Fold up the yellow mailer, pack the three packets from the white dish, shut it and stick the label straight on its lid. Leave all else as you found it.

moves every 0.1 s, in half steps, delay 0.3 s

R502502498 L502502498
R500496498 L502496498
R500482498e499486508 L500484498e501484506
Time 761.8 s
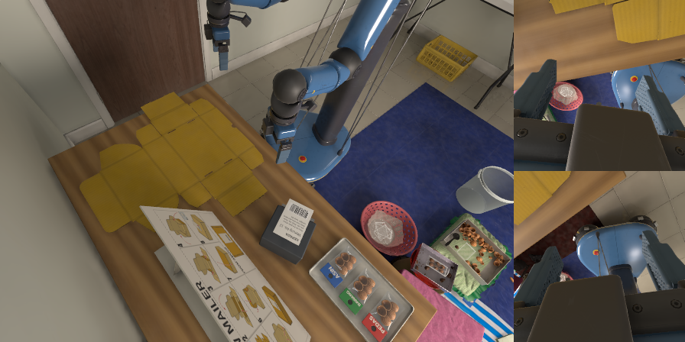C559 R484652456500600500472500596094e538614510 L530659366500600500472500596094e582625421

R500466498e501468508 L500470498e501466506
R501458496e501460508 L500458498e501458506
R502456498e499462506 L502454498e499460504
R502456498e499464508 L502456498e499462504
R502466500e501466510 L502468498e501464508
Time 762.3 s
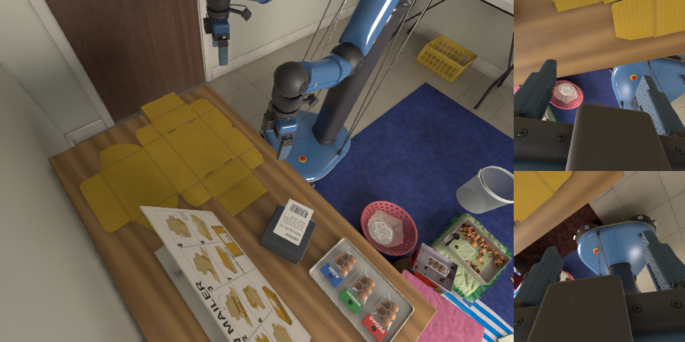C559 R484646456500600500472500596094e538610510 L530653367500600500472500596094e582621421

R502484500e501476510 L502486498e503472510
hold
hold
hold
hold
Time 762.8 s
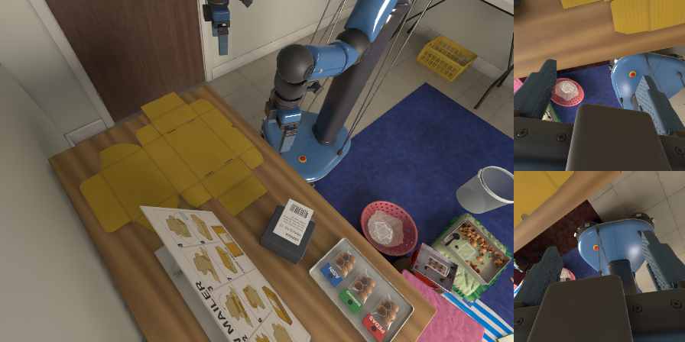C559 R484638456500600500472500596094e538600510 L530644366500600500472500596094e582611421

hold
B501500501
B505502505
B509503509
B514505513
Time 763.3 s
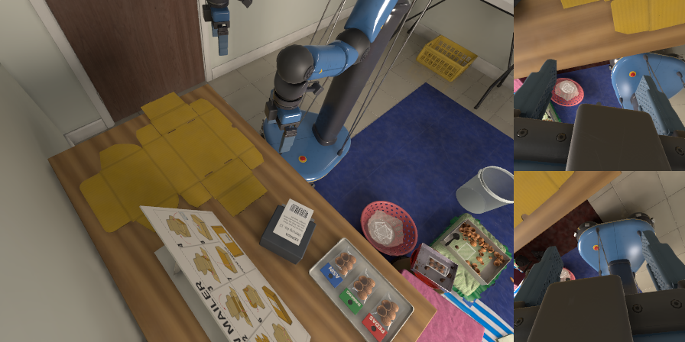C559 R484638456500600500472500596094e538600510 L530644366500600500472500596094e582611421

R495506493 B517506517
B521508520
B525507525
B528507529
B530508531
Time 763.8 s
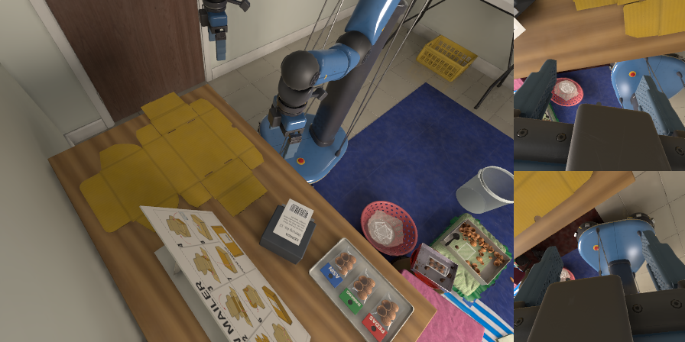C559 R482637446500600499468500595094e533599504 L532644359500600500468500595094e580611416

B533509533
B534510534
B534511534
B534512535
B534511535
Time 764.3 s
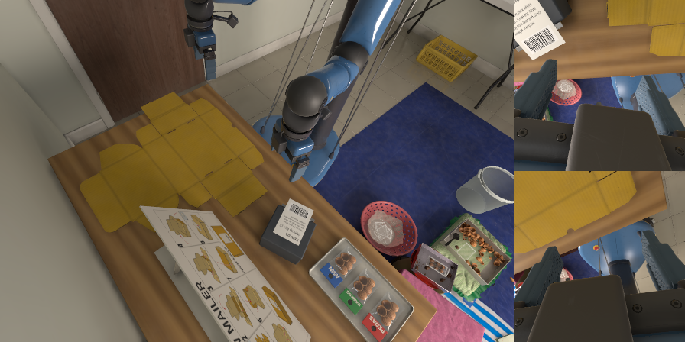C559 R474638422500600500457500590094e519599486 L534644341500600500457500590094e576610404

B533511533
B532511532
B530510530
B528509528
B525508525
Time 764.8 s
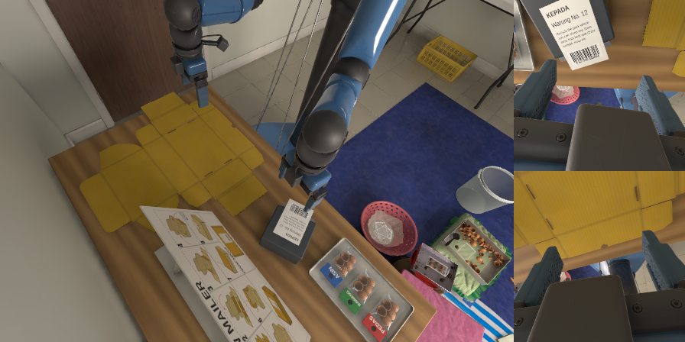C559 R470638393500600500446500584094e506599462 L540644321500600500446500584094e573610389

B522507522
B518505518
B514504514
B510503510
B506502506
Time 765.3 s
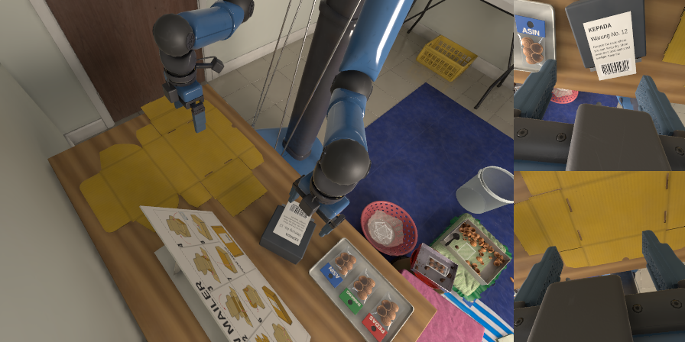C559 R470638371500600500438500578094e498599443 L546644306500600500438500578094e573610377

hold
hold
hold
hold
hold
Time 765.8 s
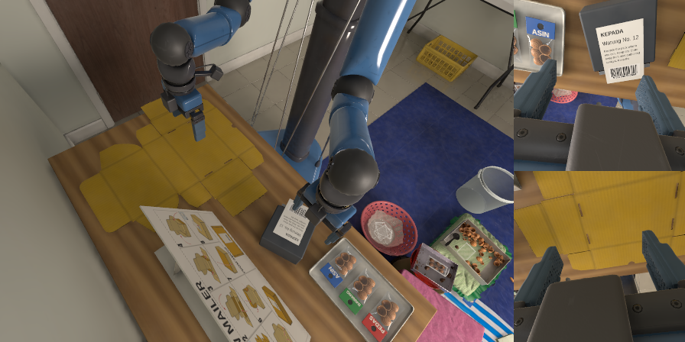C559 R470638366500600500436500577094e496599437 L548644303500600500436500577094e573610373

hold
R493508511500500500460 L489510508500500500460
R486516530500498500460 L475518524500502502460
R475526558498498500460 L456530546498502502460
R469534583496496501500 L442538566498502502500
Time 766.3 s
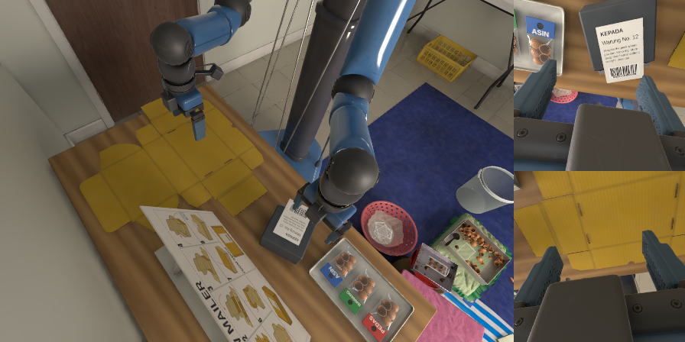C559 R470638366500600500436500577094e496599437 L548644303500600500436500577094e573610373

R469540597496496501465 L438542579498504502469
R473542600496496503500 L439544585499504504500
R481544601498496502500 L446542592499504506500
R488544603498496500500 L454540595501504506500
R493544602496496501500 L463538598501504506500
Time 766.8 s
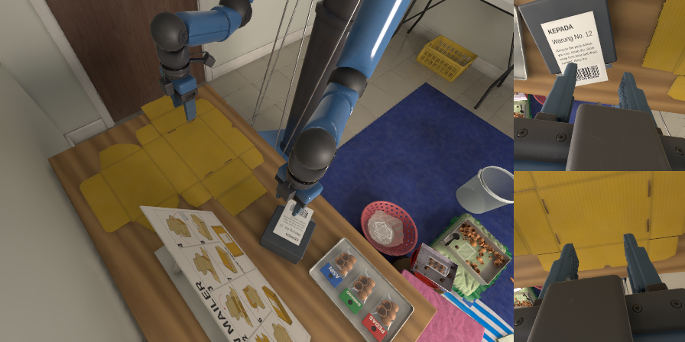C559 R463646387500600496434502575054e497608453 L534653320498600498438500578048e573614385

R500546603496496503500 L467536603501504506500
R508546602498496502500 L476532608501504506500
R516546601498496502500 L484530609503504506500
R521546598496496501500 L496526605503504506500
R526542587496496501500 L503522598503502506500
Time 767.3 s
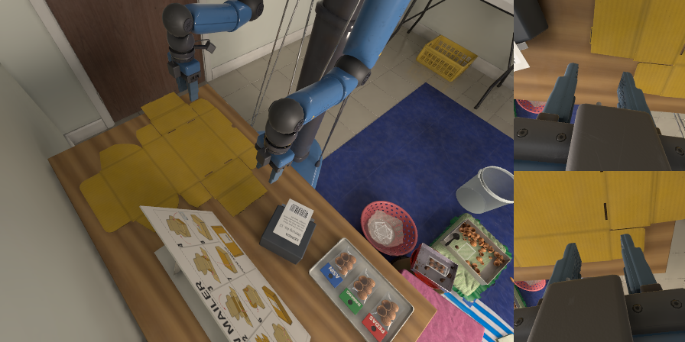C559 R461657417499600492430504572048e508616479 L523663349494600498441498581048e581617403

R523532564498496502500 L506516574503502506500
R515522538 L506510546
R506512515 L502508518
hold
L499504496
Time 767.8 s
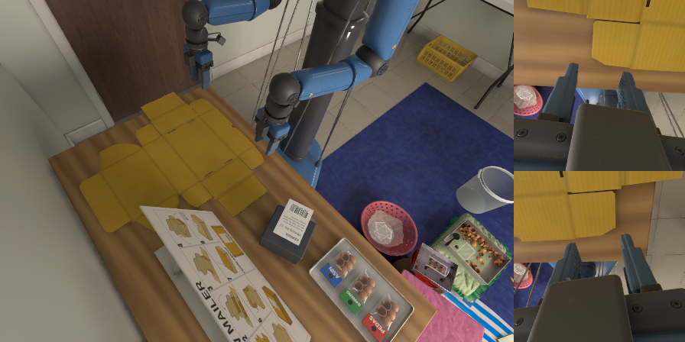C559 R467667440498599489428506569048e525616499 L524668375489599499443495582048e597615414

L500502498502500500500
R502502498
hold
hold
R499504494 L499506494
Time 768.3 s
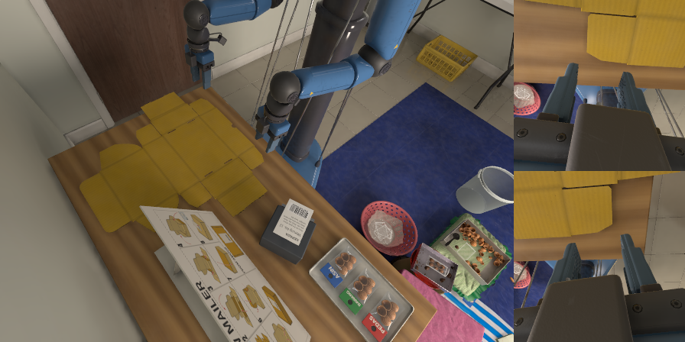C559 R468668441498599489428506569048e527615500 L524668376489599500443494582048e599615414

L499506492
hold
hold
hold
R497518494501498496500 L497520494504502499500
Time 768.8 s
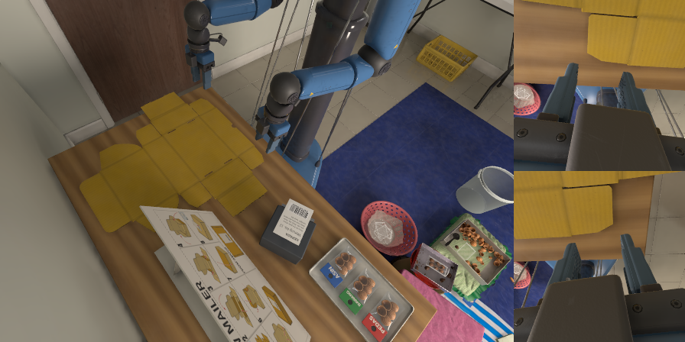C559 R468668441498599489428506569048e527615500 L524668376489599500443494582048e599615414

R492538489503498494500 L493538491508504497500
R484560484505496489500 L486560484509506493500
R481574482506494485500 L481574480511506492500
R486566486505496489500 L484566486511504494500
R493548491503498496500 L491548493506502497500
R501536494 L498536498
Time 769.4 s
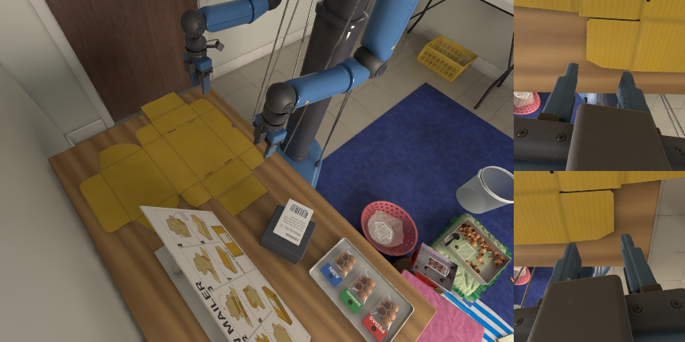C559 R466676440503600491427508568048e524616496 L522676375492600504445492583048e595616412

R505526493 L500528502
R505516493500500500500 L496516503
R505508491 L494508503
R509508489 L491508505
R508508487 L491506507
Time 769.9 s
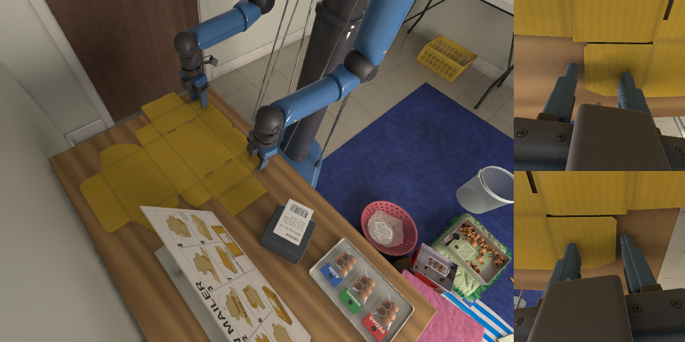C559 R464688438508599494426510566048e518617491 L520688373495599510447489584048e589617409

R507508489 L493506505504502501500
hold
hold
R505506491494498499500 L494504501501500506500
R505504491488498502500 L494502501499500510500
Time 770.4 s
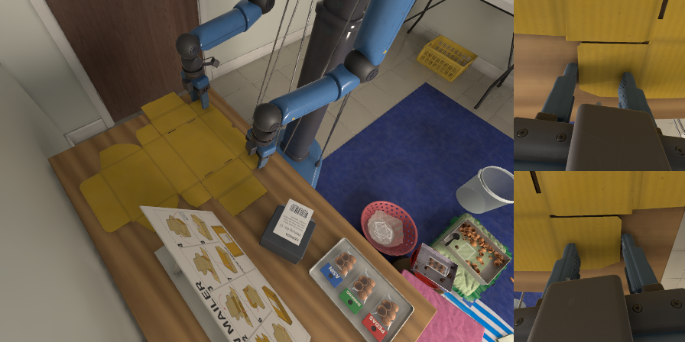C559 R465689437507600495426508567050e518617492 L519689375495600508447491584049e589617408

R505502491484500504500 L494500501498500516500
R505500491481502507500 L496500501495498521500
R505500489475502509500 L496500501493498525500
R505500489473502512500 L496500501493496525500
R505500489477504509500 L494500501493496523500
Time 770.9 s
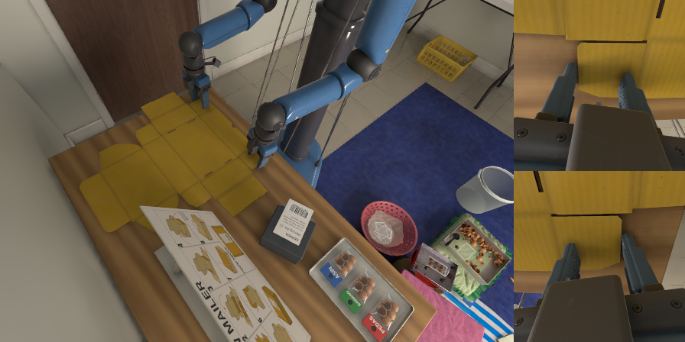C559 R465688437503599490426509567050e521616494 L519688375489599506447489584050e592616410

R505500489483506506500 L494500501496494519500
R505500489488512500500 L494500499502488514500
R502500488491518495500 L492498499505482509500
R500498488493520495500 L492498499507478505500
R503496490491520495500 L492496499507478507500
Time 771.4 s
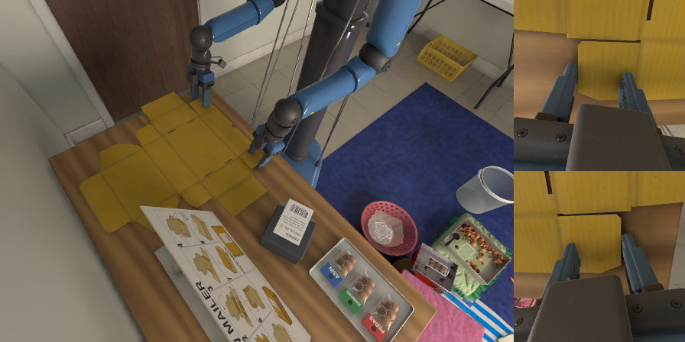C559 R465687436491595471427514567050e530614501 L518687375470595497446486583050e601614417

R505484489480516503500 L492484501501484520500
R507472489467512510500 L492472503493488535500
R512464484459510514500 L489464508492490543500
R517462479457510514500 L487462512494490543500
R523474477462510515507 L484476516491490542507
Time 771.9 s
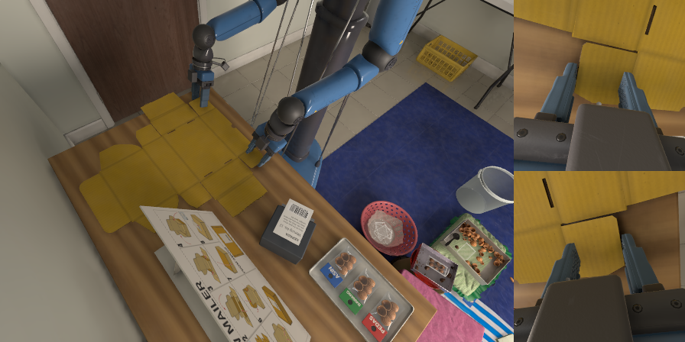C559 R464685435486592464440521577051e533613504 L517685374462592492433479571050e605613419

R521490475468508518500 L485492512487490536510
R519504479476506519500 L493504509483492526500
R518512483484504518460 L497510506482496519460
R515508488491502511460 L499508504489500512460
R509504491497502504460 L499504496499500504460
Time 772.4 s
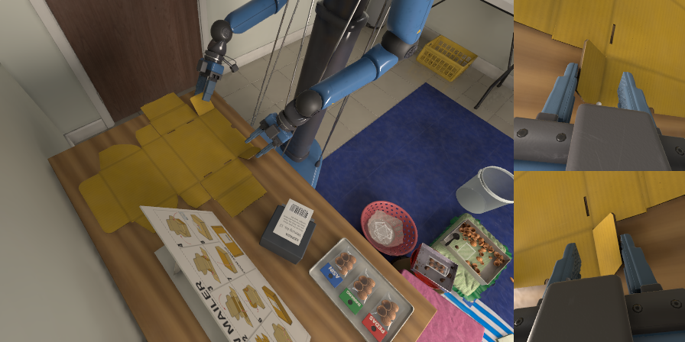C559 R468677432468571438442537572049e545608513 L514677378433571478438462569055e619607425

R505502491500500500460 L501504490500500500460
R505504491500500498472 L501504490500500500460
L501506490502500500462
hold
hold
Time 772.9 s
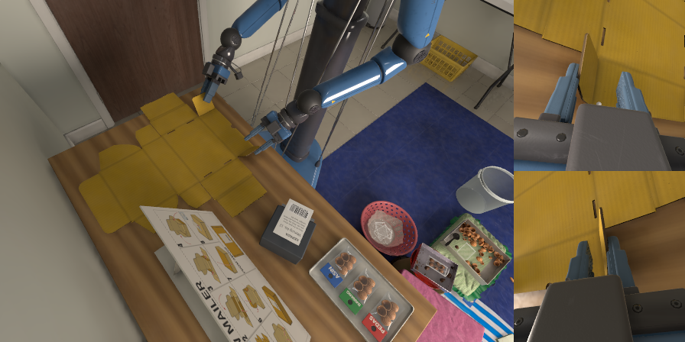C559 R470678430461563433440537570013e545606517 L513678381428563471440463571038e624606419

hold
R505506491
hold
hold
R504502483516496496505 L495502491504502487505
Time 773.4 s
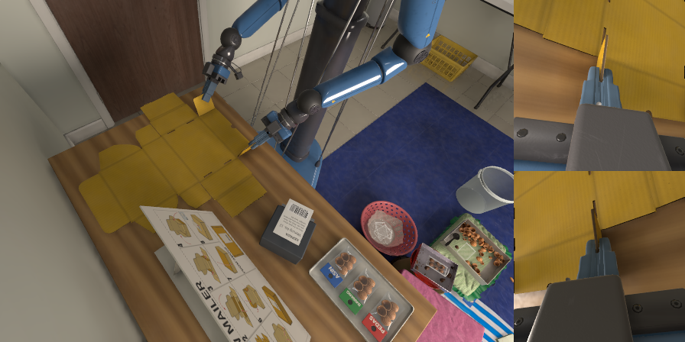C559 R470678430460562433440538570002e545606517 L514678381428563471439463571002e624606419

R501498480529496492500 L488496489506504473500
R497496474541496486500 L481492491509504460500
R492494469550494483500 L475490491511506448500
R487494465556492480500 L470490488513510444500
R485496466557490476500 L470492486517512443500
R486498468555490470500 L470494484521512443500
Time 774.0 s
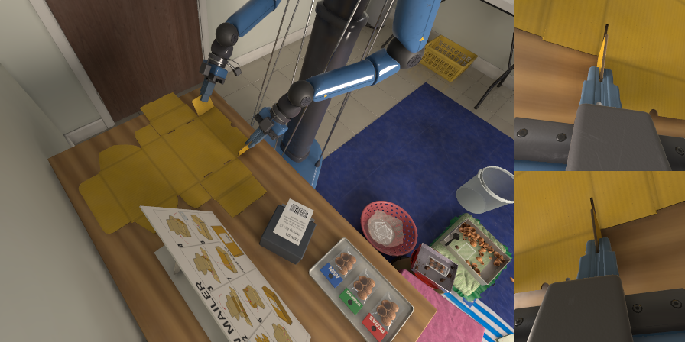C559 R469676428466579448440524577003e538608517 L511676380444579474434476571002e619609417

R484502468552490467500 L470496484525512444500
R480506470549492461500 L469502480533508447500
R476510471545498456500 L471506476540504450500
R472516473537502459500 L470512474537500459500
R472520473530502466500 L470516472530500468500
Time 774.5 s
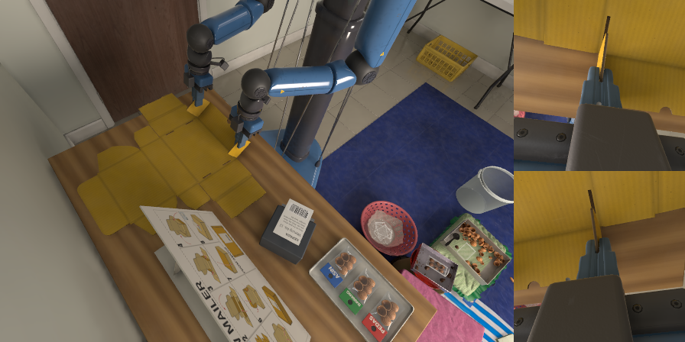C559 R465673420491599492435500576003e517617492 L503672377490599492435500576003e588617407

R470526470512502486500 L468522470515500488500
R467530468491502509500 L463526469493500511500
R470532472481502523500 L468528470481500523500
R477532479479502523500 L474524475481500525500
R488528485486502516500 L481518482486498518500
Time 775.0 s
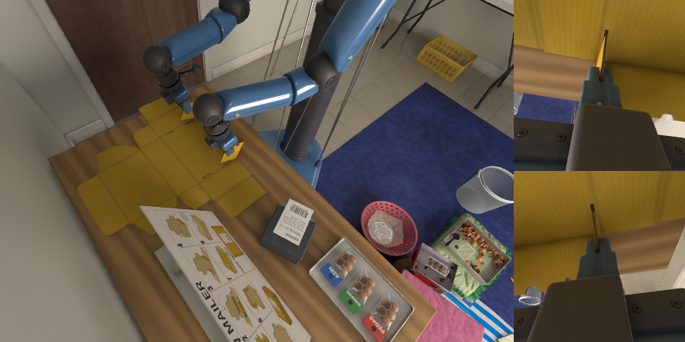C559 R457675413519597516435500576003e496612464 L495674370519597516436500577003e557612393

hold
R499522496
R502520498498502502500
hold
hold
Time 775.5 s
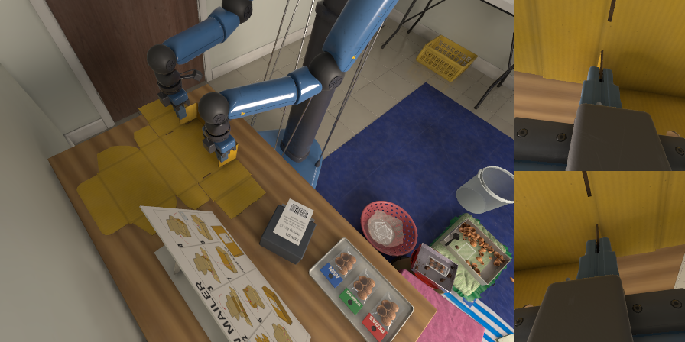C559 R453677409506600505435500576003e498613467 L491677367506600505436500576003e560613394

hold
R504514497500494500490 L495508507500518500490
R505512491502486500500 L490508513500540500500
R506512487502478500500 L487508522500558500500
R510510483500468500500 L487508524502564502500
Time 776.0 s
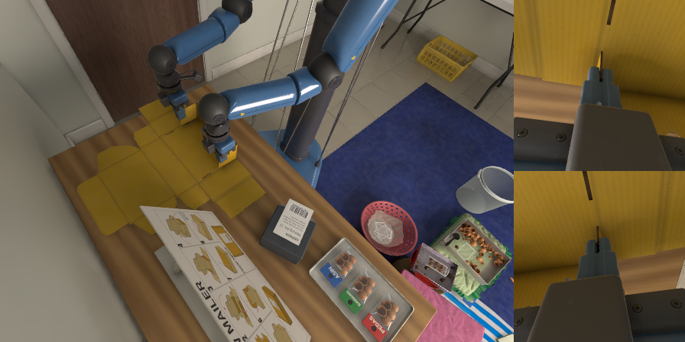C559 R452677409505600504435500576003e498613467 L490677367505600504437500577003e560613394

R517508479498454500500 L494506513
R525508478498440500500 L501506496503502504500
R532508482498430500500 L506506485503478504500
R536508485498424498500 L507506479502464502500
R539508491498422498500 L509506479502464502500
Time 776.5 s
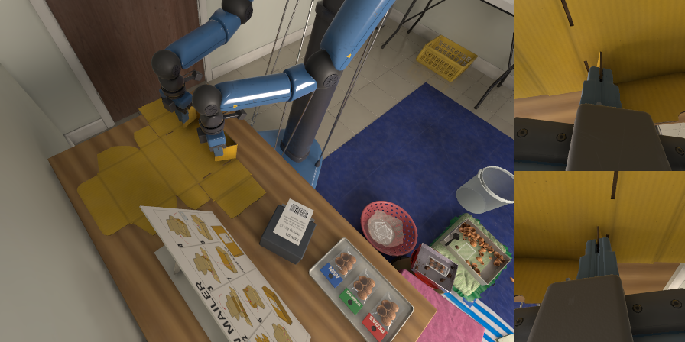C559 R456678406504600507414499551003e498613465 L487677372508600501472501596002e558613396

R538508495497426496500 L508506483502470502500
R530506500497436494500 L506506487500478502500
R524506501497450494500 L505506489500484502500
R514506500497470494500 L503506492
R502504498497494494500 L501506494500498502500
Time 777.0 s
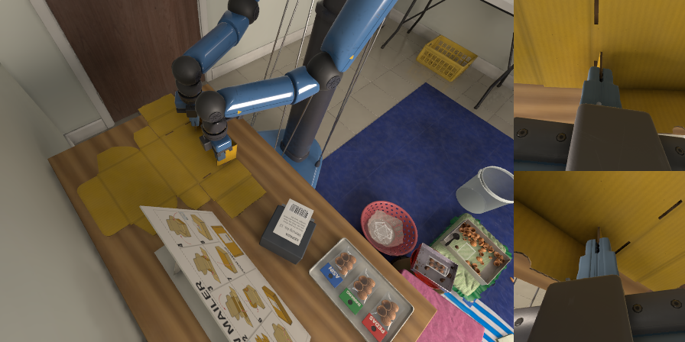C559 R466678403497600509401498486003e503614467 L489677368506600504445500584002e559613395

R489504495496520497500 L501504494499498504500
R477502495494544499500 L503502496497496506500
R470498500488564504500 L507498495492490513500
R467494507481578509500 L513494494486482518500
R470490516473580512500 L520492495483474526500
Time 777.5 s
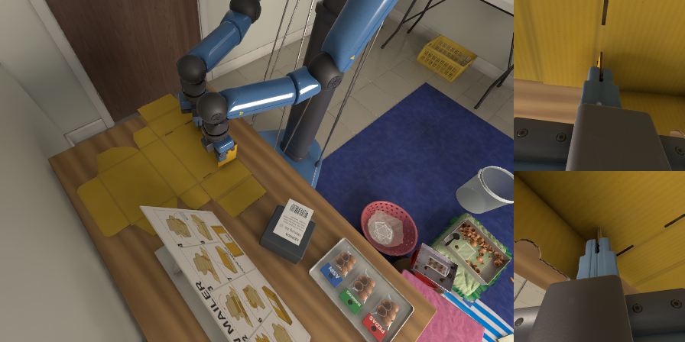C559 R467678403496600506402497480003e505614469 L490677367505600504439500579002e560613395

R477488525464576515500 L526492499478470535500
R486486532454572520500 L533492504476468544500
R493488537448564521500 L537494507474466550500
R499492536452552519500 L535498507480470545500
R504498528463538513528 L527500506485478536528
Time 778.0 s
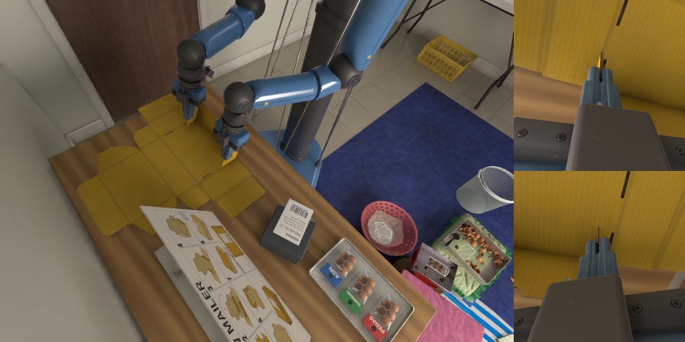C559 R459674407481597486414491551002e509616479 L495674367482598487423495564002e576617402

R502502514479522507500 L514504500493488521500
L502504498499496506500
hold
L497504494
hold
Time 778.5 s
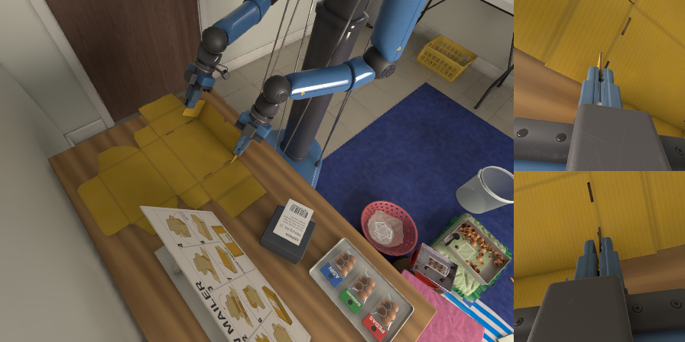C559 R459671415460584465438503578015e523615502 L502672369457584468417477550011e602615412

R502500500 L502500498
R508486503 L508490503
R514472512500500500518 L515476506500500500518
R512454529501498496500 L529456504502506498500
R502444544505498489500 L542444498505512491500
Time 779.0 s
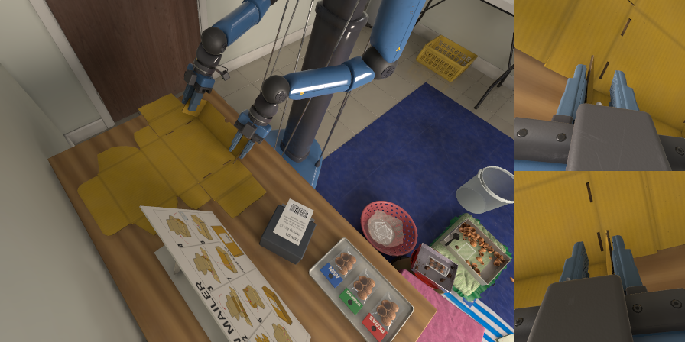C559 R459671415460585465439503579030e522615502 L502671369457584468416477550030e602615412

R477460554508496481500 L544458470510524485500
R451486559511494474500 L542482440513534478500
R431504556514492470500 L535502419516540472500
R414518550520488467500 L528522405518544465500
R408538537524484471500 L514540405518542465500
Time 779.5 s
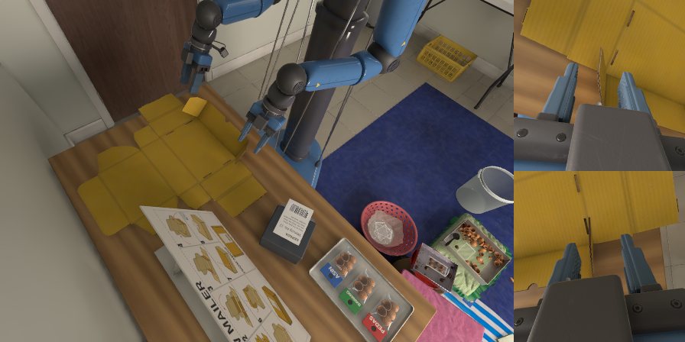C559 R457659427470590468437507577048e527614505 L512660367461589477422481560048e606613416

R413556514527480476500 L496554414516532468500
R429556499526480482500 L489554433510522472500
R451540496521486489500 L492540455508514481500
R475522497511492494500 L497522474503508490500
R492508497
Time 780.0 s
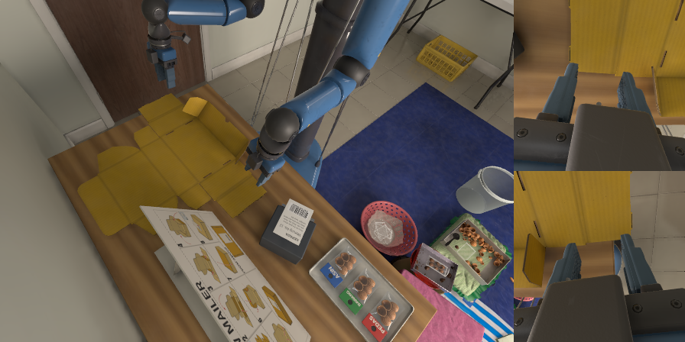C559 R435668437498599484429510569048e509617485 L515668344485599502443490582048e581617402

L501502496500500500500
hold
hold
R499504496
hold
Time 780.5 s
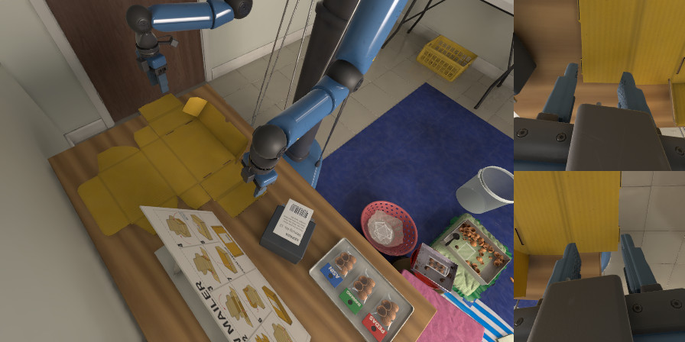C559 R431672437503600491425508566048e499615479 L515672340491600505447492584048e573616394

R499504496 L497506496
R499504496
hold
hold
R494514497502500498500 L497518492502500498500
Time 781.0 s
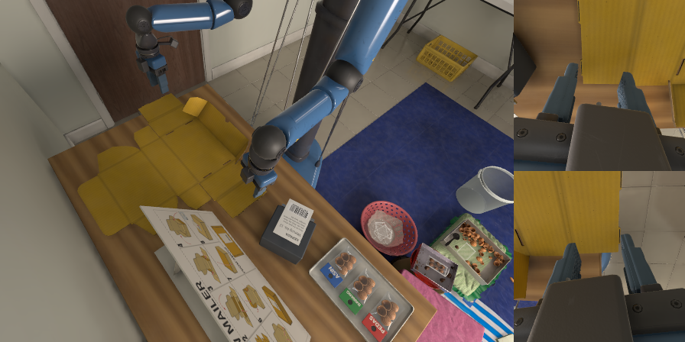C559 R430672437503600491425508566048e499615479 L514672339491600505447492584048e573616394

R485530494501498496500 L496534486504500497500
R477546491501498492500 L493550481505500495500
R474554489501498490500 L491560479507498495500
R481550491501498492500 L492554483506498497500
R491540493 L495540491
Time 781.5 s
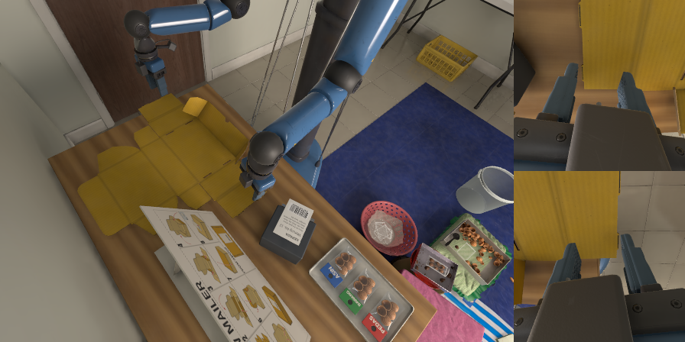C559 R428676436505599492425510566048e496615478 L514677338493600506446491584048e572615392

R497530496 L498532498500500500500
R504524497 L498526502
R505514493 L496516503
R507506491 L492508503
R505504489 L491508505
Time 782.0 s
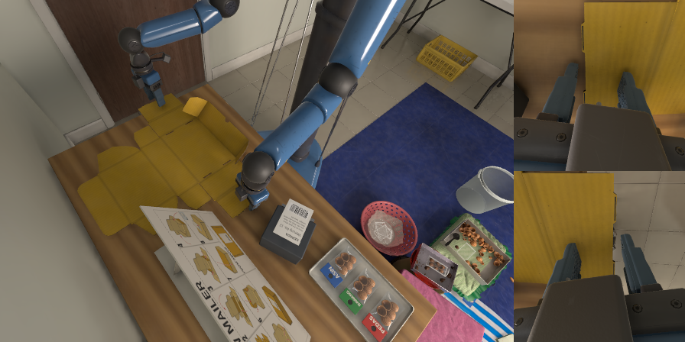C559 R425688435511599492425513565048e488612474 L512688336495599510446489583048e567614387

R505504489 L491508507
L491508505
hold
R499502496 L494508503
hold
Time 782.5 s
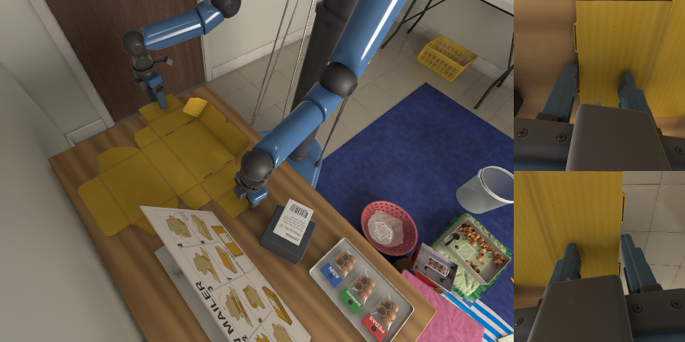C559 R427689433510599492425513565049e489612474 L511689337496600508445491583050e567614387

R499502494496500501500 L494506503503502506500
R499500494490500503500 L494502503500500512500
R501498496483502506500 L496500503496500519500
R503496496479502509500 L496498503495498523500
R503496496475504511500 L496498503494496527500
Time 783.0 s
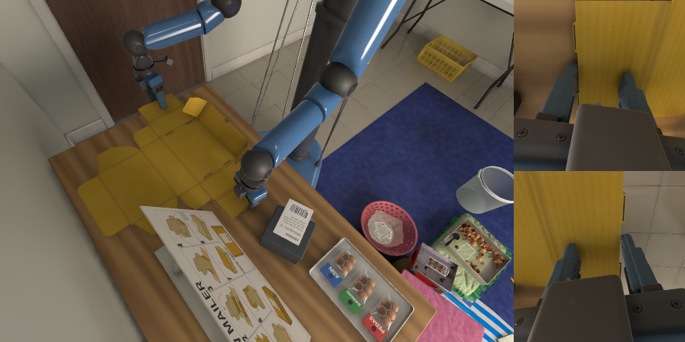C559 R426688433509599490425513565050e489612474 L511688337494600508445490583049e567614388

R503496494473506512500 L496496501494496529500
R503496494477506509500 L496496501495496525500
R503498492482508504500 L496498499498492518500
R501498492490516499500 L494500499502484512500
R501498490493522495500 L492498499505478507500
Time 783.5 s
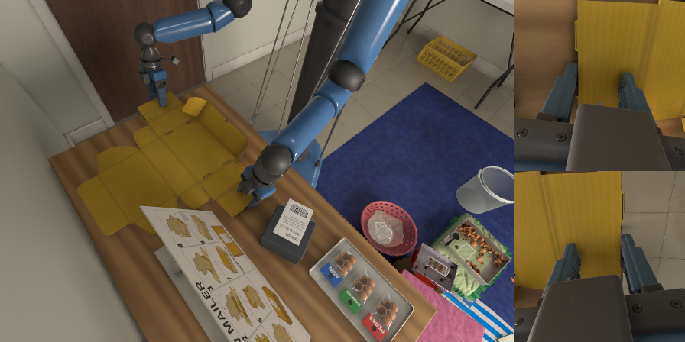C559 R426687434498595470426519565050e498615480 L510687337472596500445484582049e575616395

R499492490491522495500 L492492499505478509500
R501482490488518500500 L494482499504482514500
R505466489485514506500 L494466501498488518500
R509450489479510509500 L493450507497492525500
R514436484476506505500 L487436512499494526500
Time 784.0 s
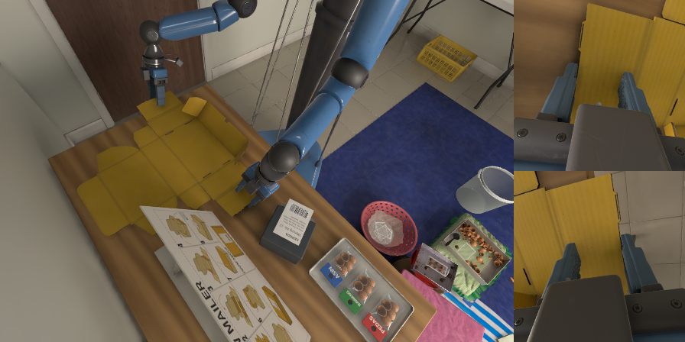C559 R426685432493592462438526574050e503616483 L509685337463593496434477571049e579617399

R519430477478504499500 L482430517503494524500
R524430469476502489500 L475430524513496522500
R529438462476500483500 L468438533519500522500
R536470453485496490500 L461472540512506515500
R545502446494492501500 L454504549501508508500
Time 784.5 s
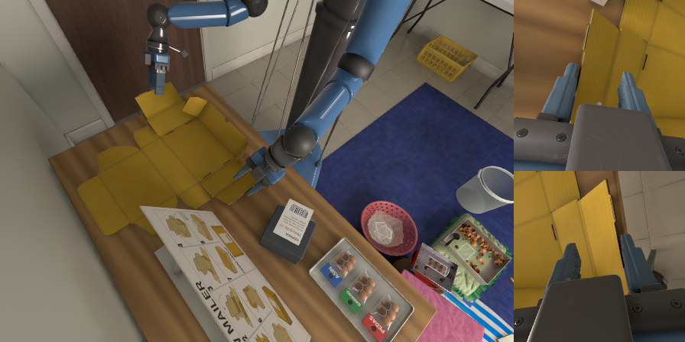C559 R429668429486583446443537573049e512617487 L506668341445583493435463566049e585617407

R551496443 L452496551498506502500
R553476440 L451476555
R552470438 L447470556
R554478438 L445478556
R554490436 L445490556
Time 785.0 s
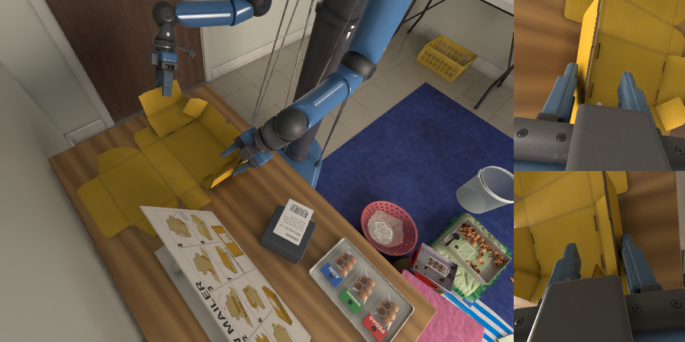C559 R440660416491578439442546567049e515617488 L495660353438579500441454567048e587617409

R552500437 L447498556
R543506448 L456502546
R529506464 L469506528
R505502489 L494504503
R484500514 L515500480
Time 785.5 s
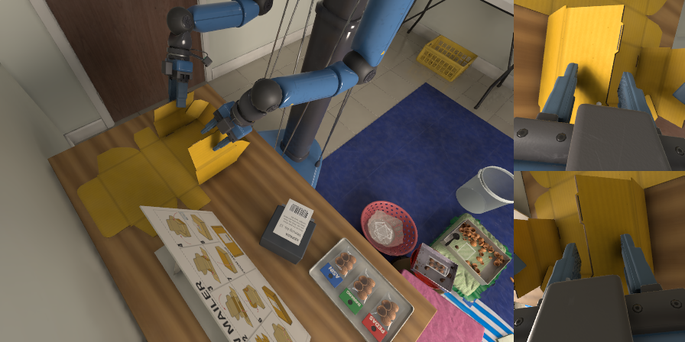C559 R455656400491578439442546567049e517617490 L481656370438579500441454567048e587617407

R463500539500498498500 L537500457
R449500553504496497500 L550502439501502496500
R443502556515494494500 L555504432504506485500
R443506556529490490500 L553506432508512473500
R441504556539484487500 L551506431511516460500
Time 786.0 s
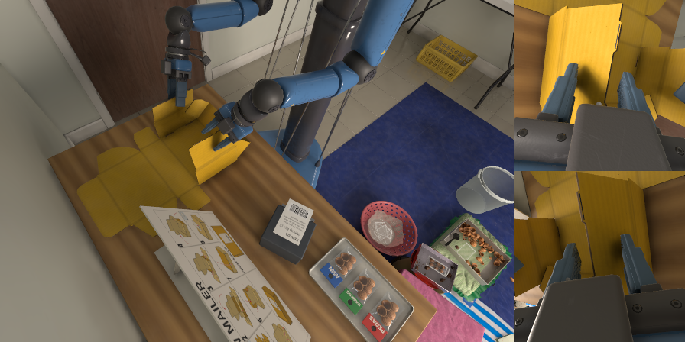C559 R451656404493578438442547567049e516617490 L484656366438579500442454567048e587617407

R440498552545482486516 L548502433510516454516
R447482527548488494500 L525484442502512453500
R455468496545492502500 L496468452494508454500
R452476458535494503500 L457476451493504465500
R442494429523498503500 L426496447495502478500
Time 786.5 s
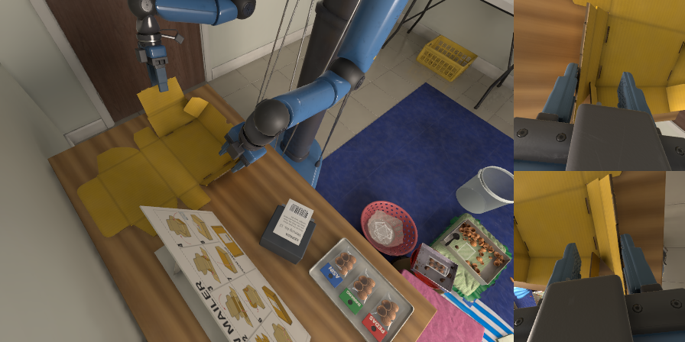C559 R436655419507593465438532571048e502616480 L498655349466593512437468571048e576616397

R439504419516500502500 L416506445496502484500
R444504425514500502500 L420506448496502486500
R458504443510498503500 L442504459497502490500
R475502465 L465502477499500494500
R490500483502500502500 L484500488
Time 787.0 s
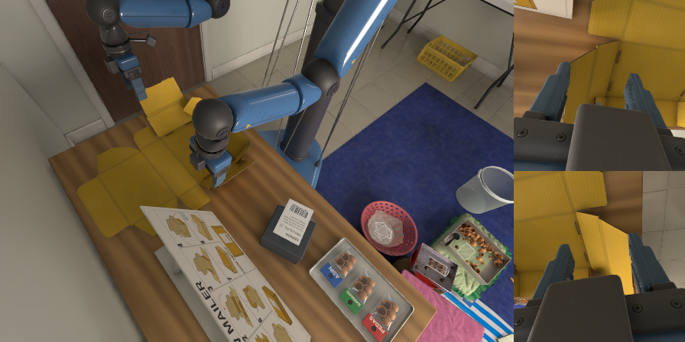C559 R422651405507599490435512575064e481606461 L482651336491599508434488575064e552608380

R497500494
hold
hold
R499518494 L497520496
R501536494 L498538498
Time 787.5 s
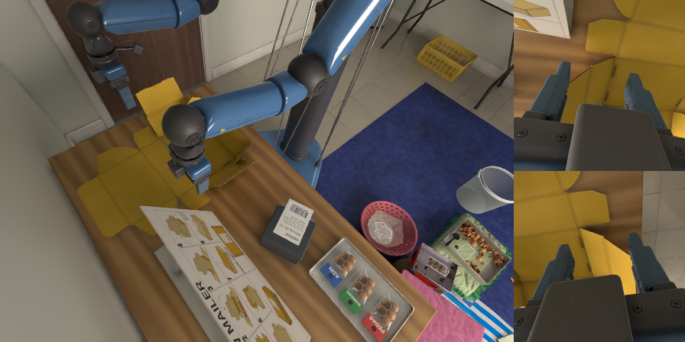C559 R417651399506600494434508575064e474599452 L475651332495600507434491575064e542601374

R507564491 L496564503
R509586489 L495586505
R511598488 L493600505
R511600488 L493602505
R507586489 L494586503498502502500
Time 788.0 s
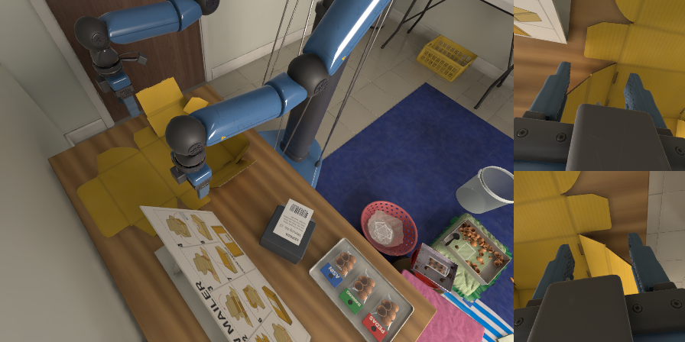C559 R418661398506600494434508575064e474600452 L475661333495600507434491575064e542601374

R503564490 L494566501
R503546492 L496548501
R503538494 L496538501
R501532494 L496532499
R501528494 L496528499
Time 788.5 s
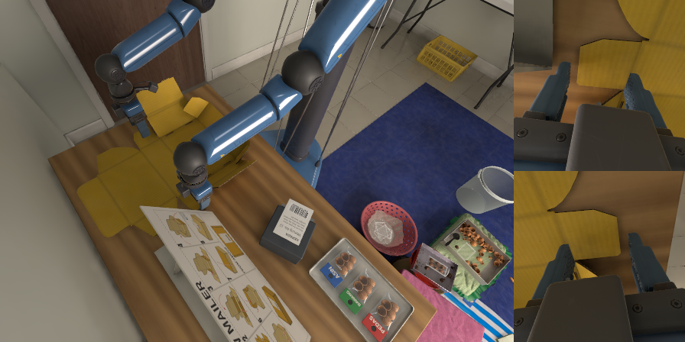C559 R420683396506600494434508575064e472596448 L474683335494600506435491575064e539598373

R503518492 L494518499
R503508490 L492510501
R506508487 L489510506
R506508487 L487510506
R503508490
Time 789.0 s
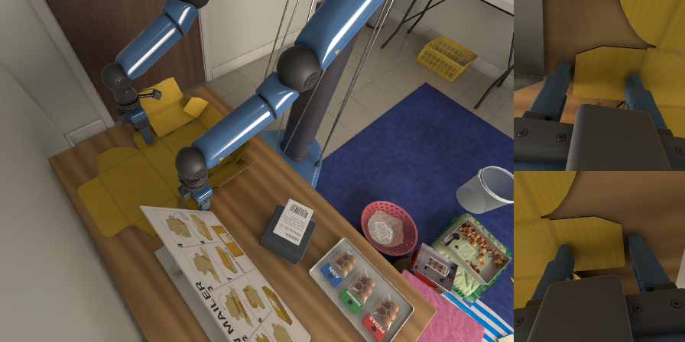C559 R421688395505600494434508575065e469592445 L473689335494600506435492575065e535595371

L492510501
L492510501502500502500
L492508501
R501500492 L492502501
R501492492 L492494503
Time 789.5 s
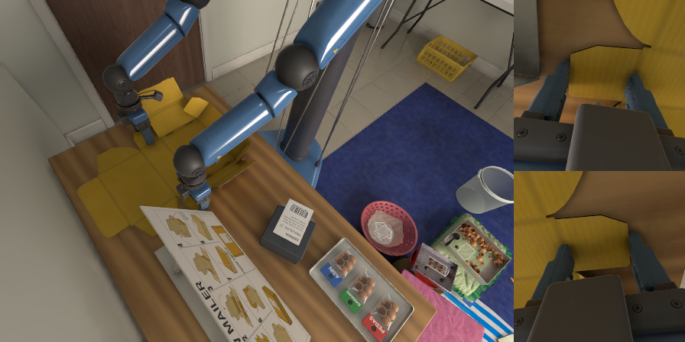C559 R422689394505600495434507575066e469592444 L472689336495600505435493575066e534594371

R503484490 L492484503
R505478489 L493478505
R509478489 L491478507
R508480487 L491482507
R510486487 L491486507
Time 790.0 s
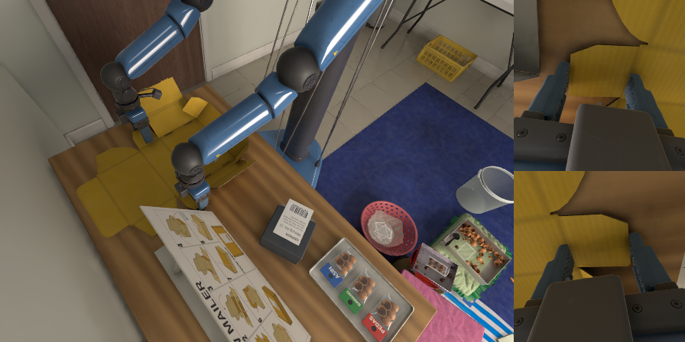C559 R421686394505600495434507575066e471594446 L472686336495600505435493575066e535596372

R508490487498500498484 L491490505502500502484
R497502492494500499500 L493502495501500506500
R486514498490500501500 L500514484499500510500
R480526503488500504500 L503526477498500512500
R478534503488502504500 L505534475498498512500
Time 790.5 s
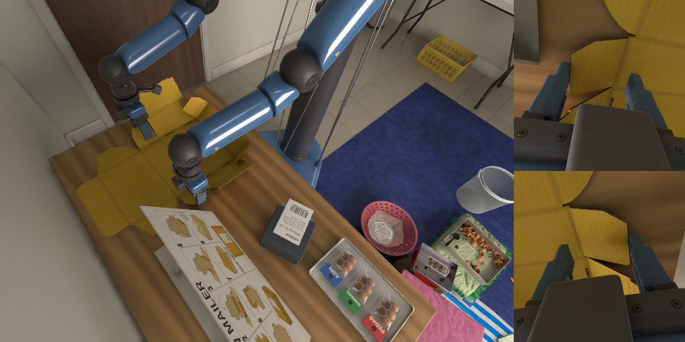C559 R422680393504600494434507575066e474597447 L471680338495600505434493575064e537598375

R482536502490502501500 L502536482
R490528499 L500530486501500504500
R496518501 L501518492
hold
L500504498
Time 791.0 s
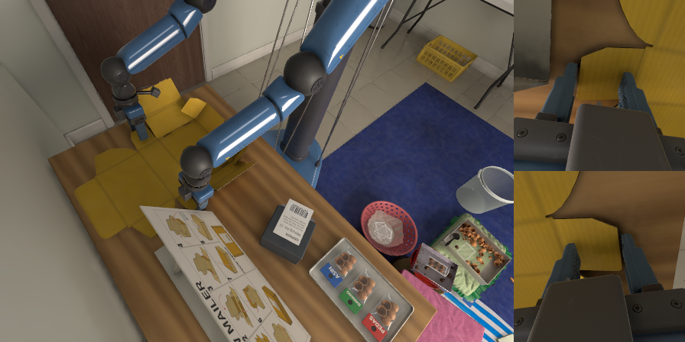C559 R418687395501599486435512575050e472597450 L472687333486599503435489575050e540599373

hold
hold
hold
R498504484494500503500 L488504498501500506500
R497498474490500503500 L478500499500498512500
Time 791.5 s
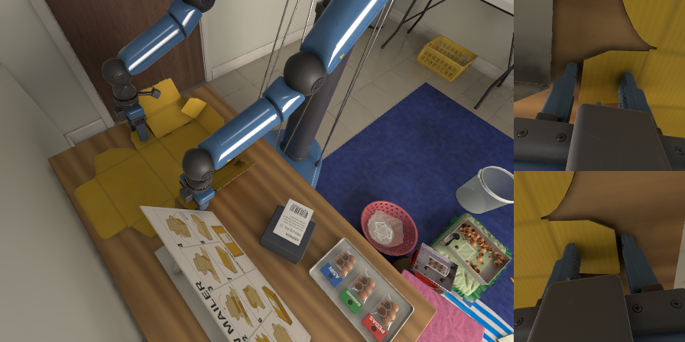C559 R418688395501599486435512575050e472597450 L472688333486599503435489575050e540599372

R501482476490500499500 L478484501504498512500
R507468477491500491500 L481468507509500509500
R515464474492500485500 L478462513515502506500
R518466469496498482500 L474468520518502502500
R520484467501496480500 L472484520520504495500
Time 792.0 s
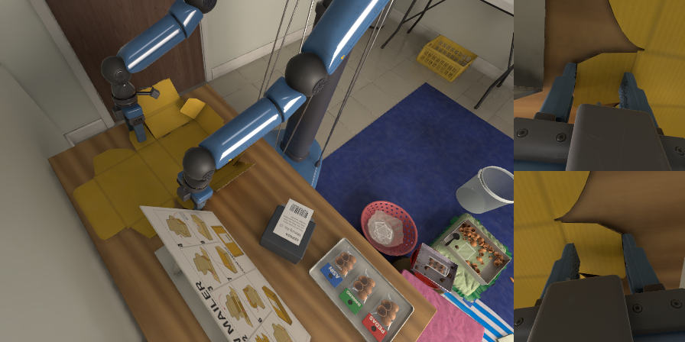C559 R417684392501598480435516574052e473598451 L469685333479598504435483574052e541600373

R516500472508494481500 L476500515519506491500
R508504481 L483504506513504494500
R501502490501500496500
hold
R500502498500500500460 L500502498500500500460
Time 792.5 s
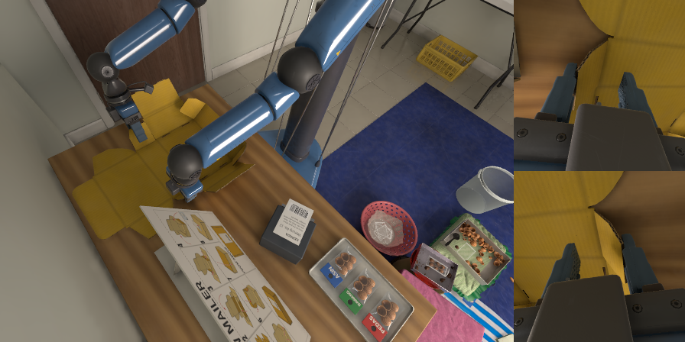C559 R421678386516597480436525572050e468592446 L464678338482597519436474573050e535594369

R500504498500500500460 L499502496500500500460
R497504496500500500460 L497504496500500500460
hold
R497504494500500500460 L497506496500500500460
R499506496500500500469
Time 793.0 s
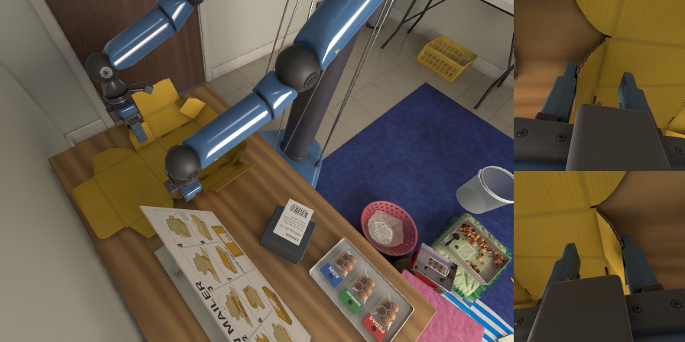C559 R422678386517597480436526573050e467590444 L464678338483596520437474573048e534593368

L497506496
hold
hold
hold
R503504496499500510505 L498504502488500502505
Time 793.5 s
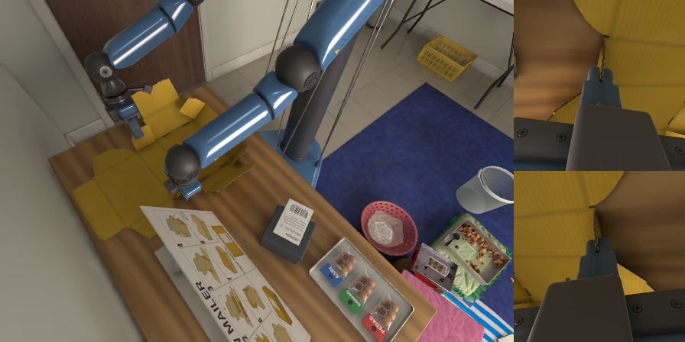C559 R421677386516597480436526573002e467590445 L463678338482596520436474573002e534593368

R510500497497500523500 L499500506476498505500
R514498500494502533500 L504498512469498508500
R521496503492504543500 L506496517459496514500
R525494505489506550500 L509496521452494517500
R525496509481506551500 L513498522451494525500
R526498513472504550500 L517500522454494534500
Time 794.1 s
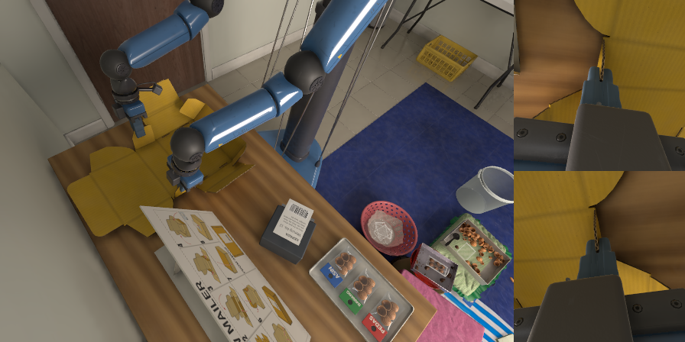C559 R423676386498598478433515573002e477601451 L464676340479598501436485576002e541602377

R527502519464504549500 L523504523457496540500
R527506521462502545500 L525506521459498542500
R525508519467500539500 L524510517465500537500
R520512515472500532500 L522512513472500532500
R518514514477500525500 L518514514477500525500
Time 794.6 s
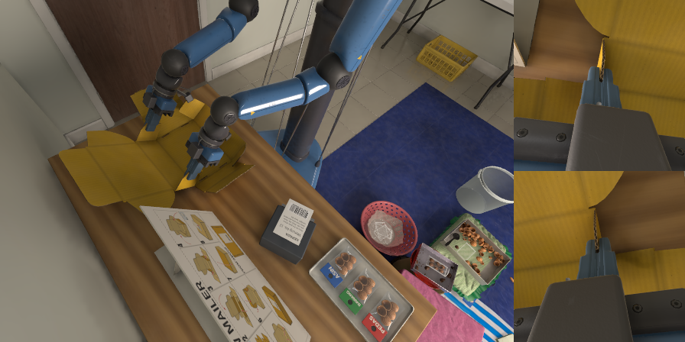C559 R430672390452576457434500575002e504615474 L468673347452577458434500575002e567615398

R520520515497500504500 L520520515497500504500
R522526517518500481500 L522528517518500481500
R525536519530500468500 L526536517530500468500
R527542521535500461505 L529544520537500461500
R529550522541500458500 L529550522539500458505
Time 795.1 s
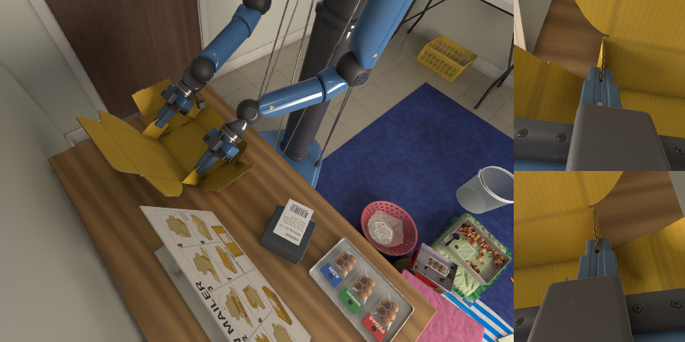C559 R436673395438557445434500575003e514617488 L474673351438557446434500575003e582617405

R527554521539500458500 L527554519539500456500
R522552515533498461500 L520552513535500463500
R515546510526498470500 L513548510528500470500
R506536503518500481500 L506538503519500479500
hold
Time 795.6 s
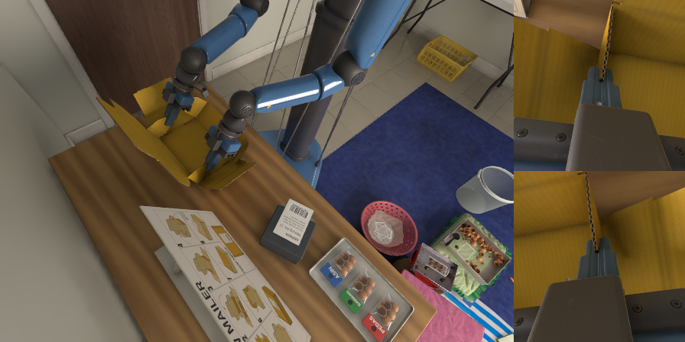C559 R443678401460584465434500575003e511617483 L481678358460584465434500575002e578617403

hold
R502512498
R502510498503498496500
hold
hold
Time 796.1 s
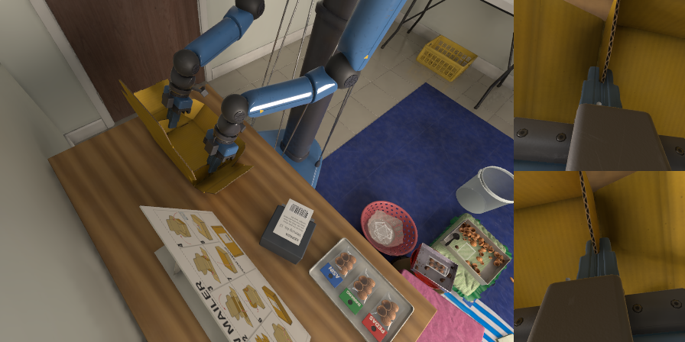C559 R444682402468590472434500575003e509617480 L482682359469591473434500575003e574616401

R499506496502500498490 L499510496502500498490
R497504496502500498510
hold
hold
hold
hold
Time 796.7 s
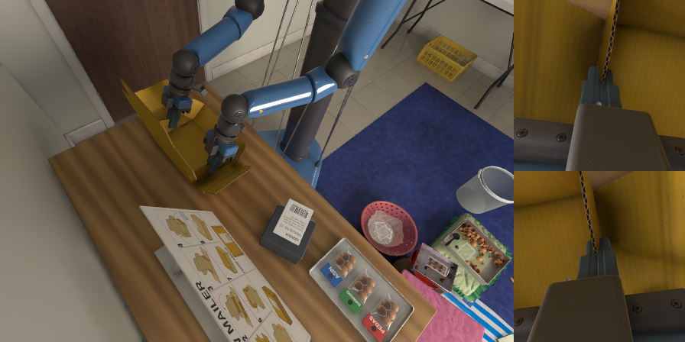C559 R444682402469591473434500575003e508616479 L482682359469591473434500575002e573616401

hold
R499502494
R495496491
R490488487500502500500
R488484487
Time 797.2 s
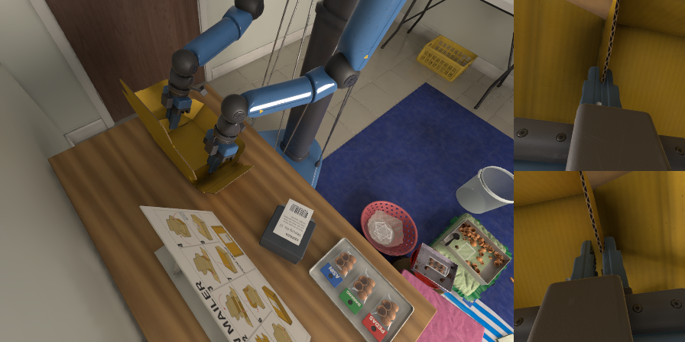C559 R444682402470591473434500575013e508616479 L482682359469591473434500575002e573616401

R488486487
R493494491
hold
hold
R499504496500500500487
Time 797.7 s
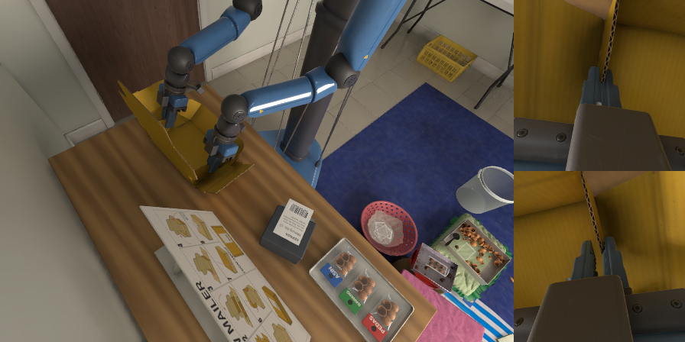C559 R441678400470591473434500575013e507616477 L482682359469591473434500575002e573616401

hold
hold
hold
hold
hold
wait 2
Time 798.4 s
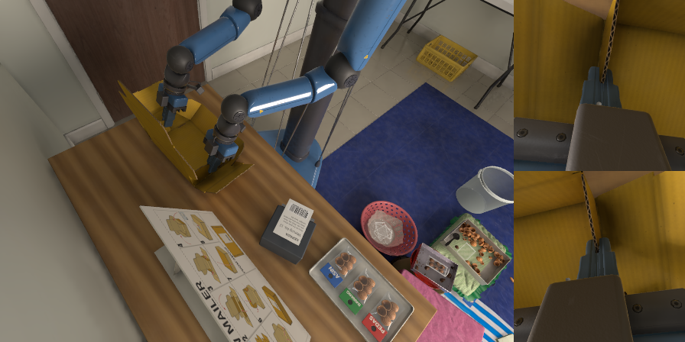C559 R441678399469591473434500575002e506616477 L482682359469591473434500575002e573616401

L499508496
L499506496502500498513
hold
L497506496
L497504496502500500500
R499504496500502500500 L500500498502500500503
R505510495500510500500 L504490499500500500500
R511516492500518500500 L508478503498500502526
R515518490500524498500 L512464502491498511500
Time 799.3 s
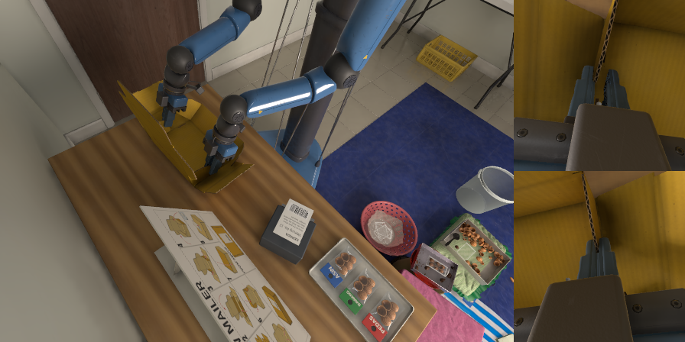C559 R441678399470591473434500575002e506616477 L481682359469591473434500575015e573616401

R515520490501528496500 L518456502482494519500
R513518490503526494500 L532466500479496523500
R511518490503522494500 L544482496479498523500
L542492496482500519500
R506516499501504494500 L530496496488500514500
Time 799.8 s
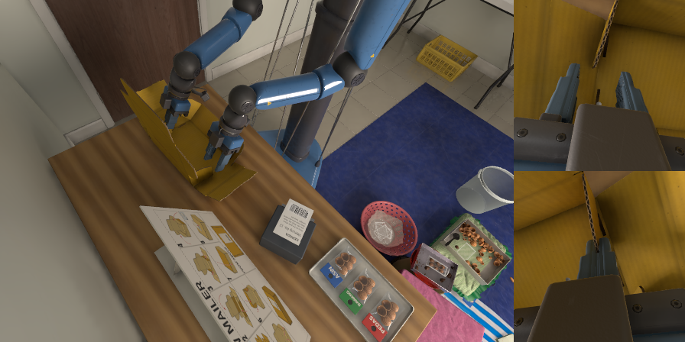C559 R443679397463590478449500586002e507616475 L485674360463587467432500574044e581617404

L516502496493500507500
hold
hold
hold
L504514503498500502500
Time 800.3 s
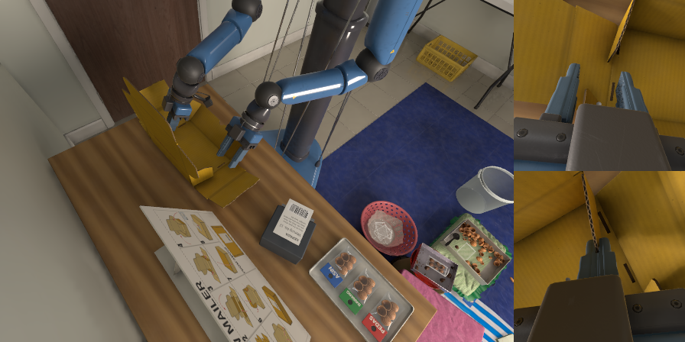C559 R444679396461590482458500591002e506615473 L494670360451575455432500573044e597616410

L508526511495500505491
L504534518495500505500
L497538521497500504500
L489538520
L482536515
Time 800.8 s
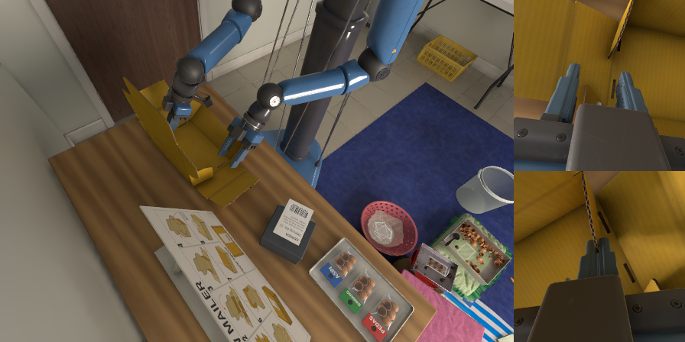C559 R444679396461590482458500591002e506615473 L495673362450573453432500573044e599615410

L476530501502502498500
L472520484503502496500
L469510476509500493500
L468506472511500490500
L467506468
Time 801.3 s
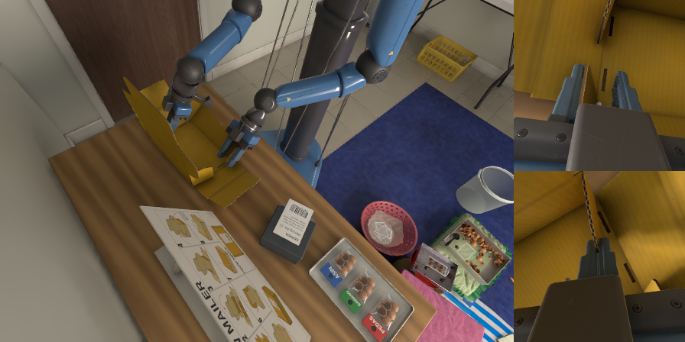C559 R444679396461590482458500591002e506615473 L491682366448571452432500574035e596616408

R502514500 L467506466502498498479
R502512498 L465512466
R500510498501500496500 L465516468500500500500
R499508496502500498500 L472520475502500498500
R499506494 L479522479502500498500
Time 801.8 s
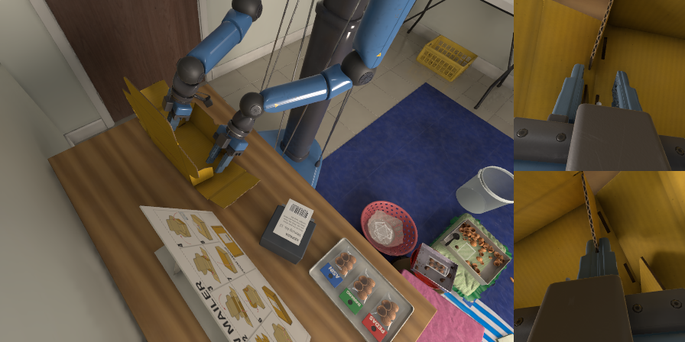C559 R444679396461590482458500591002e506615473 L483681360452576456432500574035e585617406

R499504494500498498500
L499516494500498500500
L506510499500498500500
R501506494 L506508501
L506508499498500502485
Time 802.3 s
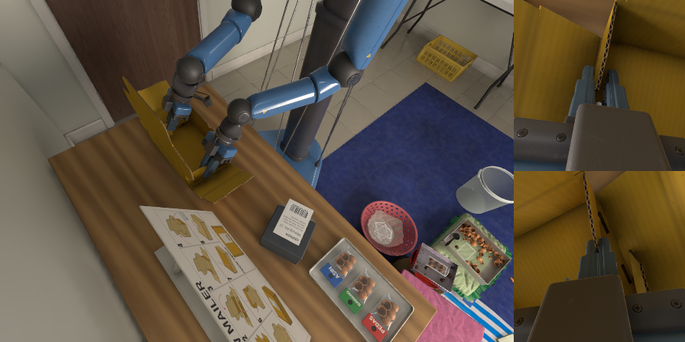C559 R444679396461591483458499591002e506615473 L476683355453578458433500574014e576617403

L504510499
hold
hold
hold
hold
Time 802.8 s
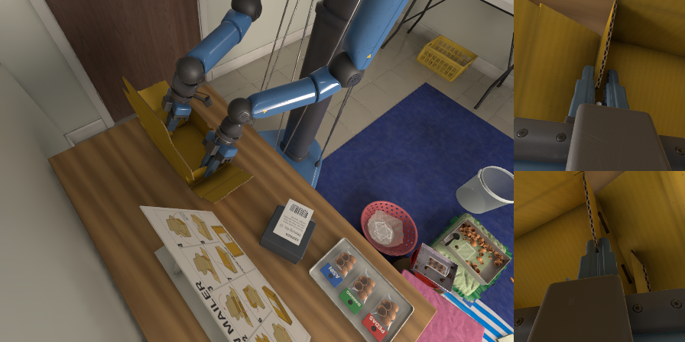C559 R444679396461590482458500591002e506615473 L477683356454578458432500574014e577617403

hold
hold
hold
hold
L501514496497496496507
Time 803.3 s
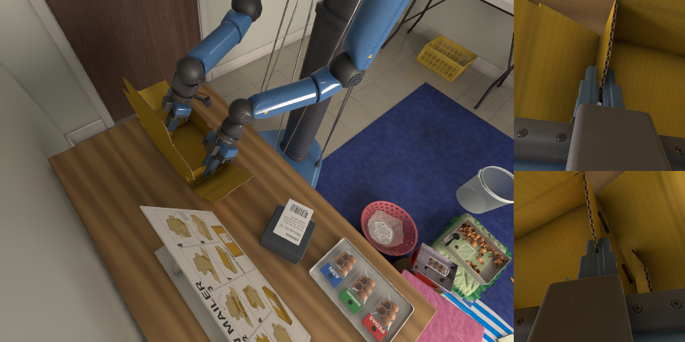C559 R444679396461590483458499591002e506615473 L477683356453578459433498574007e578617403

L501516496501496492500
L501520494503498490500
L499524494506498487500
L499522496507498489500
L499518496503496492500
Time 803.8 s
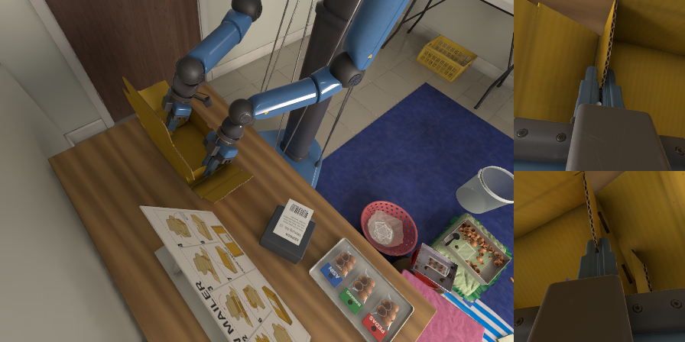C559 R444679396461590482458499591002e506615473 L477683356453579460433498574007e577617403

hold
L501512496
hold
hold
L501512496498502498490
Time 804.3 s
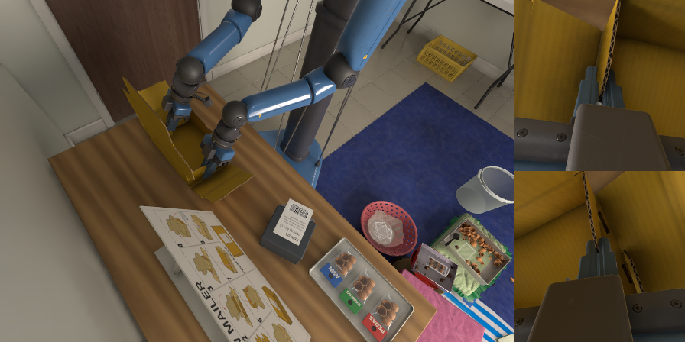C559 R444679396461590483458499591002e506615473 L477685355460585465433499574008e573616401

L501512496498504500500
L501510496498504500500
L503510494498504500500
hold
hold
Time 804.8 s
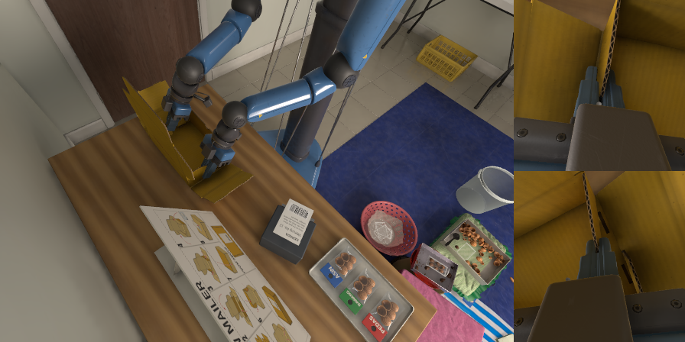C559 R444679396461590482458500591002e506615473 L477685355460585465434499575007e573616401

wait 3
R499504496
R499502496500500498510
hold
R499502496
hold
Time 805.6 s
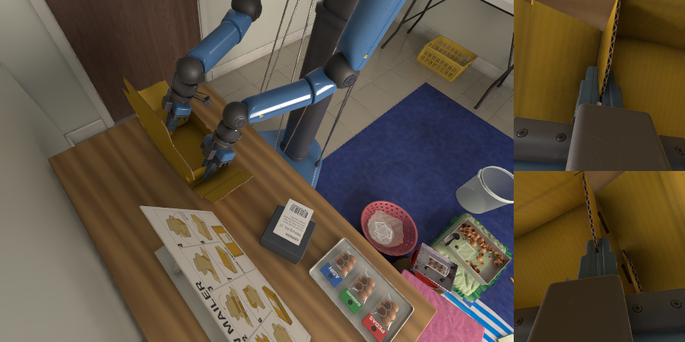C559 R444679396461590482458500591002e506615473 L477685355459585466435500576006e573616401

hold
hold
R499502496
R504490499
R512472502500498500500
R517452510502488500500
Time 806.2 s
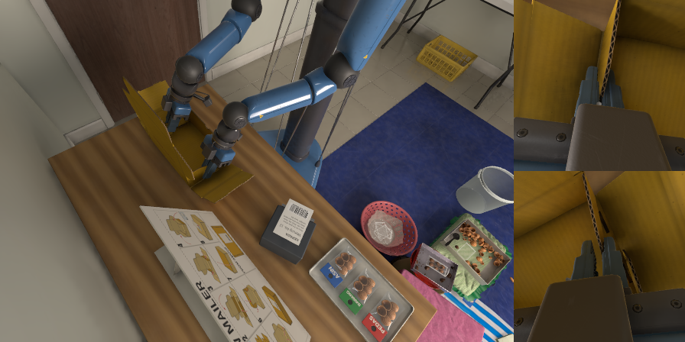C559 R444679396462591482458500591012e506615473 L477685355459585466435500576006e573616401

R515438518503478496540
R496432527507468491540
R477434537509464489540
R458430546509476489540
R445430556509490491540
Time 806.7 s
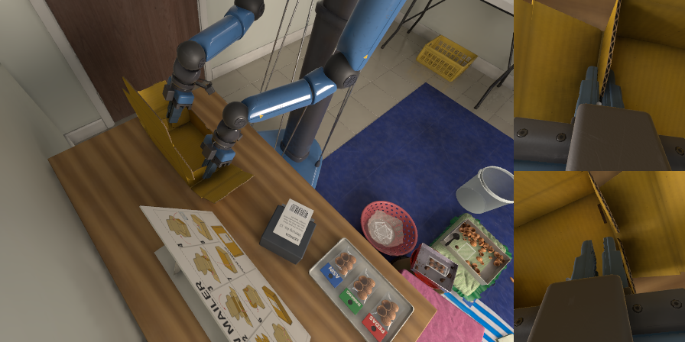C559 R447668399464591480450500587012e508616478 L477685355459585466435500576006e573616401

R434446565507498493540
R427468572507500493540
R421488575505502495528
R418502578504502497500
R420508577504500497500
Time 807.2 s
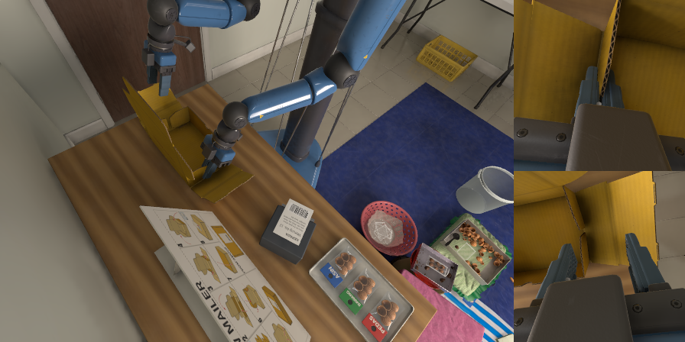C559 R436649414477595480435500576066e504616478 L477685355459585466435500576006e573616401

R425510571504500497500
R444508552
R464506531
R483504512
R494502501
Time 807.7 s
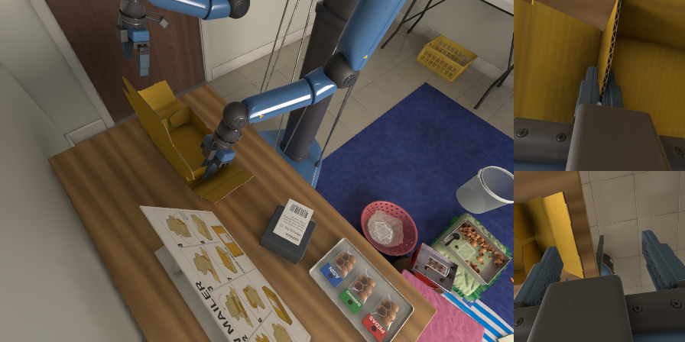C559 R415648436480596482435501576094e495614478 L477685355459585466435500576006e573616401

hold
hold
R500520498504500497500
R500542500503500496500
R500572500505502495500
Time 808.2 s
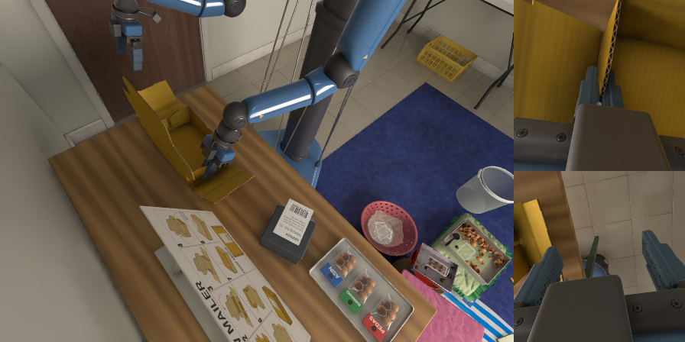C559 R411648441480596483436500576094e493614479 L477685355459585466435500576006e573616401

R500596500505502495500
R501606496503500496500
R505602491
R514578482
R523550473
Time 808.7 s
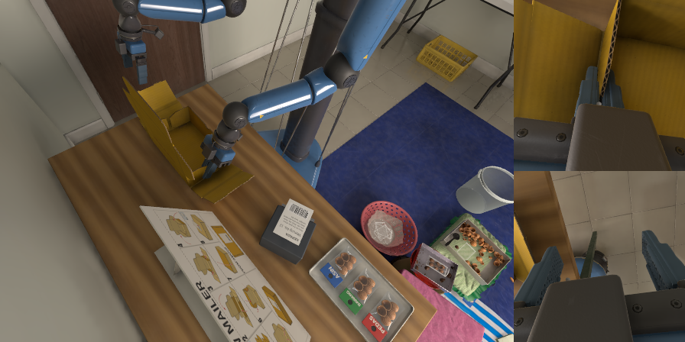C559 R411666442484598487436500577094e494614479 L477685355459585466435500576006e573616401

R529520462
R536500453
R539494448
R541496448
R538490451
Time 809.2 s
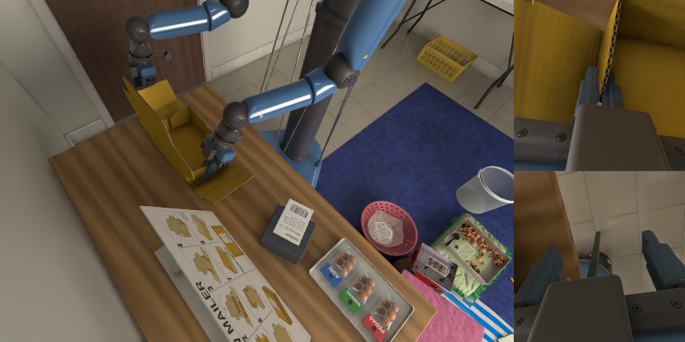C559 R416680435484598487436500577093e495614478 L477685355459585466435500576006e573616401

R534480455
R534470455500500502500
R534462455498500502500
R532452455497500504500
R531446458493500507482
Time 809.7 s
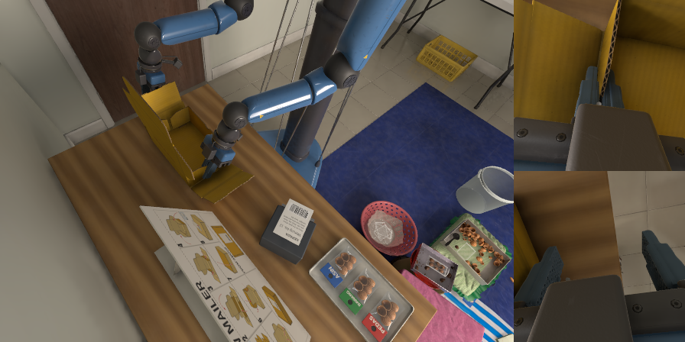C559 R427675422484598487436500577094e500615477 L477685355459585466435500576006e573616401

R534450453489500510500
R539466446488500514500
R540498440488498514500 L501510496498500500500
R536530441485498512500
R522554453485498512500
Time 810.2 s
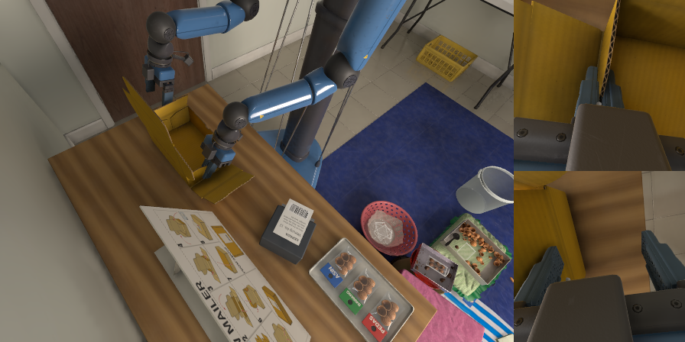C559 R436661411476595481437499577092e504616477 L477685355458585467436499577006e573616401

R506564469487500512500
R498564482489500510500
R493560491493500507500
R494550497
R494542501500500502460
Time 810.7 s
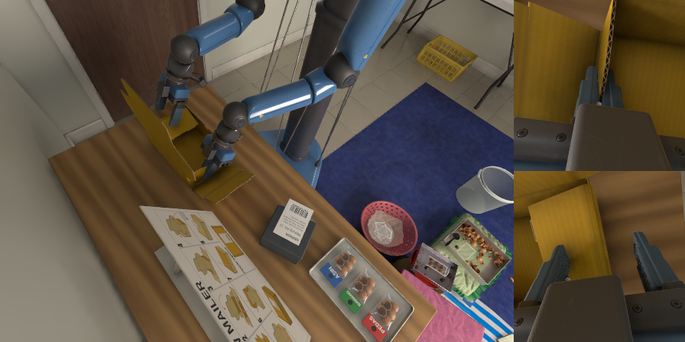C559 R442671400464588471436500577075e509616480 L477685355460585465435500576006e573616401

R494526503504500503460
R496510501509500505460
R496504501511498509500
R494502501512500511460
R494500501509500509473
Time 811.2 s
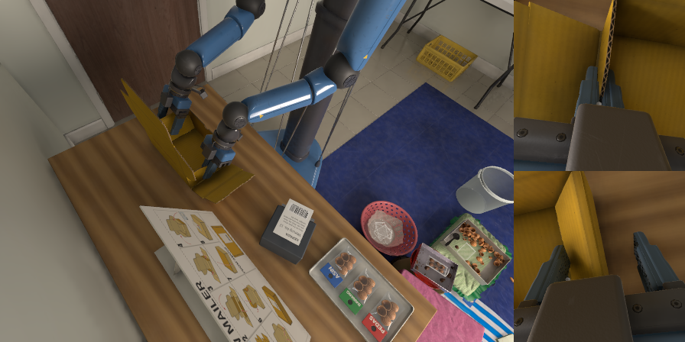C559 R441680400461587470436498577073e509616481 L477685355460585465435500576006e573616401

R494500503509500507461
R494500501507502505500
R494498499
R492498501
R494502501
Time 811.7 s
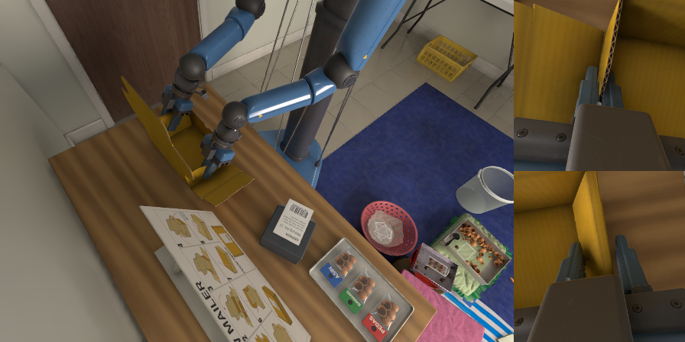C559 R441680400455586476436488576034e509616479 L476685355459585465435500576006e573616401

R496504501507502505500
hold
hold
hold
R496506501
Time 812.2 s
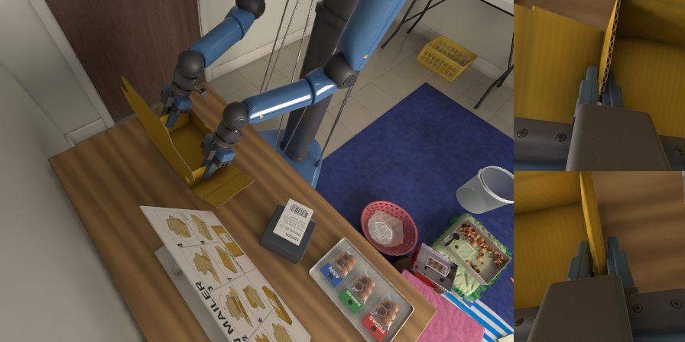C559 R441678400456586474436490576020e509616480 L476685355459585466436499577006e573616401

R496504501
R498502498
hold
R499502496
hold
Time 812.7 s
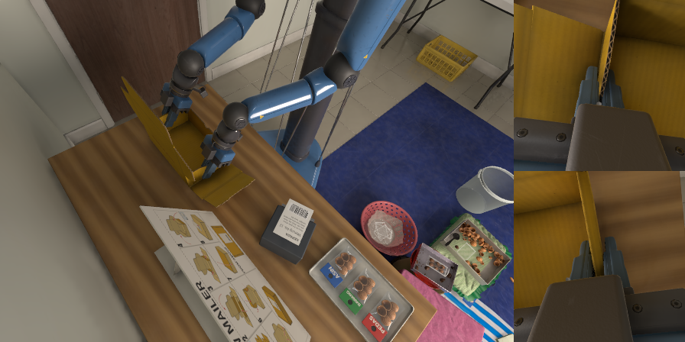C559 R440678401456586475436489576014e509616480 L476685355458585466436499577006e573616401

hold
R499512496504502503510
R500522498504502503503
R498530498
R498536498
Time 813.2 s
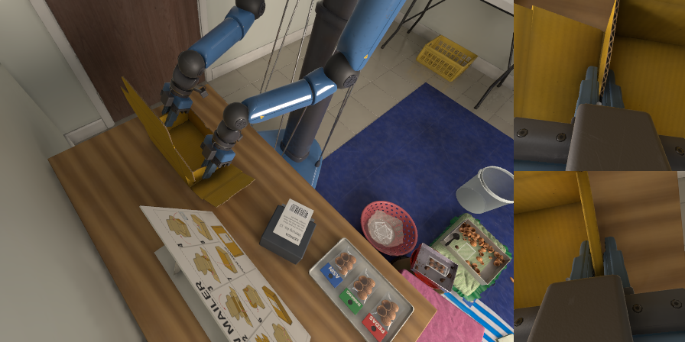C559 R440678401455586476436488576015e509616480 L477685355458585467436499577006e573616401

R498536498
R495528495
R498522498
R498524498
hold
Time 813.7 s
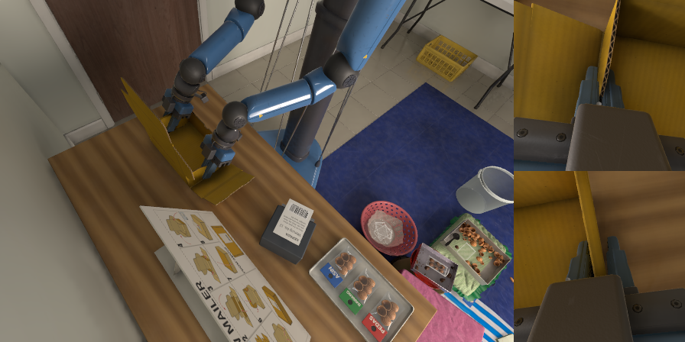C559 R440684401455586477436487576020e508616479 L477685355460585465435501576006e573616401

R498522498
hold
R498520498502502502506
hold
R498520498
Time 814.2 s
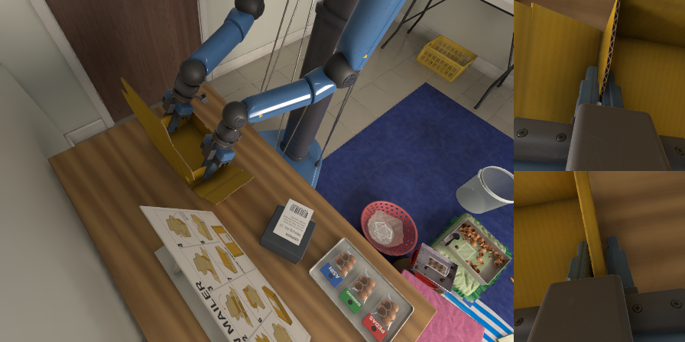C559 R440685401455586477436487576020e508616478 L477685355460585465435501576006e572616401

hold
hold
hold
hold
R497518496
hold
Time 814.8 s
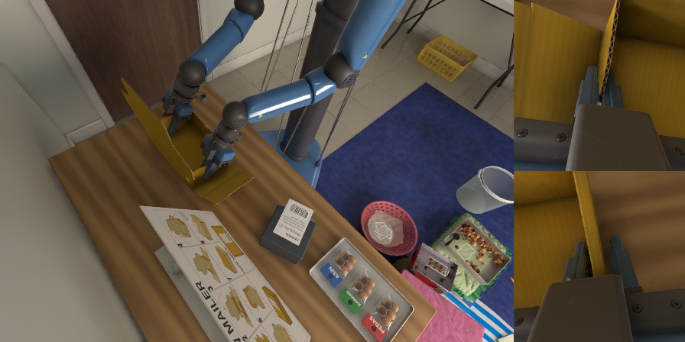C559 R440685401455587478436486576026e508616478 L477685355460585465435501576006e573616401

hold
L500506498
L496502499500502502510
L496502499500502502505
hold
hold
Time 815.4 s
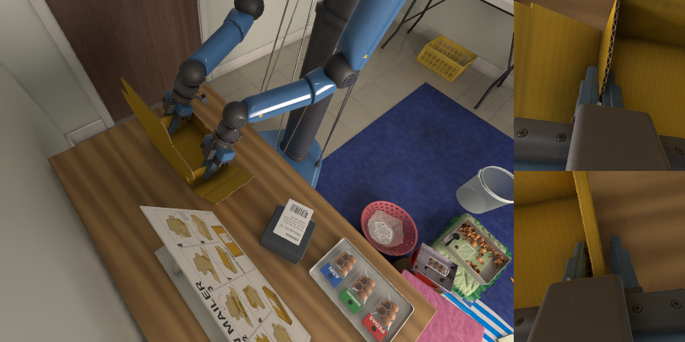C559 R440685401455587478436486576026e508616477 L477685355460585465435501576006e573616401

hold
hold
R497518496498500502492 L499502496
R497516496 L504490501
R497512496499502504500 L511476507
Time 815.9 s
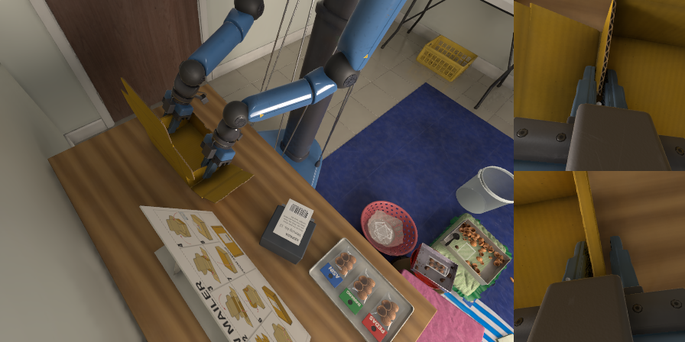C559 R440685401455587478436486576026e508616477 L477685355459584465436500577012e573616401

R497510496 L518458514504500497503
R497508496 L522440515507500493540
L521420505514500484540
L521406491521500475540
L528404470519500477540
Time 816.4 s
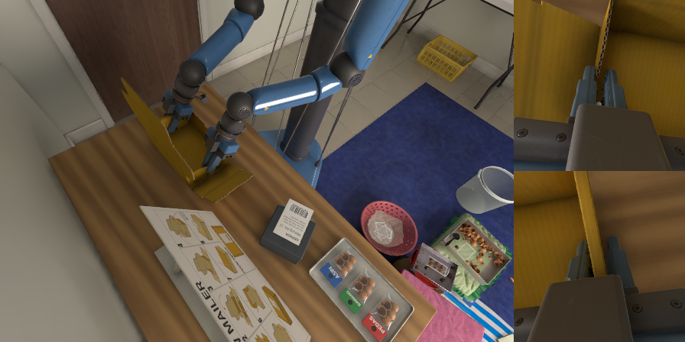C559 R440685401455587478436487576020e508616478 L480677358460585467436500577012e577617403

L538414451514500482540
L551436431510500487500
L561460415509500491500
L566488406505498493500
L566508404503498496500
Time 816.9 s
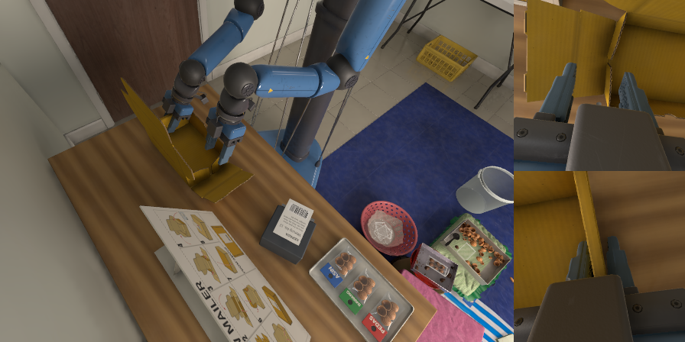C559 R440685401455587478436487576020e508616478 L489652352475594479436500577058e573616399

R498508498 L566518406
L563518411501500496500
L545514431
L528510456
L513508476
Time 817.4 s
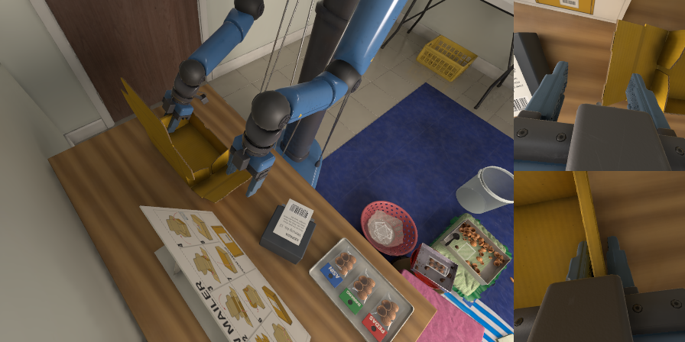C559 R440685401455587478436487576020e508616478 L507650328479596483436499577069e572615393

hold
hold
hold
L500520498502500498500
L500540500503498496500
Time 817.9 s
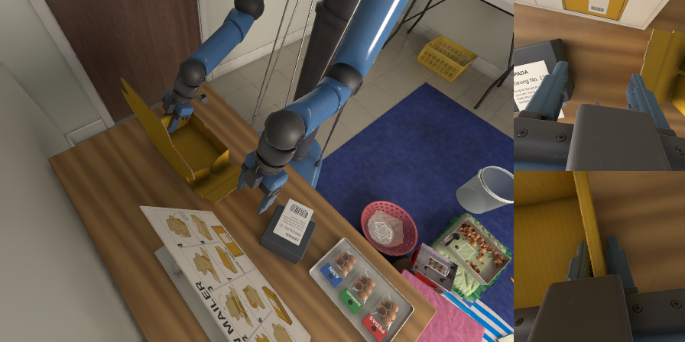C559 R440685401455587478436487576020e508616478 L512651320480597483436500577069e571615389

L500568502505496495500
L501592504505496493500
L499602504
L493598505500500498524
L486572514
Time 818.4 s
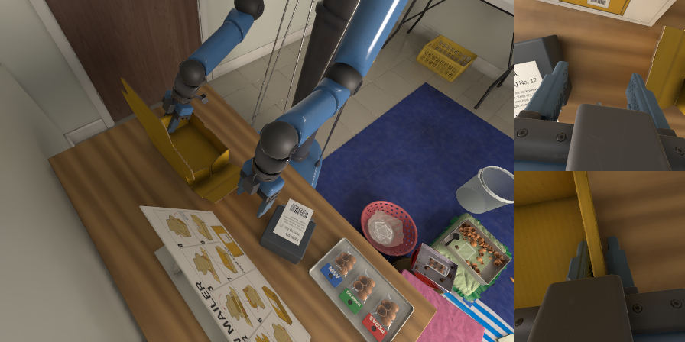C559 R440685401455587478436487576020e508616478 L513662321483598486434500575069e571615389

L477540523
L468516533
L461508542
L460506546
L459500544500502500500
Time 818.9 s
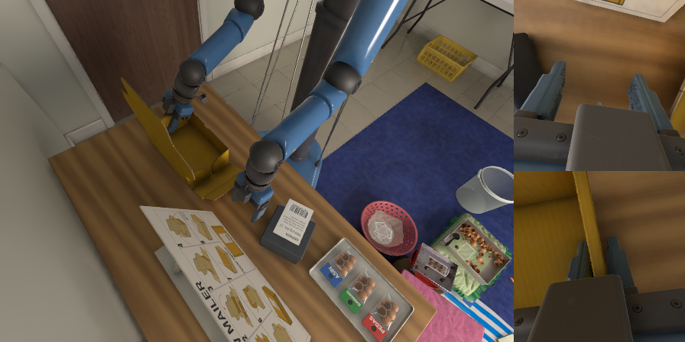C559 R440685401455587478436487576020e508616478 L509679325485598486434501575082e571615391

L463486541
L463476541
L461468542500500502500
L461462542498500502500
L465458537497502504500
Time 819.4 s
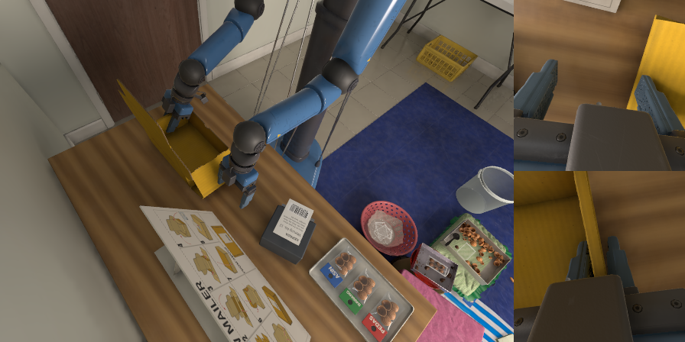C559 R440685401455587478436487576020e508616478 L499676337485598486434501575091e570615393

L466452535493502507483
L461458538489500512500
L455476542488500516500
L453508541488500516500
L454536532488500514500
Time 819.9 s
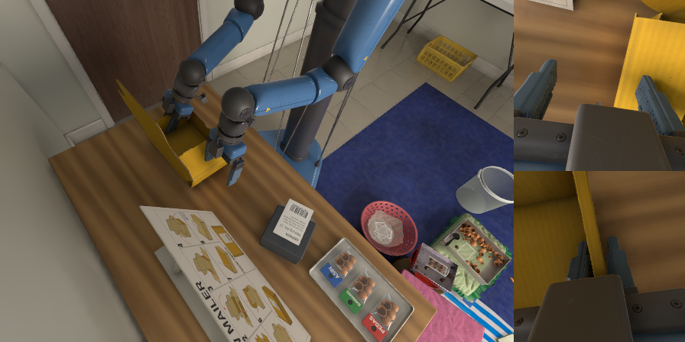C559 R440685401455587478436487576020e508616478 L489663348479596481434501575093e570616397

L466554517490500513500
L478560503490502513500
L489560493491502511500
L494554489495500507500
L500550488
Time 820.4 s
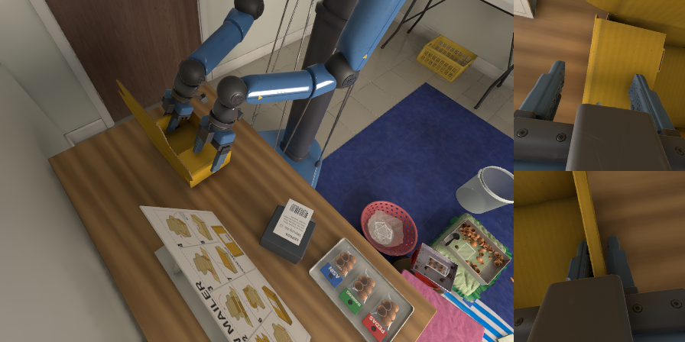C559 R440685401455587478436487576020e508616478 L479668358467589470434501575076e573616401

L503540490500500500460
L503524492496500497460
L503510492493500493460
L501504494491500491500
L503502492491500491500
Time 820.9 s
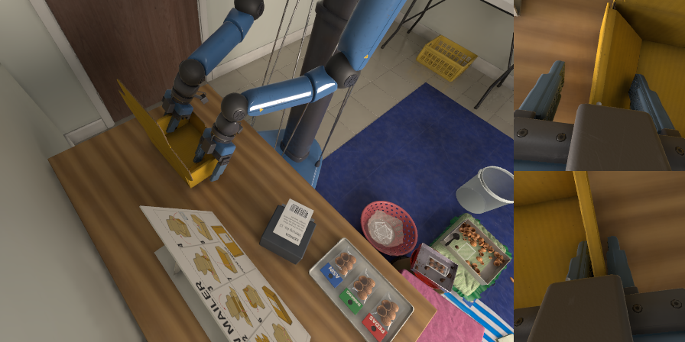C559 R440685401455587478436487576020e508616478 L478680356463587467434500575076e574616401

L503500492491500491460
L501500492491500491460
L503500492495500495460
L503498492
L505498491
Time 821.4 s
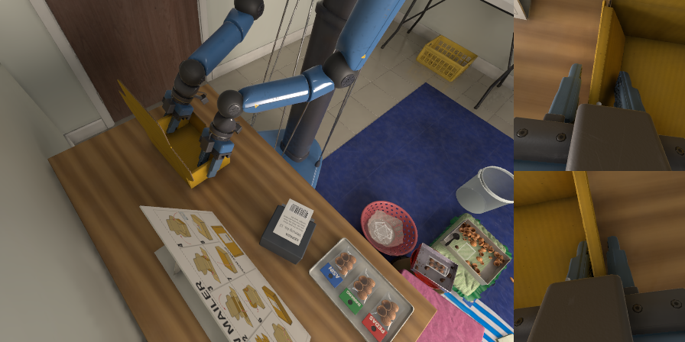C559 R440685401455587477436487576020e508616478 L478680356469586460435512575038e572616401

L505502491495498495500
L505504493
hold
hold
hold
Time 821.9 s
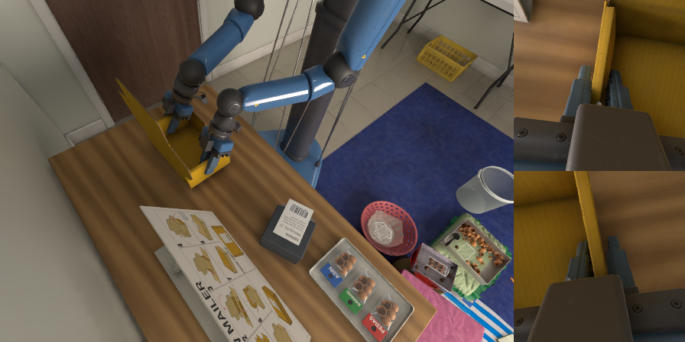C559 R440685400456587477436488576021e508616478 L478678356468586461435510575020e572616401

hold
hold
hold
L499504496
L497502496
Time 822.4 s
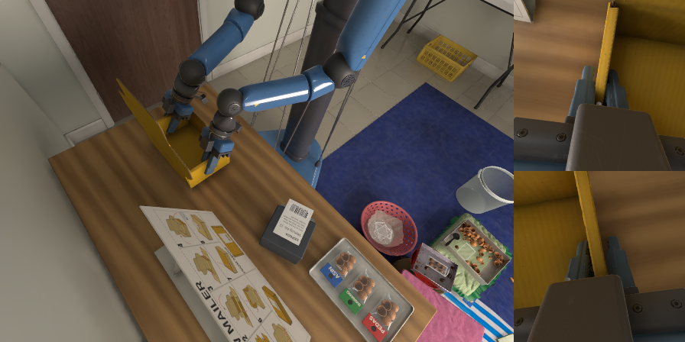C559 R440685401455586477436487576021e508616478 L479678355469586460435511575014e572616401

L497500496496502497500
L497500496497502496510
L499510496
L501522496497500496503
L501530496
L497530494
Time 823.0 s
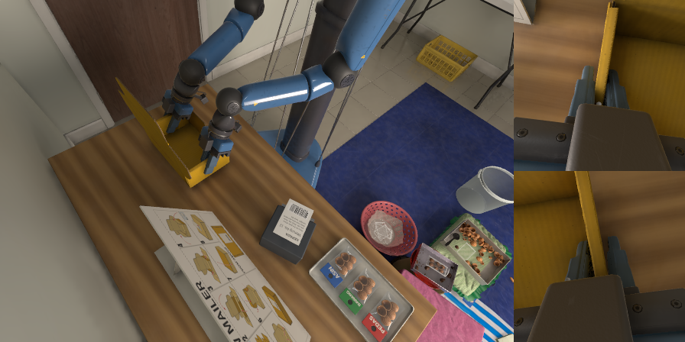C559 R440685401456587477436488576021e508616478 L478678355469586460435512575014e572616401

L499528494
L499524496
L501526496
L501526496
L501524496500500498500
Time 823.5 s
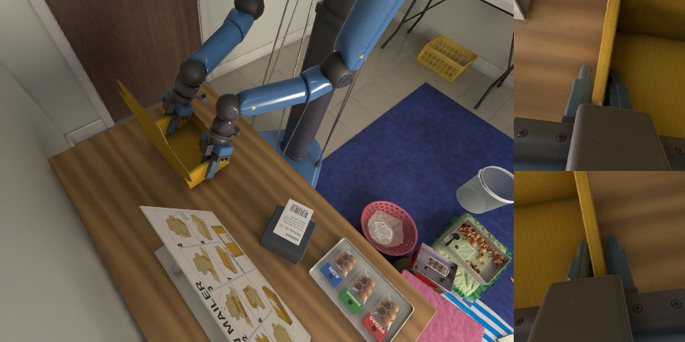C559 R440685401455586478437486576020e508616478 L478683355470586459436514575020e570616401

hold
hold
L501520496498500498506
hold
L501520496
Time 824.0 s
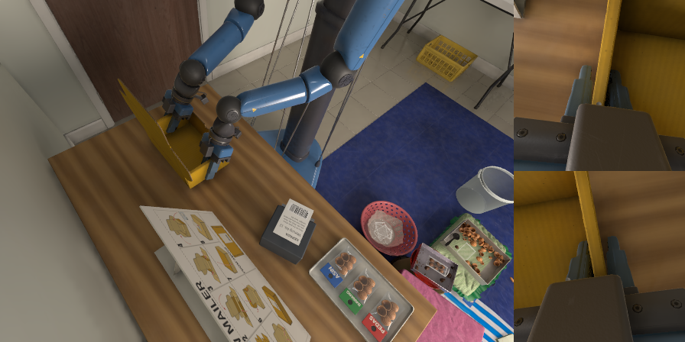C559 R440685401455586478437487576020e508616478 L478685355469586459436513575019e570616400

hold
hold
hold
hold
hold
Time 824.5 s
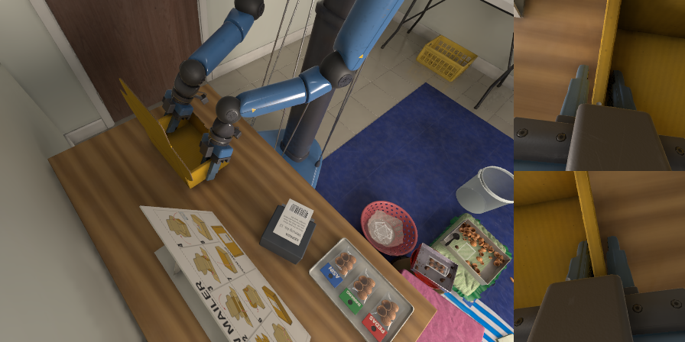C559 R440685401455586478437487576020e508616478 L478685355470586459436514576025e569616400

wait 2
R499502494494498497514 L500508498503498506508
R499492490489498491500 L498498500510498511500
R501470490492498487500 L498478502511500509500
R505446495498500486500 L500456502513500504500
R510424503506500483500 L507428505518498496500
R510414515511494480516 L519412506518498487530
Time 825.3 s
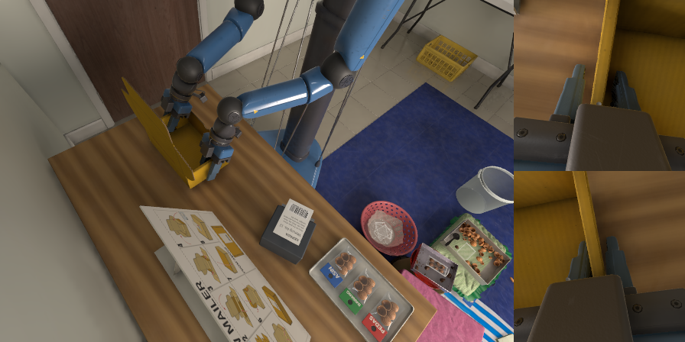C559 R440683400459587473436493576023e508616479 L478684356468587464435507576033e571616401

R502428542516478486500 L551424487518500485500
R492452574521462491500 L584452466516500486500
R486472593522450495500 L609476453513500488500
R483482599520444497500 L622492445509500491500
R482488603520444499500 L626502443507500491500
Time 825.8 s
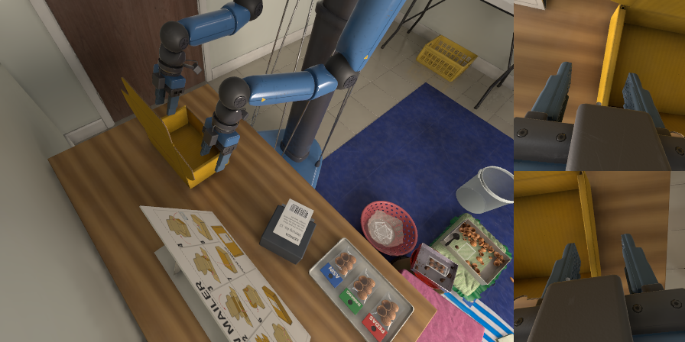C559 R442663407475594478427497568050e507616479 L486664355474594478435500576063e573616400

R481488601520444499500 L624502443507500489500
R481490597520446499500 L624502443507500489500
R481490587518452500500 L623504441507498491500
R487494566514464500500 L625504441507498491500
R491498542510476501500 L625502441507500489500
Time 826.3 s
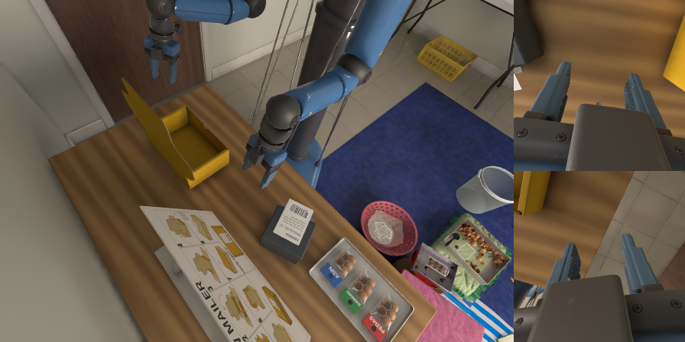C559 R437657435487598485403490522050e510617485 L519661341483597485435500576063e583617404

R496500519506488501500 L625502441507500489500
L623504441507500489500
L621514439505502491500
L617526438503504494500
L609536439503506496500
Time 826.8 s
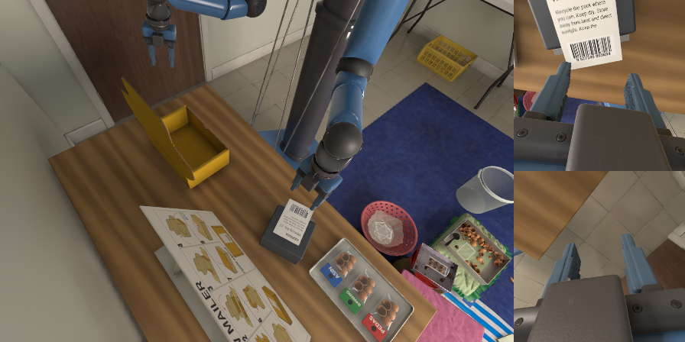C559 R435656449489599491401489496050e511617486 L553661325490599492435500576063e583617403

L596540445501506496500
L571532458500504498500
L545522472
L520512485500502498500
L505506493
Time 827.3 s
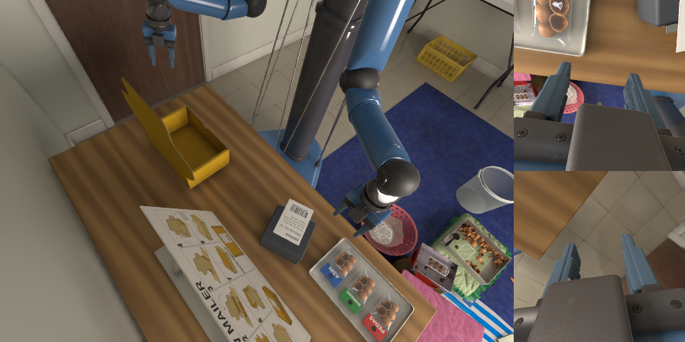C559 R435656448489599491401489496050e511617486 L581668310493600495439499579063e583616391

hold
hold
hold
hold
R500500498 L502504498
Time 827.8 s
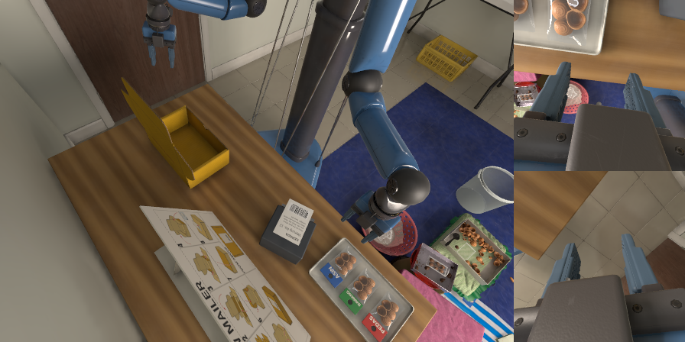C559 R435656449489599491401489496050e511617486 L585669308493600495439500580063e584615388

R500500498 L502504498
hold
hold
B503503500
B510511500
B518521500
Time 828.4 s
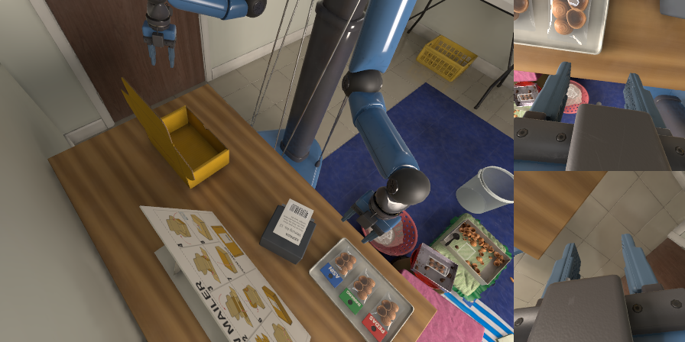C559 R435655449489599491401489496050e511617486 L585669308493600495439500580063e584615388

R500502488 B522526500
B521523500
B513514501
hold
hold
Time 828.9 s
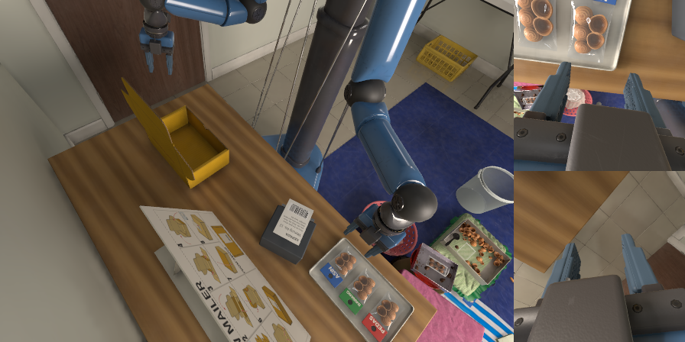C559 R435655437489599491401489496050e511617476 L585669296493600495439500580063e584615378

hold
hold
hold
hold
hold
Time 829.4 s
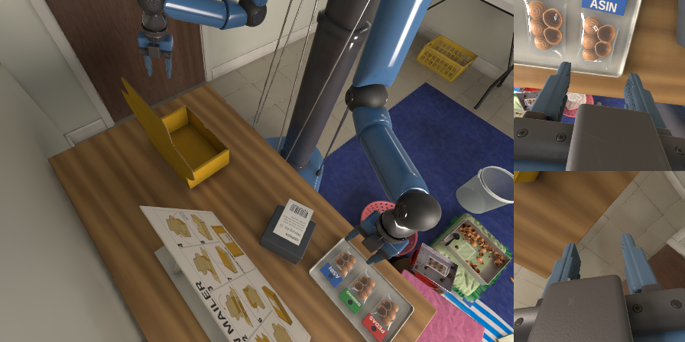C559 R435655435489599491401489496050e510617471 L585668295493600495439500580063e584615373

hold
hold
hold
L493518491
L485538482
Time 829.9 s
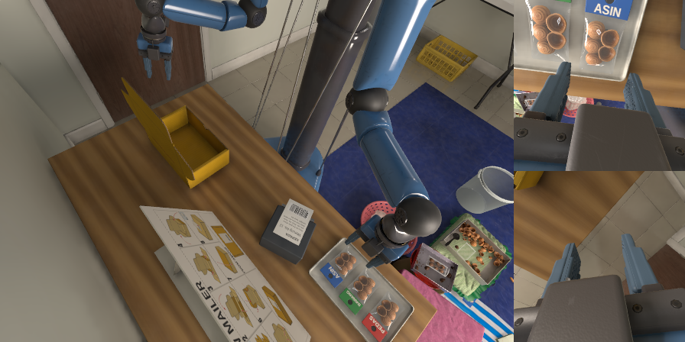C559 R435655433489599491401489496050e510617471 L585670293493600495439500579063e584615373

L481554478
L481562482
L487556490498500500500
L495544495
L500532498
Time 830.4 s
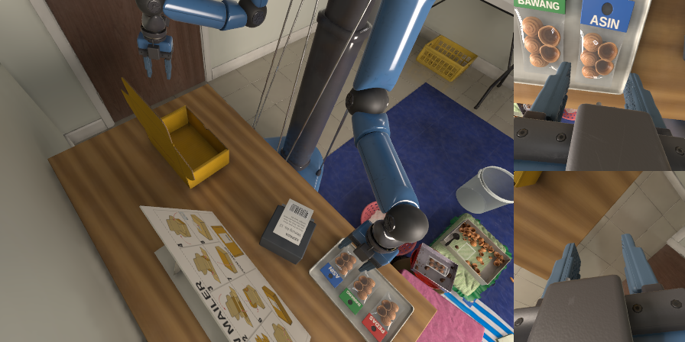C559 R435655433489599491401489496050e510617471 L582678290493600496439499580063e584615371

L499522496
hold
hold
L500504498500502500495
hold
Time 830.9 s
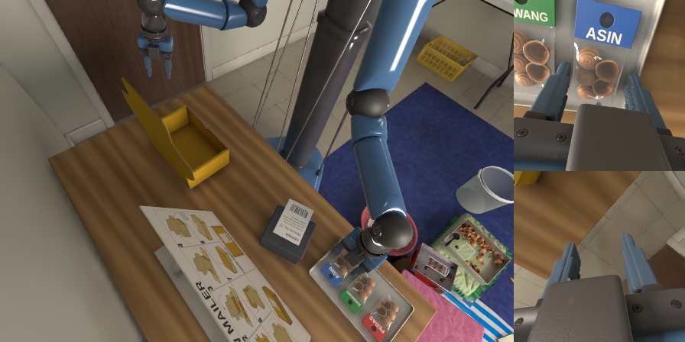C559 R435655434489599491401489496050e510617471 L581686290493600494439500579063e583614369

hold
hold
L499506496502500500495
hold
hold
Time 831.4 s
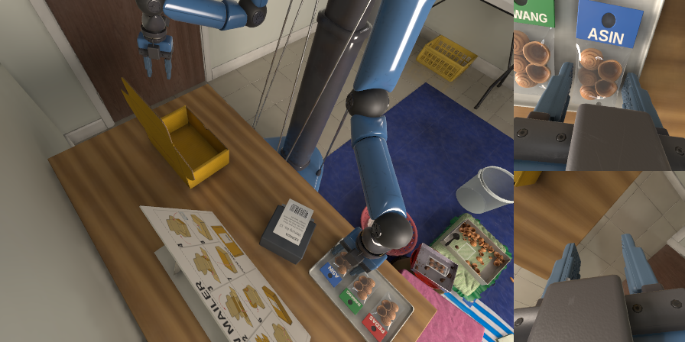C559 R435655434489599491401489496050e510617471 L581686290493600494440500580058e583615369

L500506498500500500495
hold
L502508498500500500505
hold
L499504496
L499490496
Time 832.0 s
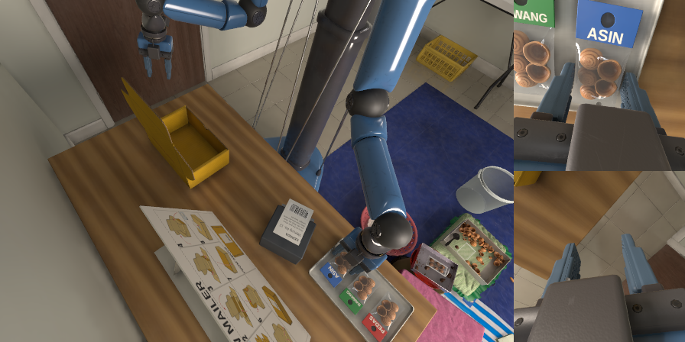C559 R434655434489599491401489496050e510617471 L580686290493600494440501580055e583614369

L499470496500500502505
L499440496500498502505
L500434498502500500505
L500464498502500500505
L499494496500500500505
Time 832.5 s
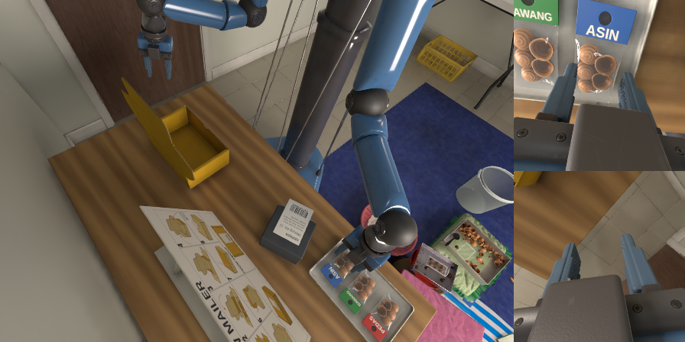C559 R435655433489599491401489496050e510617471 L580680290493600494440500580045e583615370

L499504496500500500505
L499506496500500500505
L499504496500500500505
L500504498500500500505
L500504498500500500505
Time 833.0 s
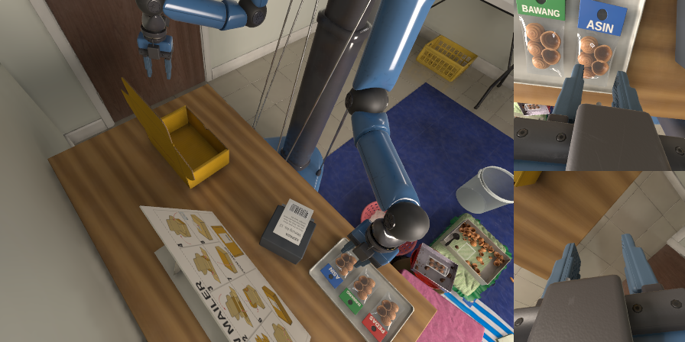C559 R435655433489599491401489496050e510617471 L580673290493600495440500580034e583615371

L501504496500500500505
L501504496500500500505
L499504496500500500505
L499504496502500500505
L500504498502500500505
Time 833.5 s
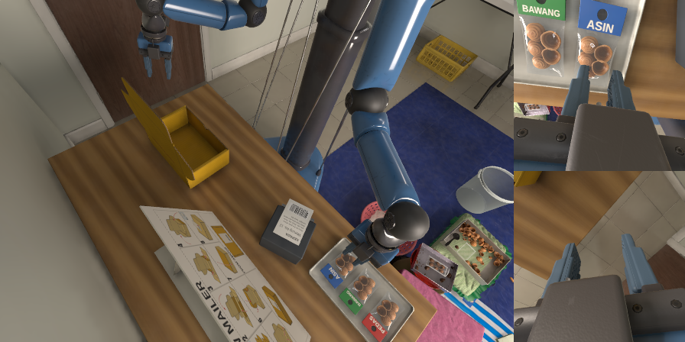C559 R435655433489599491401489496050e510617471 L580673290493600494440500580020e583615371

L500504498500500500505
L499504496500500500505
L499504496500500500505
L499504496500500500505
L499504496500500500540
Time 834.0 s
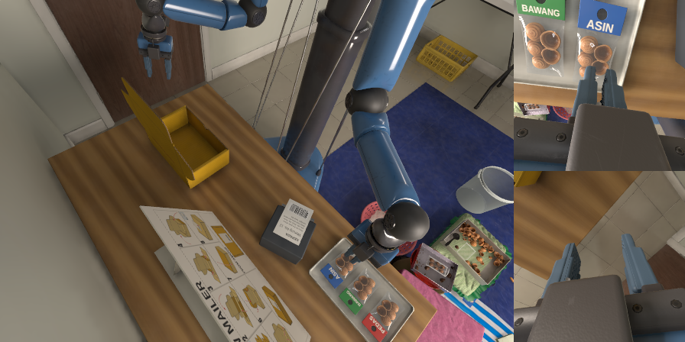C559 R435655433489599491401489496050e510617471 L580673290493600495440500580009e583615371

L499504496500500500540
L502504498500500500540
L502504498500500500540
L499504496500500500540
L499504496500500500540
L499504496502500500531
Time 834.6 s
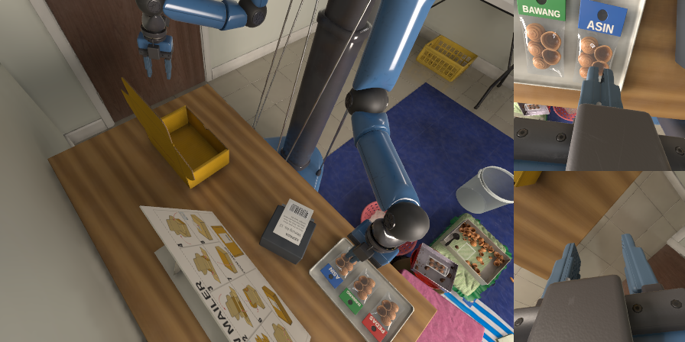C559 R435655433489599491401489496050e510617471 L580673290493600494440500580006e583615371

hold
L499504496500500500500
L500506498
hold
hold
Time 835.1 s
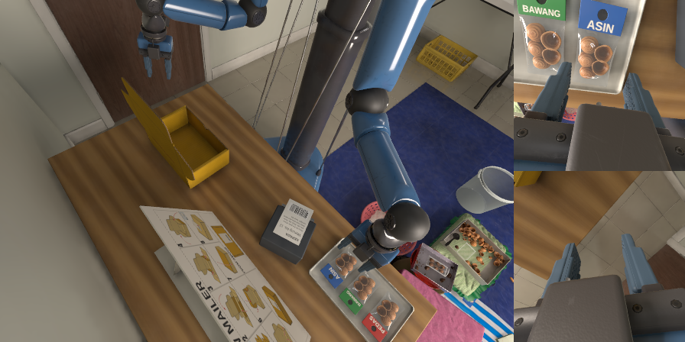C559 R435655433489599491401489496050e510617471 L580673290493600495440500580066e583615370

L501518494
L503534490500502500497
L503546490
L503552490
L501548492
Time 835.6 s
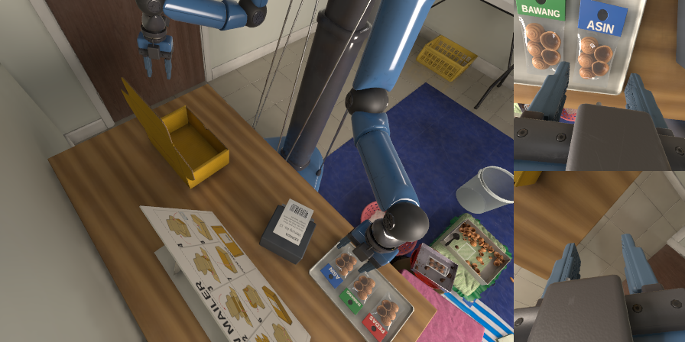C559 R435655433489599491401489496050e510617471 L580674290493600495440500580066e583615371

L501540496
L500528498
L500518498
L499510496
hold
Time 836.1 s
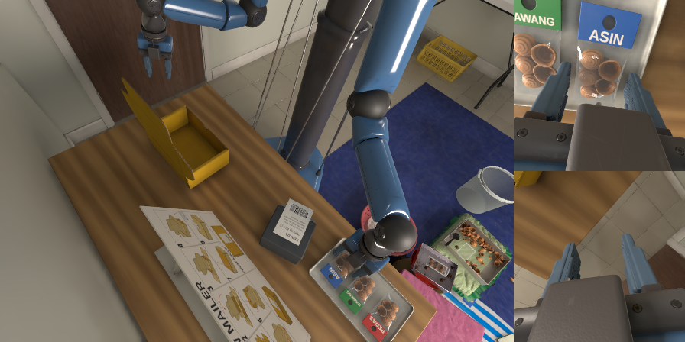C559 R435655433489599491401489496050e510617471 L581686288493600495440500580063e584614368

hold
L499504496502500500495
hold
hold
hold
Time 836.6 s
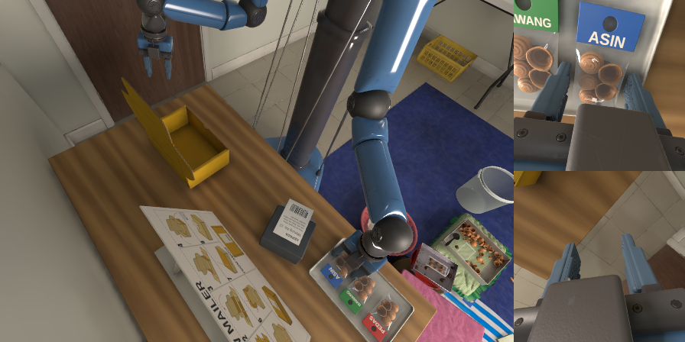C559 R435655433489599491401489496050e510617471 L581687288493600495440500580063e584614368

L502504498500500500495
hold
hold
hold
L499488496
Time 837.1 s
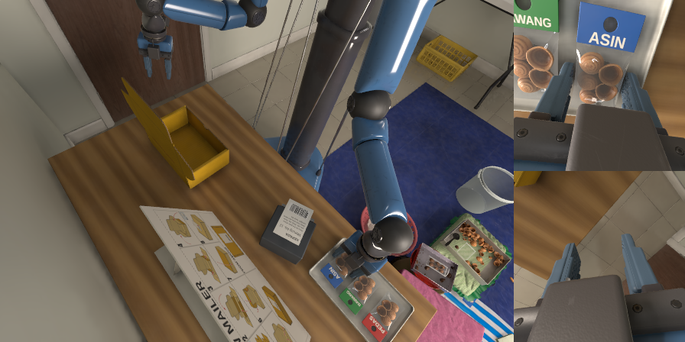C559 R435655433489599491401489496050e510617471 L581687288493600495440500580057e584614367

L499466496
L498436498
L494416501
L472414516
L446426535
L419456555502498500500
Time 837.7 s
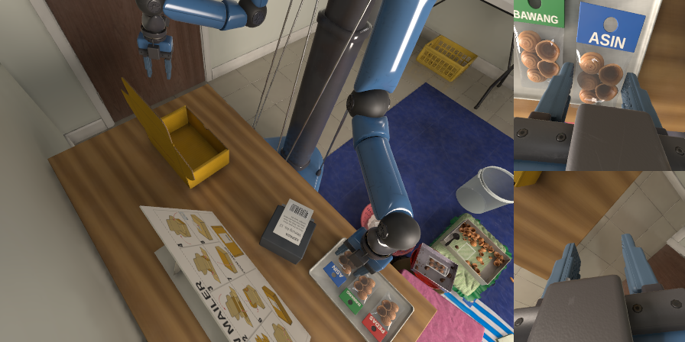C559 R435655433489599491401489496050e510617471 L581679288493600495440500580057e583614369

L398484570
L389498575500496500500
L389502577500496502500
L389502577
L389502577502498502500
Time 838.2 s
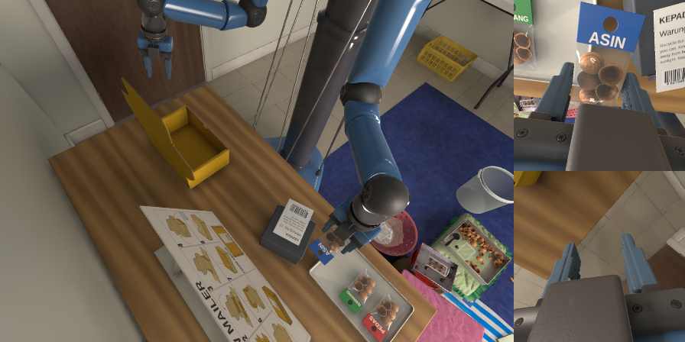C559 R435655433489599491401489496050e510617471 L564662300494600494439501580057e581616379

L389502577502496502500
L389502575502496502500
L389502577502496502500
L390502579
L390504581502498502500
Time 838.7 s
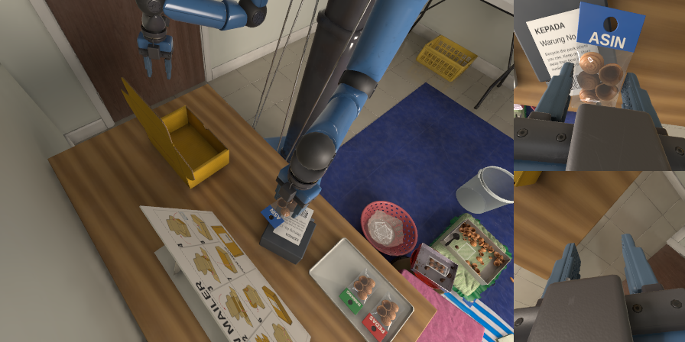C559 R435655433489599491401489496050e510617471 L534661323494600494437501577057e582617389

L390506583
L392508585
L397508587
L397510589502498502500
L397510590
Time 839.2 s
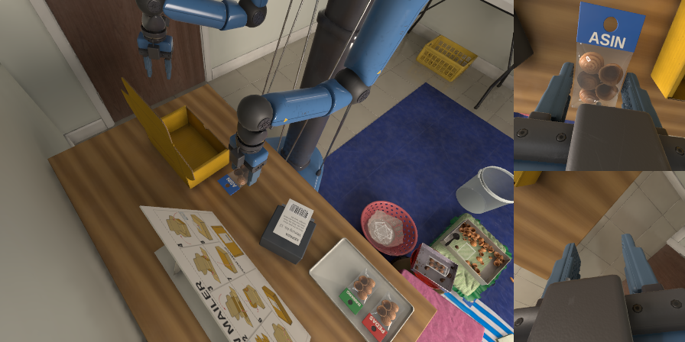C559 R435655433489599491401489496050e510617471 L505661345494600493435501576057e576617386

L397510590
L399510590
L405510585
L414508578
L435506557
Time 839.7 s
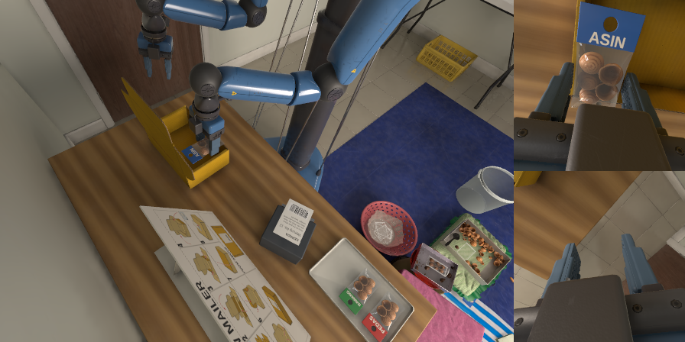C559 R435655433489599491401489496050e510617471 L477662370494600494434501575057e559614386

L460504534
L482504515
hold
hold
hold
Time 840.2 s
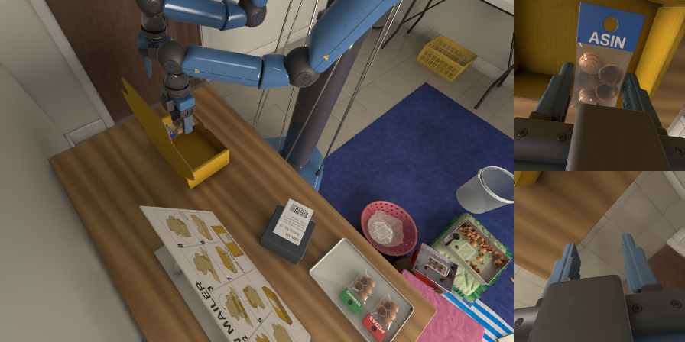C559 R434655434489599491401489496050e510617471 L457664389494600494434501575057e542607390

hold
hold
L500502498
hold
hold
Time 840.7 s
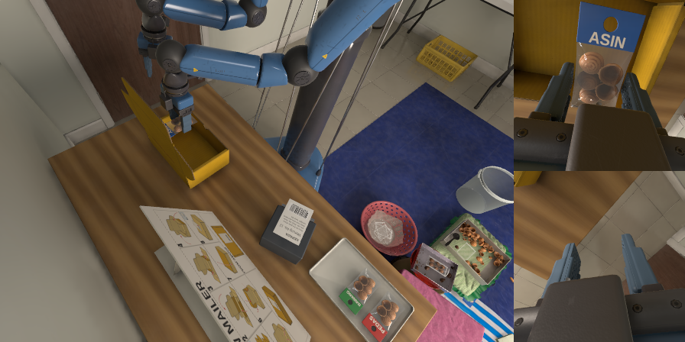C559 R435655433489599491401489496050e510617471 L457664389494600494434500575057e541607390

L499514496
L497532496
L497556496
L499570494
L499568494
L499558494
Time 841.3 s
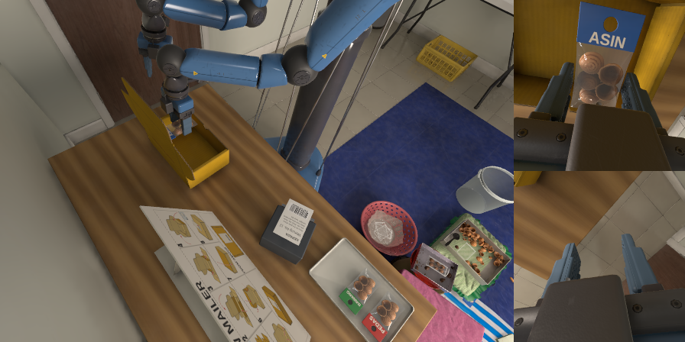C559 R435655433489599491401489496050e510617471 L456668389494600494434500575057e541606390

L499544496
L500532498
L500526498
L500522498500500500510
L500514498
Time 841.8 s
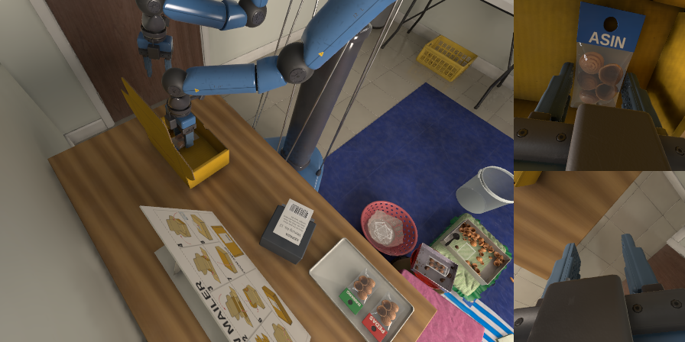C559 R435655433489599491401489496050e510617471 L456684388494600494434500575057e538605390

hold
hold
hold
hold
hold
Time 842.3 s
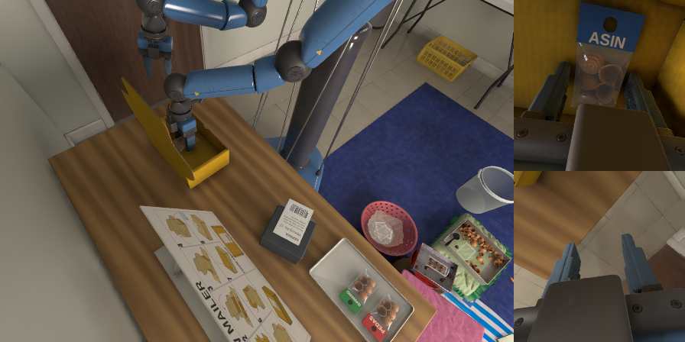C559 R435655433489599491401489496050e510617471 L456687389494600494434500575067e536604390

hold
L499486496
L501466496
L502438498
L503414496500500502497
L521410479
L545424458
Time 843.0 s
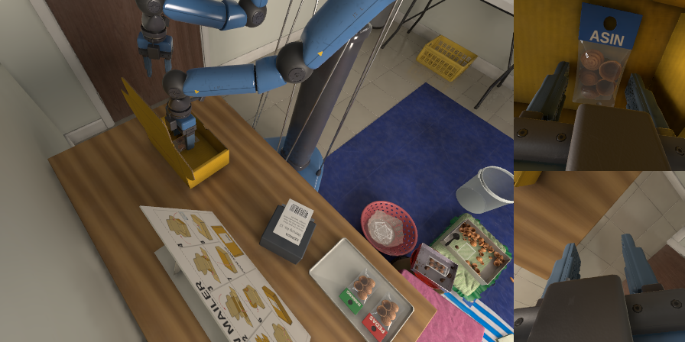C559 R434655433489599491401489496050e510617471 L456684388494600494434500575067e538605390

L570454436
L588484418
L595498411
L597498410
L597498412
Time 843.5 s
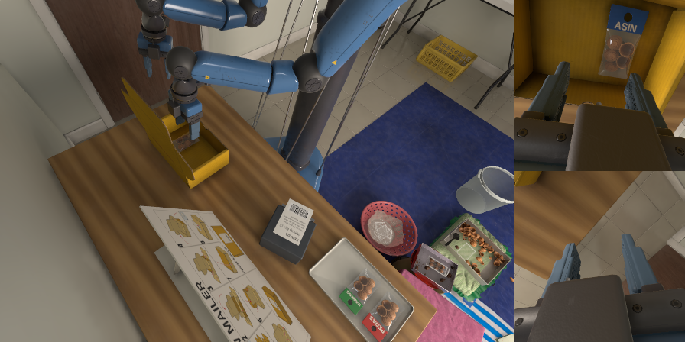C559 R434655434489599491401489496050e510617471 L465663381492600494434499575064e550611388

L597500412500500498500
L597500412
L599502410
L599502412
L602504416
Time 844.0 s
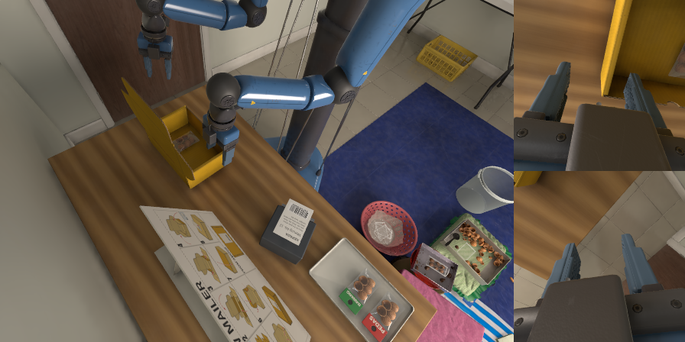C559 R435655433489599491401489496050e510617471 L492661357492600495434499575064e570616385

L602506418
L602506418
L602506418
L604508417
L604510417
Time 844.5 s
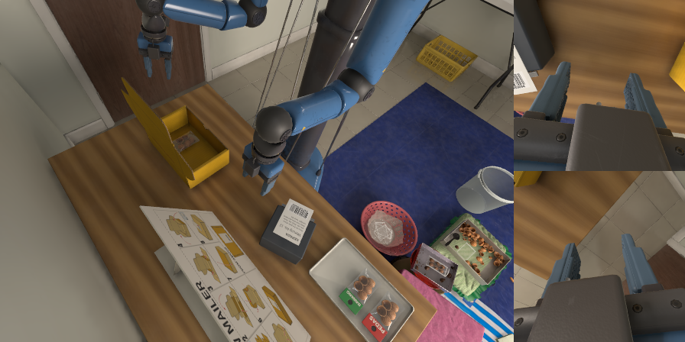C559 R435655433489599491401489496050e510617471 L519660334492600495434499575064e581617388

L602510418
L604508417
L604510417
L604516419
L604522419500502498500
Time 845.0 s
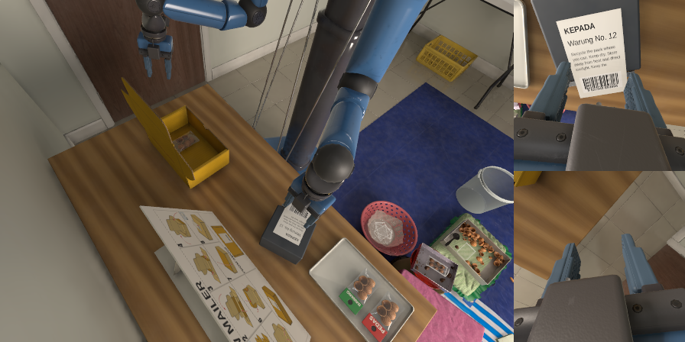C559 R435655433489599491401489496050e510617471 L546661312492600495434499575064e581617386

L604528419
L602532422500502498500
L595532429
L586530436498502498500
L564524453
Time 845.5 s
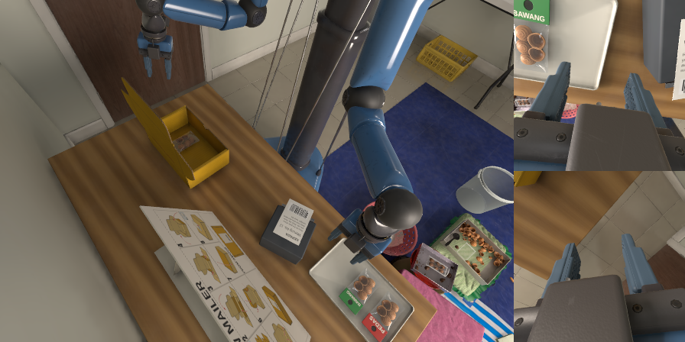C559 R435655433489599491401489496050e510617471 L575665291492600495435499576064e582615371

L540516468500502498500
L518510483
L505506493
hold
hold
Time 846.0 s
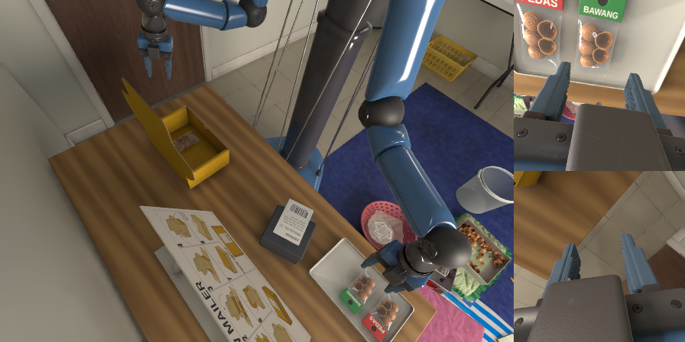C559 R435655433489599491401489496050e510617471 L594671277492600495437499577064e588610357

hold
hold
L501506494
hold
hold
hold
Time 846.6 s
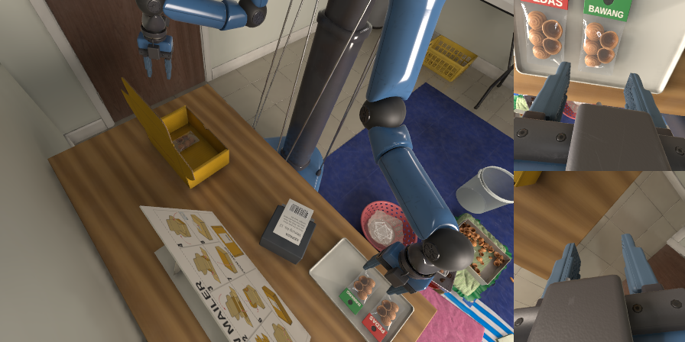C559 R435655433489599491401489496050e510617471 L595671277493600495437500577064e588610356

L493520491
L488536485
L483550482
L483558482
L488556487
L495548493
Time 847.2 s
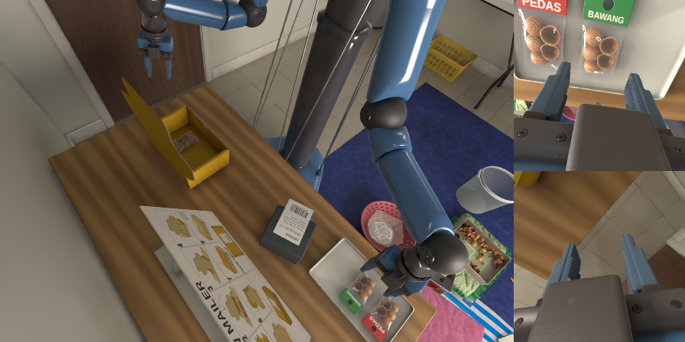C559 R435655434489599491401489496050e510617471 L593674275493600495437500577064e588610355

L499532494
L501520496
hold
hold
L499506496500500498495
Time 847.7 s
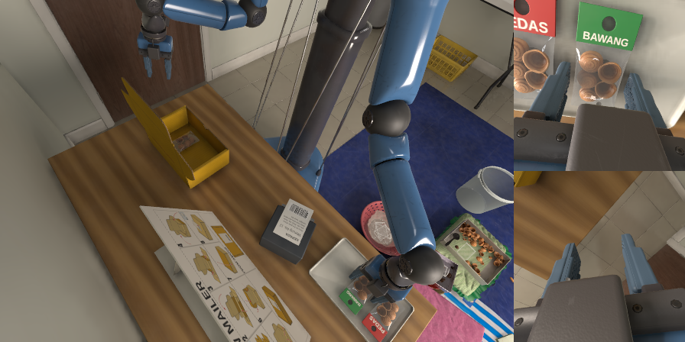C559 R435655433489599491401489496050e510617471 L591687273493600495437499577064e587608350

hold
hold
hold
hold
L499504496500500502495
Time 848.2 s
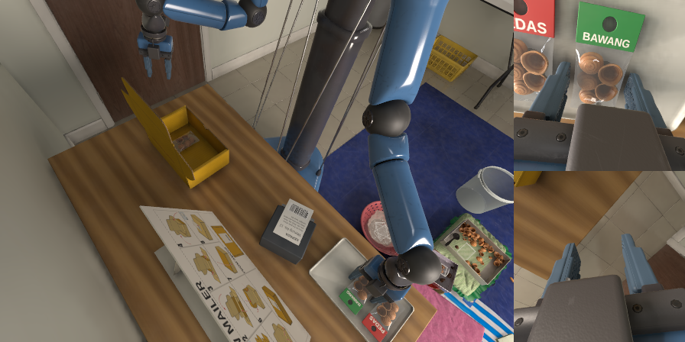C559 R435655433489599491401489496050e510617471 L591687273494600495437500577064e587608350

hold
hold
hold
L501506496500500500495
hold
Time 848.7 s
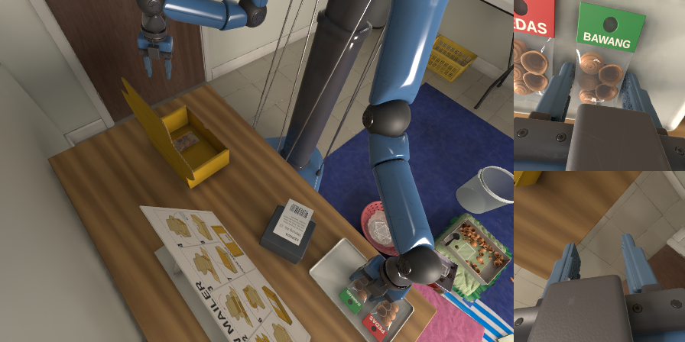C559 R435655433489599491401489496050e510617471 L591687273493600494437500577057e587608350

L499506496
hold
L499502496
L499488496
L499470496
L499440496
L496416501
L476414515502500500500
L450426533
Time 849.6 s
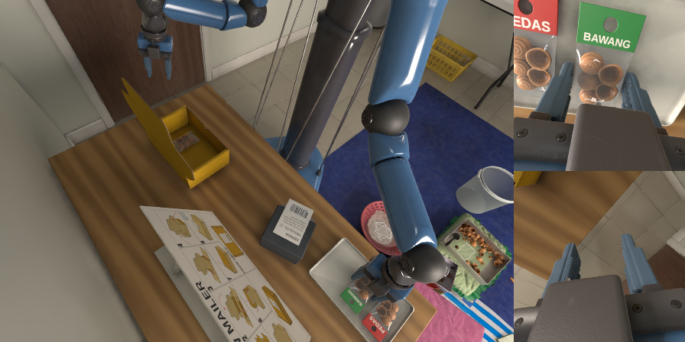C559 R435655433489599491401489496050e510617471 L591683273493600494437500577057e587608352

L423454555502498500500
L403484572
L396500579
L394502579
L394502581502498502500
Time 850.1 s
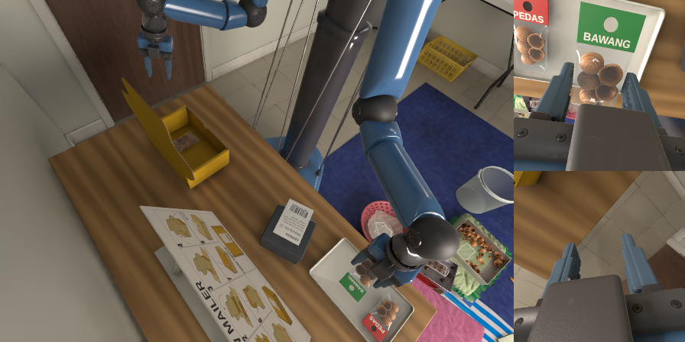C559 R435655433489599491401489496050e510617471 L581663281494600494436500577057e583612362

L394502581
L394502579
L394502579
L392504581502498500500
L392504581
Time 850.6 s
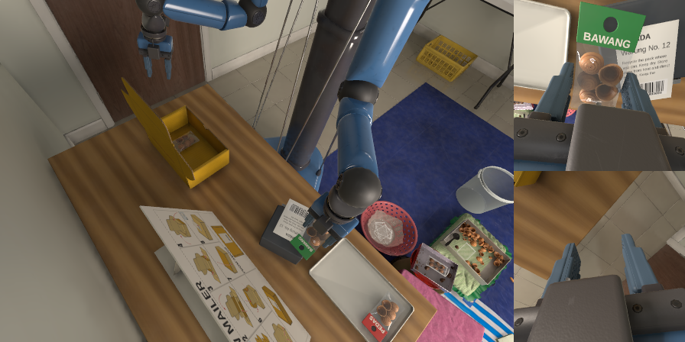C559 R435655433489599491401489496050e510617471 L552661304494600494435501576057e580616380

L394502581
L394502581
L392502581
L392504581
L394508581502498502500
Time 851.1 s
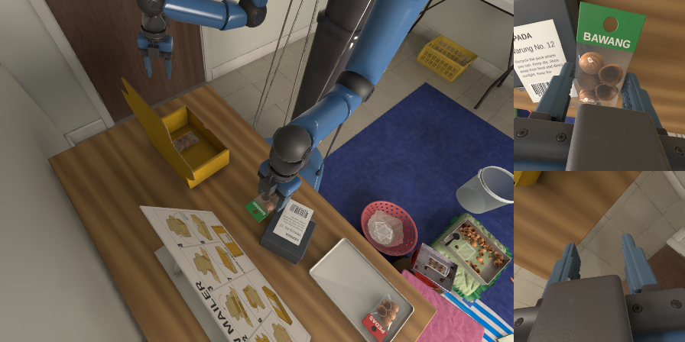C559 R435655433489599491401489496050e510617471 L524661327495600494434501575057e580617386

L394510583
L396512585
L396512585
L402512580
L411510573
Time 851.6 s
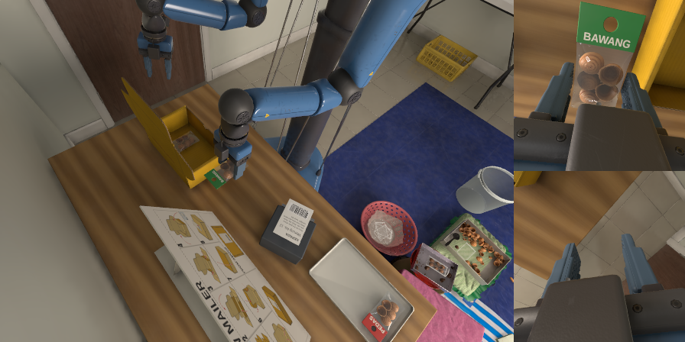C559 R435655433489599491401489496050e510617471 L495662350495600494433501575057e570616384

L434508553
L460506532
L480506513
hold
hold
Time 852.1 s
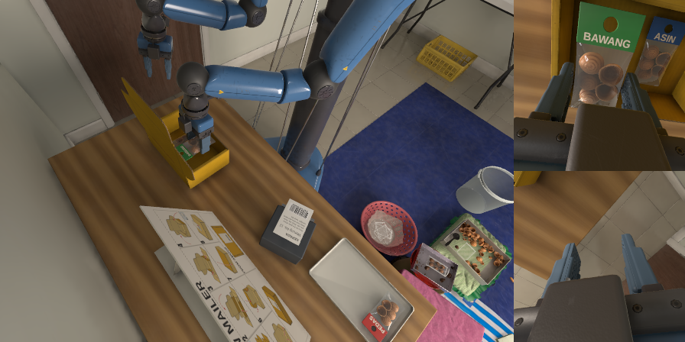C559 R434655433489599491401489496050e510617471 L471664371495600494434501575057e554612385

L502502498
hold
L500506498
L500518498
L500532498
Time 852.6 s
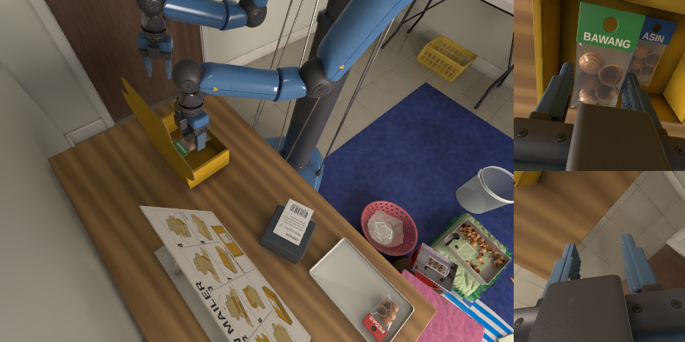C559 R435655433489599491401489496050e510617471 L469664373494600495434500575057e552611385

L502552500
L502570500498502502500
L502570500
L502558500
L500544500
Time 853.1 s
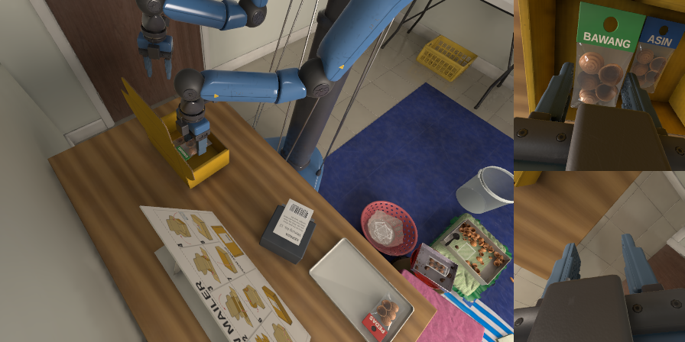C559 R435655433489599491401489496050e510617471 L469673373494600495434500575057e552611385

L500534498
L500526498
L500522498500500500510
L502514498
L499506496
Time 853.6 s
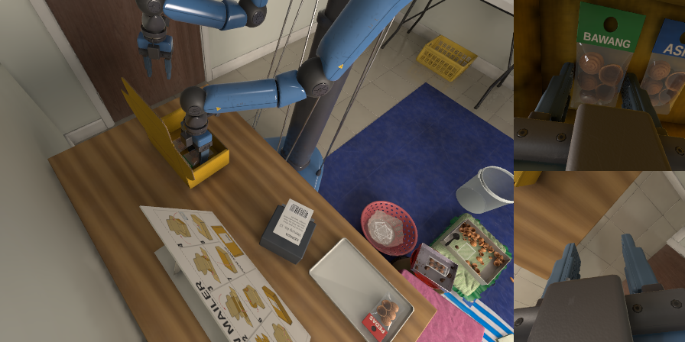C559 R435655433489599491401489496050e510617471 L470686374493600494434500575057e551611386

hold
hold
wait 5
L500500500
hold
hold
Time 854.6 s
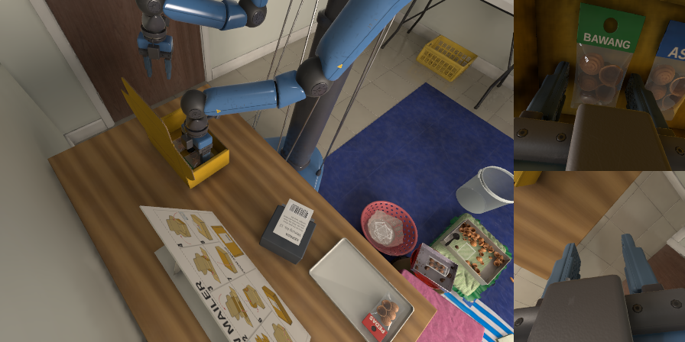C559 R435655433489599491401489496050e510617471 L470688374493600494434500575067e551611386

hold
L499486496
L499462496
L499430496
L505406491502498500497
L531410472
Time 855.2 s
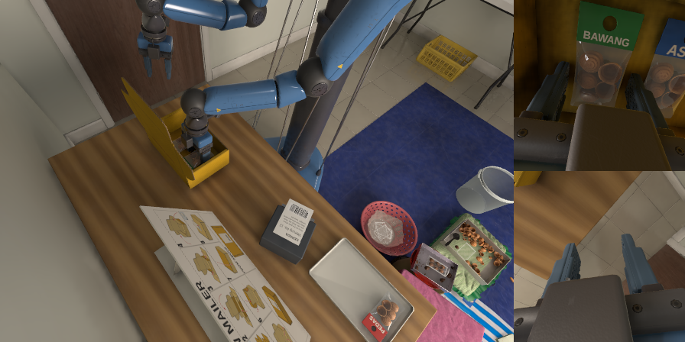C559 R435655433489599491401489496050e510617471 L470686374493600494434500575067e551611386

L560432448
L585462428
L602484416
L607494411
L609498411
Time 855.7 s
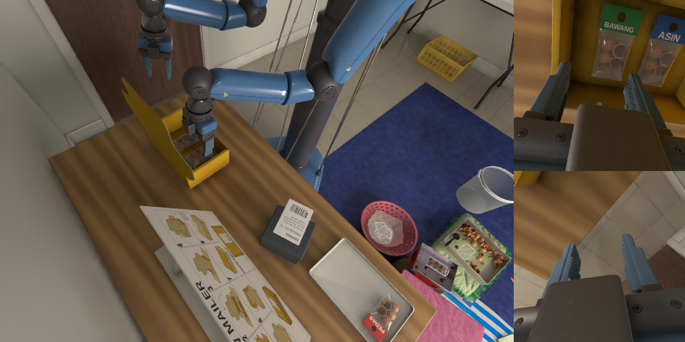C559 R434656434489599491401489496050e510617471 L476664368493600494434499575064e559613385

L607500411
L607500411
L607504411
L607506411
L607506409
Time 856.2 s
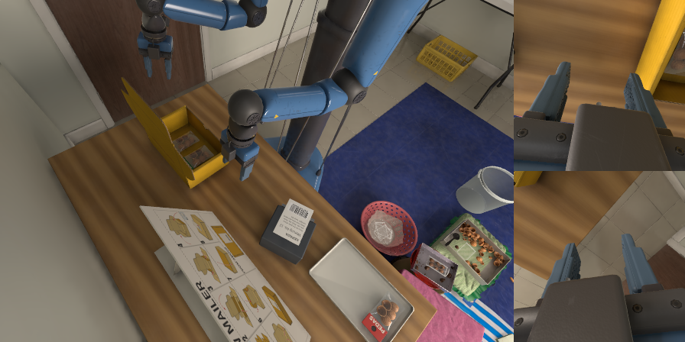C559 R435655433489599491401489496050e510617471 L504661345493600495434499575064e577617386

L607508409
L607508411
L607508411
L607510411
L609510409
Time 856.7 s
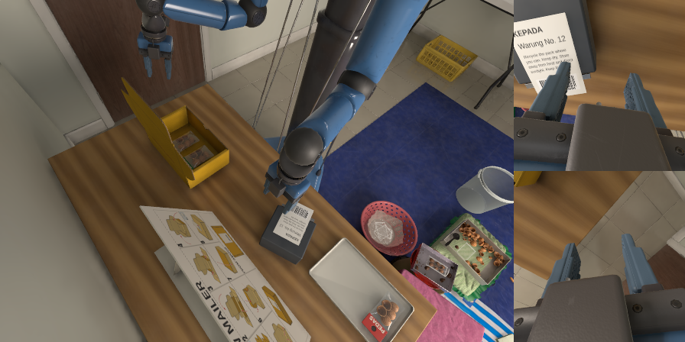C559 R435655433489599491401489496050e510617471 L533661321493600495434499575064e581617387

L609512409
L607516411500502498500
L607522413
L609526413498502498500
L610526415
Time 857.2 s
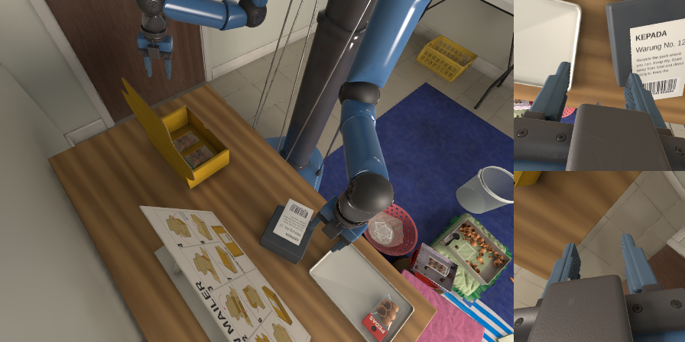C559 R434655433489599491401489496050e510617471 L562662297493600495434499575064e581616376

L610526415500502498500
L604526417
L595524425500502498500
L569518444
L544512464
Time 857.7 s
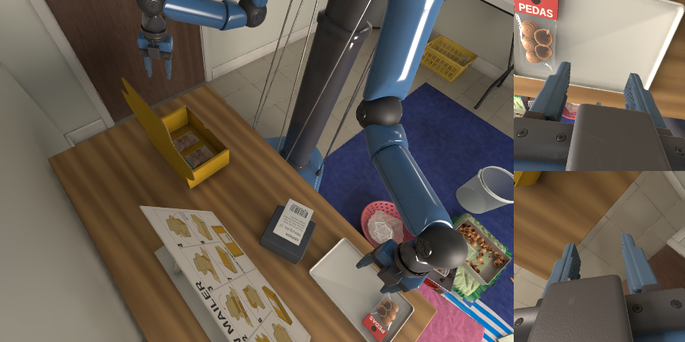C559 R435655433489599491401489496050e510617471 L591668275493600495435499576064e587610355

L522508481
hold
hold
L501506494
hold
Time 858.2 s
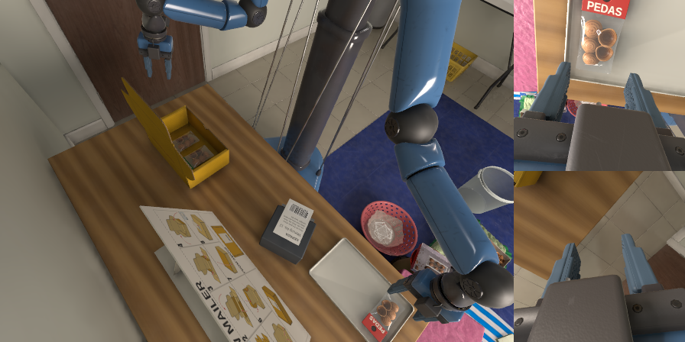C559 R435655433489599491401489496050e510617471 L607671263493600495436499577064e594601340

L499508494
L492520489500502500500
L486536484
L483552476
L482560474498500500500
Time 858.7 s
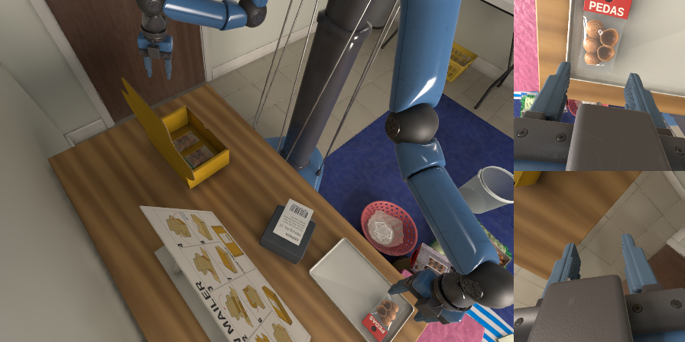C559 R435655433489599491401489496050e510617471 L608671262493600495436500577064e594601340

L487558480
L496552486
L501538490
L501524492
hold
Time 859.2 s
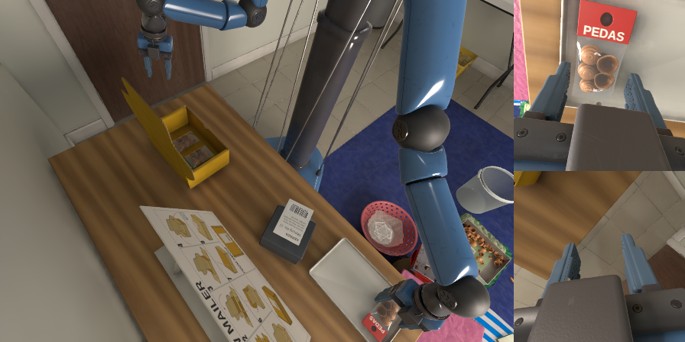C559 R434655433489599491401489496050e510617471 L603683259493600494437500577064e594595332

L501510490
L501510492500500500495
hold
L503510492
hold
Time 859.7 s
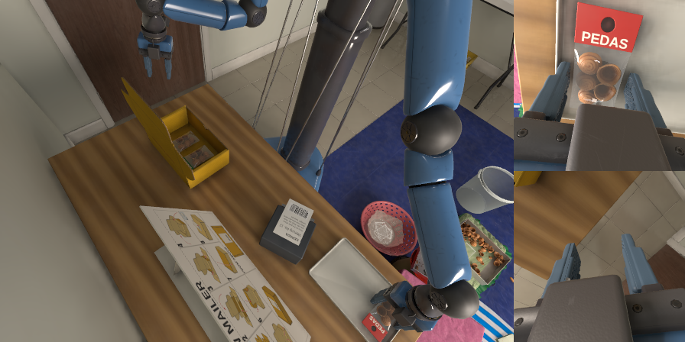C559 R435655433489599491401489496050e510617471 L603687258493600494437500577064e595592328

hold
L501510492500500500495
hold
hold
hold
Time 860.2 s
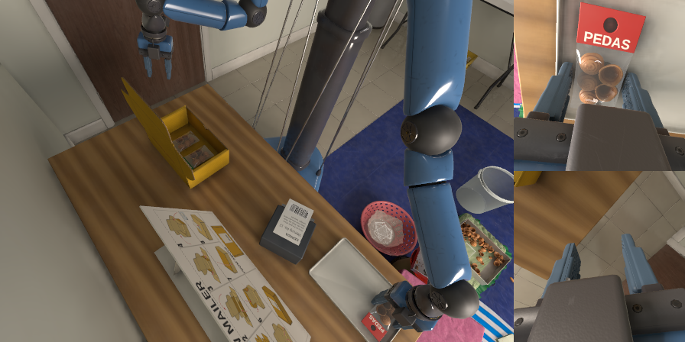C559 R435655433489599491401489496050e510617471 L603687258493600494437501577059e595592328

L501510490502500500495
hold
hold
hold
hold
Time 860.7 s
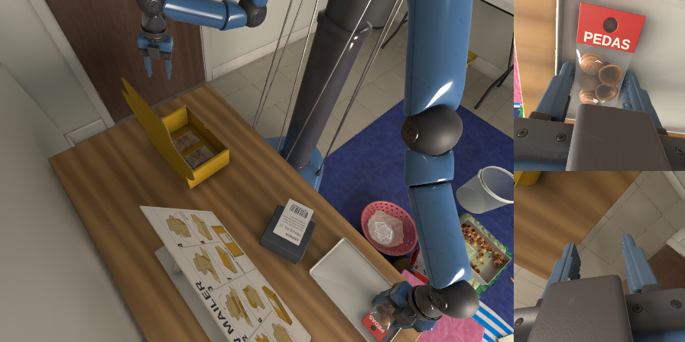C559 R435655433489599491401489496050e510617471 L603687258493600494437500577057e595592328

hold
L503514490
hold
L503514490500500500500
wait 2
L501496490
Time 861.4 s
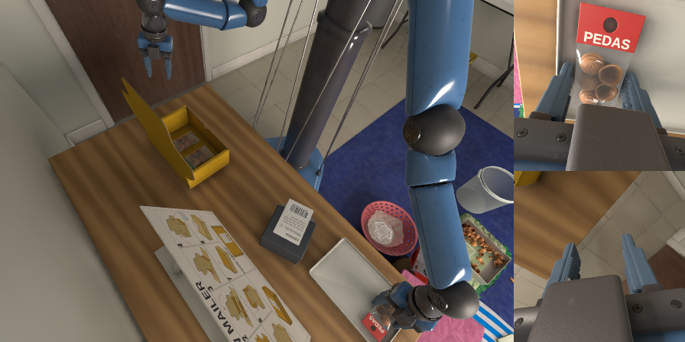C559 R434655434489599491401489496050e510617471 L603687258493600494437501577057e595591327

L501474492
L499442496502500500500
L496418501
L478412515
L454424534
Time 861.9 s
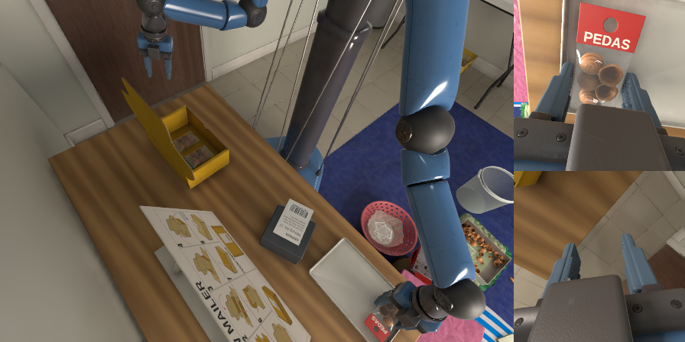C559 R435655433489599491401489496050e510617471 L603682258493600494437501577057e594594331

L427456558
L405484573
L396498581502498502500
L396502583
L396502585
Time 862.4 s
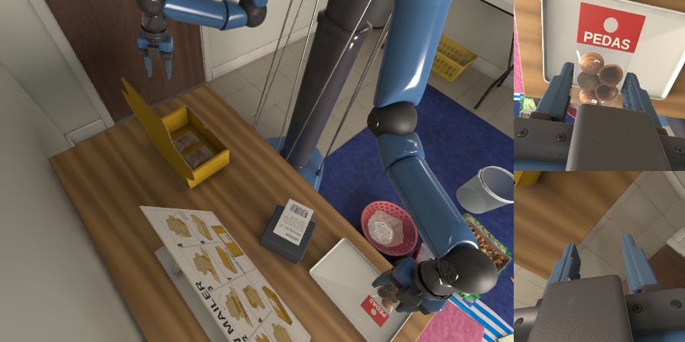C559 R435655433489599491401489496050e510617471 L591663268494600494437501577057e588606347

L396502585
L396502583
L396502583
L396502583500498502500
L396502583
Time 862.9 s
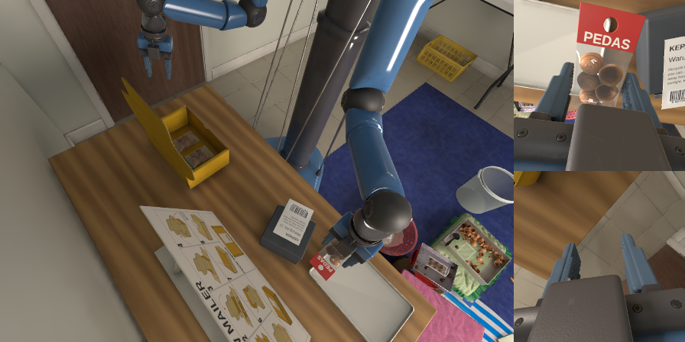C559 R435655433489599491401489496050e510617471 L563662292494600494436501577057e580615370

L396502583
L396502585502500502500
L396502585
L396502583
L396502583502498502500
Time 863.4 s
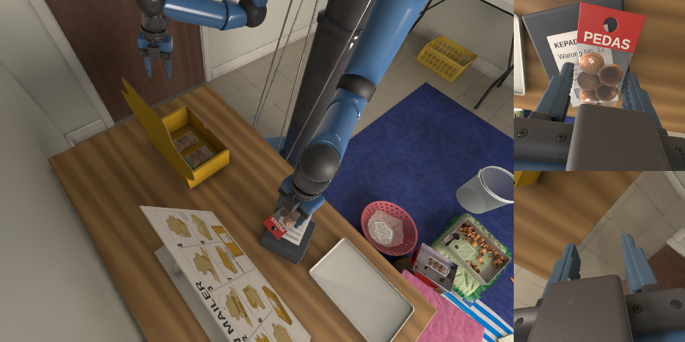C559 R435655433489599491401489496050e510617471 L535661316494600493435501576057e580617385

L396504585
L396504585
L397506587
L397508587
L399510588
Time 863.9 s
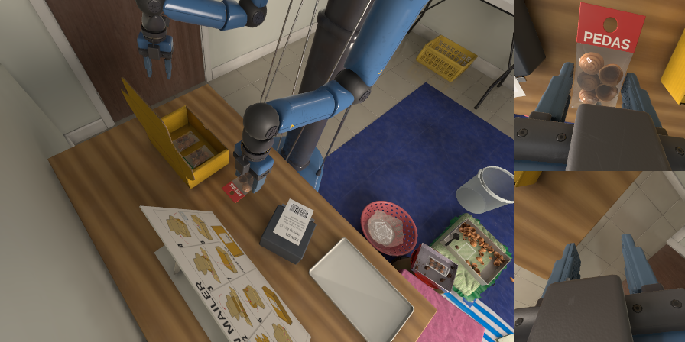C559 R435655433489599491401489496050e510617471 L508661340494600493434501575057e578617386

L399510588
L399510588
L404510583
L413508574
L437506555
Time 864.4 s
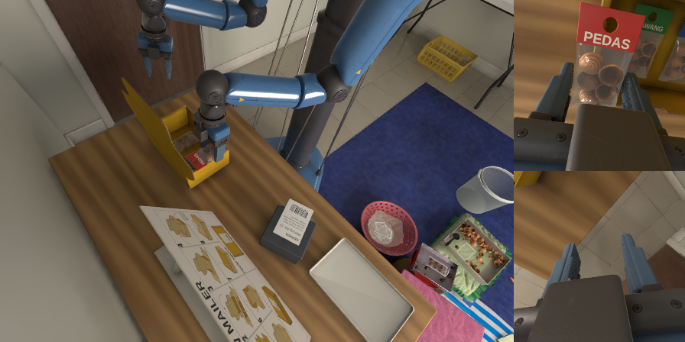C559 R435655433489599491401489496050e510617471 L481663365494600493434501575057e564615385

L462504533
L482504515
hold
L498502498
hold
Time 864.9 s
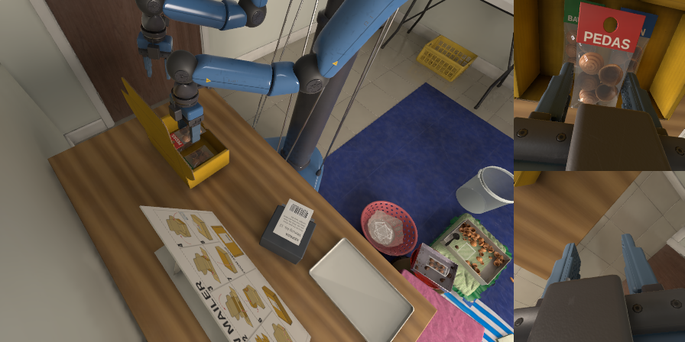C559 R434655434489599491401489496050e510617471 L464664381494600494434500575057e548610387

hold
hold
L500500498
L500498498
hold
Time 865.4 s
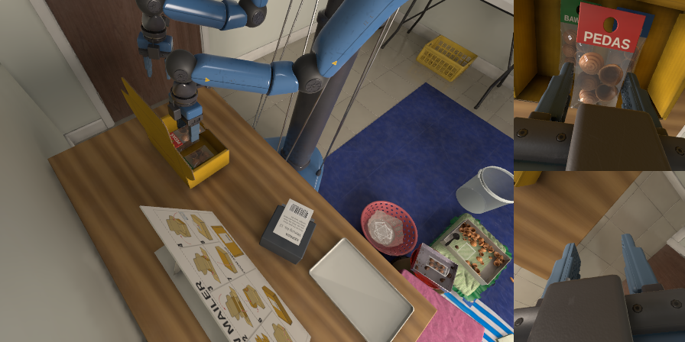C559 R435655433489599491401489496050e510617471 L464664381493600494434500575057e548610388

hold
L498520498
L498540498
L498560498
L498570498
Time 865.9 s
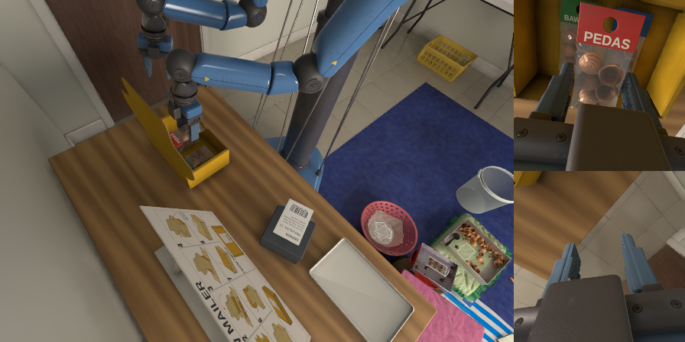C559 R435655433489599491401489496050e510617471 L463664381493600494434500575057e548610388

L500558498
L500542498
L500532498
L502526498502500500510
L502516498
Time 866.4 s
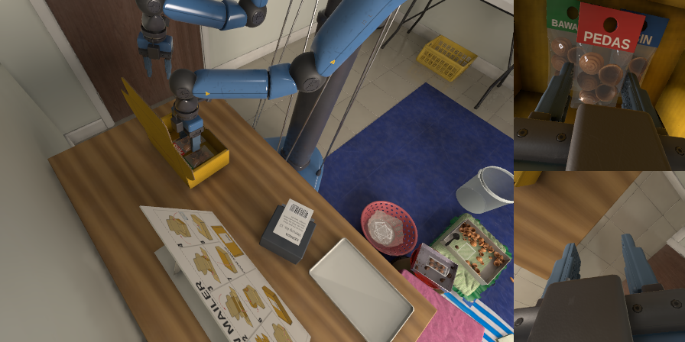C559 R434655433489599491401489496050e510617471 L463679381494600494434500575057e546609388

L499506496
hold
hold
hold
R492494483490494497490 L500486498
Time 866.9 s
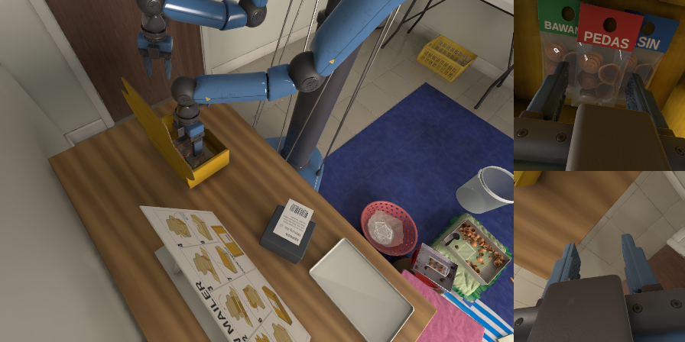C559 R435655433489599491401489496050e510617471 L463683381493600495434500575067e545609387

R481484466479488491500 L500464498
R466472442461478483500 L499432496500498500500
R453460422446468477500 L503410494504494501473
R446454414440462476500 L514408482523480509500
R448454416444456477500 L526420468545464518500
R456470425463448483500 L535434459556454523500
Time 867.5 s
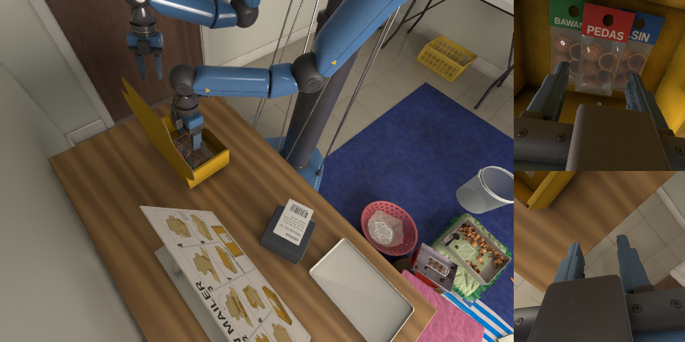C559 R429651424501595469401496485040e504616469 L463671381493600495433499574067e547609388

R463486436483444490500 L537440457560452524500
R476494453494452497500 L536442455562450524500
R484500470498466500500 L534440453562450524500
R492502485500484500500 L532438453562450526500
L532438451562450526500
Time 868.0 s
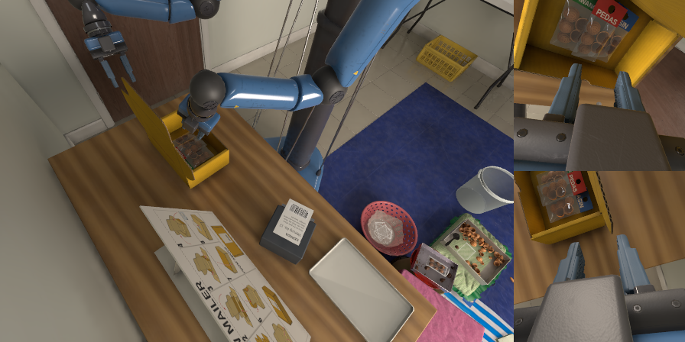C559 R417642405537577447418500443040e473607460 L471650373470590531416459536040e560614382

R502502498500500502500 L527438448563450522500
R502502498 L521438443564452514500
L498450440560460496500
L472464441557474476500
L453476448552486463500
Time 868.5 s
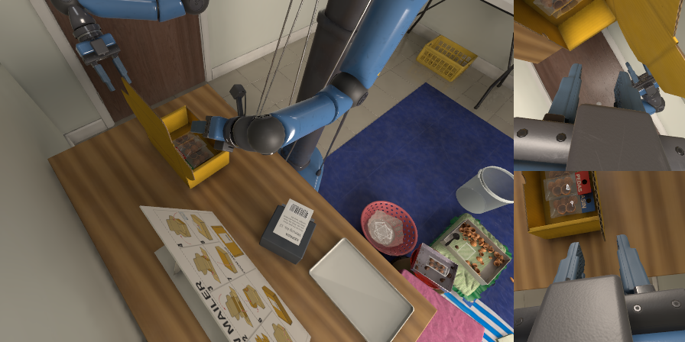C559 R416642403543577452425500434040e466602456 L479633360433554551426441466040e574616382

L445486453545494456500
L455490464535498463500
L471492476523500475500
L486498488510500487500
L495500495503500496500
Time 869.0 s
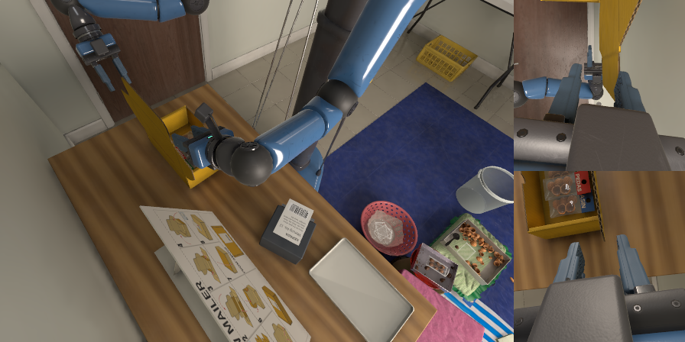C559 R415642403542577452425500434040e466602456 L470624346437547562426488434040e562612368

hold
hold
hold
hold
R497504496 L499506494
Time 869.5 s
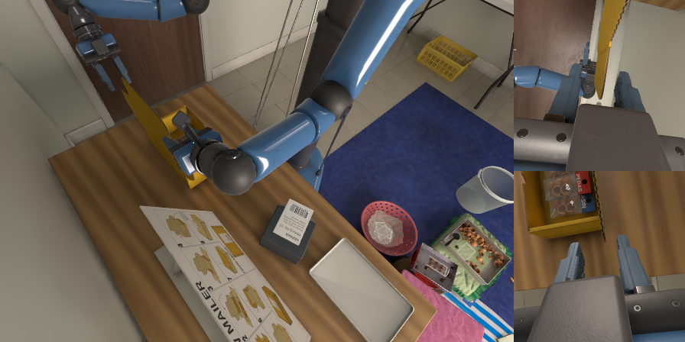C559 R416642403542577452425500434040e466602456 L467623345442547566425500434040e556608361

R496504497
hold
R500502498 L499504496
hold
hold
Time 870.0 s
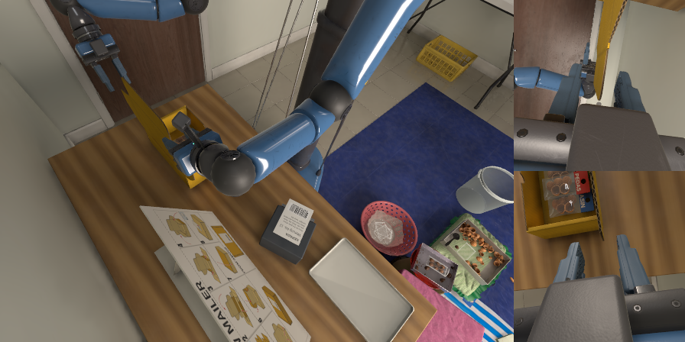C559 R415642403542577452425500434040e466602456 L467623344442547566425500434040e556608361

R508504487502500500500 L489504506
R517506476502500498500 L476504517502500498500
R529508460503500496500 L462502529503500496500
R536508451505500495500 L450502537503500496500
R530508456 L454504532504500497500
R520506469502500498500 L469504522
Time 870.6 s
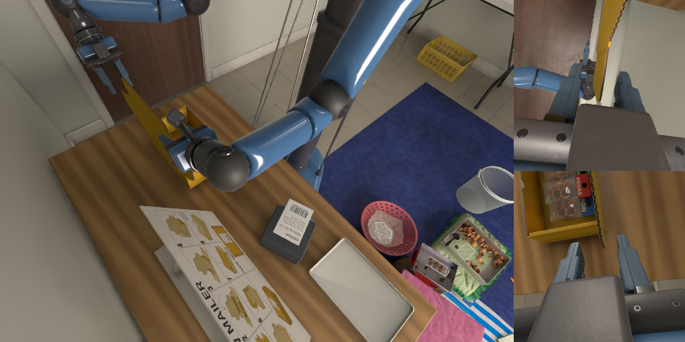C559 R418643400543577452425501434040e467602455 L463623348442547566425501434040e555608361

R510504485 L485502510
hold
hold
R500502498500500500460 L499504496500498500460
hold
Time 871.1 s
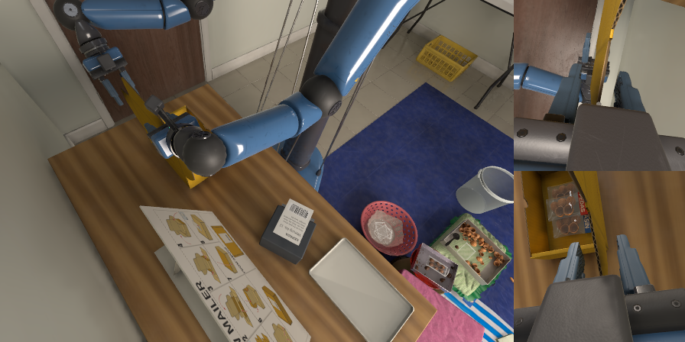C559 R424644392545577454425505434040e469602451 L455623355443547567425504434040e550606363

L499504496
hold
hold
hold
hold
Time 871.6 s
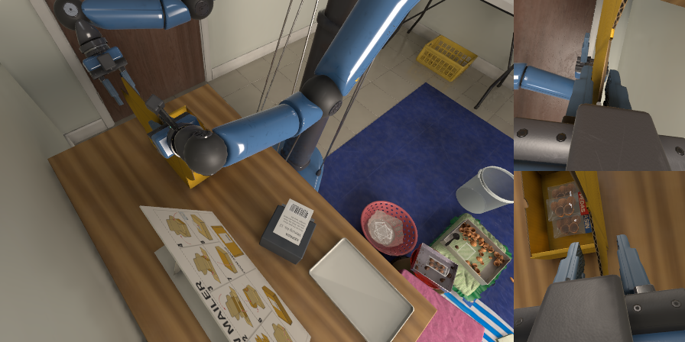C559 R424644392545577454425504434039e469602451 L455623355442547567426504433011e551607363

hold
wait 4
R502502498 L499502496
hold
hold
L499502496
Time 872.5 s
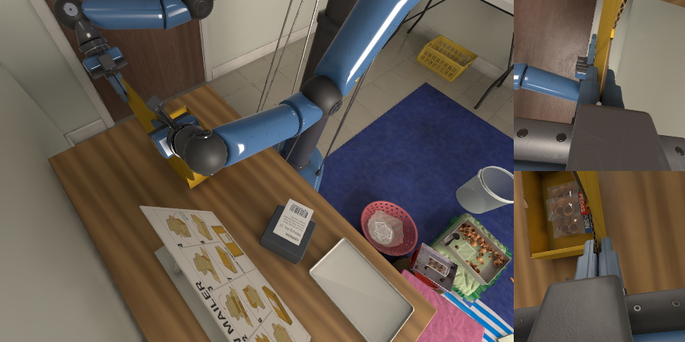C559 R424644392545577454425504434006e469603451 L455623355443547567425504434006e550607363

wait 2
L502504498493500507500
L504504501484500518500
L511506507470500534500
L516508512456500550500
L516512514445500560500
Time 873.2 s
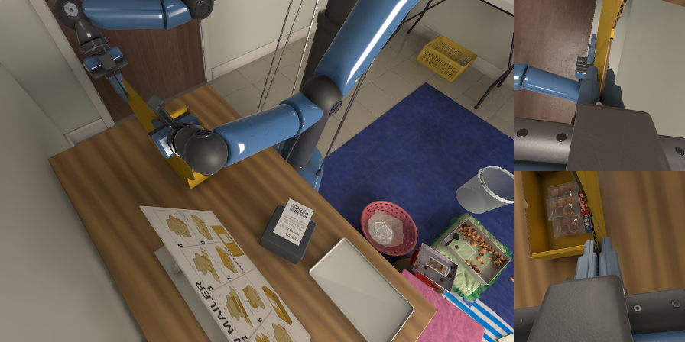C559 R424644392545577454425504434006e470603451 L455623355442547566425501434006e551607364

L516518512440500567500
L513522510440500567500
L511524509442500564500
L507526505445500560500
L504526503449500557500
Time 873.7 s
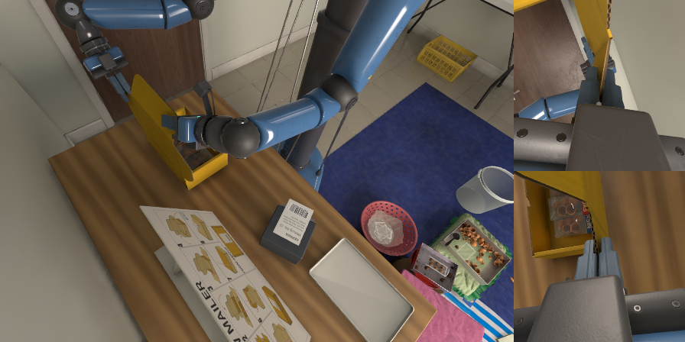C559 R424644392545577454425504434006e470603451 L459625358421538548439441446006e568615378

R501500496 L502526502451498553500
L500526500452498551500
L498526498452500551500
L496526497453500553500
L493526495453500553500
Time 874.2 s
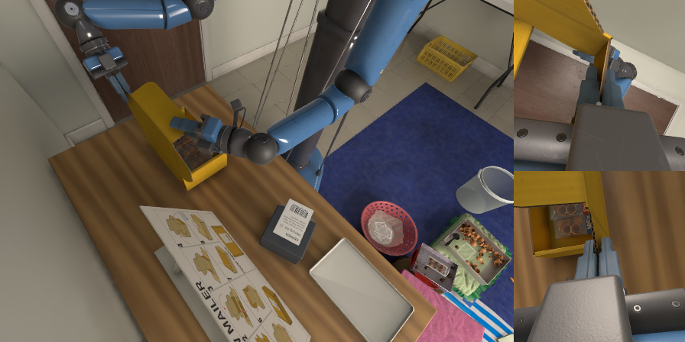C559 R424644392544577454425504434006e470603451 L462630361407508536486402487006e579617387

L493520495459498542500
L493514495473498528500
L496508497489500512500
R502502498 L498500498505500493500
L500492500521500475500
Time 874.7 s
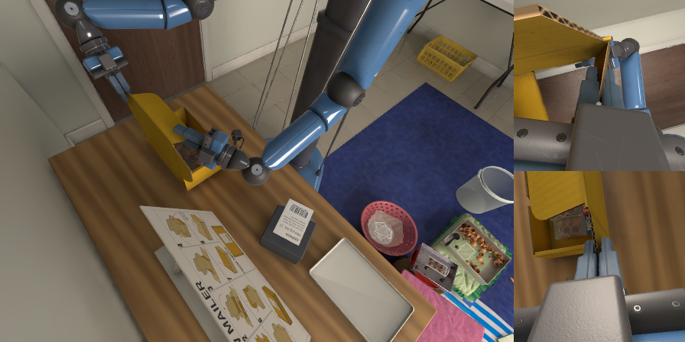C559 R424644392544577454425504434006e470603451 L462636360410479538533410529006e572616381

L502486502535500461500
L501482504544502454500
L499480504548504451500
L497480504548504449500
L496482501546504449500
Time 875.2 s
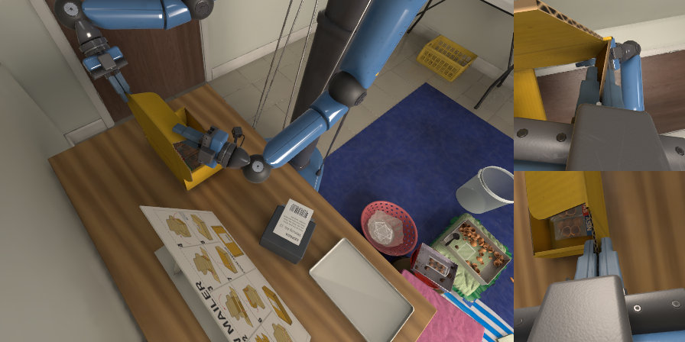C559 R424644392545577454425504434006e470603451 L462635360408487537521404519006e575616384

L496486497539502458500
L495492495527500472500
L497496496516500484529
hold
hold
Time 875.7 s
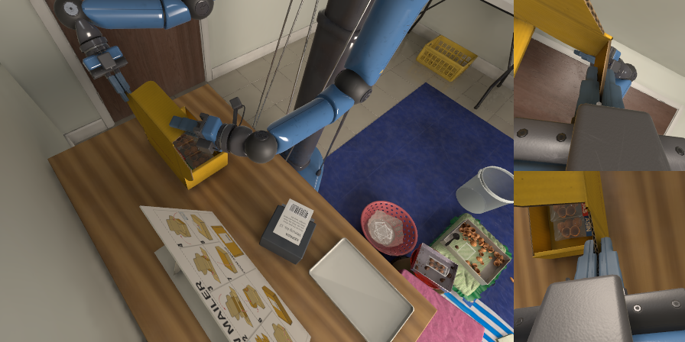C559 R424644392545576454425504434006e470603451 L462629361408515537475405479006e578617386

hold
L499504496
hold
L505504491500500500504
L514504482498500502500
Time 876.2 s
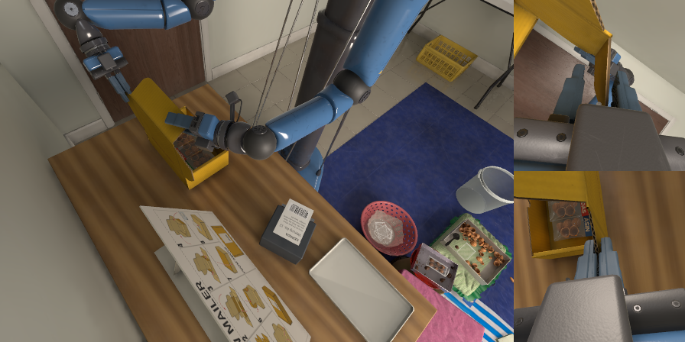C559 R424644392545577454425504434006e470603451 L461628361410520538469409472035e577617386

L530504466495500507500
L549506443489500512500
L565506427486500514500
L570506420484500516500
L557512432470508516500
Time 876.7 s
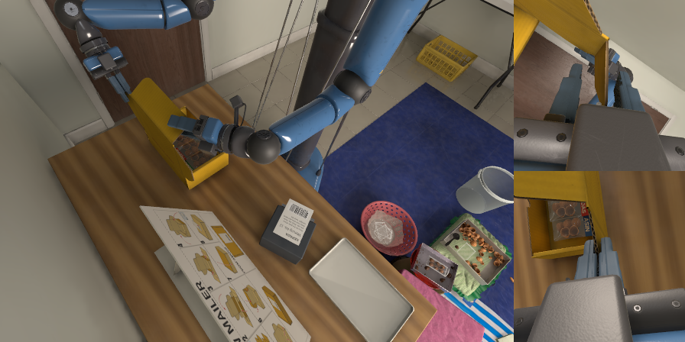C559 R424644392545576454425504434006e470603451 L465628357409518538471408474039e578617386

L528524456441524512500
L503534477420536509500
L490538489412542508500
L489536491412548508500
L490532487414554509500
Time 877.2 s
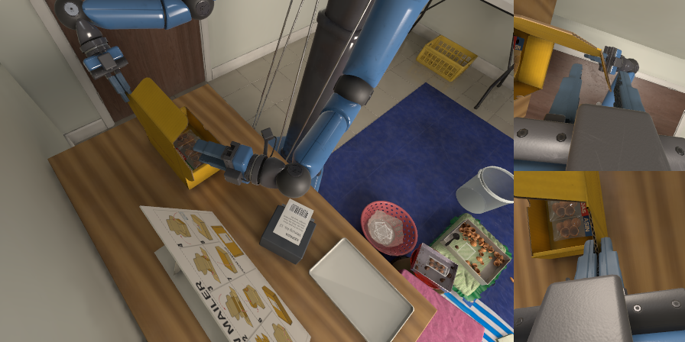C559 R424644392545577454425504434006e470603451 L480631340410516541484401504039e577616381

L496530482417558511500
L501526480421562511500
L503522475425566510500
L504516469431572511500
L501512474441568510500
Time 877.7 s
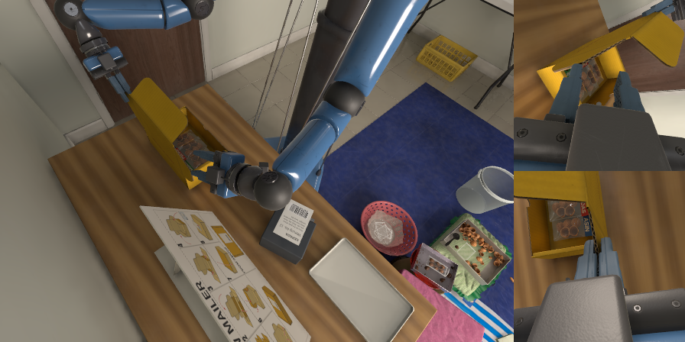C559 R424644392545577454425504434006e470603451 L478639337430547553516438576039e567613368

L488508489453556508500
L475506511468540504500
L460508534486518502500
L455508540
L464508533
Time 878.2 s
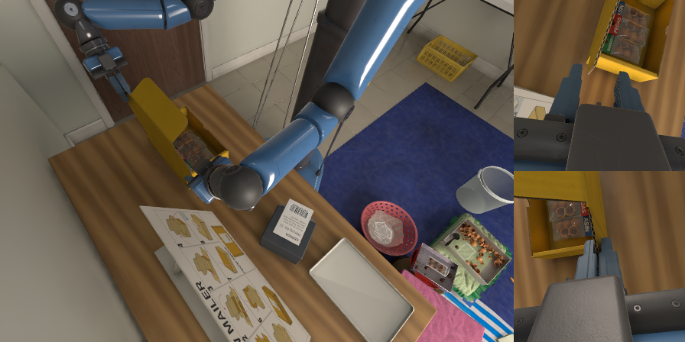C559 R424644392545576454425504434006e470603451 L477642332456574552569491572039e556607359

L476506519502500500460
hold
hold
hold
hold
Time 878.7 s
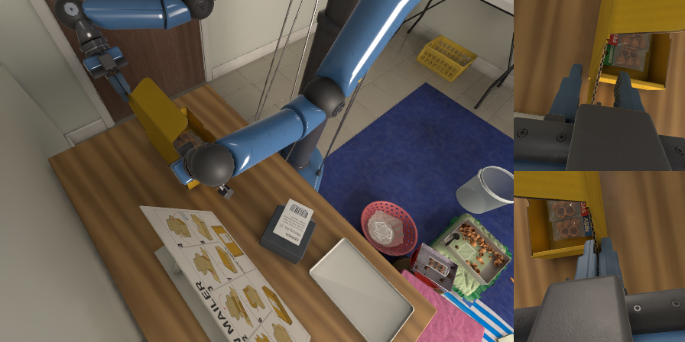C559 R424644392545576454425504434006e470603451 L468644341460577551575495566039e551607362

hold
hold
hold
hold
hold
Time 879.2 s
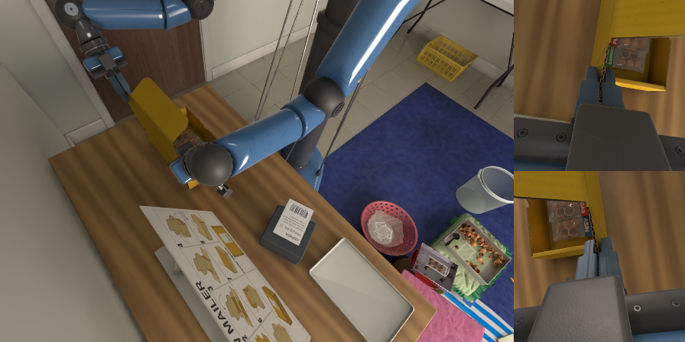C559 R424644392545577454425504434006e470603451 L468644342460576551575495566006e551607362

R504502499500512500505 L502504500498488500505
R506502501500526502500 L503504504498474502500
R510502503499540504500 L507504509496460503500
R515502506497550504500 L510504513496448503500
R519502506497556504500 L510506515496442503500
R516502502499560504500 L508506515497442504500
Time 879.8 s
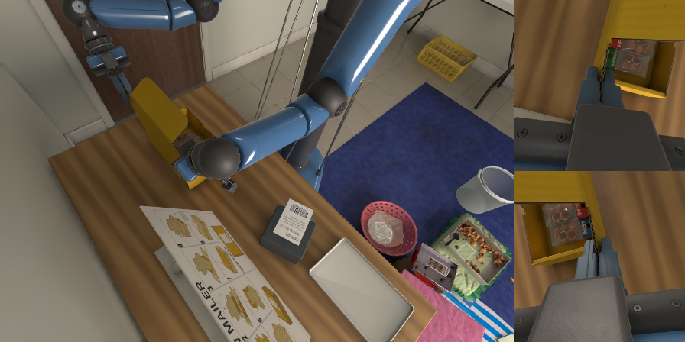C559 R424644392538577448417503445006e474605454 L468644342453577544565497576006e555609365

R516504498498560502500 L504506514499442504500
R516506496498558500500 L502506514500442502500
R515506494498558500500 L500506514500442502500
R515504494496558503500 L498508512499442504500
R517504494496558503500 L498508512499442506500
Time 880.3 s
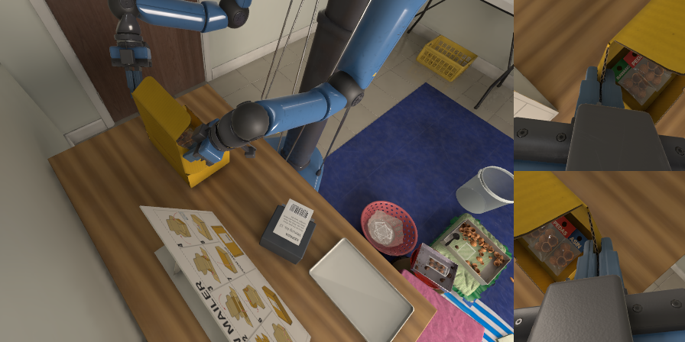C559 R429644395502576436400499496007e496615464 L471644346436576510517501599006e572616382

R517504494494558503500 L498508514499442506500
R517506494491558505500 L498510516497442508500
R518510496487556508500 L500514518496444515500
R522514501480552513500 L507518521491450521500
R527518508474544520500 L513522522484458528500
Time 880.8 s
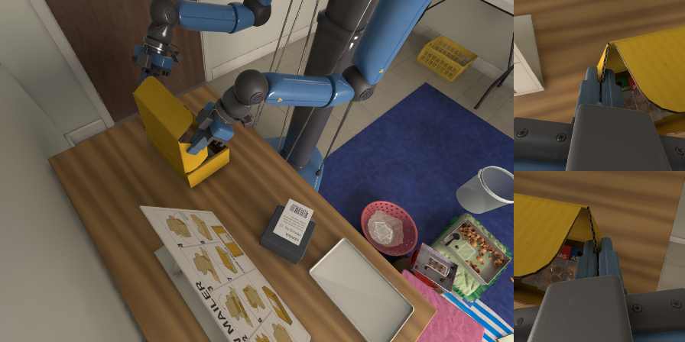C559 R433644394466573442413498549007e514617473 L472644351437573473462502592006e582617390

R526522513473526524500 L517526520480474531500
R524524515473510528500 L519530518478490531500
R522526513473502528500 L518532516476496529500
R519524509481500521500 L516532512481500521500
R515520506486500516500 L509528507488502514500
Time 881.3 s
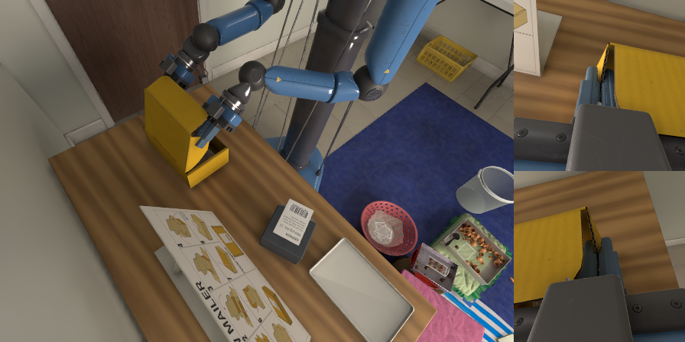C559 R440647397434552446437501578007e526615489 L475647357437551441431499572006e591617390

R512518502489498512500 L506526503491502509500
R510518503493498509500 L506524503491502509500
R508516503493500509500 L504522501491500507500
R508516501493500509500 L504522501493500507500
R508514501493500507500 L504520501493502507500
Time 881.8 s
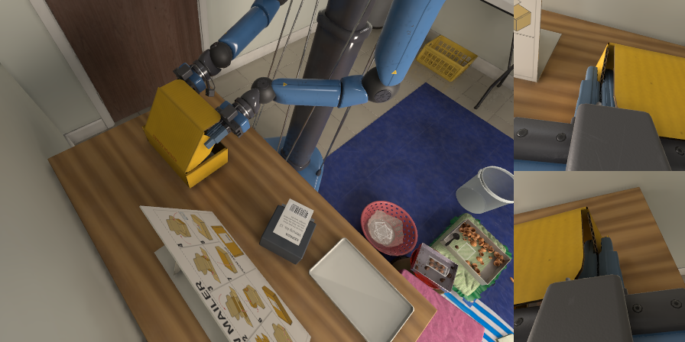C559 R444652401427530439436502577007e531612497 L479652361430529435432498573006e598616389

R508514503493500507500 L506522501493502507500
R510516503493498509500 L506524503493500507500
R510518503493498511500 L508526503493500507500
R510516499495498507500 L506524501495502507500
L504516499
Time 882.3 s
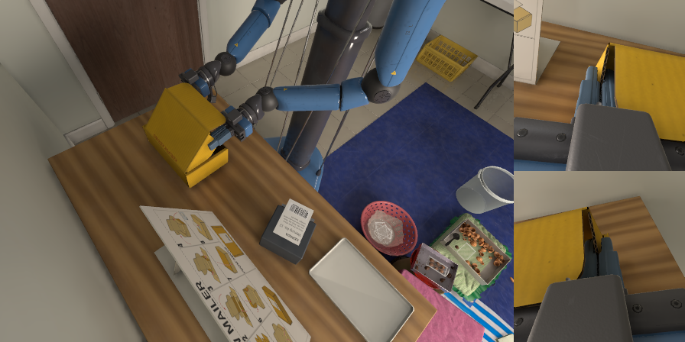C559 R446656402425518436436501576007e531612498 L481655362427517434432498574006e598616388

R503502496500500500500
hold
hold
hold
R503500494
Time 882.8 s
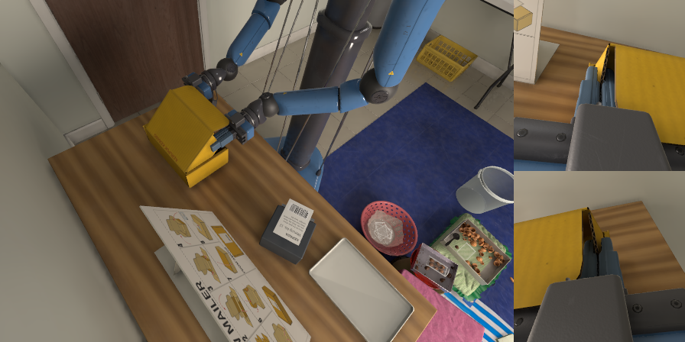C559 R447658403425512435434501575007e530612497 L482658363426511434433498574006e596616388

L499502496500500500500
hold
hold
hold
L499504496500500500517
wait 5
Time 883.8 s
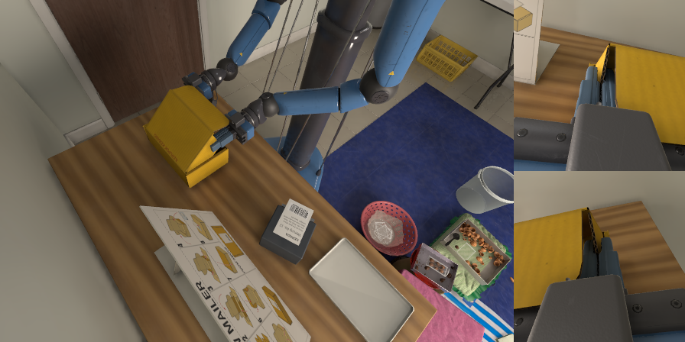C559 R447658403425512435435501576007e530612497 L482658363426512434433499574006e597616388

L500502498
L509508505505504493500
L520514515510512487500
L540518527519520475500
L557518533527524464500
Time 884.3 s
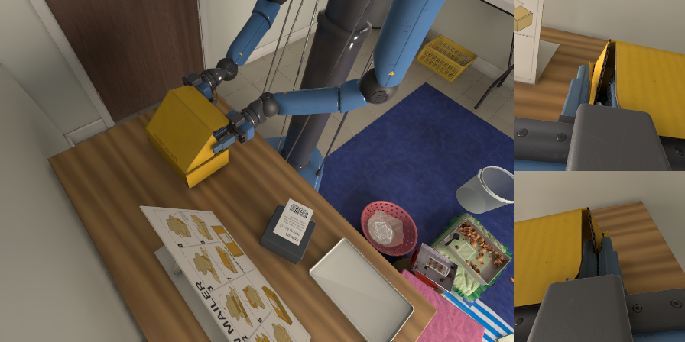C559 R447658403425512435435501576007e530612497 L482658364426512434433499575023e596616388

L560506508531510460500
L555494472529492460500
L545484458525488458518
L531474462518500457500
L522466465514510456500
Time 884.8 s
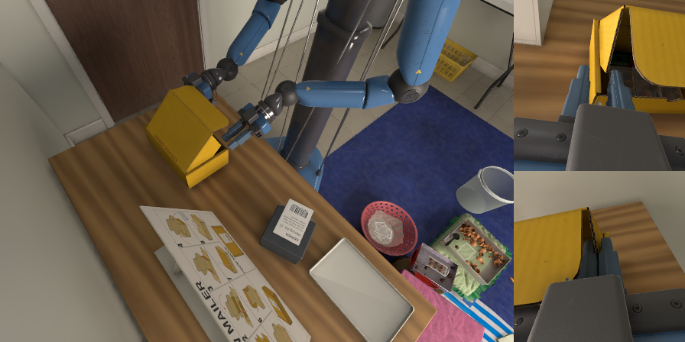C559 R447658403425512435435501576007e530612497 L496660368428547449442500582023e613612385

L514454470510520452500
L507442475505534449500
L496440482503546447500
L481444494499556448500
L463454511495562450500
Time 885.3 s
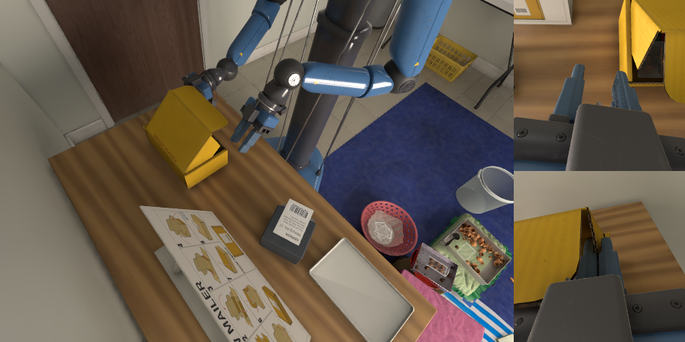C559 R447658403425512435435501576007e530612497 L503649360451579462451512587041e611612395

L442474536492566459500
L427492558490568467500
L420502569490566473500
L420506569491564477500
L424506565491562481500
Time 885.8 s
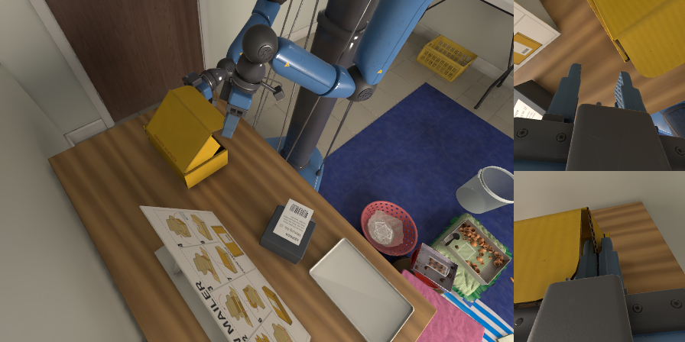C559 R447658403425512435435501576007e530612497 L493637365472594479514526596041e583617390

L433506557494554483500
L451506541496538488500
L471504522497524492500
L489502508
L498502498
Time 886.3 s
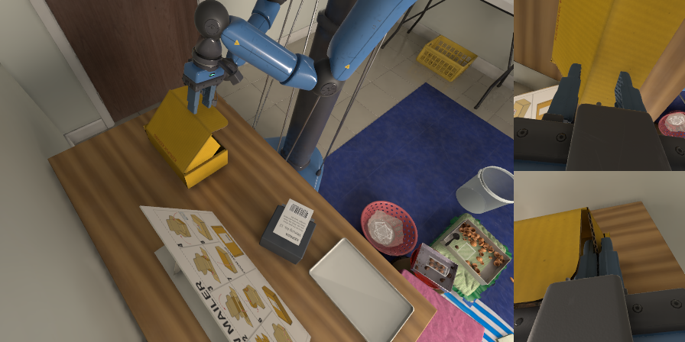C559 R447658403425512435435501576007e530612497 L473638383481597483567525569041e560614390

hold
hold
R503500494500500500490 L500518498
L500536500502502500500
L502542500
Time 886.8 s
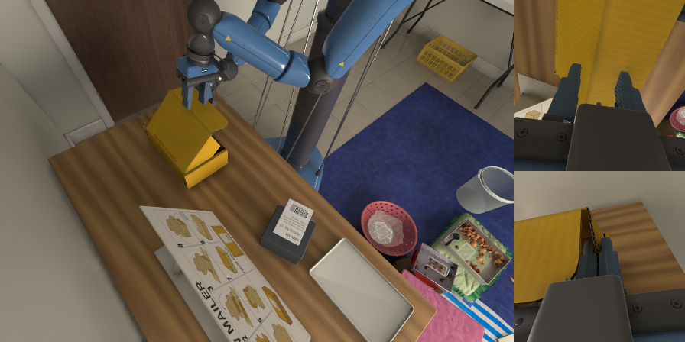C559 R447658403425512435435501576007e530612497 L471638386482597484573524564041e556613391

R503500494500500498517 L502536498500502502500
L502524498
hold
L499510496
hold
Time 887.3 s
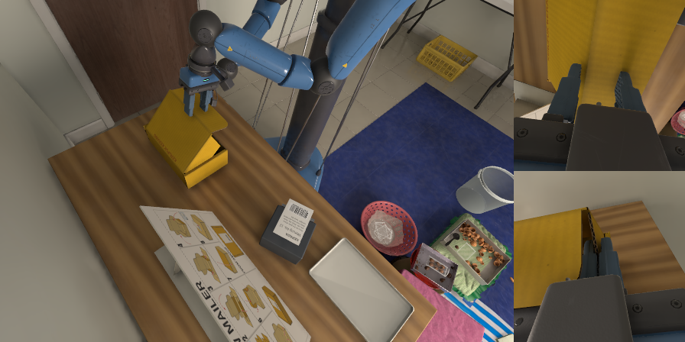C559 R447658403425512435434501575006e530612497 L471645386481597484573525563041e559614391

R501500492
R503500496 L499510496
R513504504507502491500 L502512498
R522506517514502486500 L504516499
R527506521516500484500 L502516500500500500500
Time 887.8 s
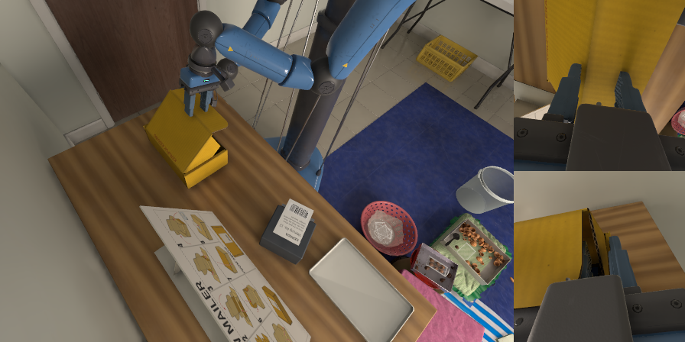C559 R447658403425512434434501575024e530612497 L471645386481597484573524563041e559614391

R523506519514500484500 L502510500
R519504518514500484500
R519506518514500484500 L502508498
R517504518512500486500 L502508498
R515506518512500486500
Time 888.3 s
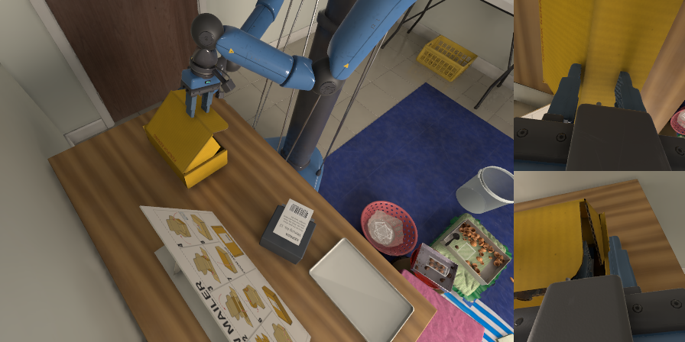C559 R452660409427528437435500576024e534609504 L472647387482597485574524563041e560614391

R506504513513500488500 L502506498
R497502508511500490500
R495502509511500490500 L499504496
R491500511511498488500
R489500512512498486500
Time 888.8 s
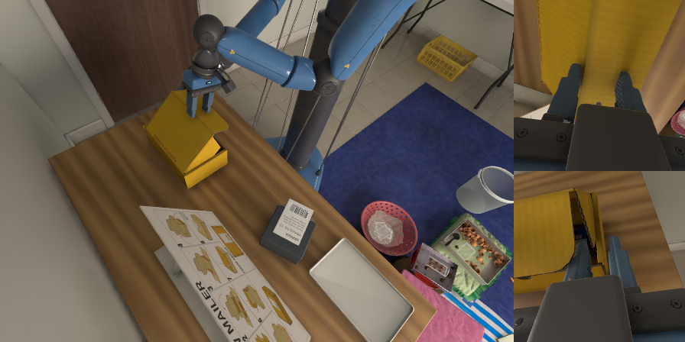C559 R455660415432544442435500576024e538606508 L473648387481597484574524563042e561614391

R487498512514498484500
R485498512516498484540
R464496505526488482540
R441494494538472481540
R427492482542458480540
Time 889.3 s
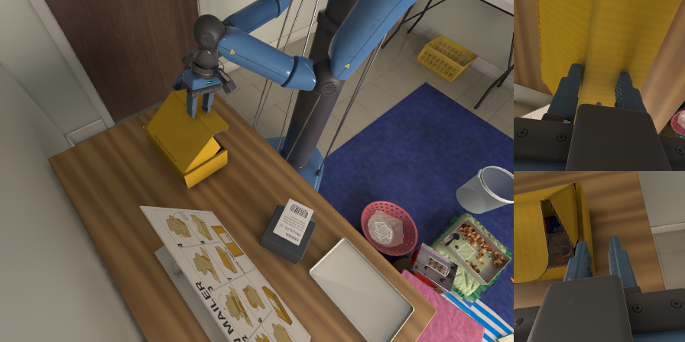C559 R450659420439558447434500575024e545606501 L473648387481597484574524563042e561614391

R419494467544448482540
R412496449545440486540
R415500427539430493540
R427506407530424498526
R443512391517422504500
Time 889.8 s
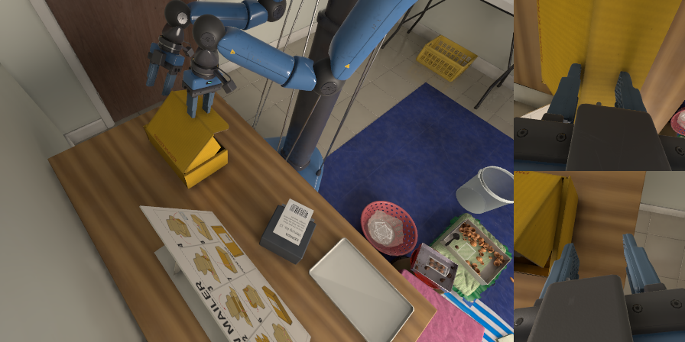C559 R433657417468584456412490545060e527616480 L473648387481597484574524563042e561614391

R456516381507420509500
R464522380503424510500
R474526382501432508500
R504534393499450506500
R534544405499468506500
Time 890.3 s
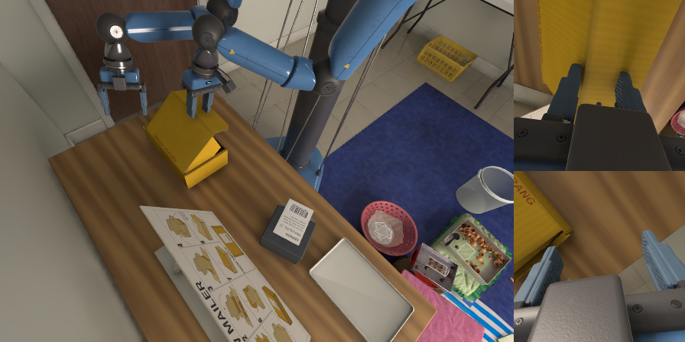C559 R415659389496592461405484472093e487611456 L472648387481597484574524563042e561614391

R554548420501484504500
R560546435
R553540457
R537530475
R527524488
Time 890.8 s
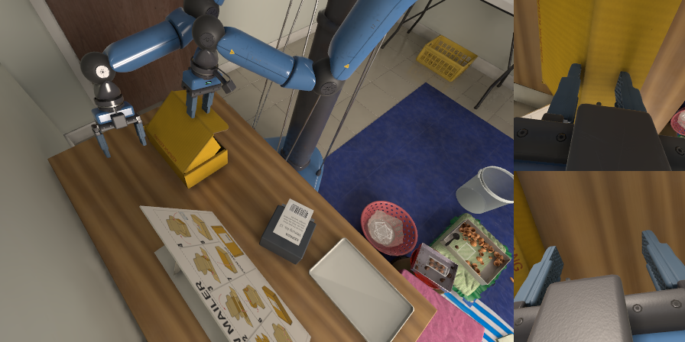C559 R421669364507592462422481441093e475600438 L472648387481597484574524563042e561614391

R522520495
R512512496
hold
hold
hold
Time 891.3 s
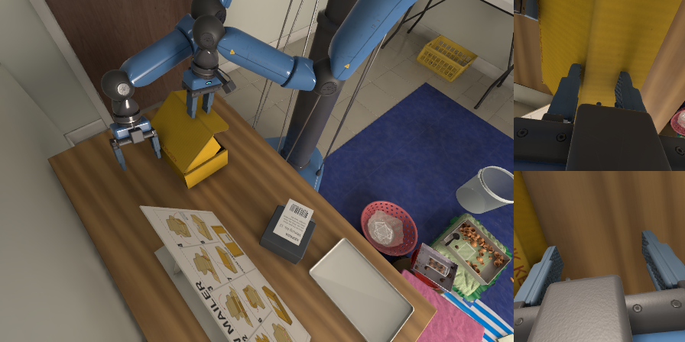C559 R430675359506592461421481442093e479602436 L473648387481597484574524563042e561614391

R500504498
L495508495498500502500
L488516487495500507500
L481526482491500511500
L477532477486500516500
L481534480486500516500
L495538493489500512500
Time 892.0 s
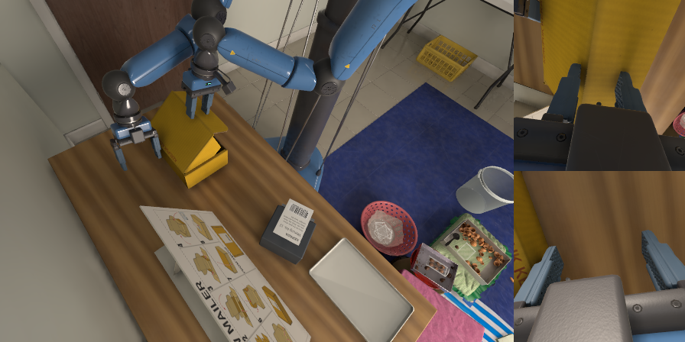C559 R430675359506592461421481442093e480602436 L471649386479596483573527563042e561614391

L506540501498500502500
L513542508512500486500
L515544510526500470500
L513540508535500461500
L509534505535500461500
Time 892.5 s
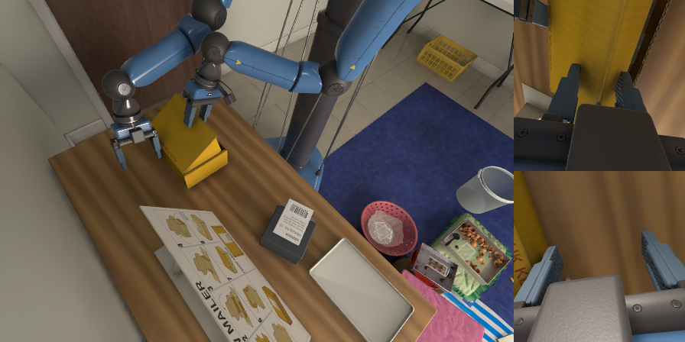C559 R430675359506592461421481441093e480602436 L469657385470592475570539560043e566615391

L506530501528500468500
L504526499521500477500
L502522500514500484500
L502516500509500491500
hold
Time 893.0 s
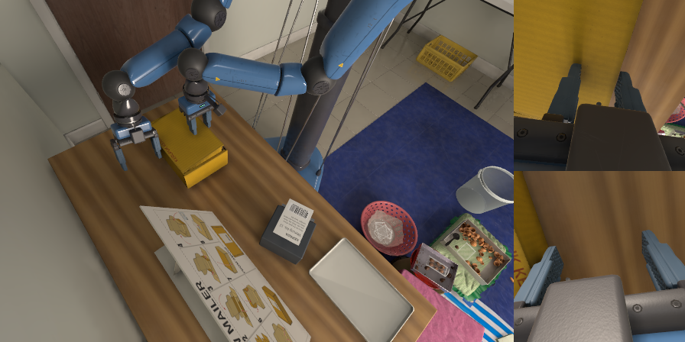C559 R430675359506592462421481441093e480602436 L472666387500600500576500565041e553612389

hold
hold
R494488499 L502490498498500502500
R488470500 L503470496495500505503
R476444505 L508444485488498514500
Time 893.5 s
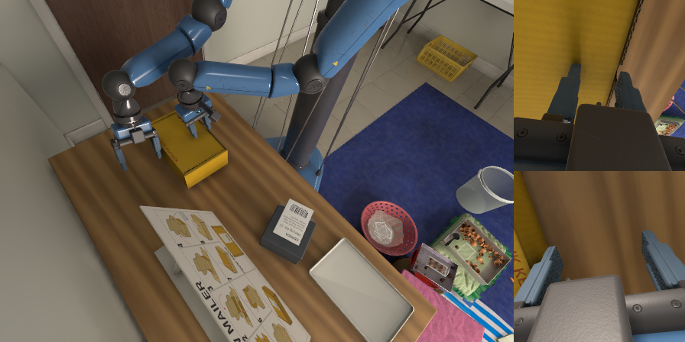C559 R430675359506592461421481442093e480602436 L473669387508599507576490565042e548610387

R466424515500500500460 L520432469481496523500
R455428538500500498460 L546456437474494530500
R448446562501500496460 L568490406467490537500
R444468578503502496500 L578506393463488539500
R443484586505502495500 L578508389463488539500
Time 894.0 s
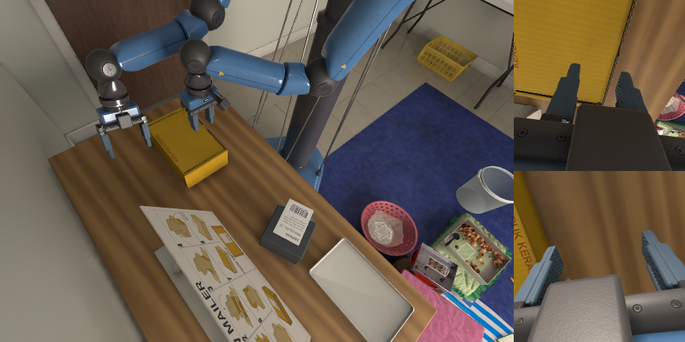C559 R424661362506592461421480442093e479602438 L476657383494600496575508566045e556613388

R445490588505500495460 L578508389463490539500
R448490582505500495460 L580506390463490539500
R462494560503500496460 L580504392463488541500
R475498538502500498462 L580504392463488541500
R488502516 L577502399465490537500
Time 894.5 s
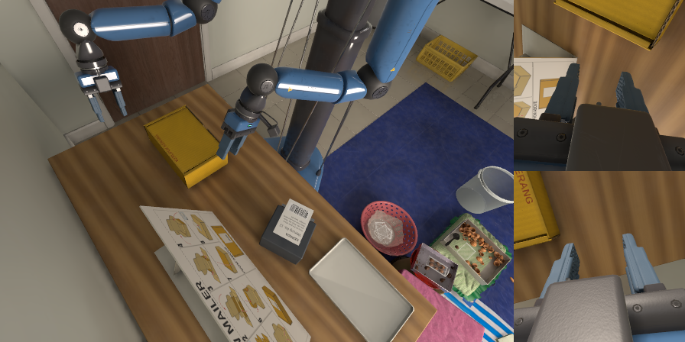C559 R409653386510593464420486442045e473603446 L497657354461584463556554563045e593616392

R496502501502500500500 L573502410468490533500
L555502432477492523500
L536502455486494514500
L518502471493498507500
L510504485496500503500
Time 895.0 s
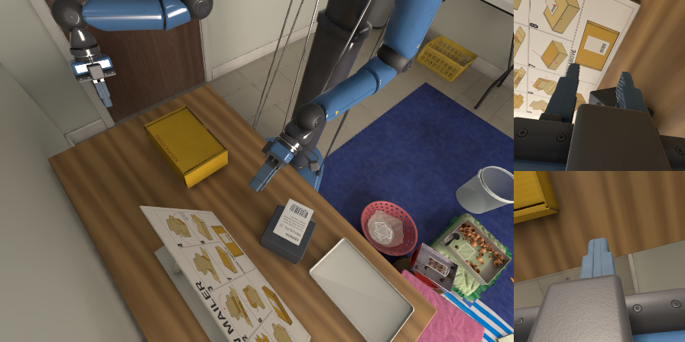C559 R405652393511593465420488442000e469602449 L517657329443552437527585546045e612610411

hold
hold
hold
hold
L507502491
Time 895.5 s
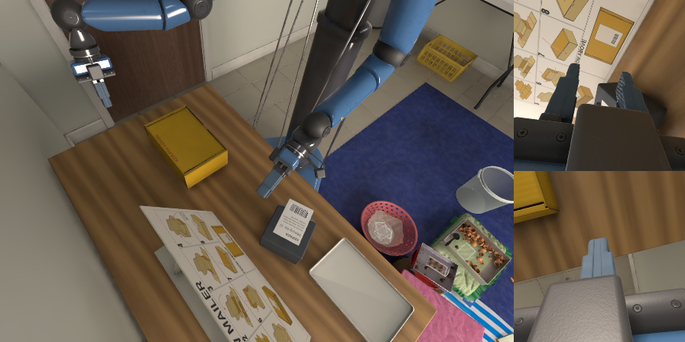C559 R405652393511593465420488442000e469602449 L519657326441546433522588541045e610609416

hold
hold
L505502491
hold
hold
B497502500
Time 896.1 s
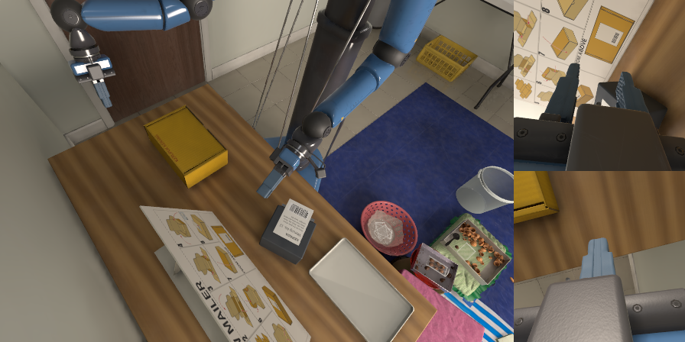C559 R405652393511593465420488442000e469602449 L520657326441546433522588541045e610609416

B487506500
L507502491 B475512500
B464518500
B457522500
B455523499
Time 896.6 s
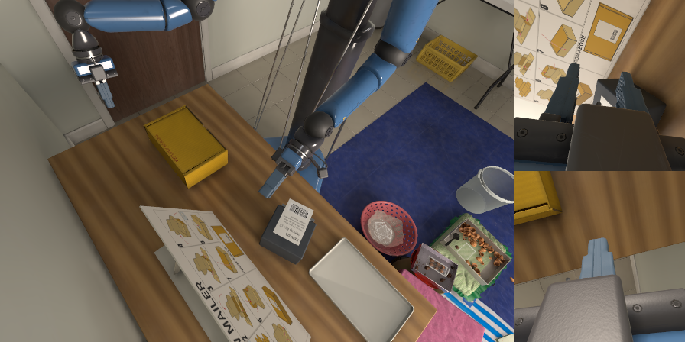C559 R407653394512593465420488442000e471602449 L522657326442546433523588542045e612609417

B459523498
L506502497 B467518499
B478511501
hold
hold
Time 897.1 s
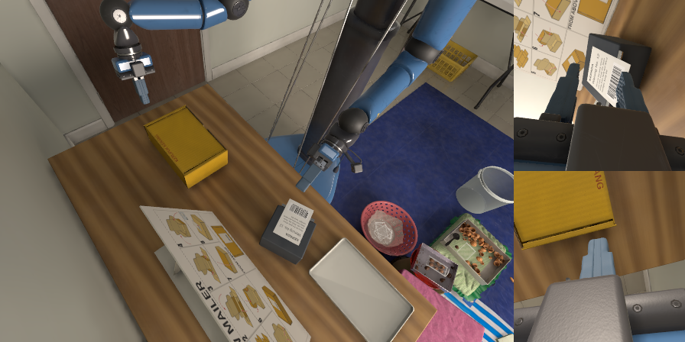C559 R433652399511593465420488442000e497602456 L548657331441546433522588542045e637608423

hold
hold
hold
hold
hold
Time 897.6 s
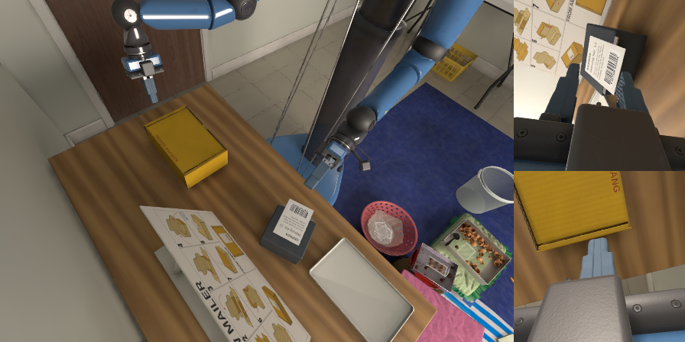C559 R436653401512593465420488442000e503603458 L551657333442546433522588542045e643608425

R504500501 L509500495
hold
hold
L504514487
L508526481
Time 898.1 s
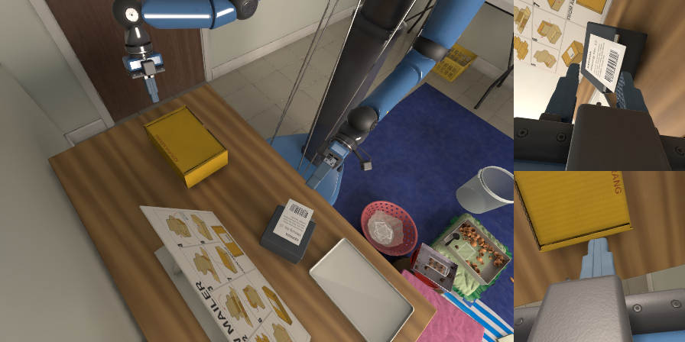C559 R437652401511593465420488442000e503603458 L553657333441546433522588542045e643608425

L507540475
L502546467
L497538464
L495524466
L496514470
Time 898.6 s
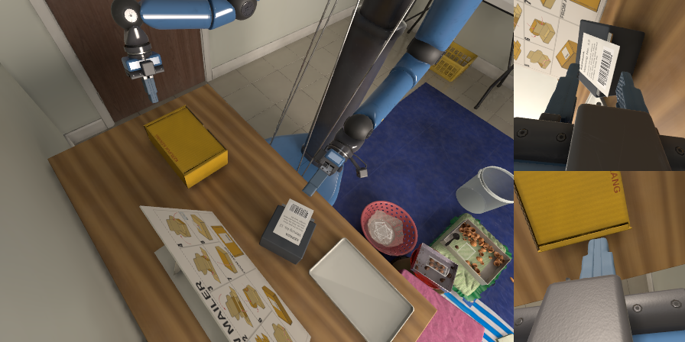C559 R437652401511593465420488442000e503603458 L551663330441546433522588541045e640610423

L501508474
L504504481500502500500
hold
hold
L509502495500500500460
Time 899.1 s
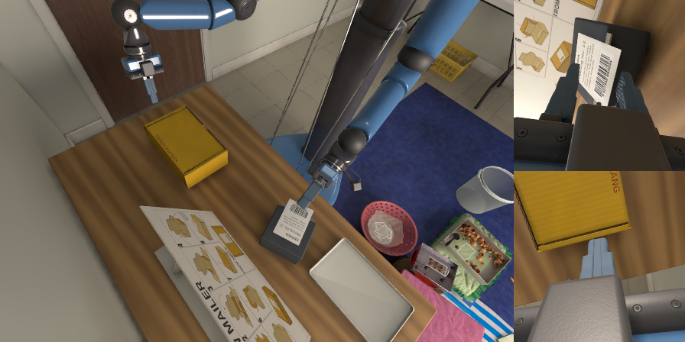C559 R437652401512593465420488442000e503603458 L548668323441546433522588541045e633613418

L509502495500500500460
L509502495500500500460
L509502495500500502460
L509502495500500502472
hold
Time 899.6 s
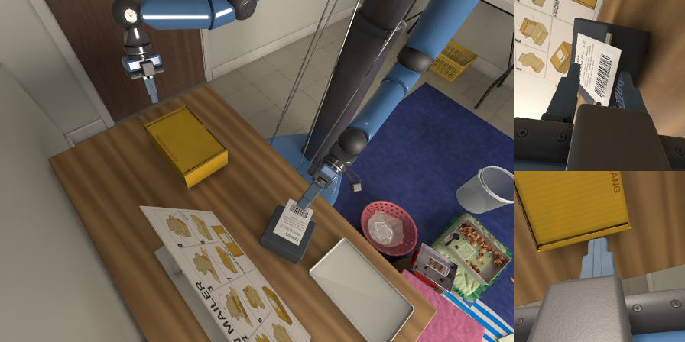C559 R437652401512593465420488442000e503603458 L548668323441546433523588541035e632613418

hold
hold
hold
hold
L512494498504502499500
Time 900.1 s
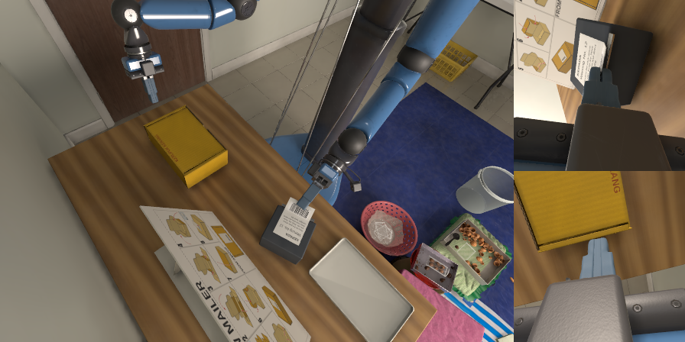C559 R437652401511593465420488442000e503603458 L548668322441545433522589541000e633613418

L514480500
L517466506
L517452508
L513434510
L504424518502502500500
L472438534500506500500
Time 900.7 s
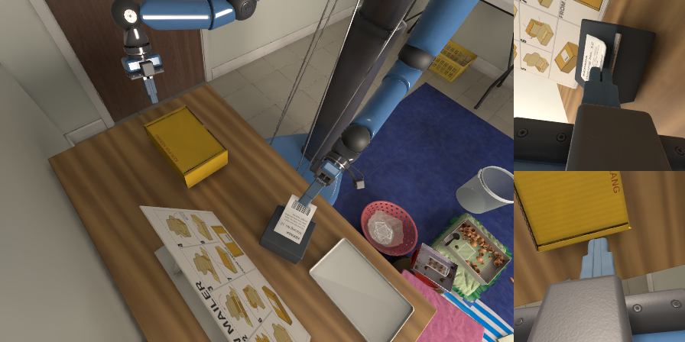C559 R437652401512593465420488442000e503603458 L549663323441547434522588542000e634612420

L438460551500510500500
L415480558500512502500
L405494561500512502500
L402500564500514500500
L400500566500514500500
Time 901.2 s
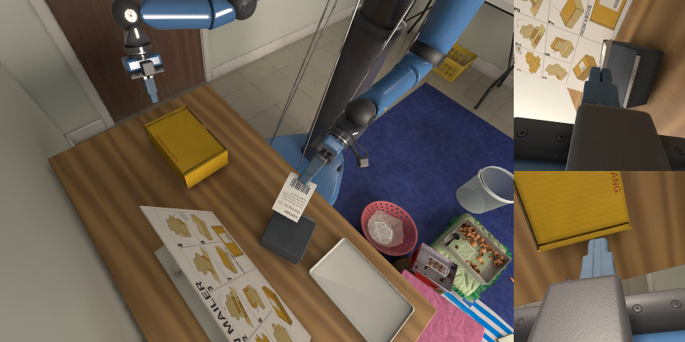C559 R437652401512593465420488442000e503603458 L542647333439547437525588541000e642610420

L398502566502514502500
L398500566502514502500
L400500568500514500500
L402502568500514500500
L402502566502514500500
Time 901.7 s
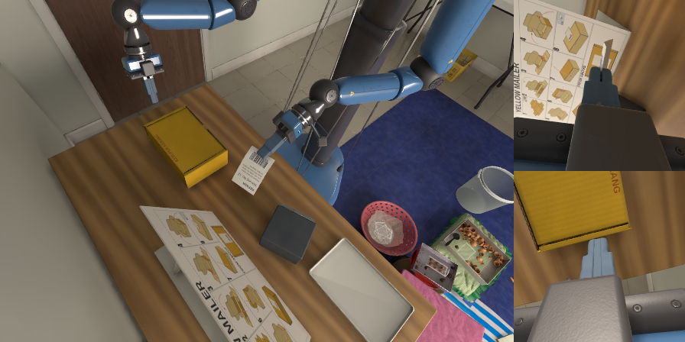C559 R437652401511593465420488442000e503603458 L515645350431547444529588538000e635615403

L400500566502514500500
L402500566500512500500
L402498566500512500500
L408498563502514500500
L417498558502512500500
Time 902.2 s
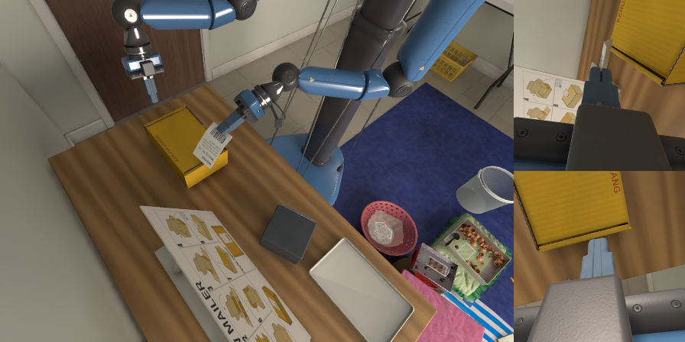C559 R437652401511593465420488442000e503603458 L487645369425547453533588535000e613617398

L441500540500508500500
L465500525500506500500
L487502510
L500500502
hold
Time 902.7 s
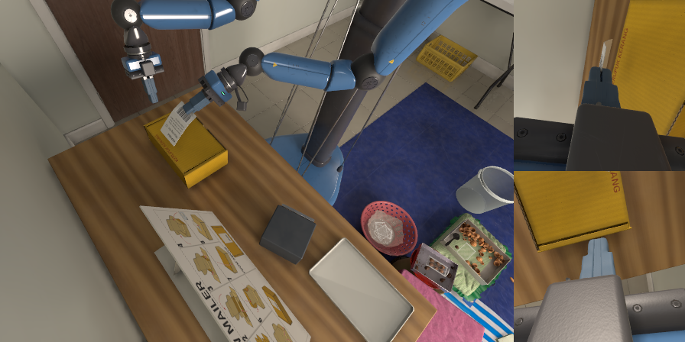C559 R437652401511593465420488442000e503603458 L463645385421546460536588531000e591614400

hold
hold
hold
L504500501
L504498503
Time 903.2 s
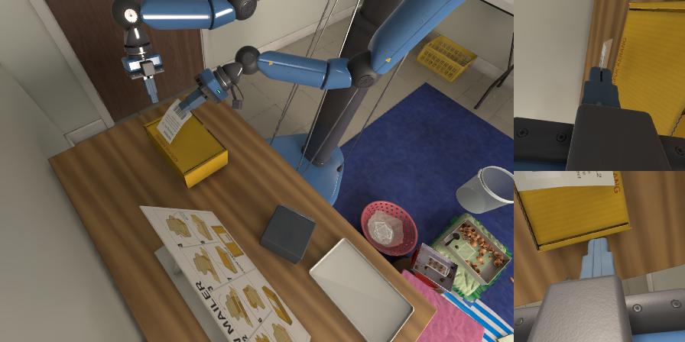C559 R437652401511593465420488442000e503603458 L461645387421547461537588531000e589613401

hold
hold
L502512498
R506500497 L501526496500500502500
R511504488504500503500 L504538497498500502500
R519510473513498504500 L506544501
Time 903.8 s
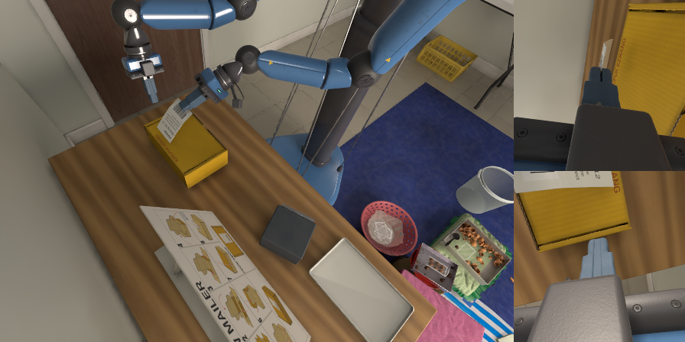C559 R437652401511593465420488442000e503603458 L461644387421547461537588531000e590613401

R531516447523496507500 L513544508
R541522428530496512500 L520544513
R547526417534496516500 L522546513
R548528419534496514500 L517544510
R537536443526498511500 L513538506
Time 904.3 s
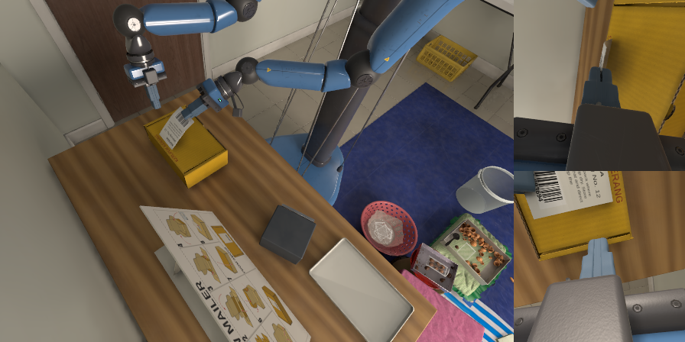C559 R440655395509596474421491439000e504602453 L462654388420546461536588530000e589613401

R523548475513498506500 L509528505
R511544494 L505516505
R504530501500500500500
R503520504
R504516501
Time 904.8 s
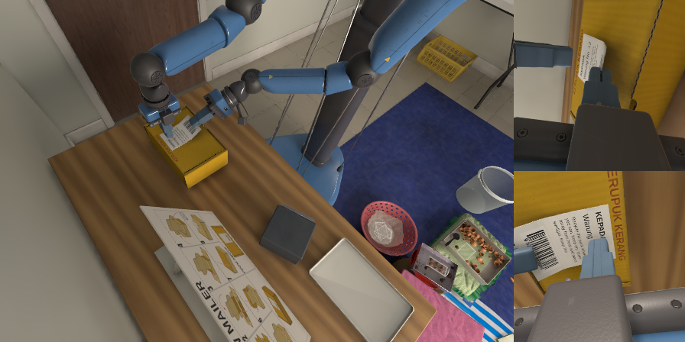C559 R450664377500600500423500436000e505594435 L465665390420546461536588530000e589613402

hold
R504510501
hold
hold
L504502499500498500510
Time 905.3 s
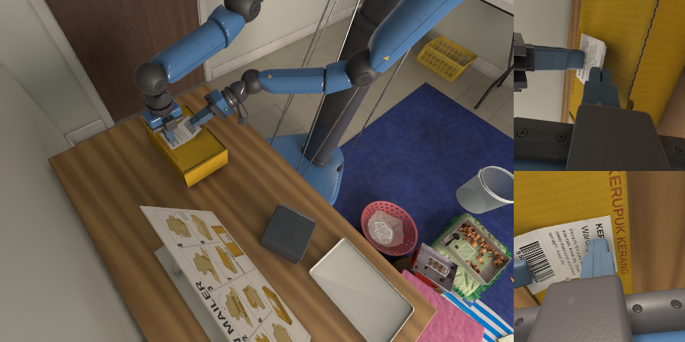C559 R450669377500600500423500436000e504592434 L465666391420545461536589530000e589613402

L504502497500498500508
hold
L504500497
hold
hold
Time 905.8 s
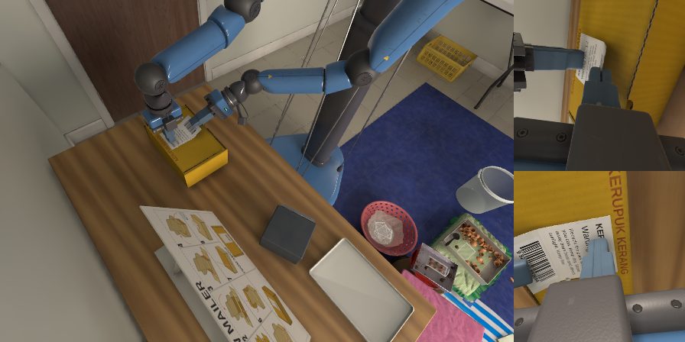C559 R450669377500600500423500436000e504592434 L465666391420545461536589530000e589613402

L508496501
L517488510
L529482506508492501523
L541476492523476505500
R504504501 L549476475538462509500
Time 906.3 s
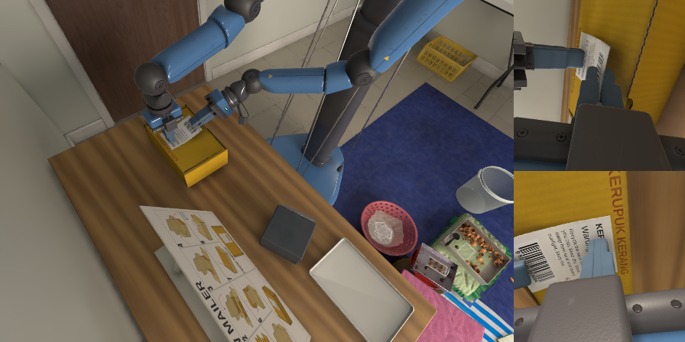C559 R450669377500600500423500436000e504592434 L466665391420546460536588530006e590613402

R506494501 L551478459548452514500
R515488510 L554480450552446515500
R532488526 L556482452554444515500
R541498533 L556480454554444515500
R534506526 L558480454554444513500
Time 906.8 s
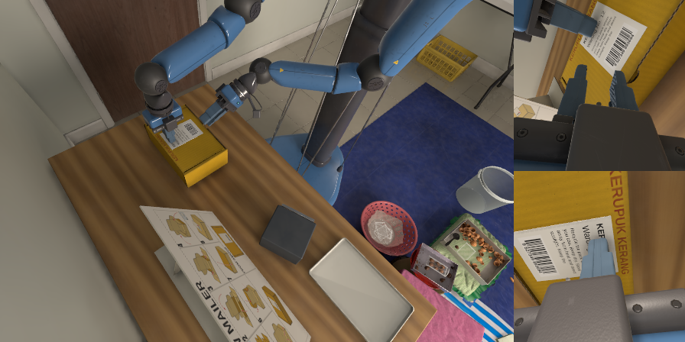C559 R450669377500600500423500436000e505593435 L477659387429553453519578559029e599615401

R520514515 L556480454554444513500
R509518505 L554482454554444515500
R504516499 L553486446551452507520
L556492438548470494500
R504504499 L546498437538496481500
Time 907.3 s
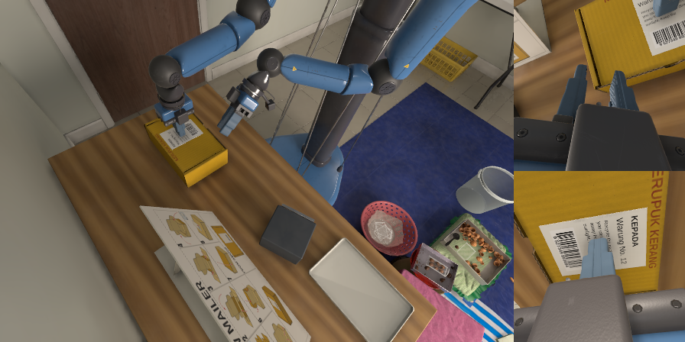C559 R457669383500600500423499436000e512601442 L492653375447570453470537588029e605616398

R504492499 L530508441518526471500
R513486510 L521514447505548465500
R532488526 L518514451503554463500
R541498533 L520512453501554466500
R534508526 L522512453501552466500
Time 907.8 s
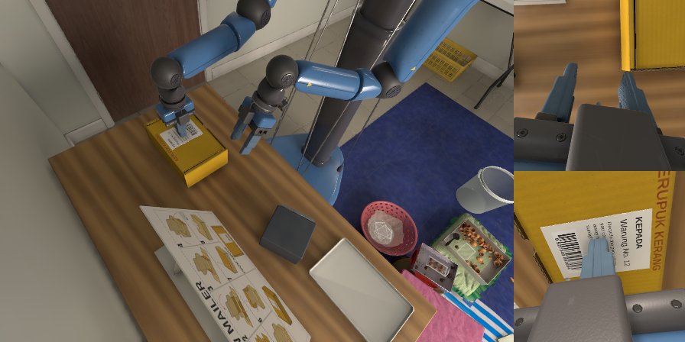C559 R458669384500600500423500436000e513601442 L504652359462589474458508590049e604616395

R520516513 L518512457502546469500
R509520505 L514510468501534478500
R502516500 L509508479500520486500
R502510500
L502502498500502500500
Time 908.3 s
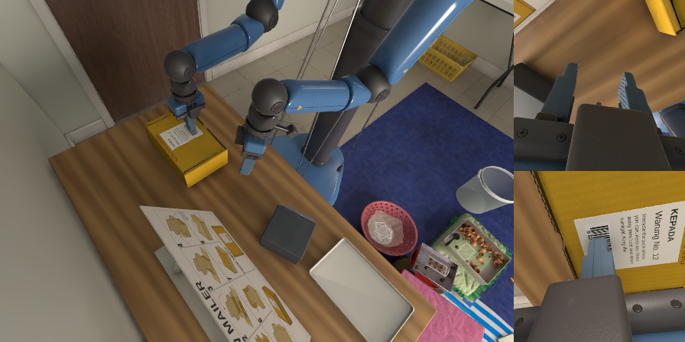C559 R465669390500600500423500436000e519607449 L508655347484598490510512599049e590612386

L502502500
hold
hold
hold
hold
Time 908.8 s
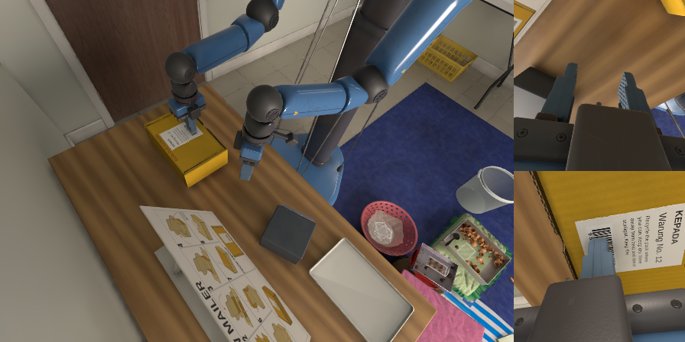C559 R465670390500600500423499436000e519607449 L509656344489599491520511597049e588611384

L500502498
hold
L500504498
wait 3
R502496500
R500478502500502500540
R492452513498506502540
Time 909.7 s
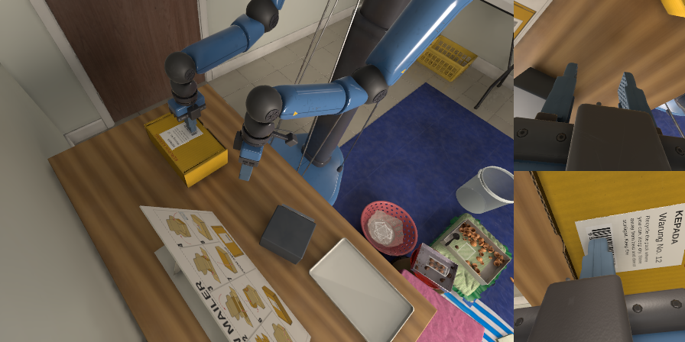C559 R465670390500600500423500436000e519607449 L509656344489599491520511597049e588611384

R480438531498512502540
R463454555496524503540
R448480578494534503540
R441492587492538503528
R441494585493538505500
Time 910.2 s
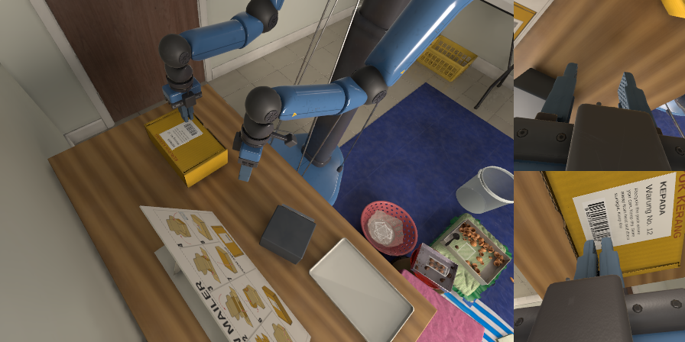C559 R461659394498600498419498441014e519608451 L509656344489599491520511597049e588611384

R441494585495538505500
R441494585495536505500
R444494582495536505500
R449494573495532505500
R463494553496524503500
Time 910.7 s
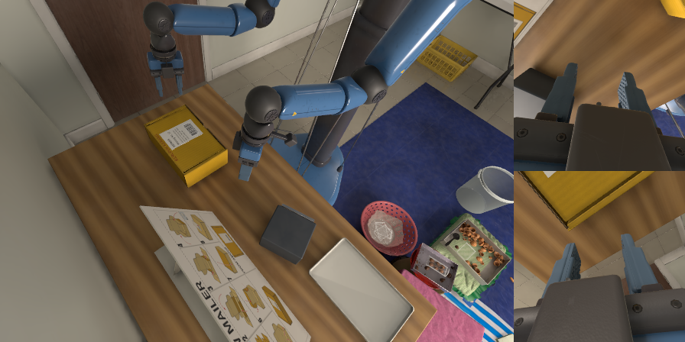C559 R444657418494600493404492474050e518610462 L509656344489599491520511597049e588611384

R478496533498516502500
R492500515
R501500504
hold
hold
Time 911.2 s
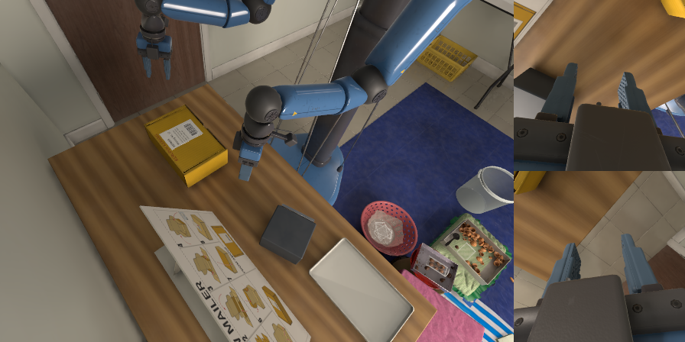C559 R434655433489599491401489497050e515611468 L509656344490599491520511597049e588611384

hold
hold
R504500501
R506498503
hold
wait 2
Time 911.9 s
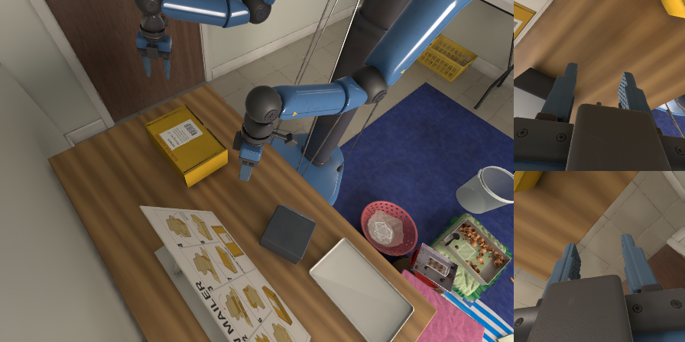C559 R434655434489599491401489497050e515611468 L509656344490599491520511597049e588611384

hold
hold
hold
hold
R504500499
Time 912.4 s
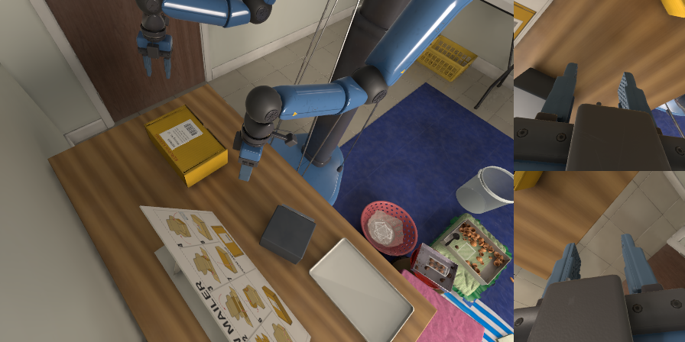C559 R434655434489599491401489497050e516611468 L509656344489599491520511597049e588611384

hold
hold
hold
hold
hold
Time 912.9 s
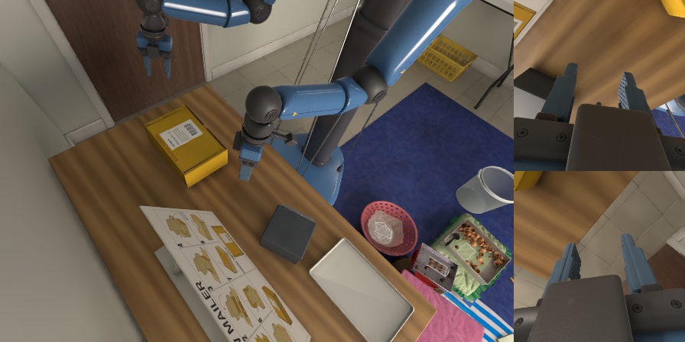C559 R434655434489599491401489497050e516611468 L509656344489599491520511597049e588611384

done
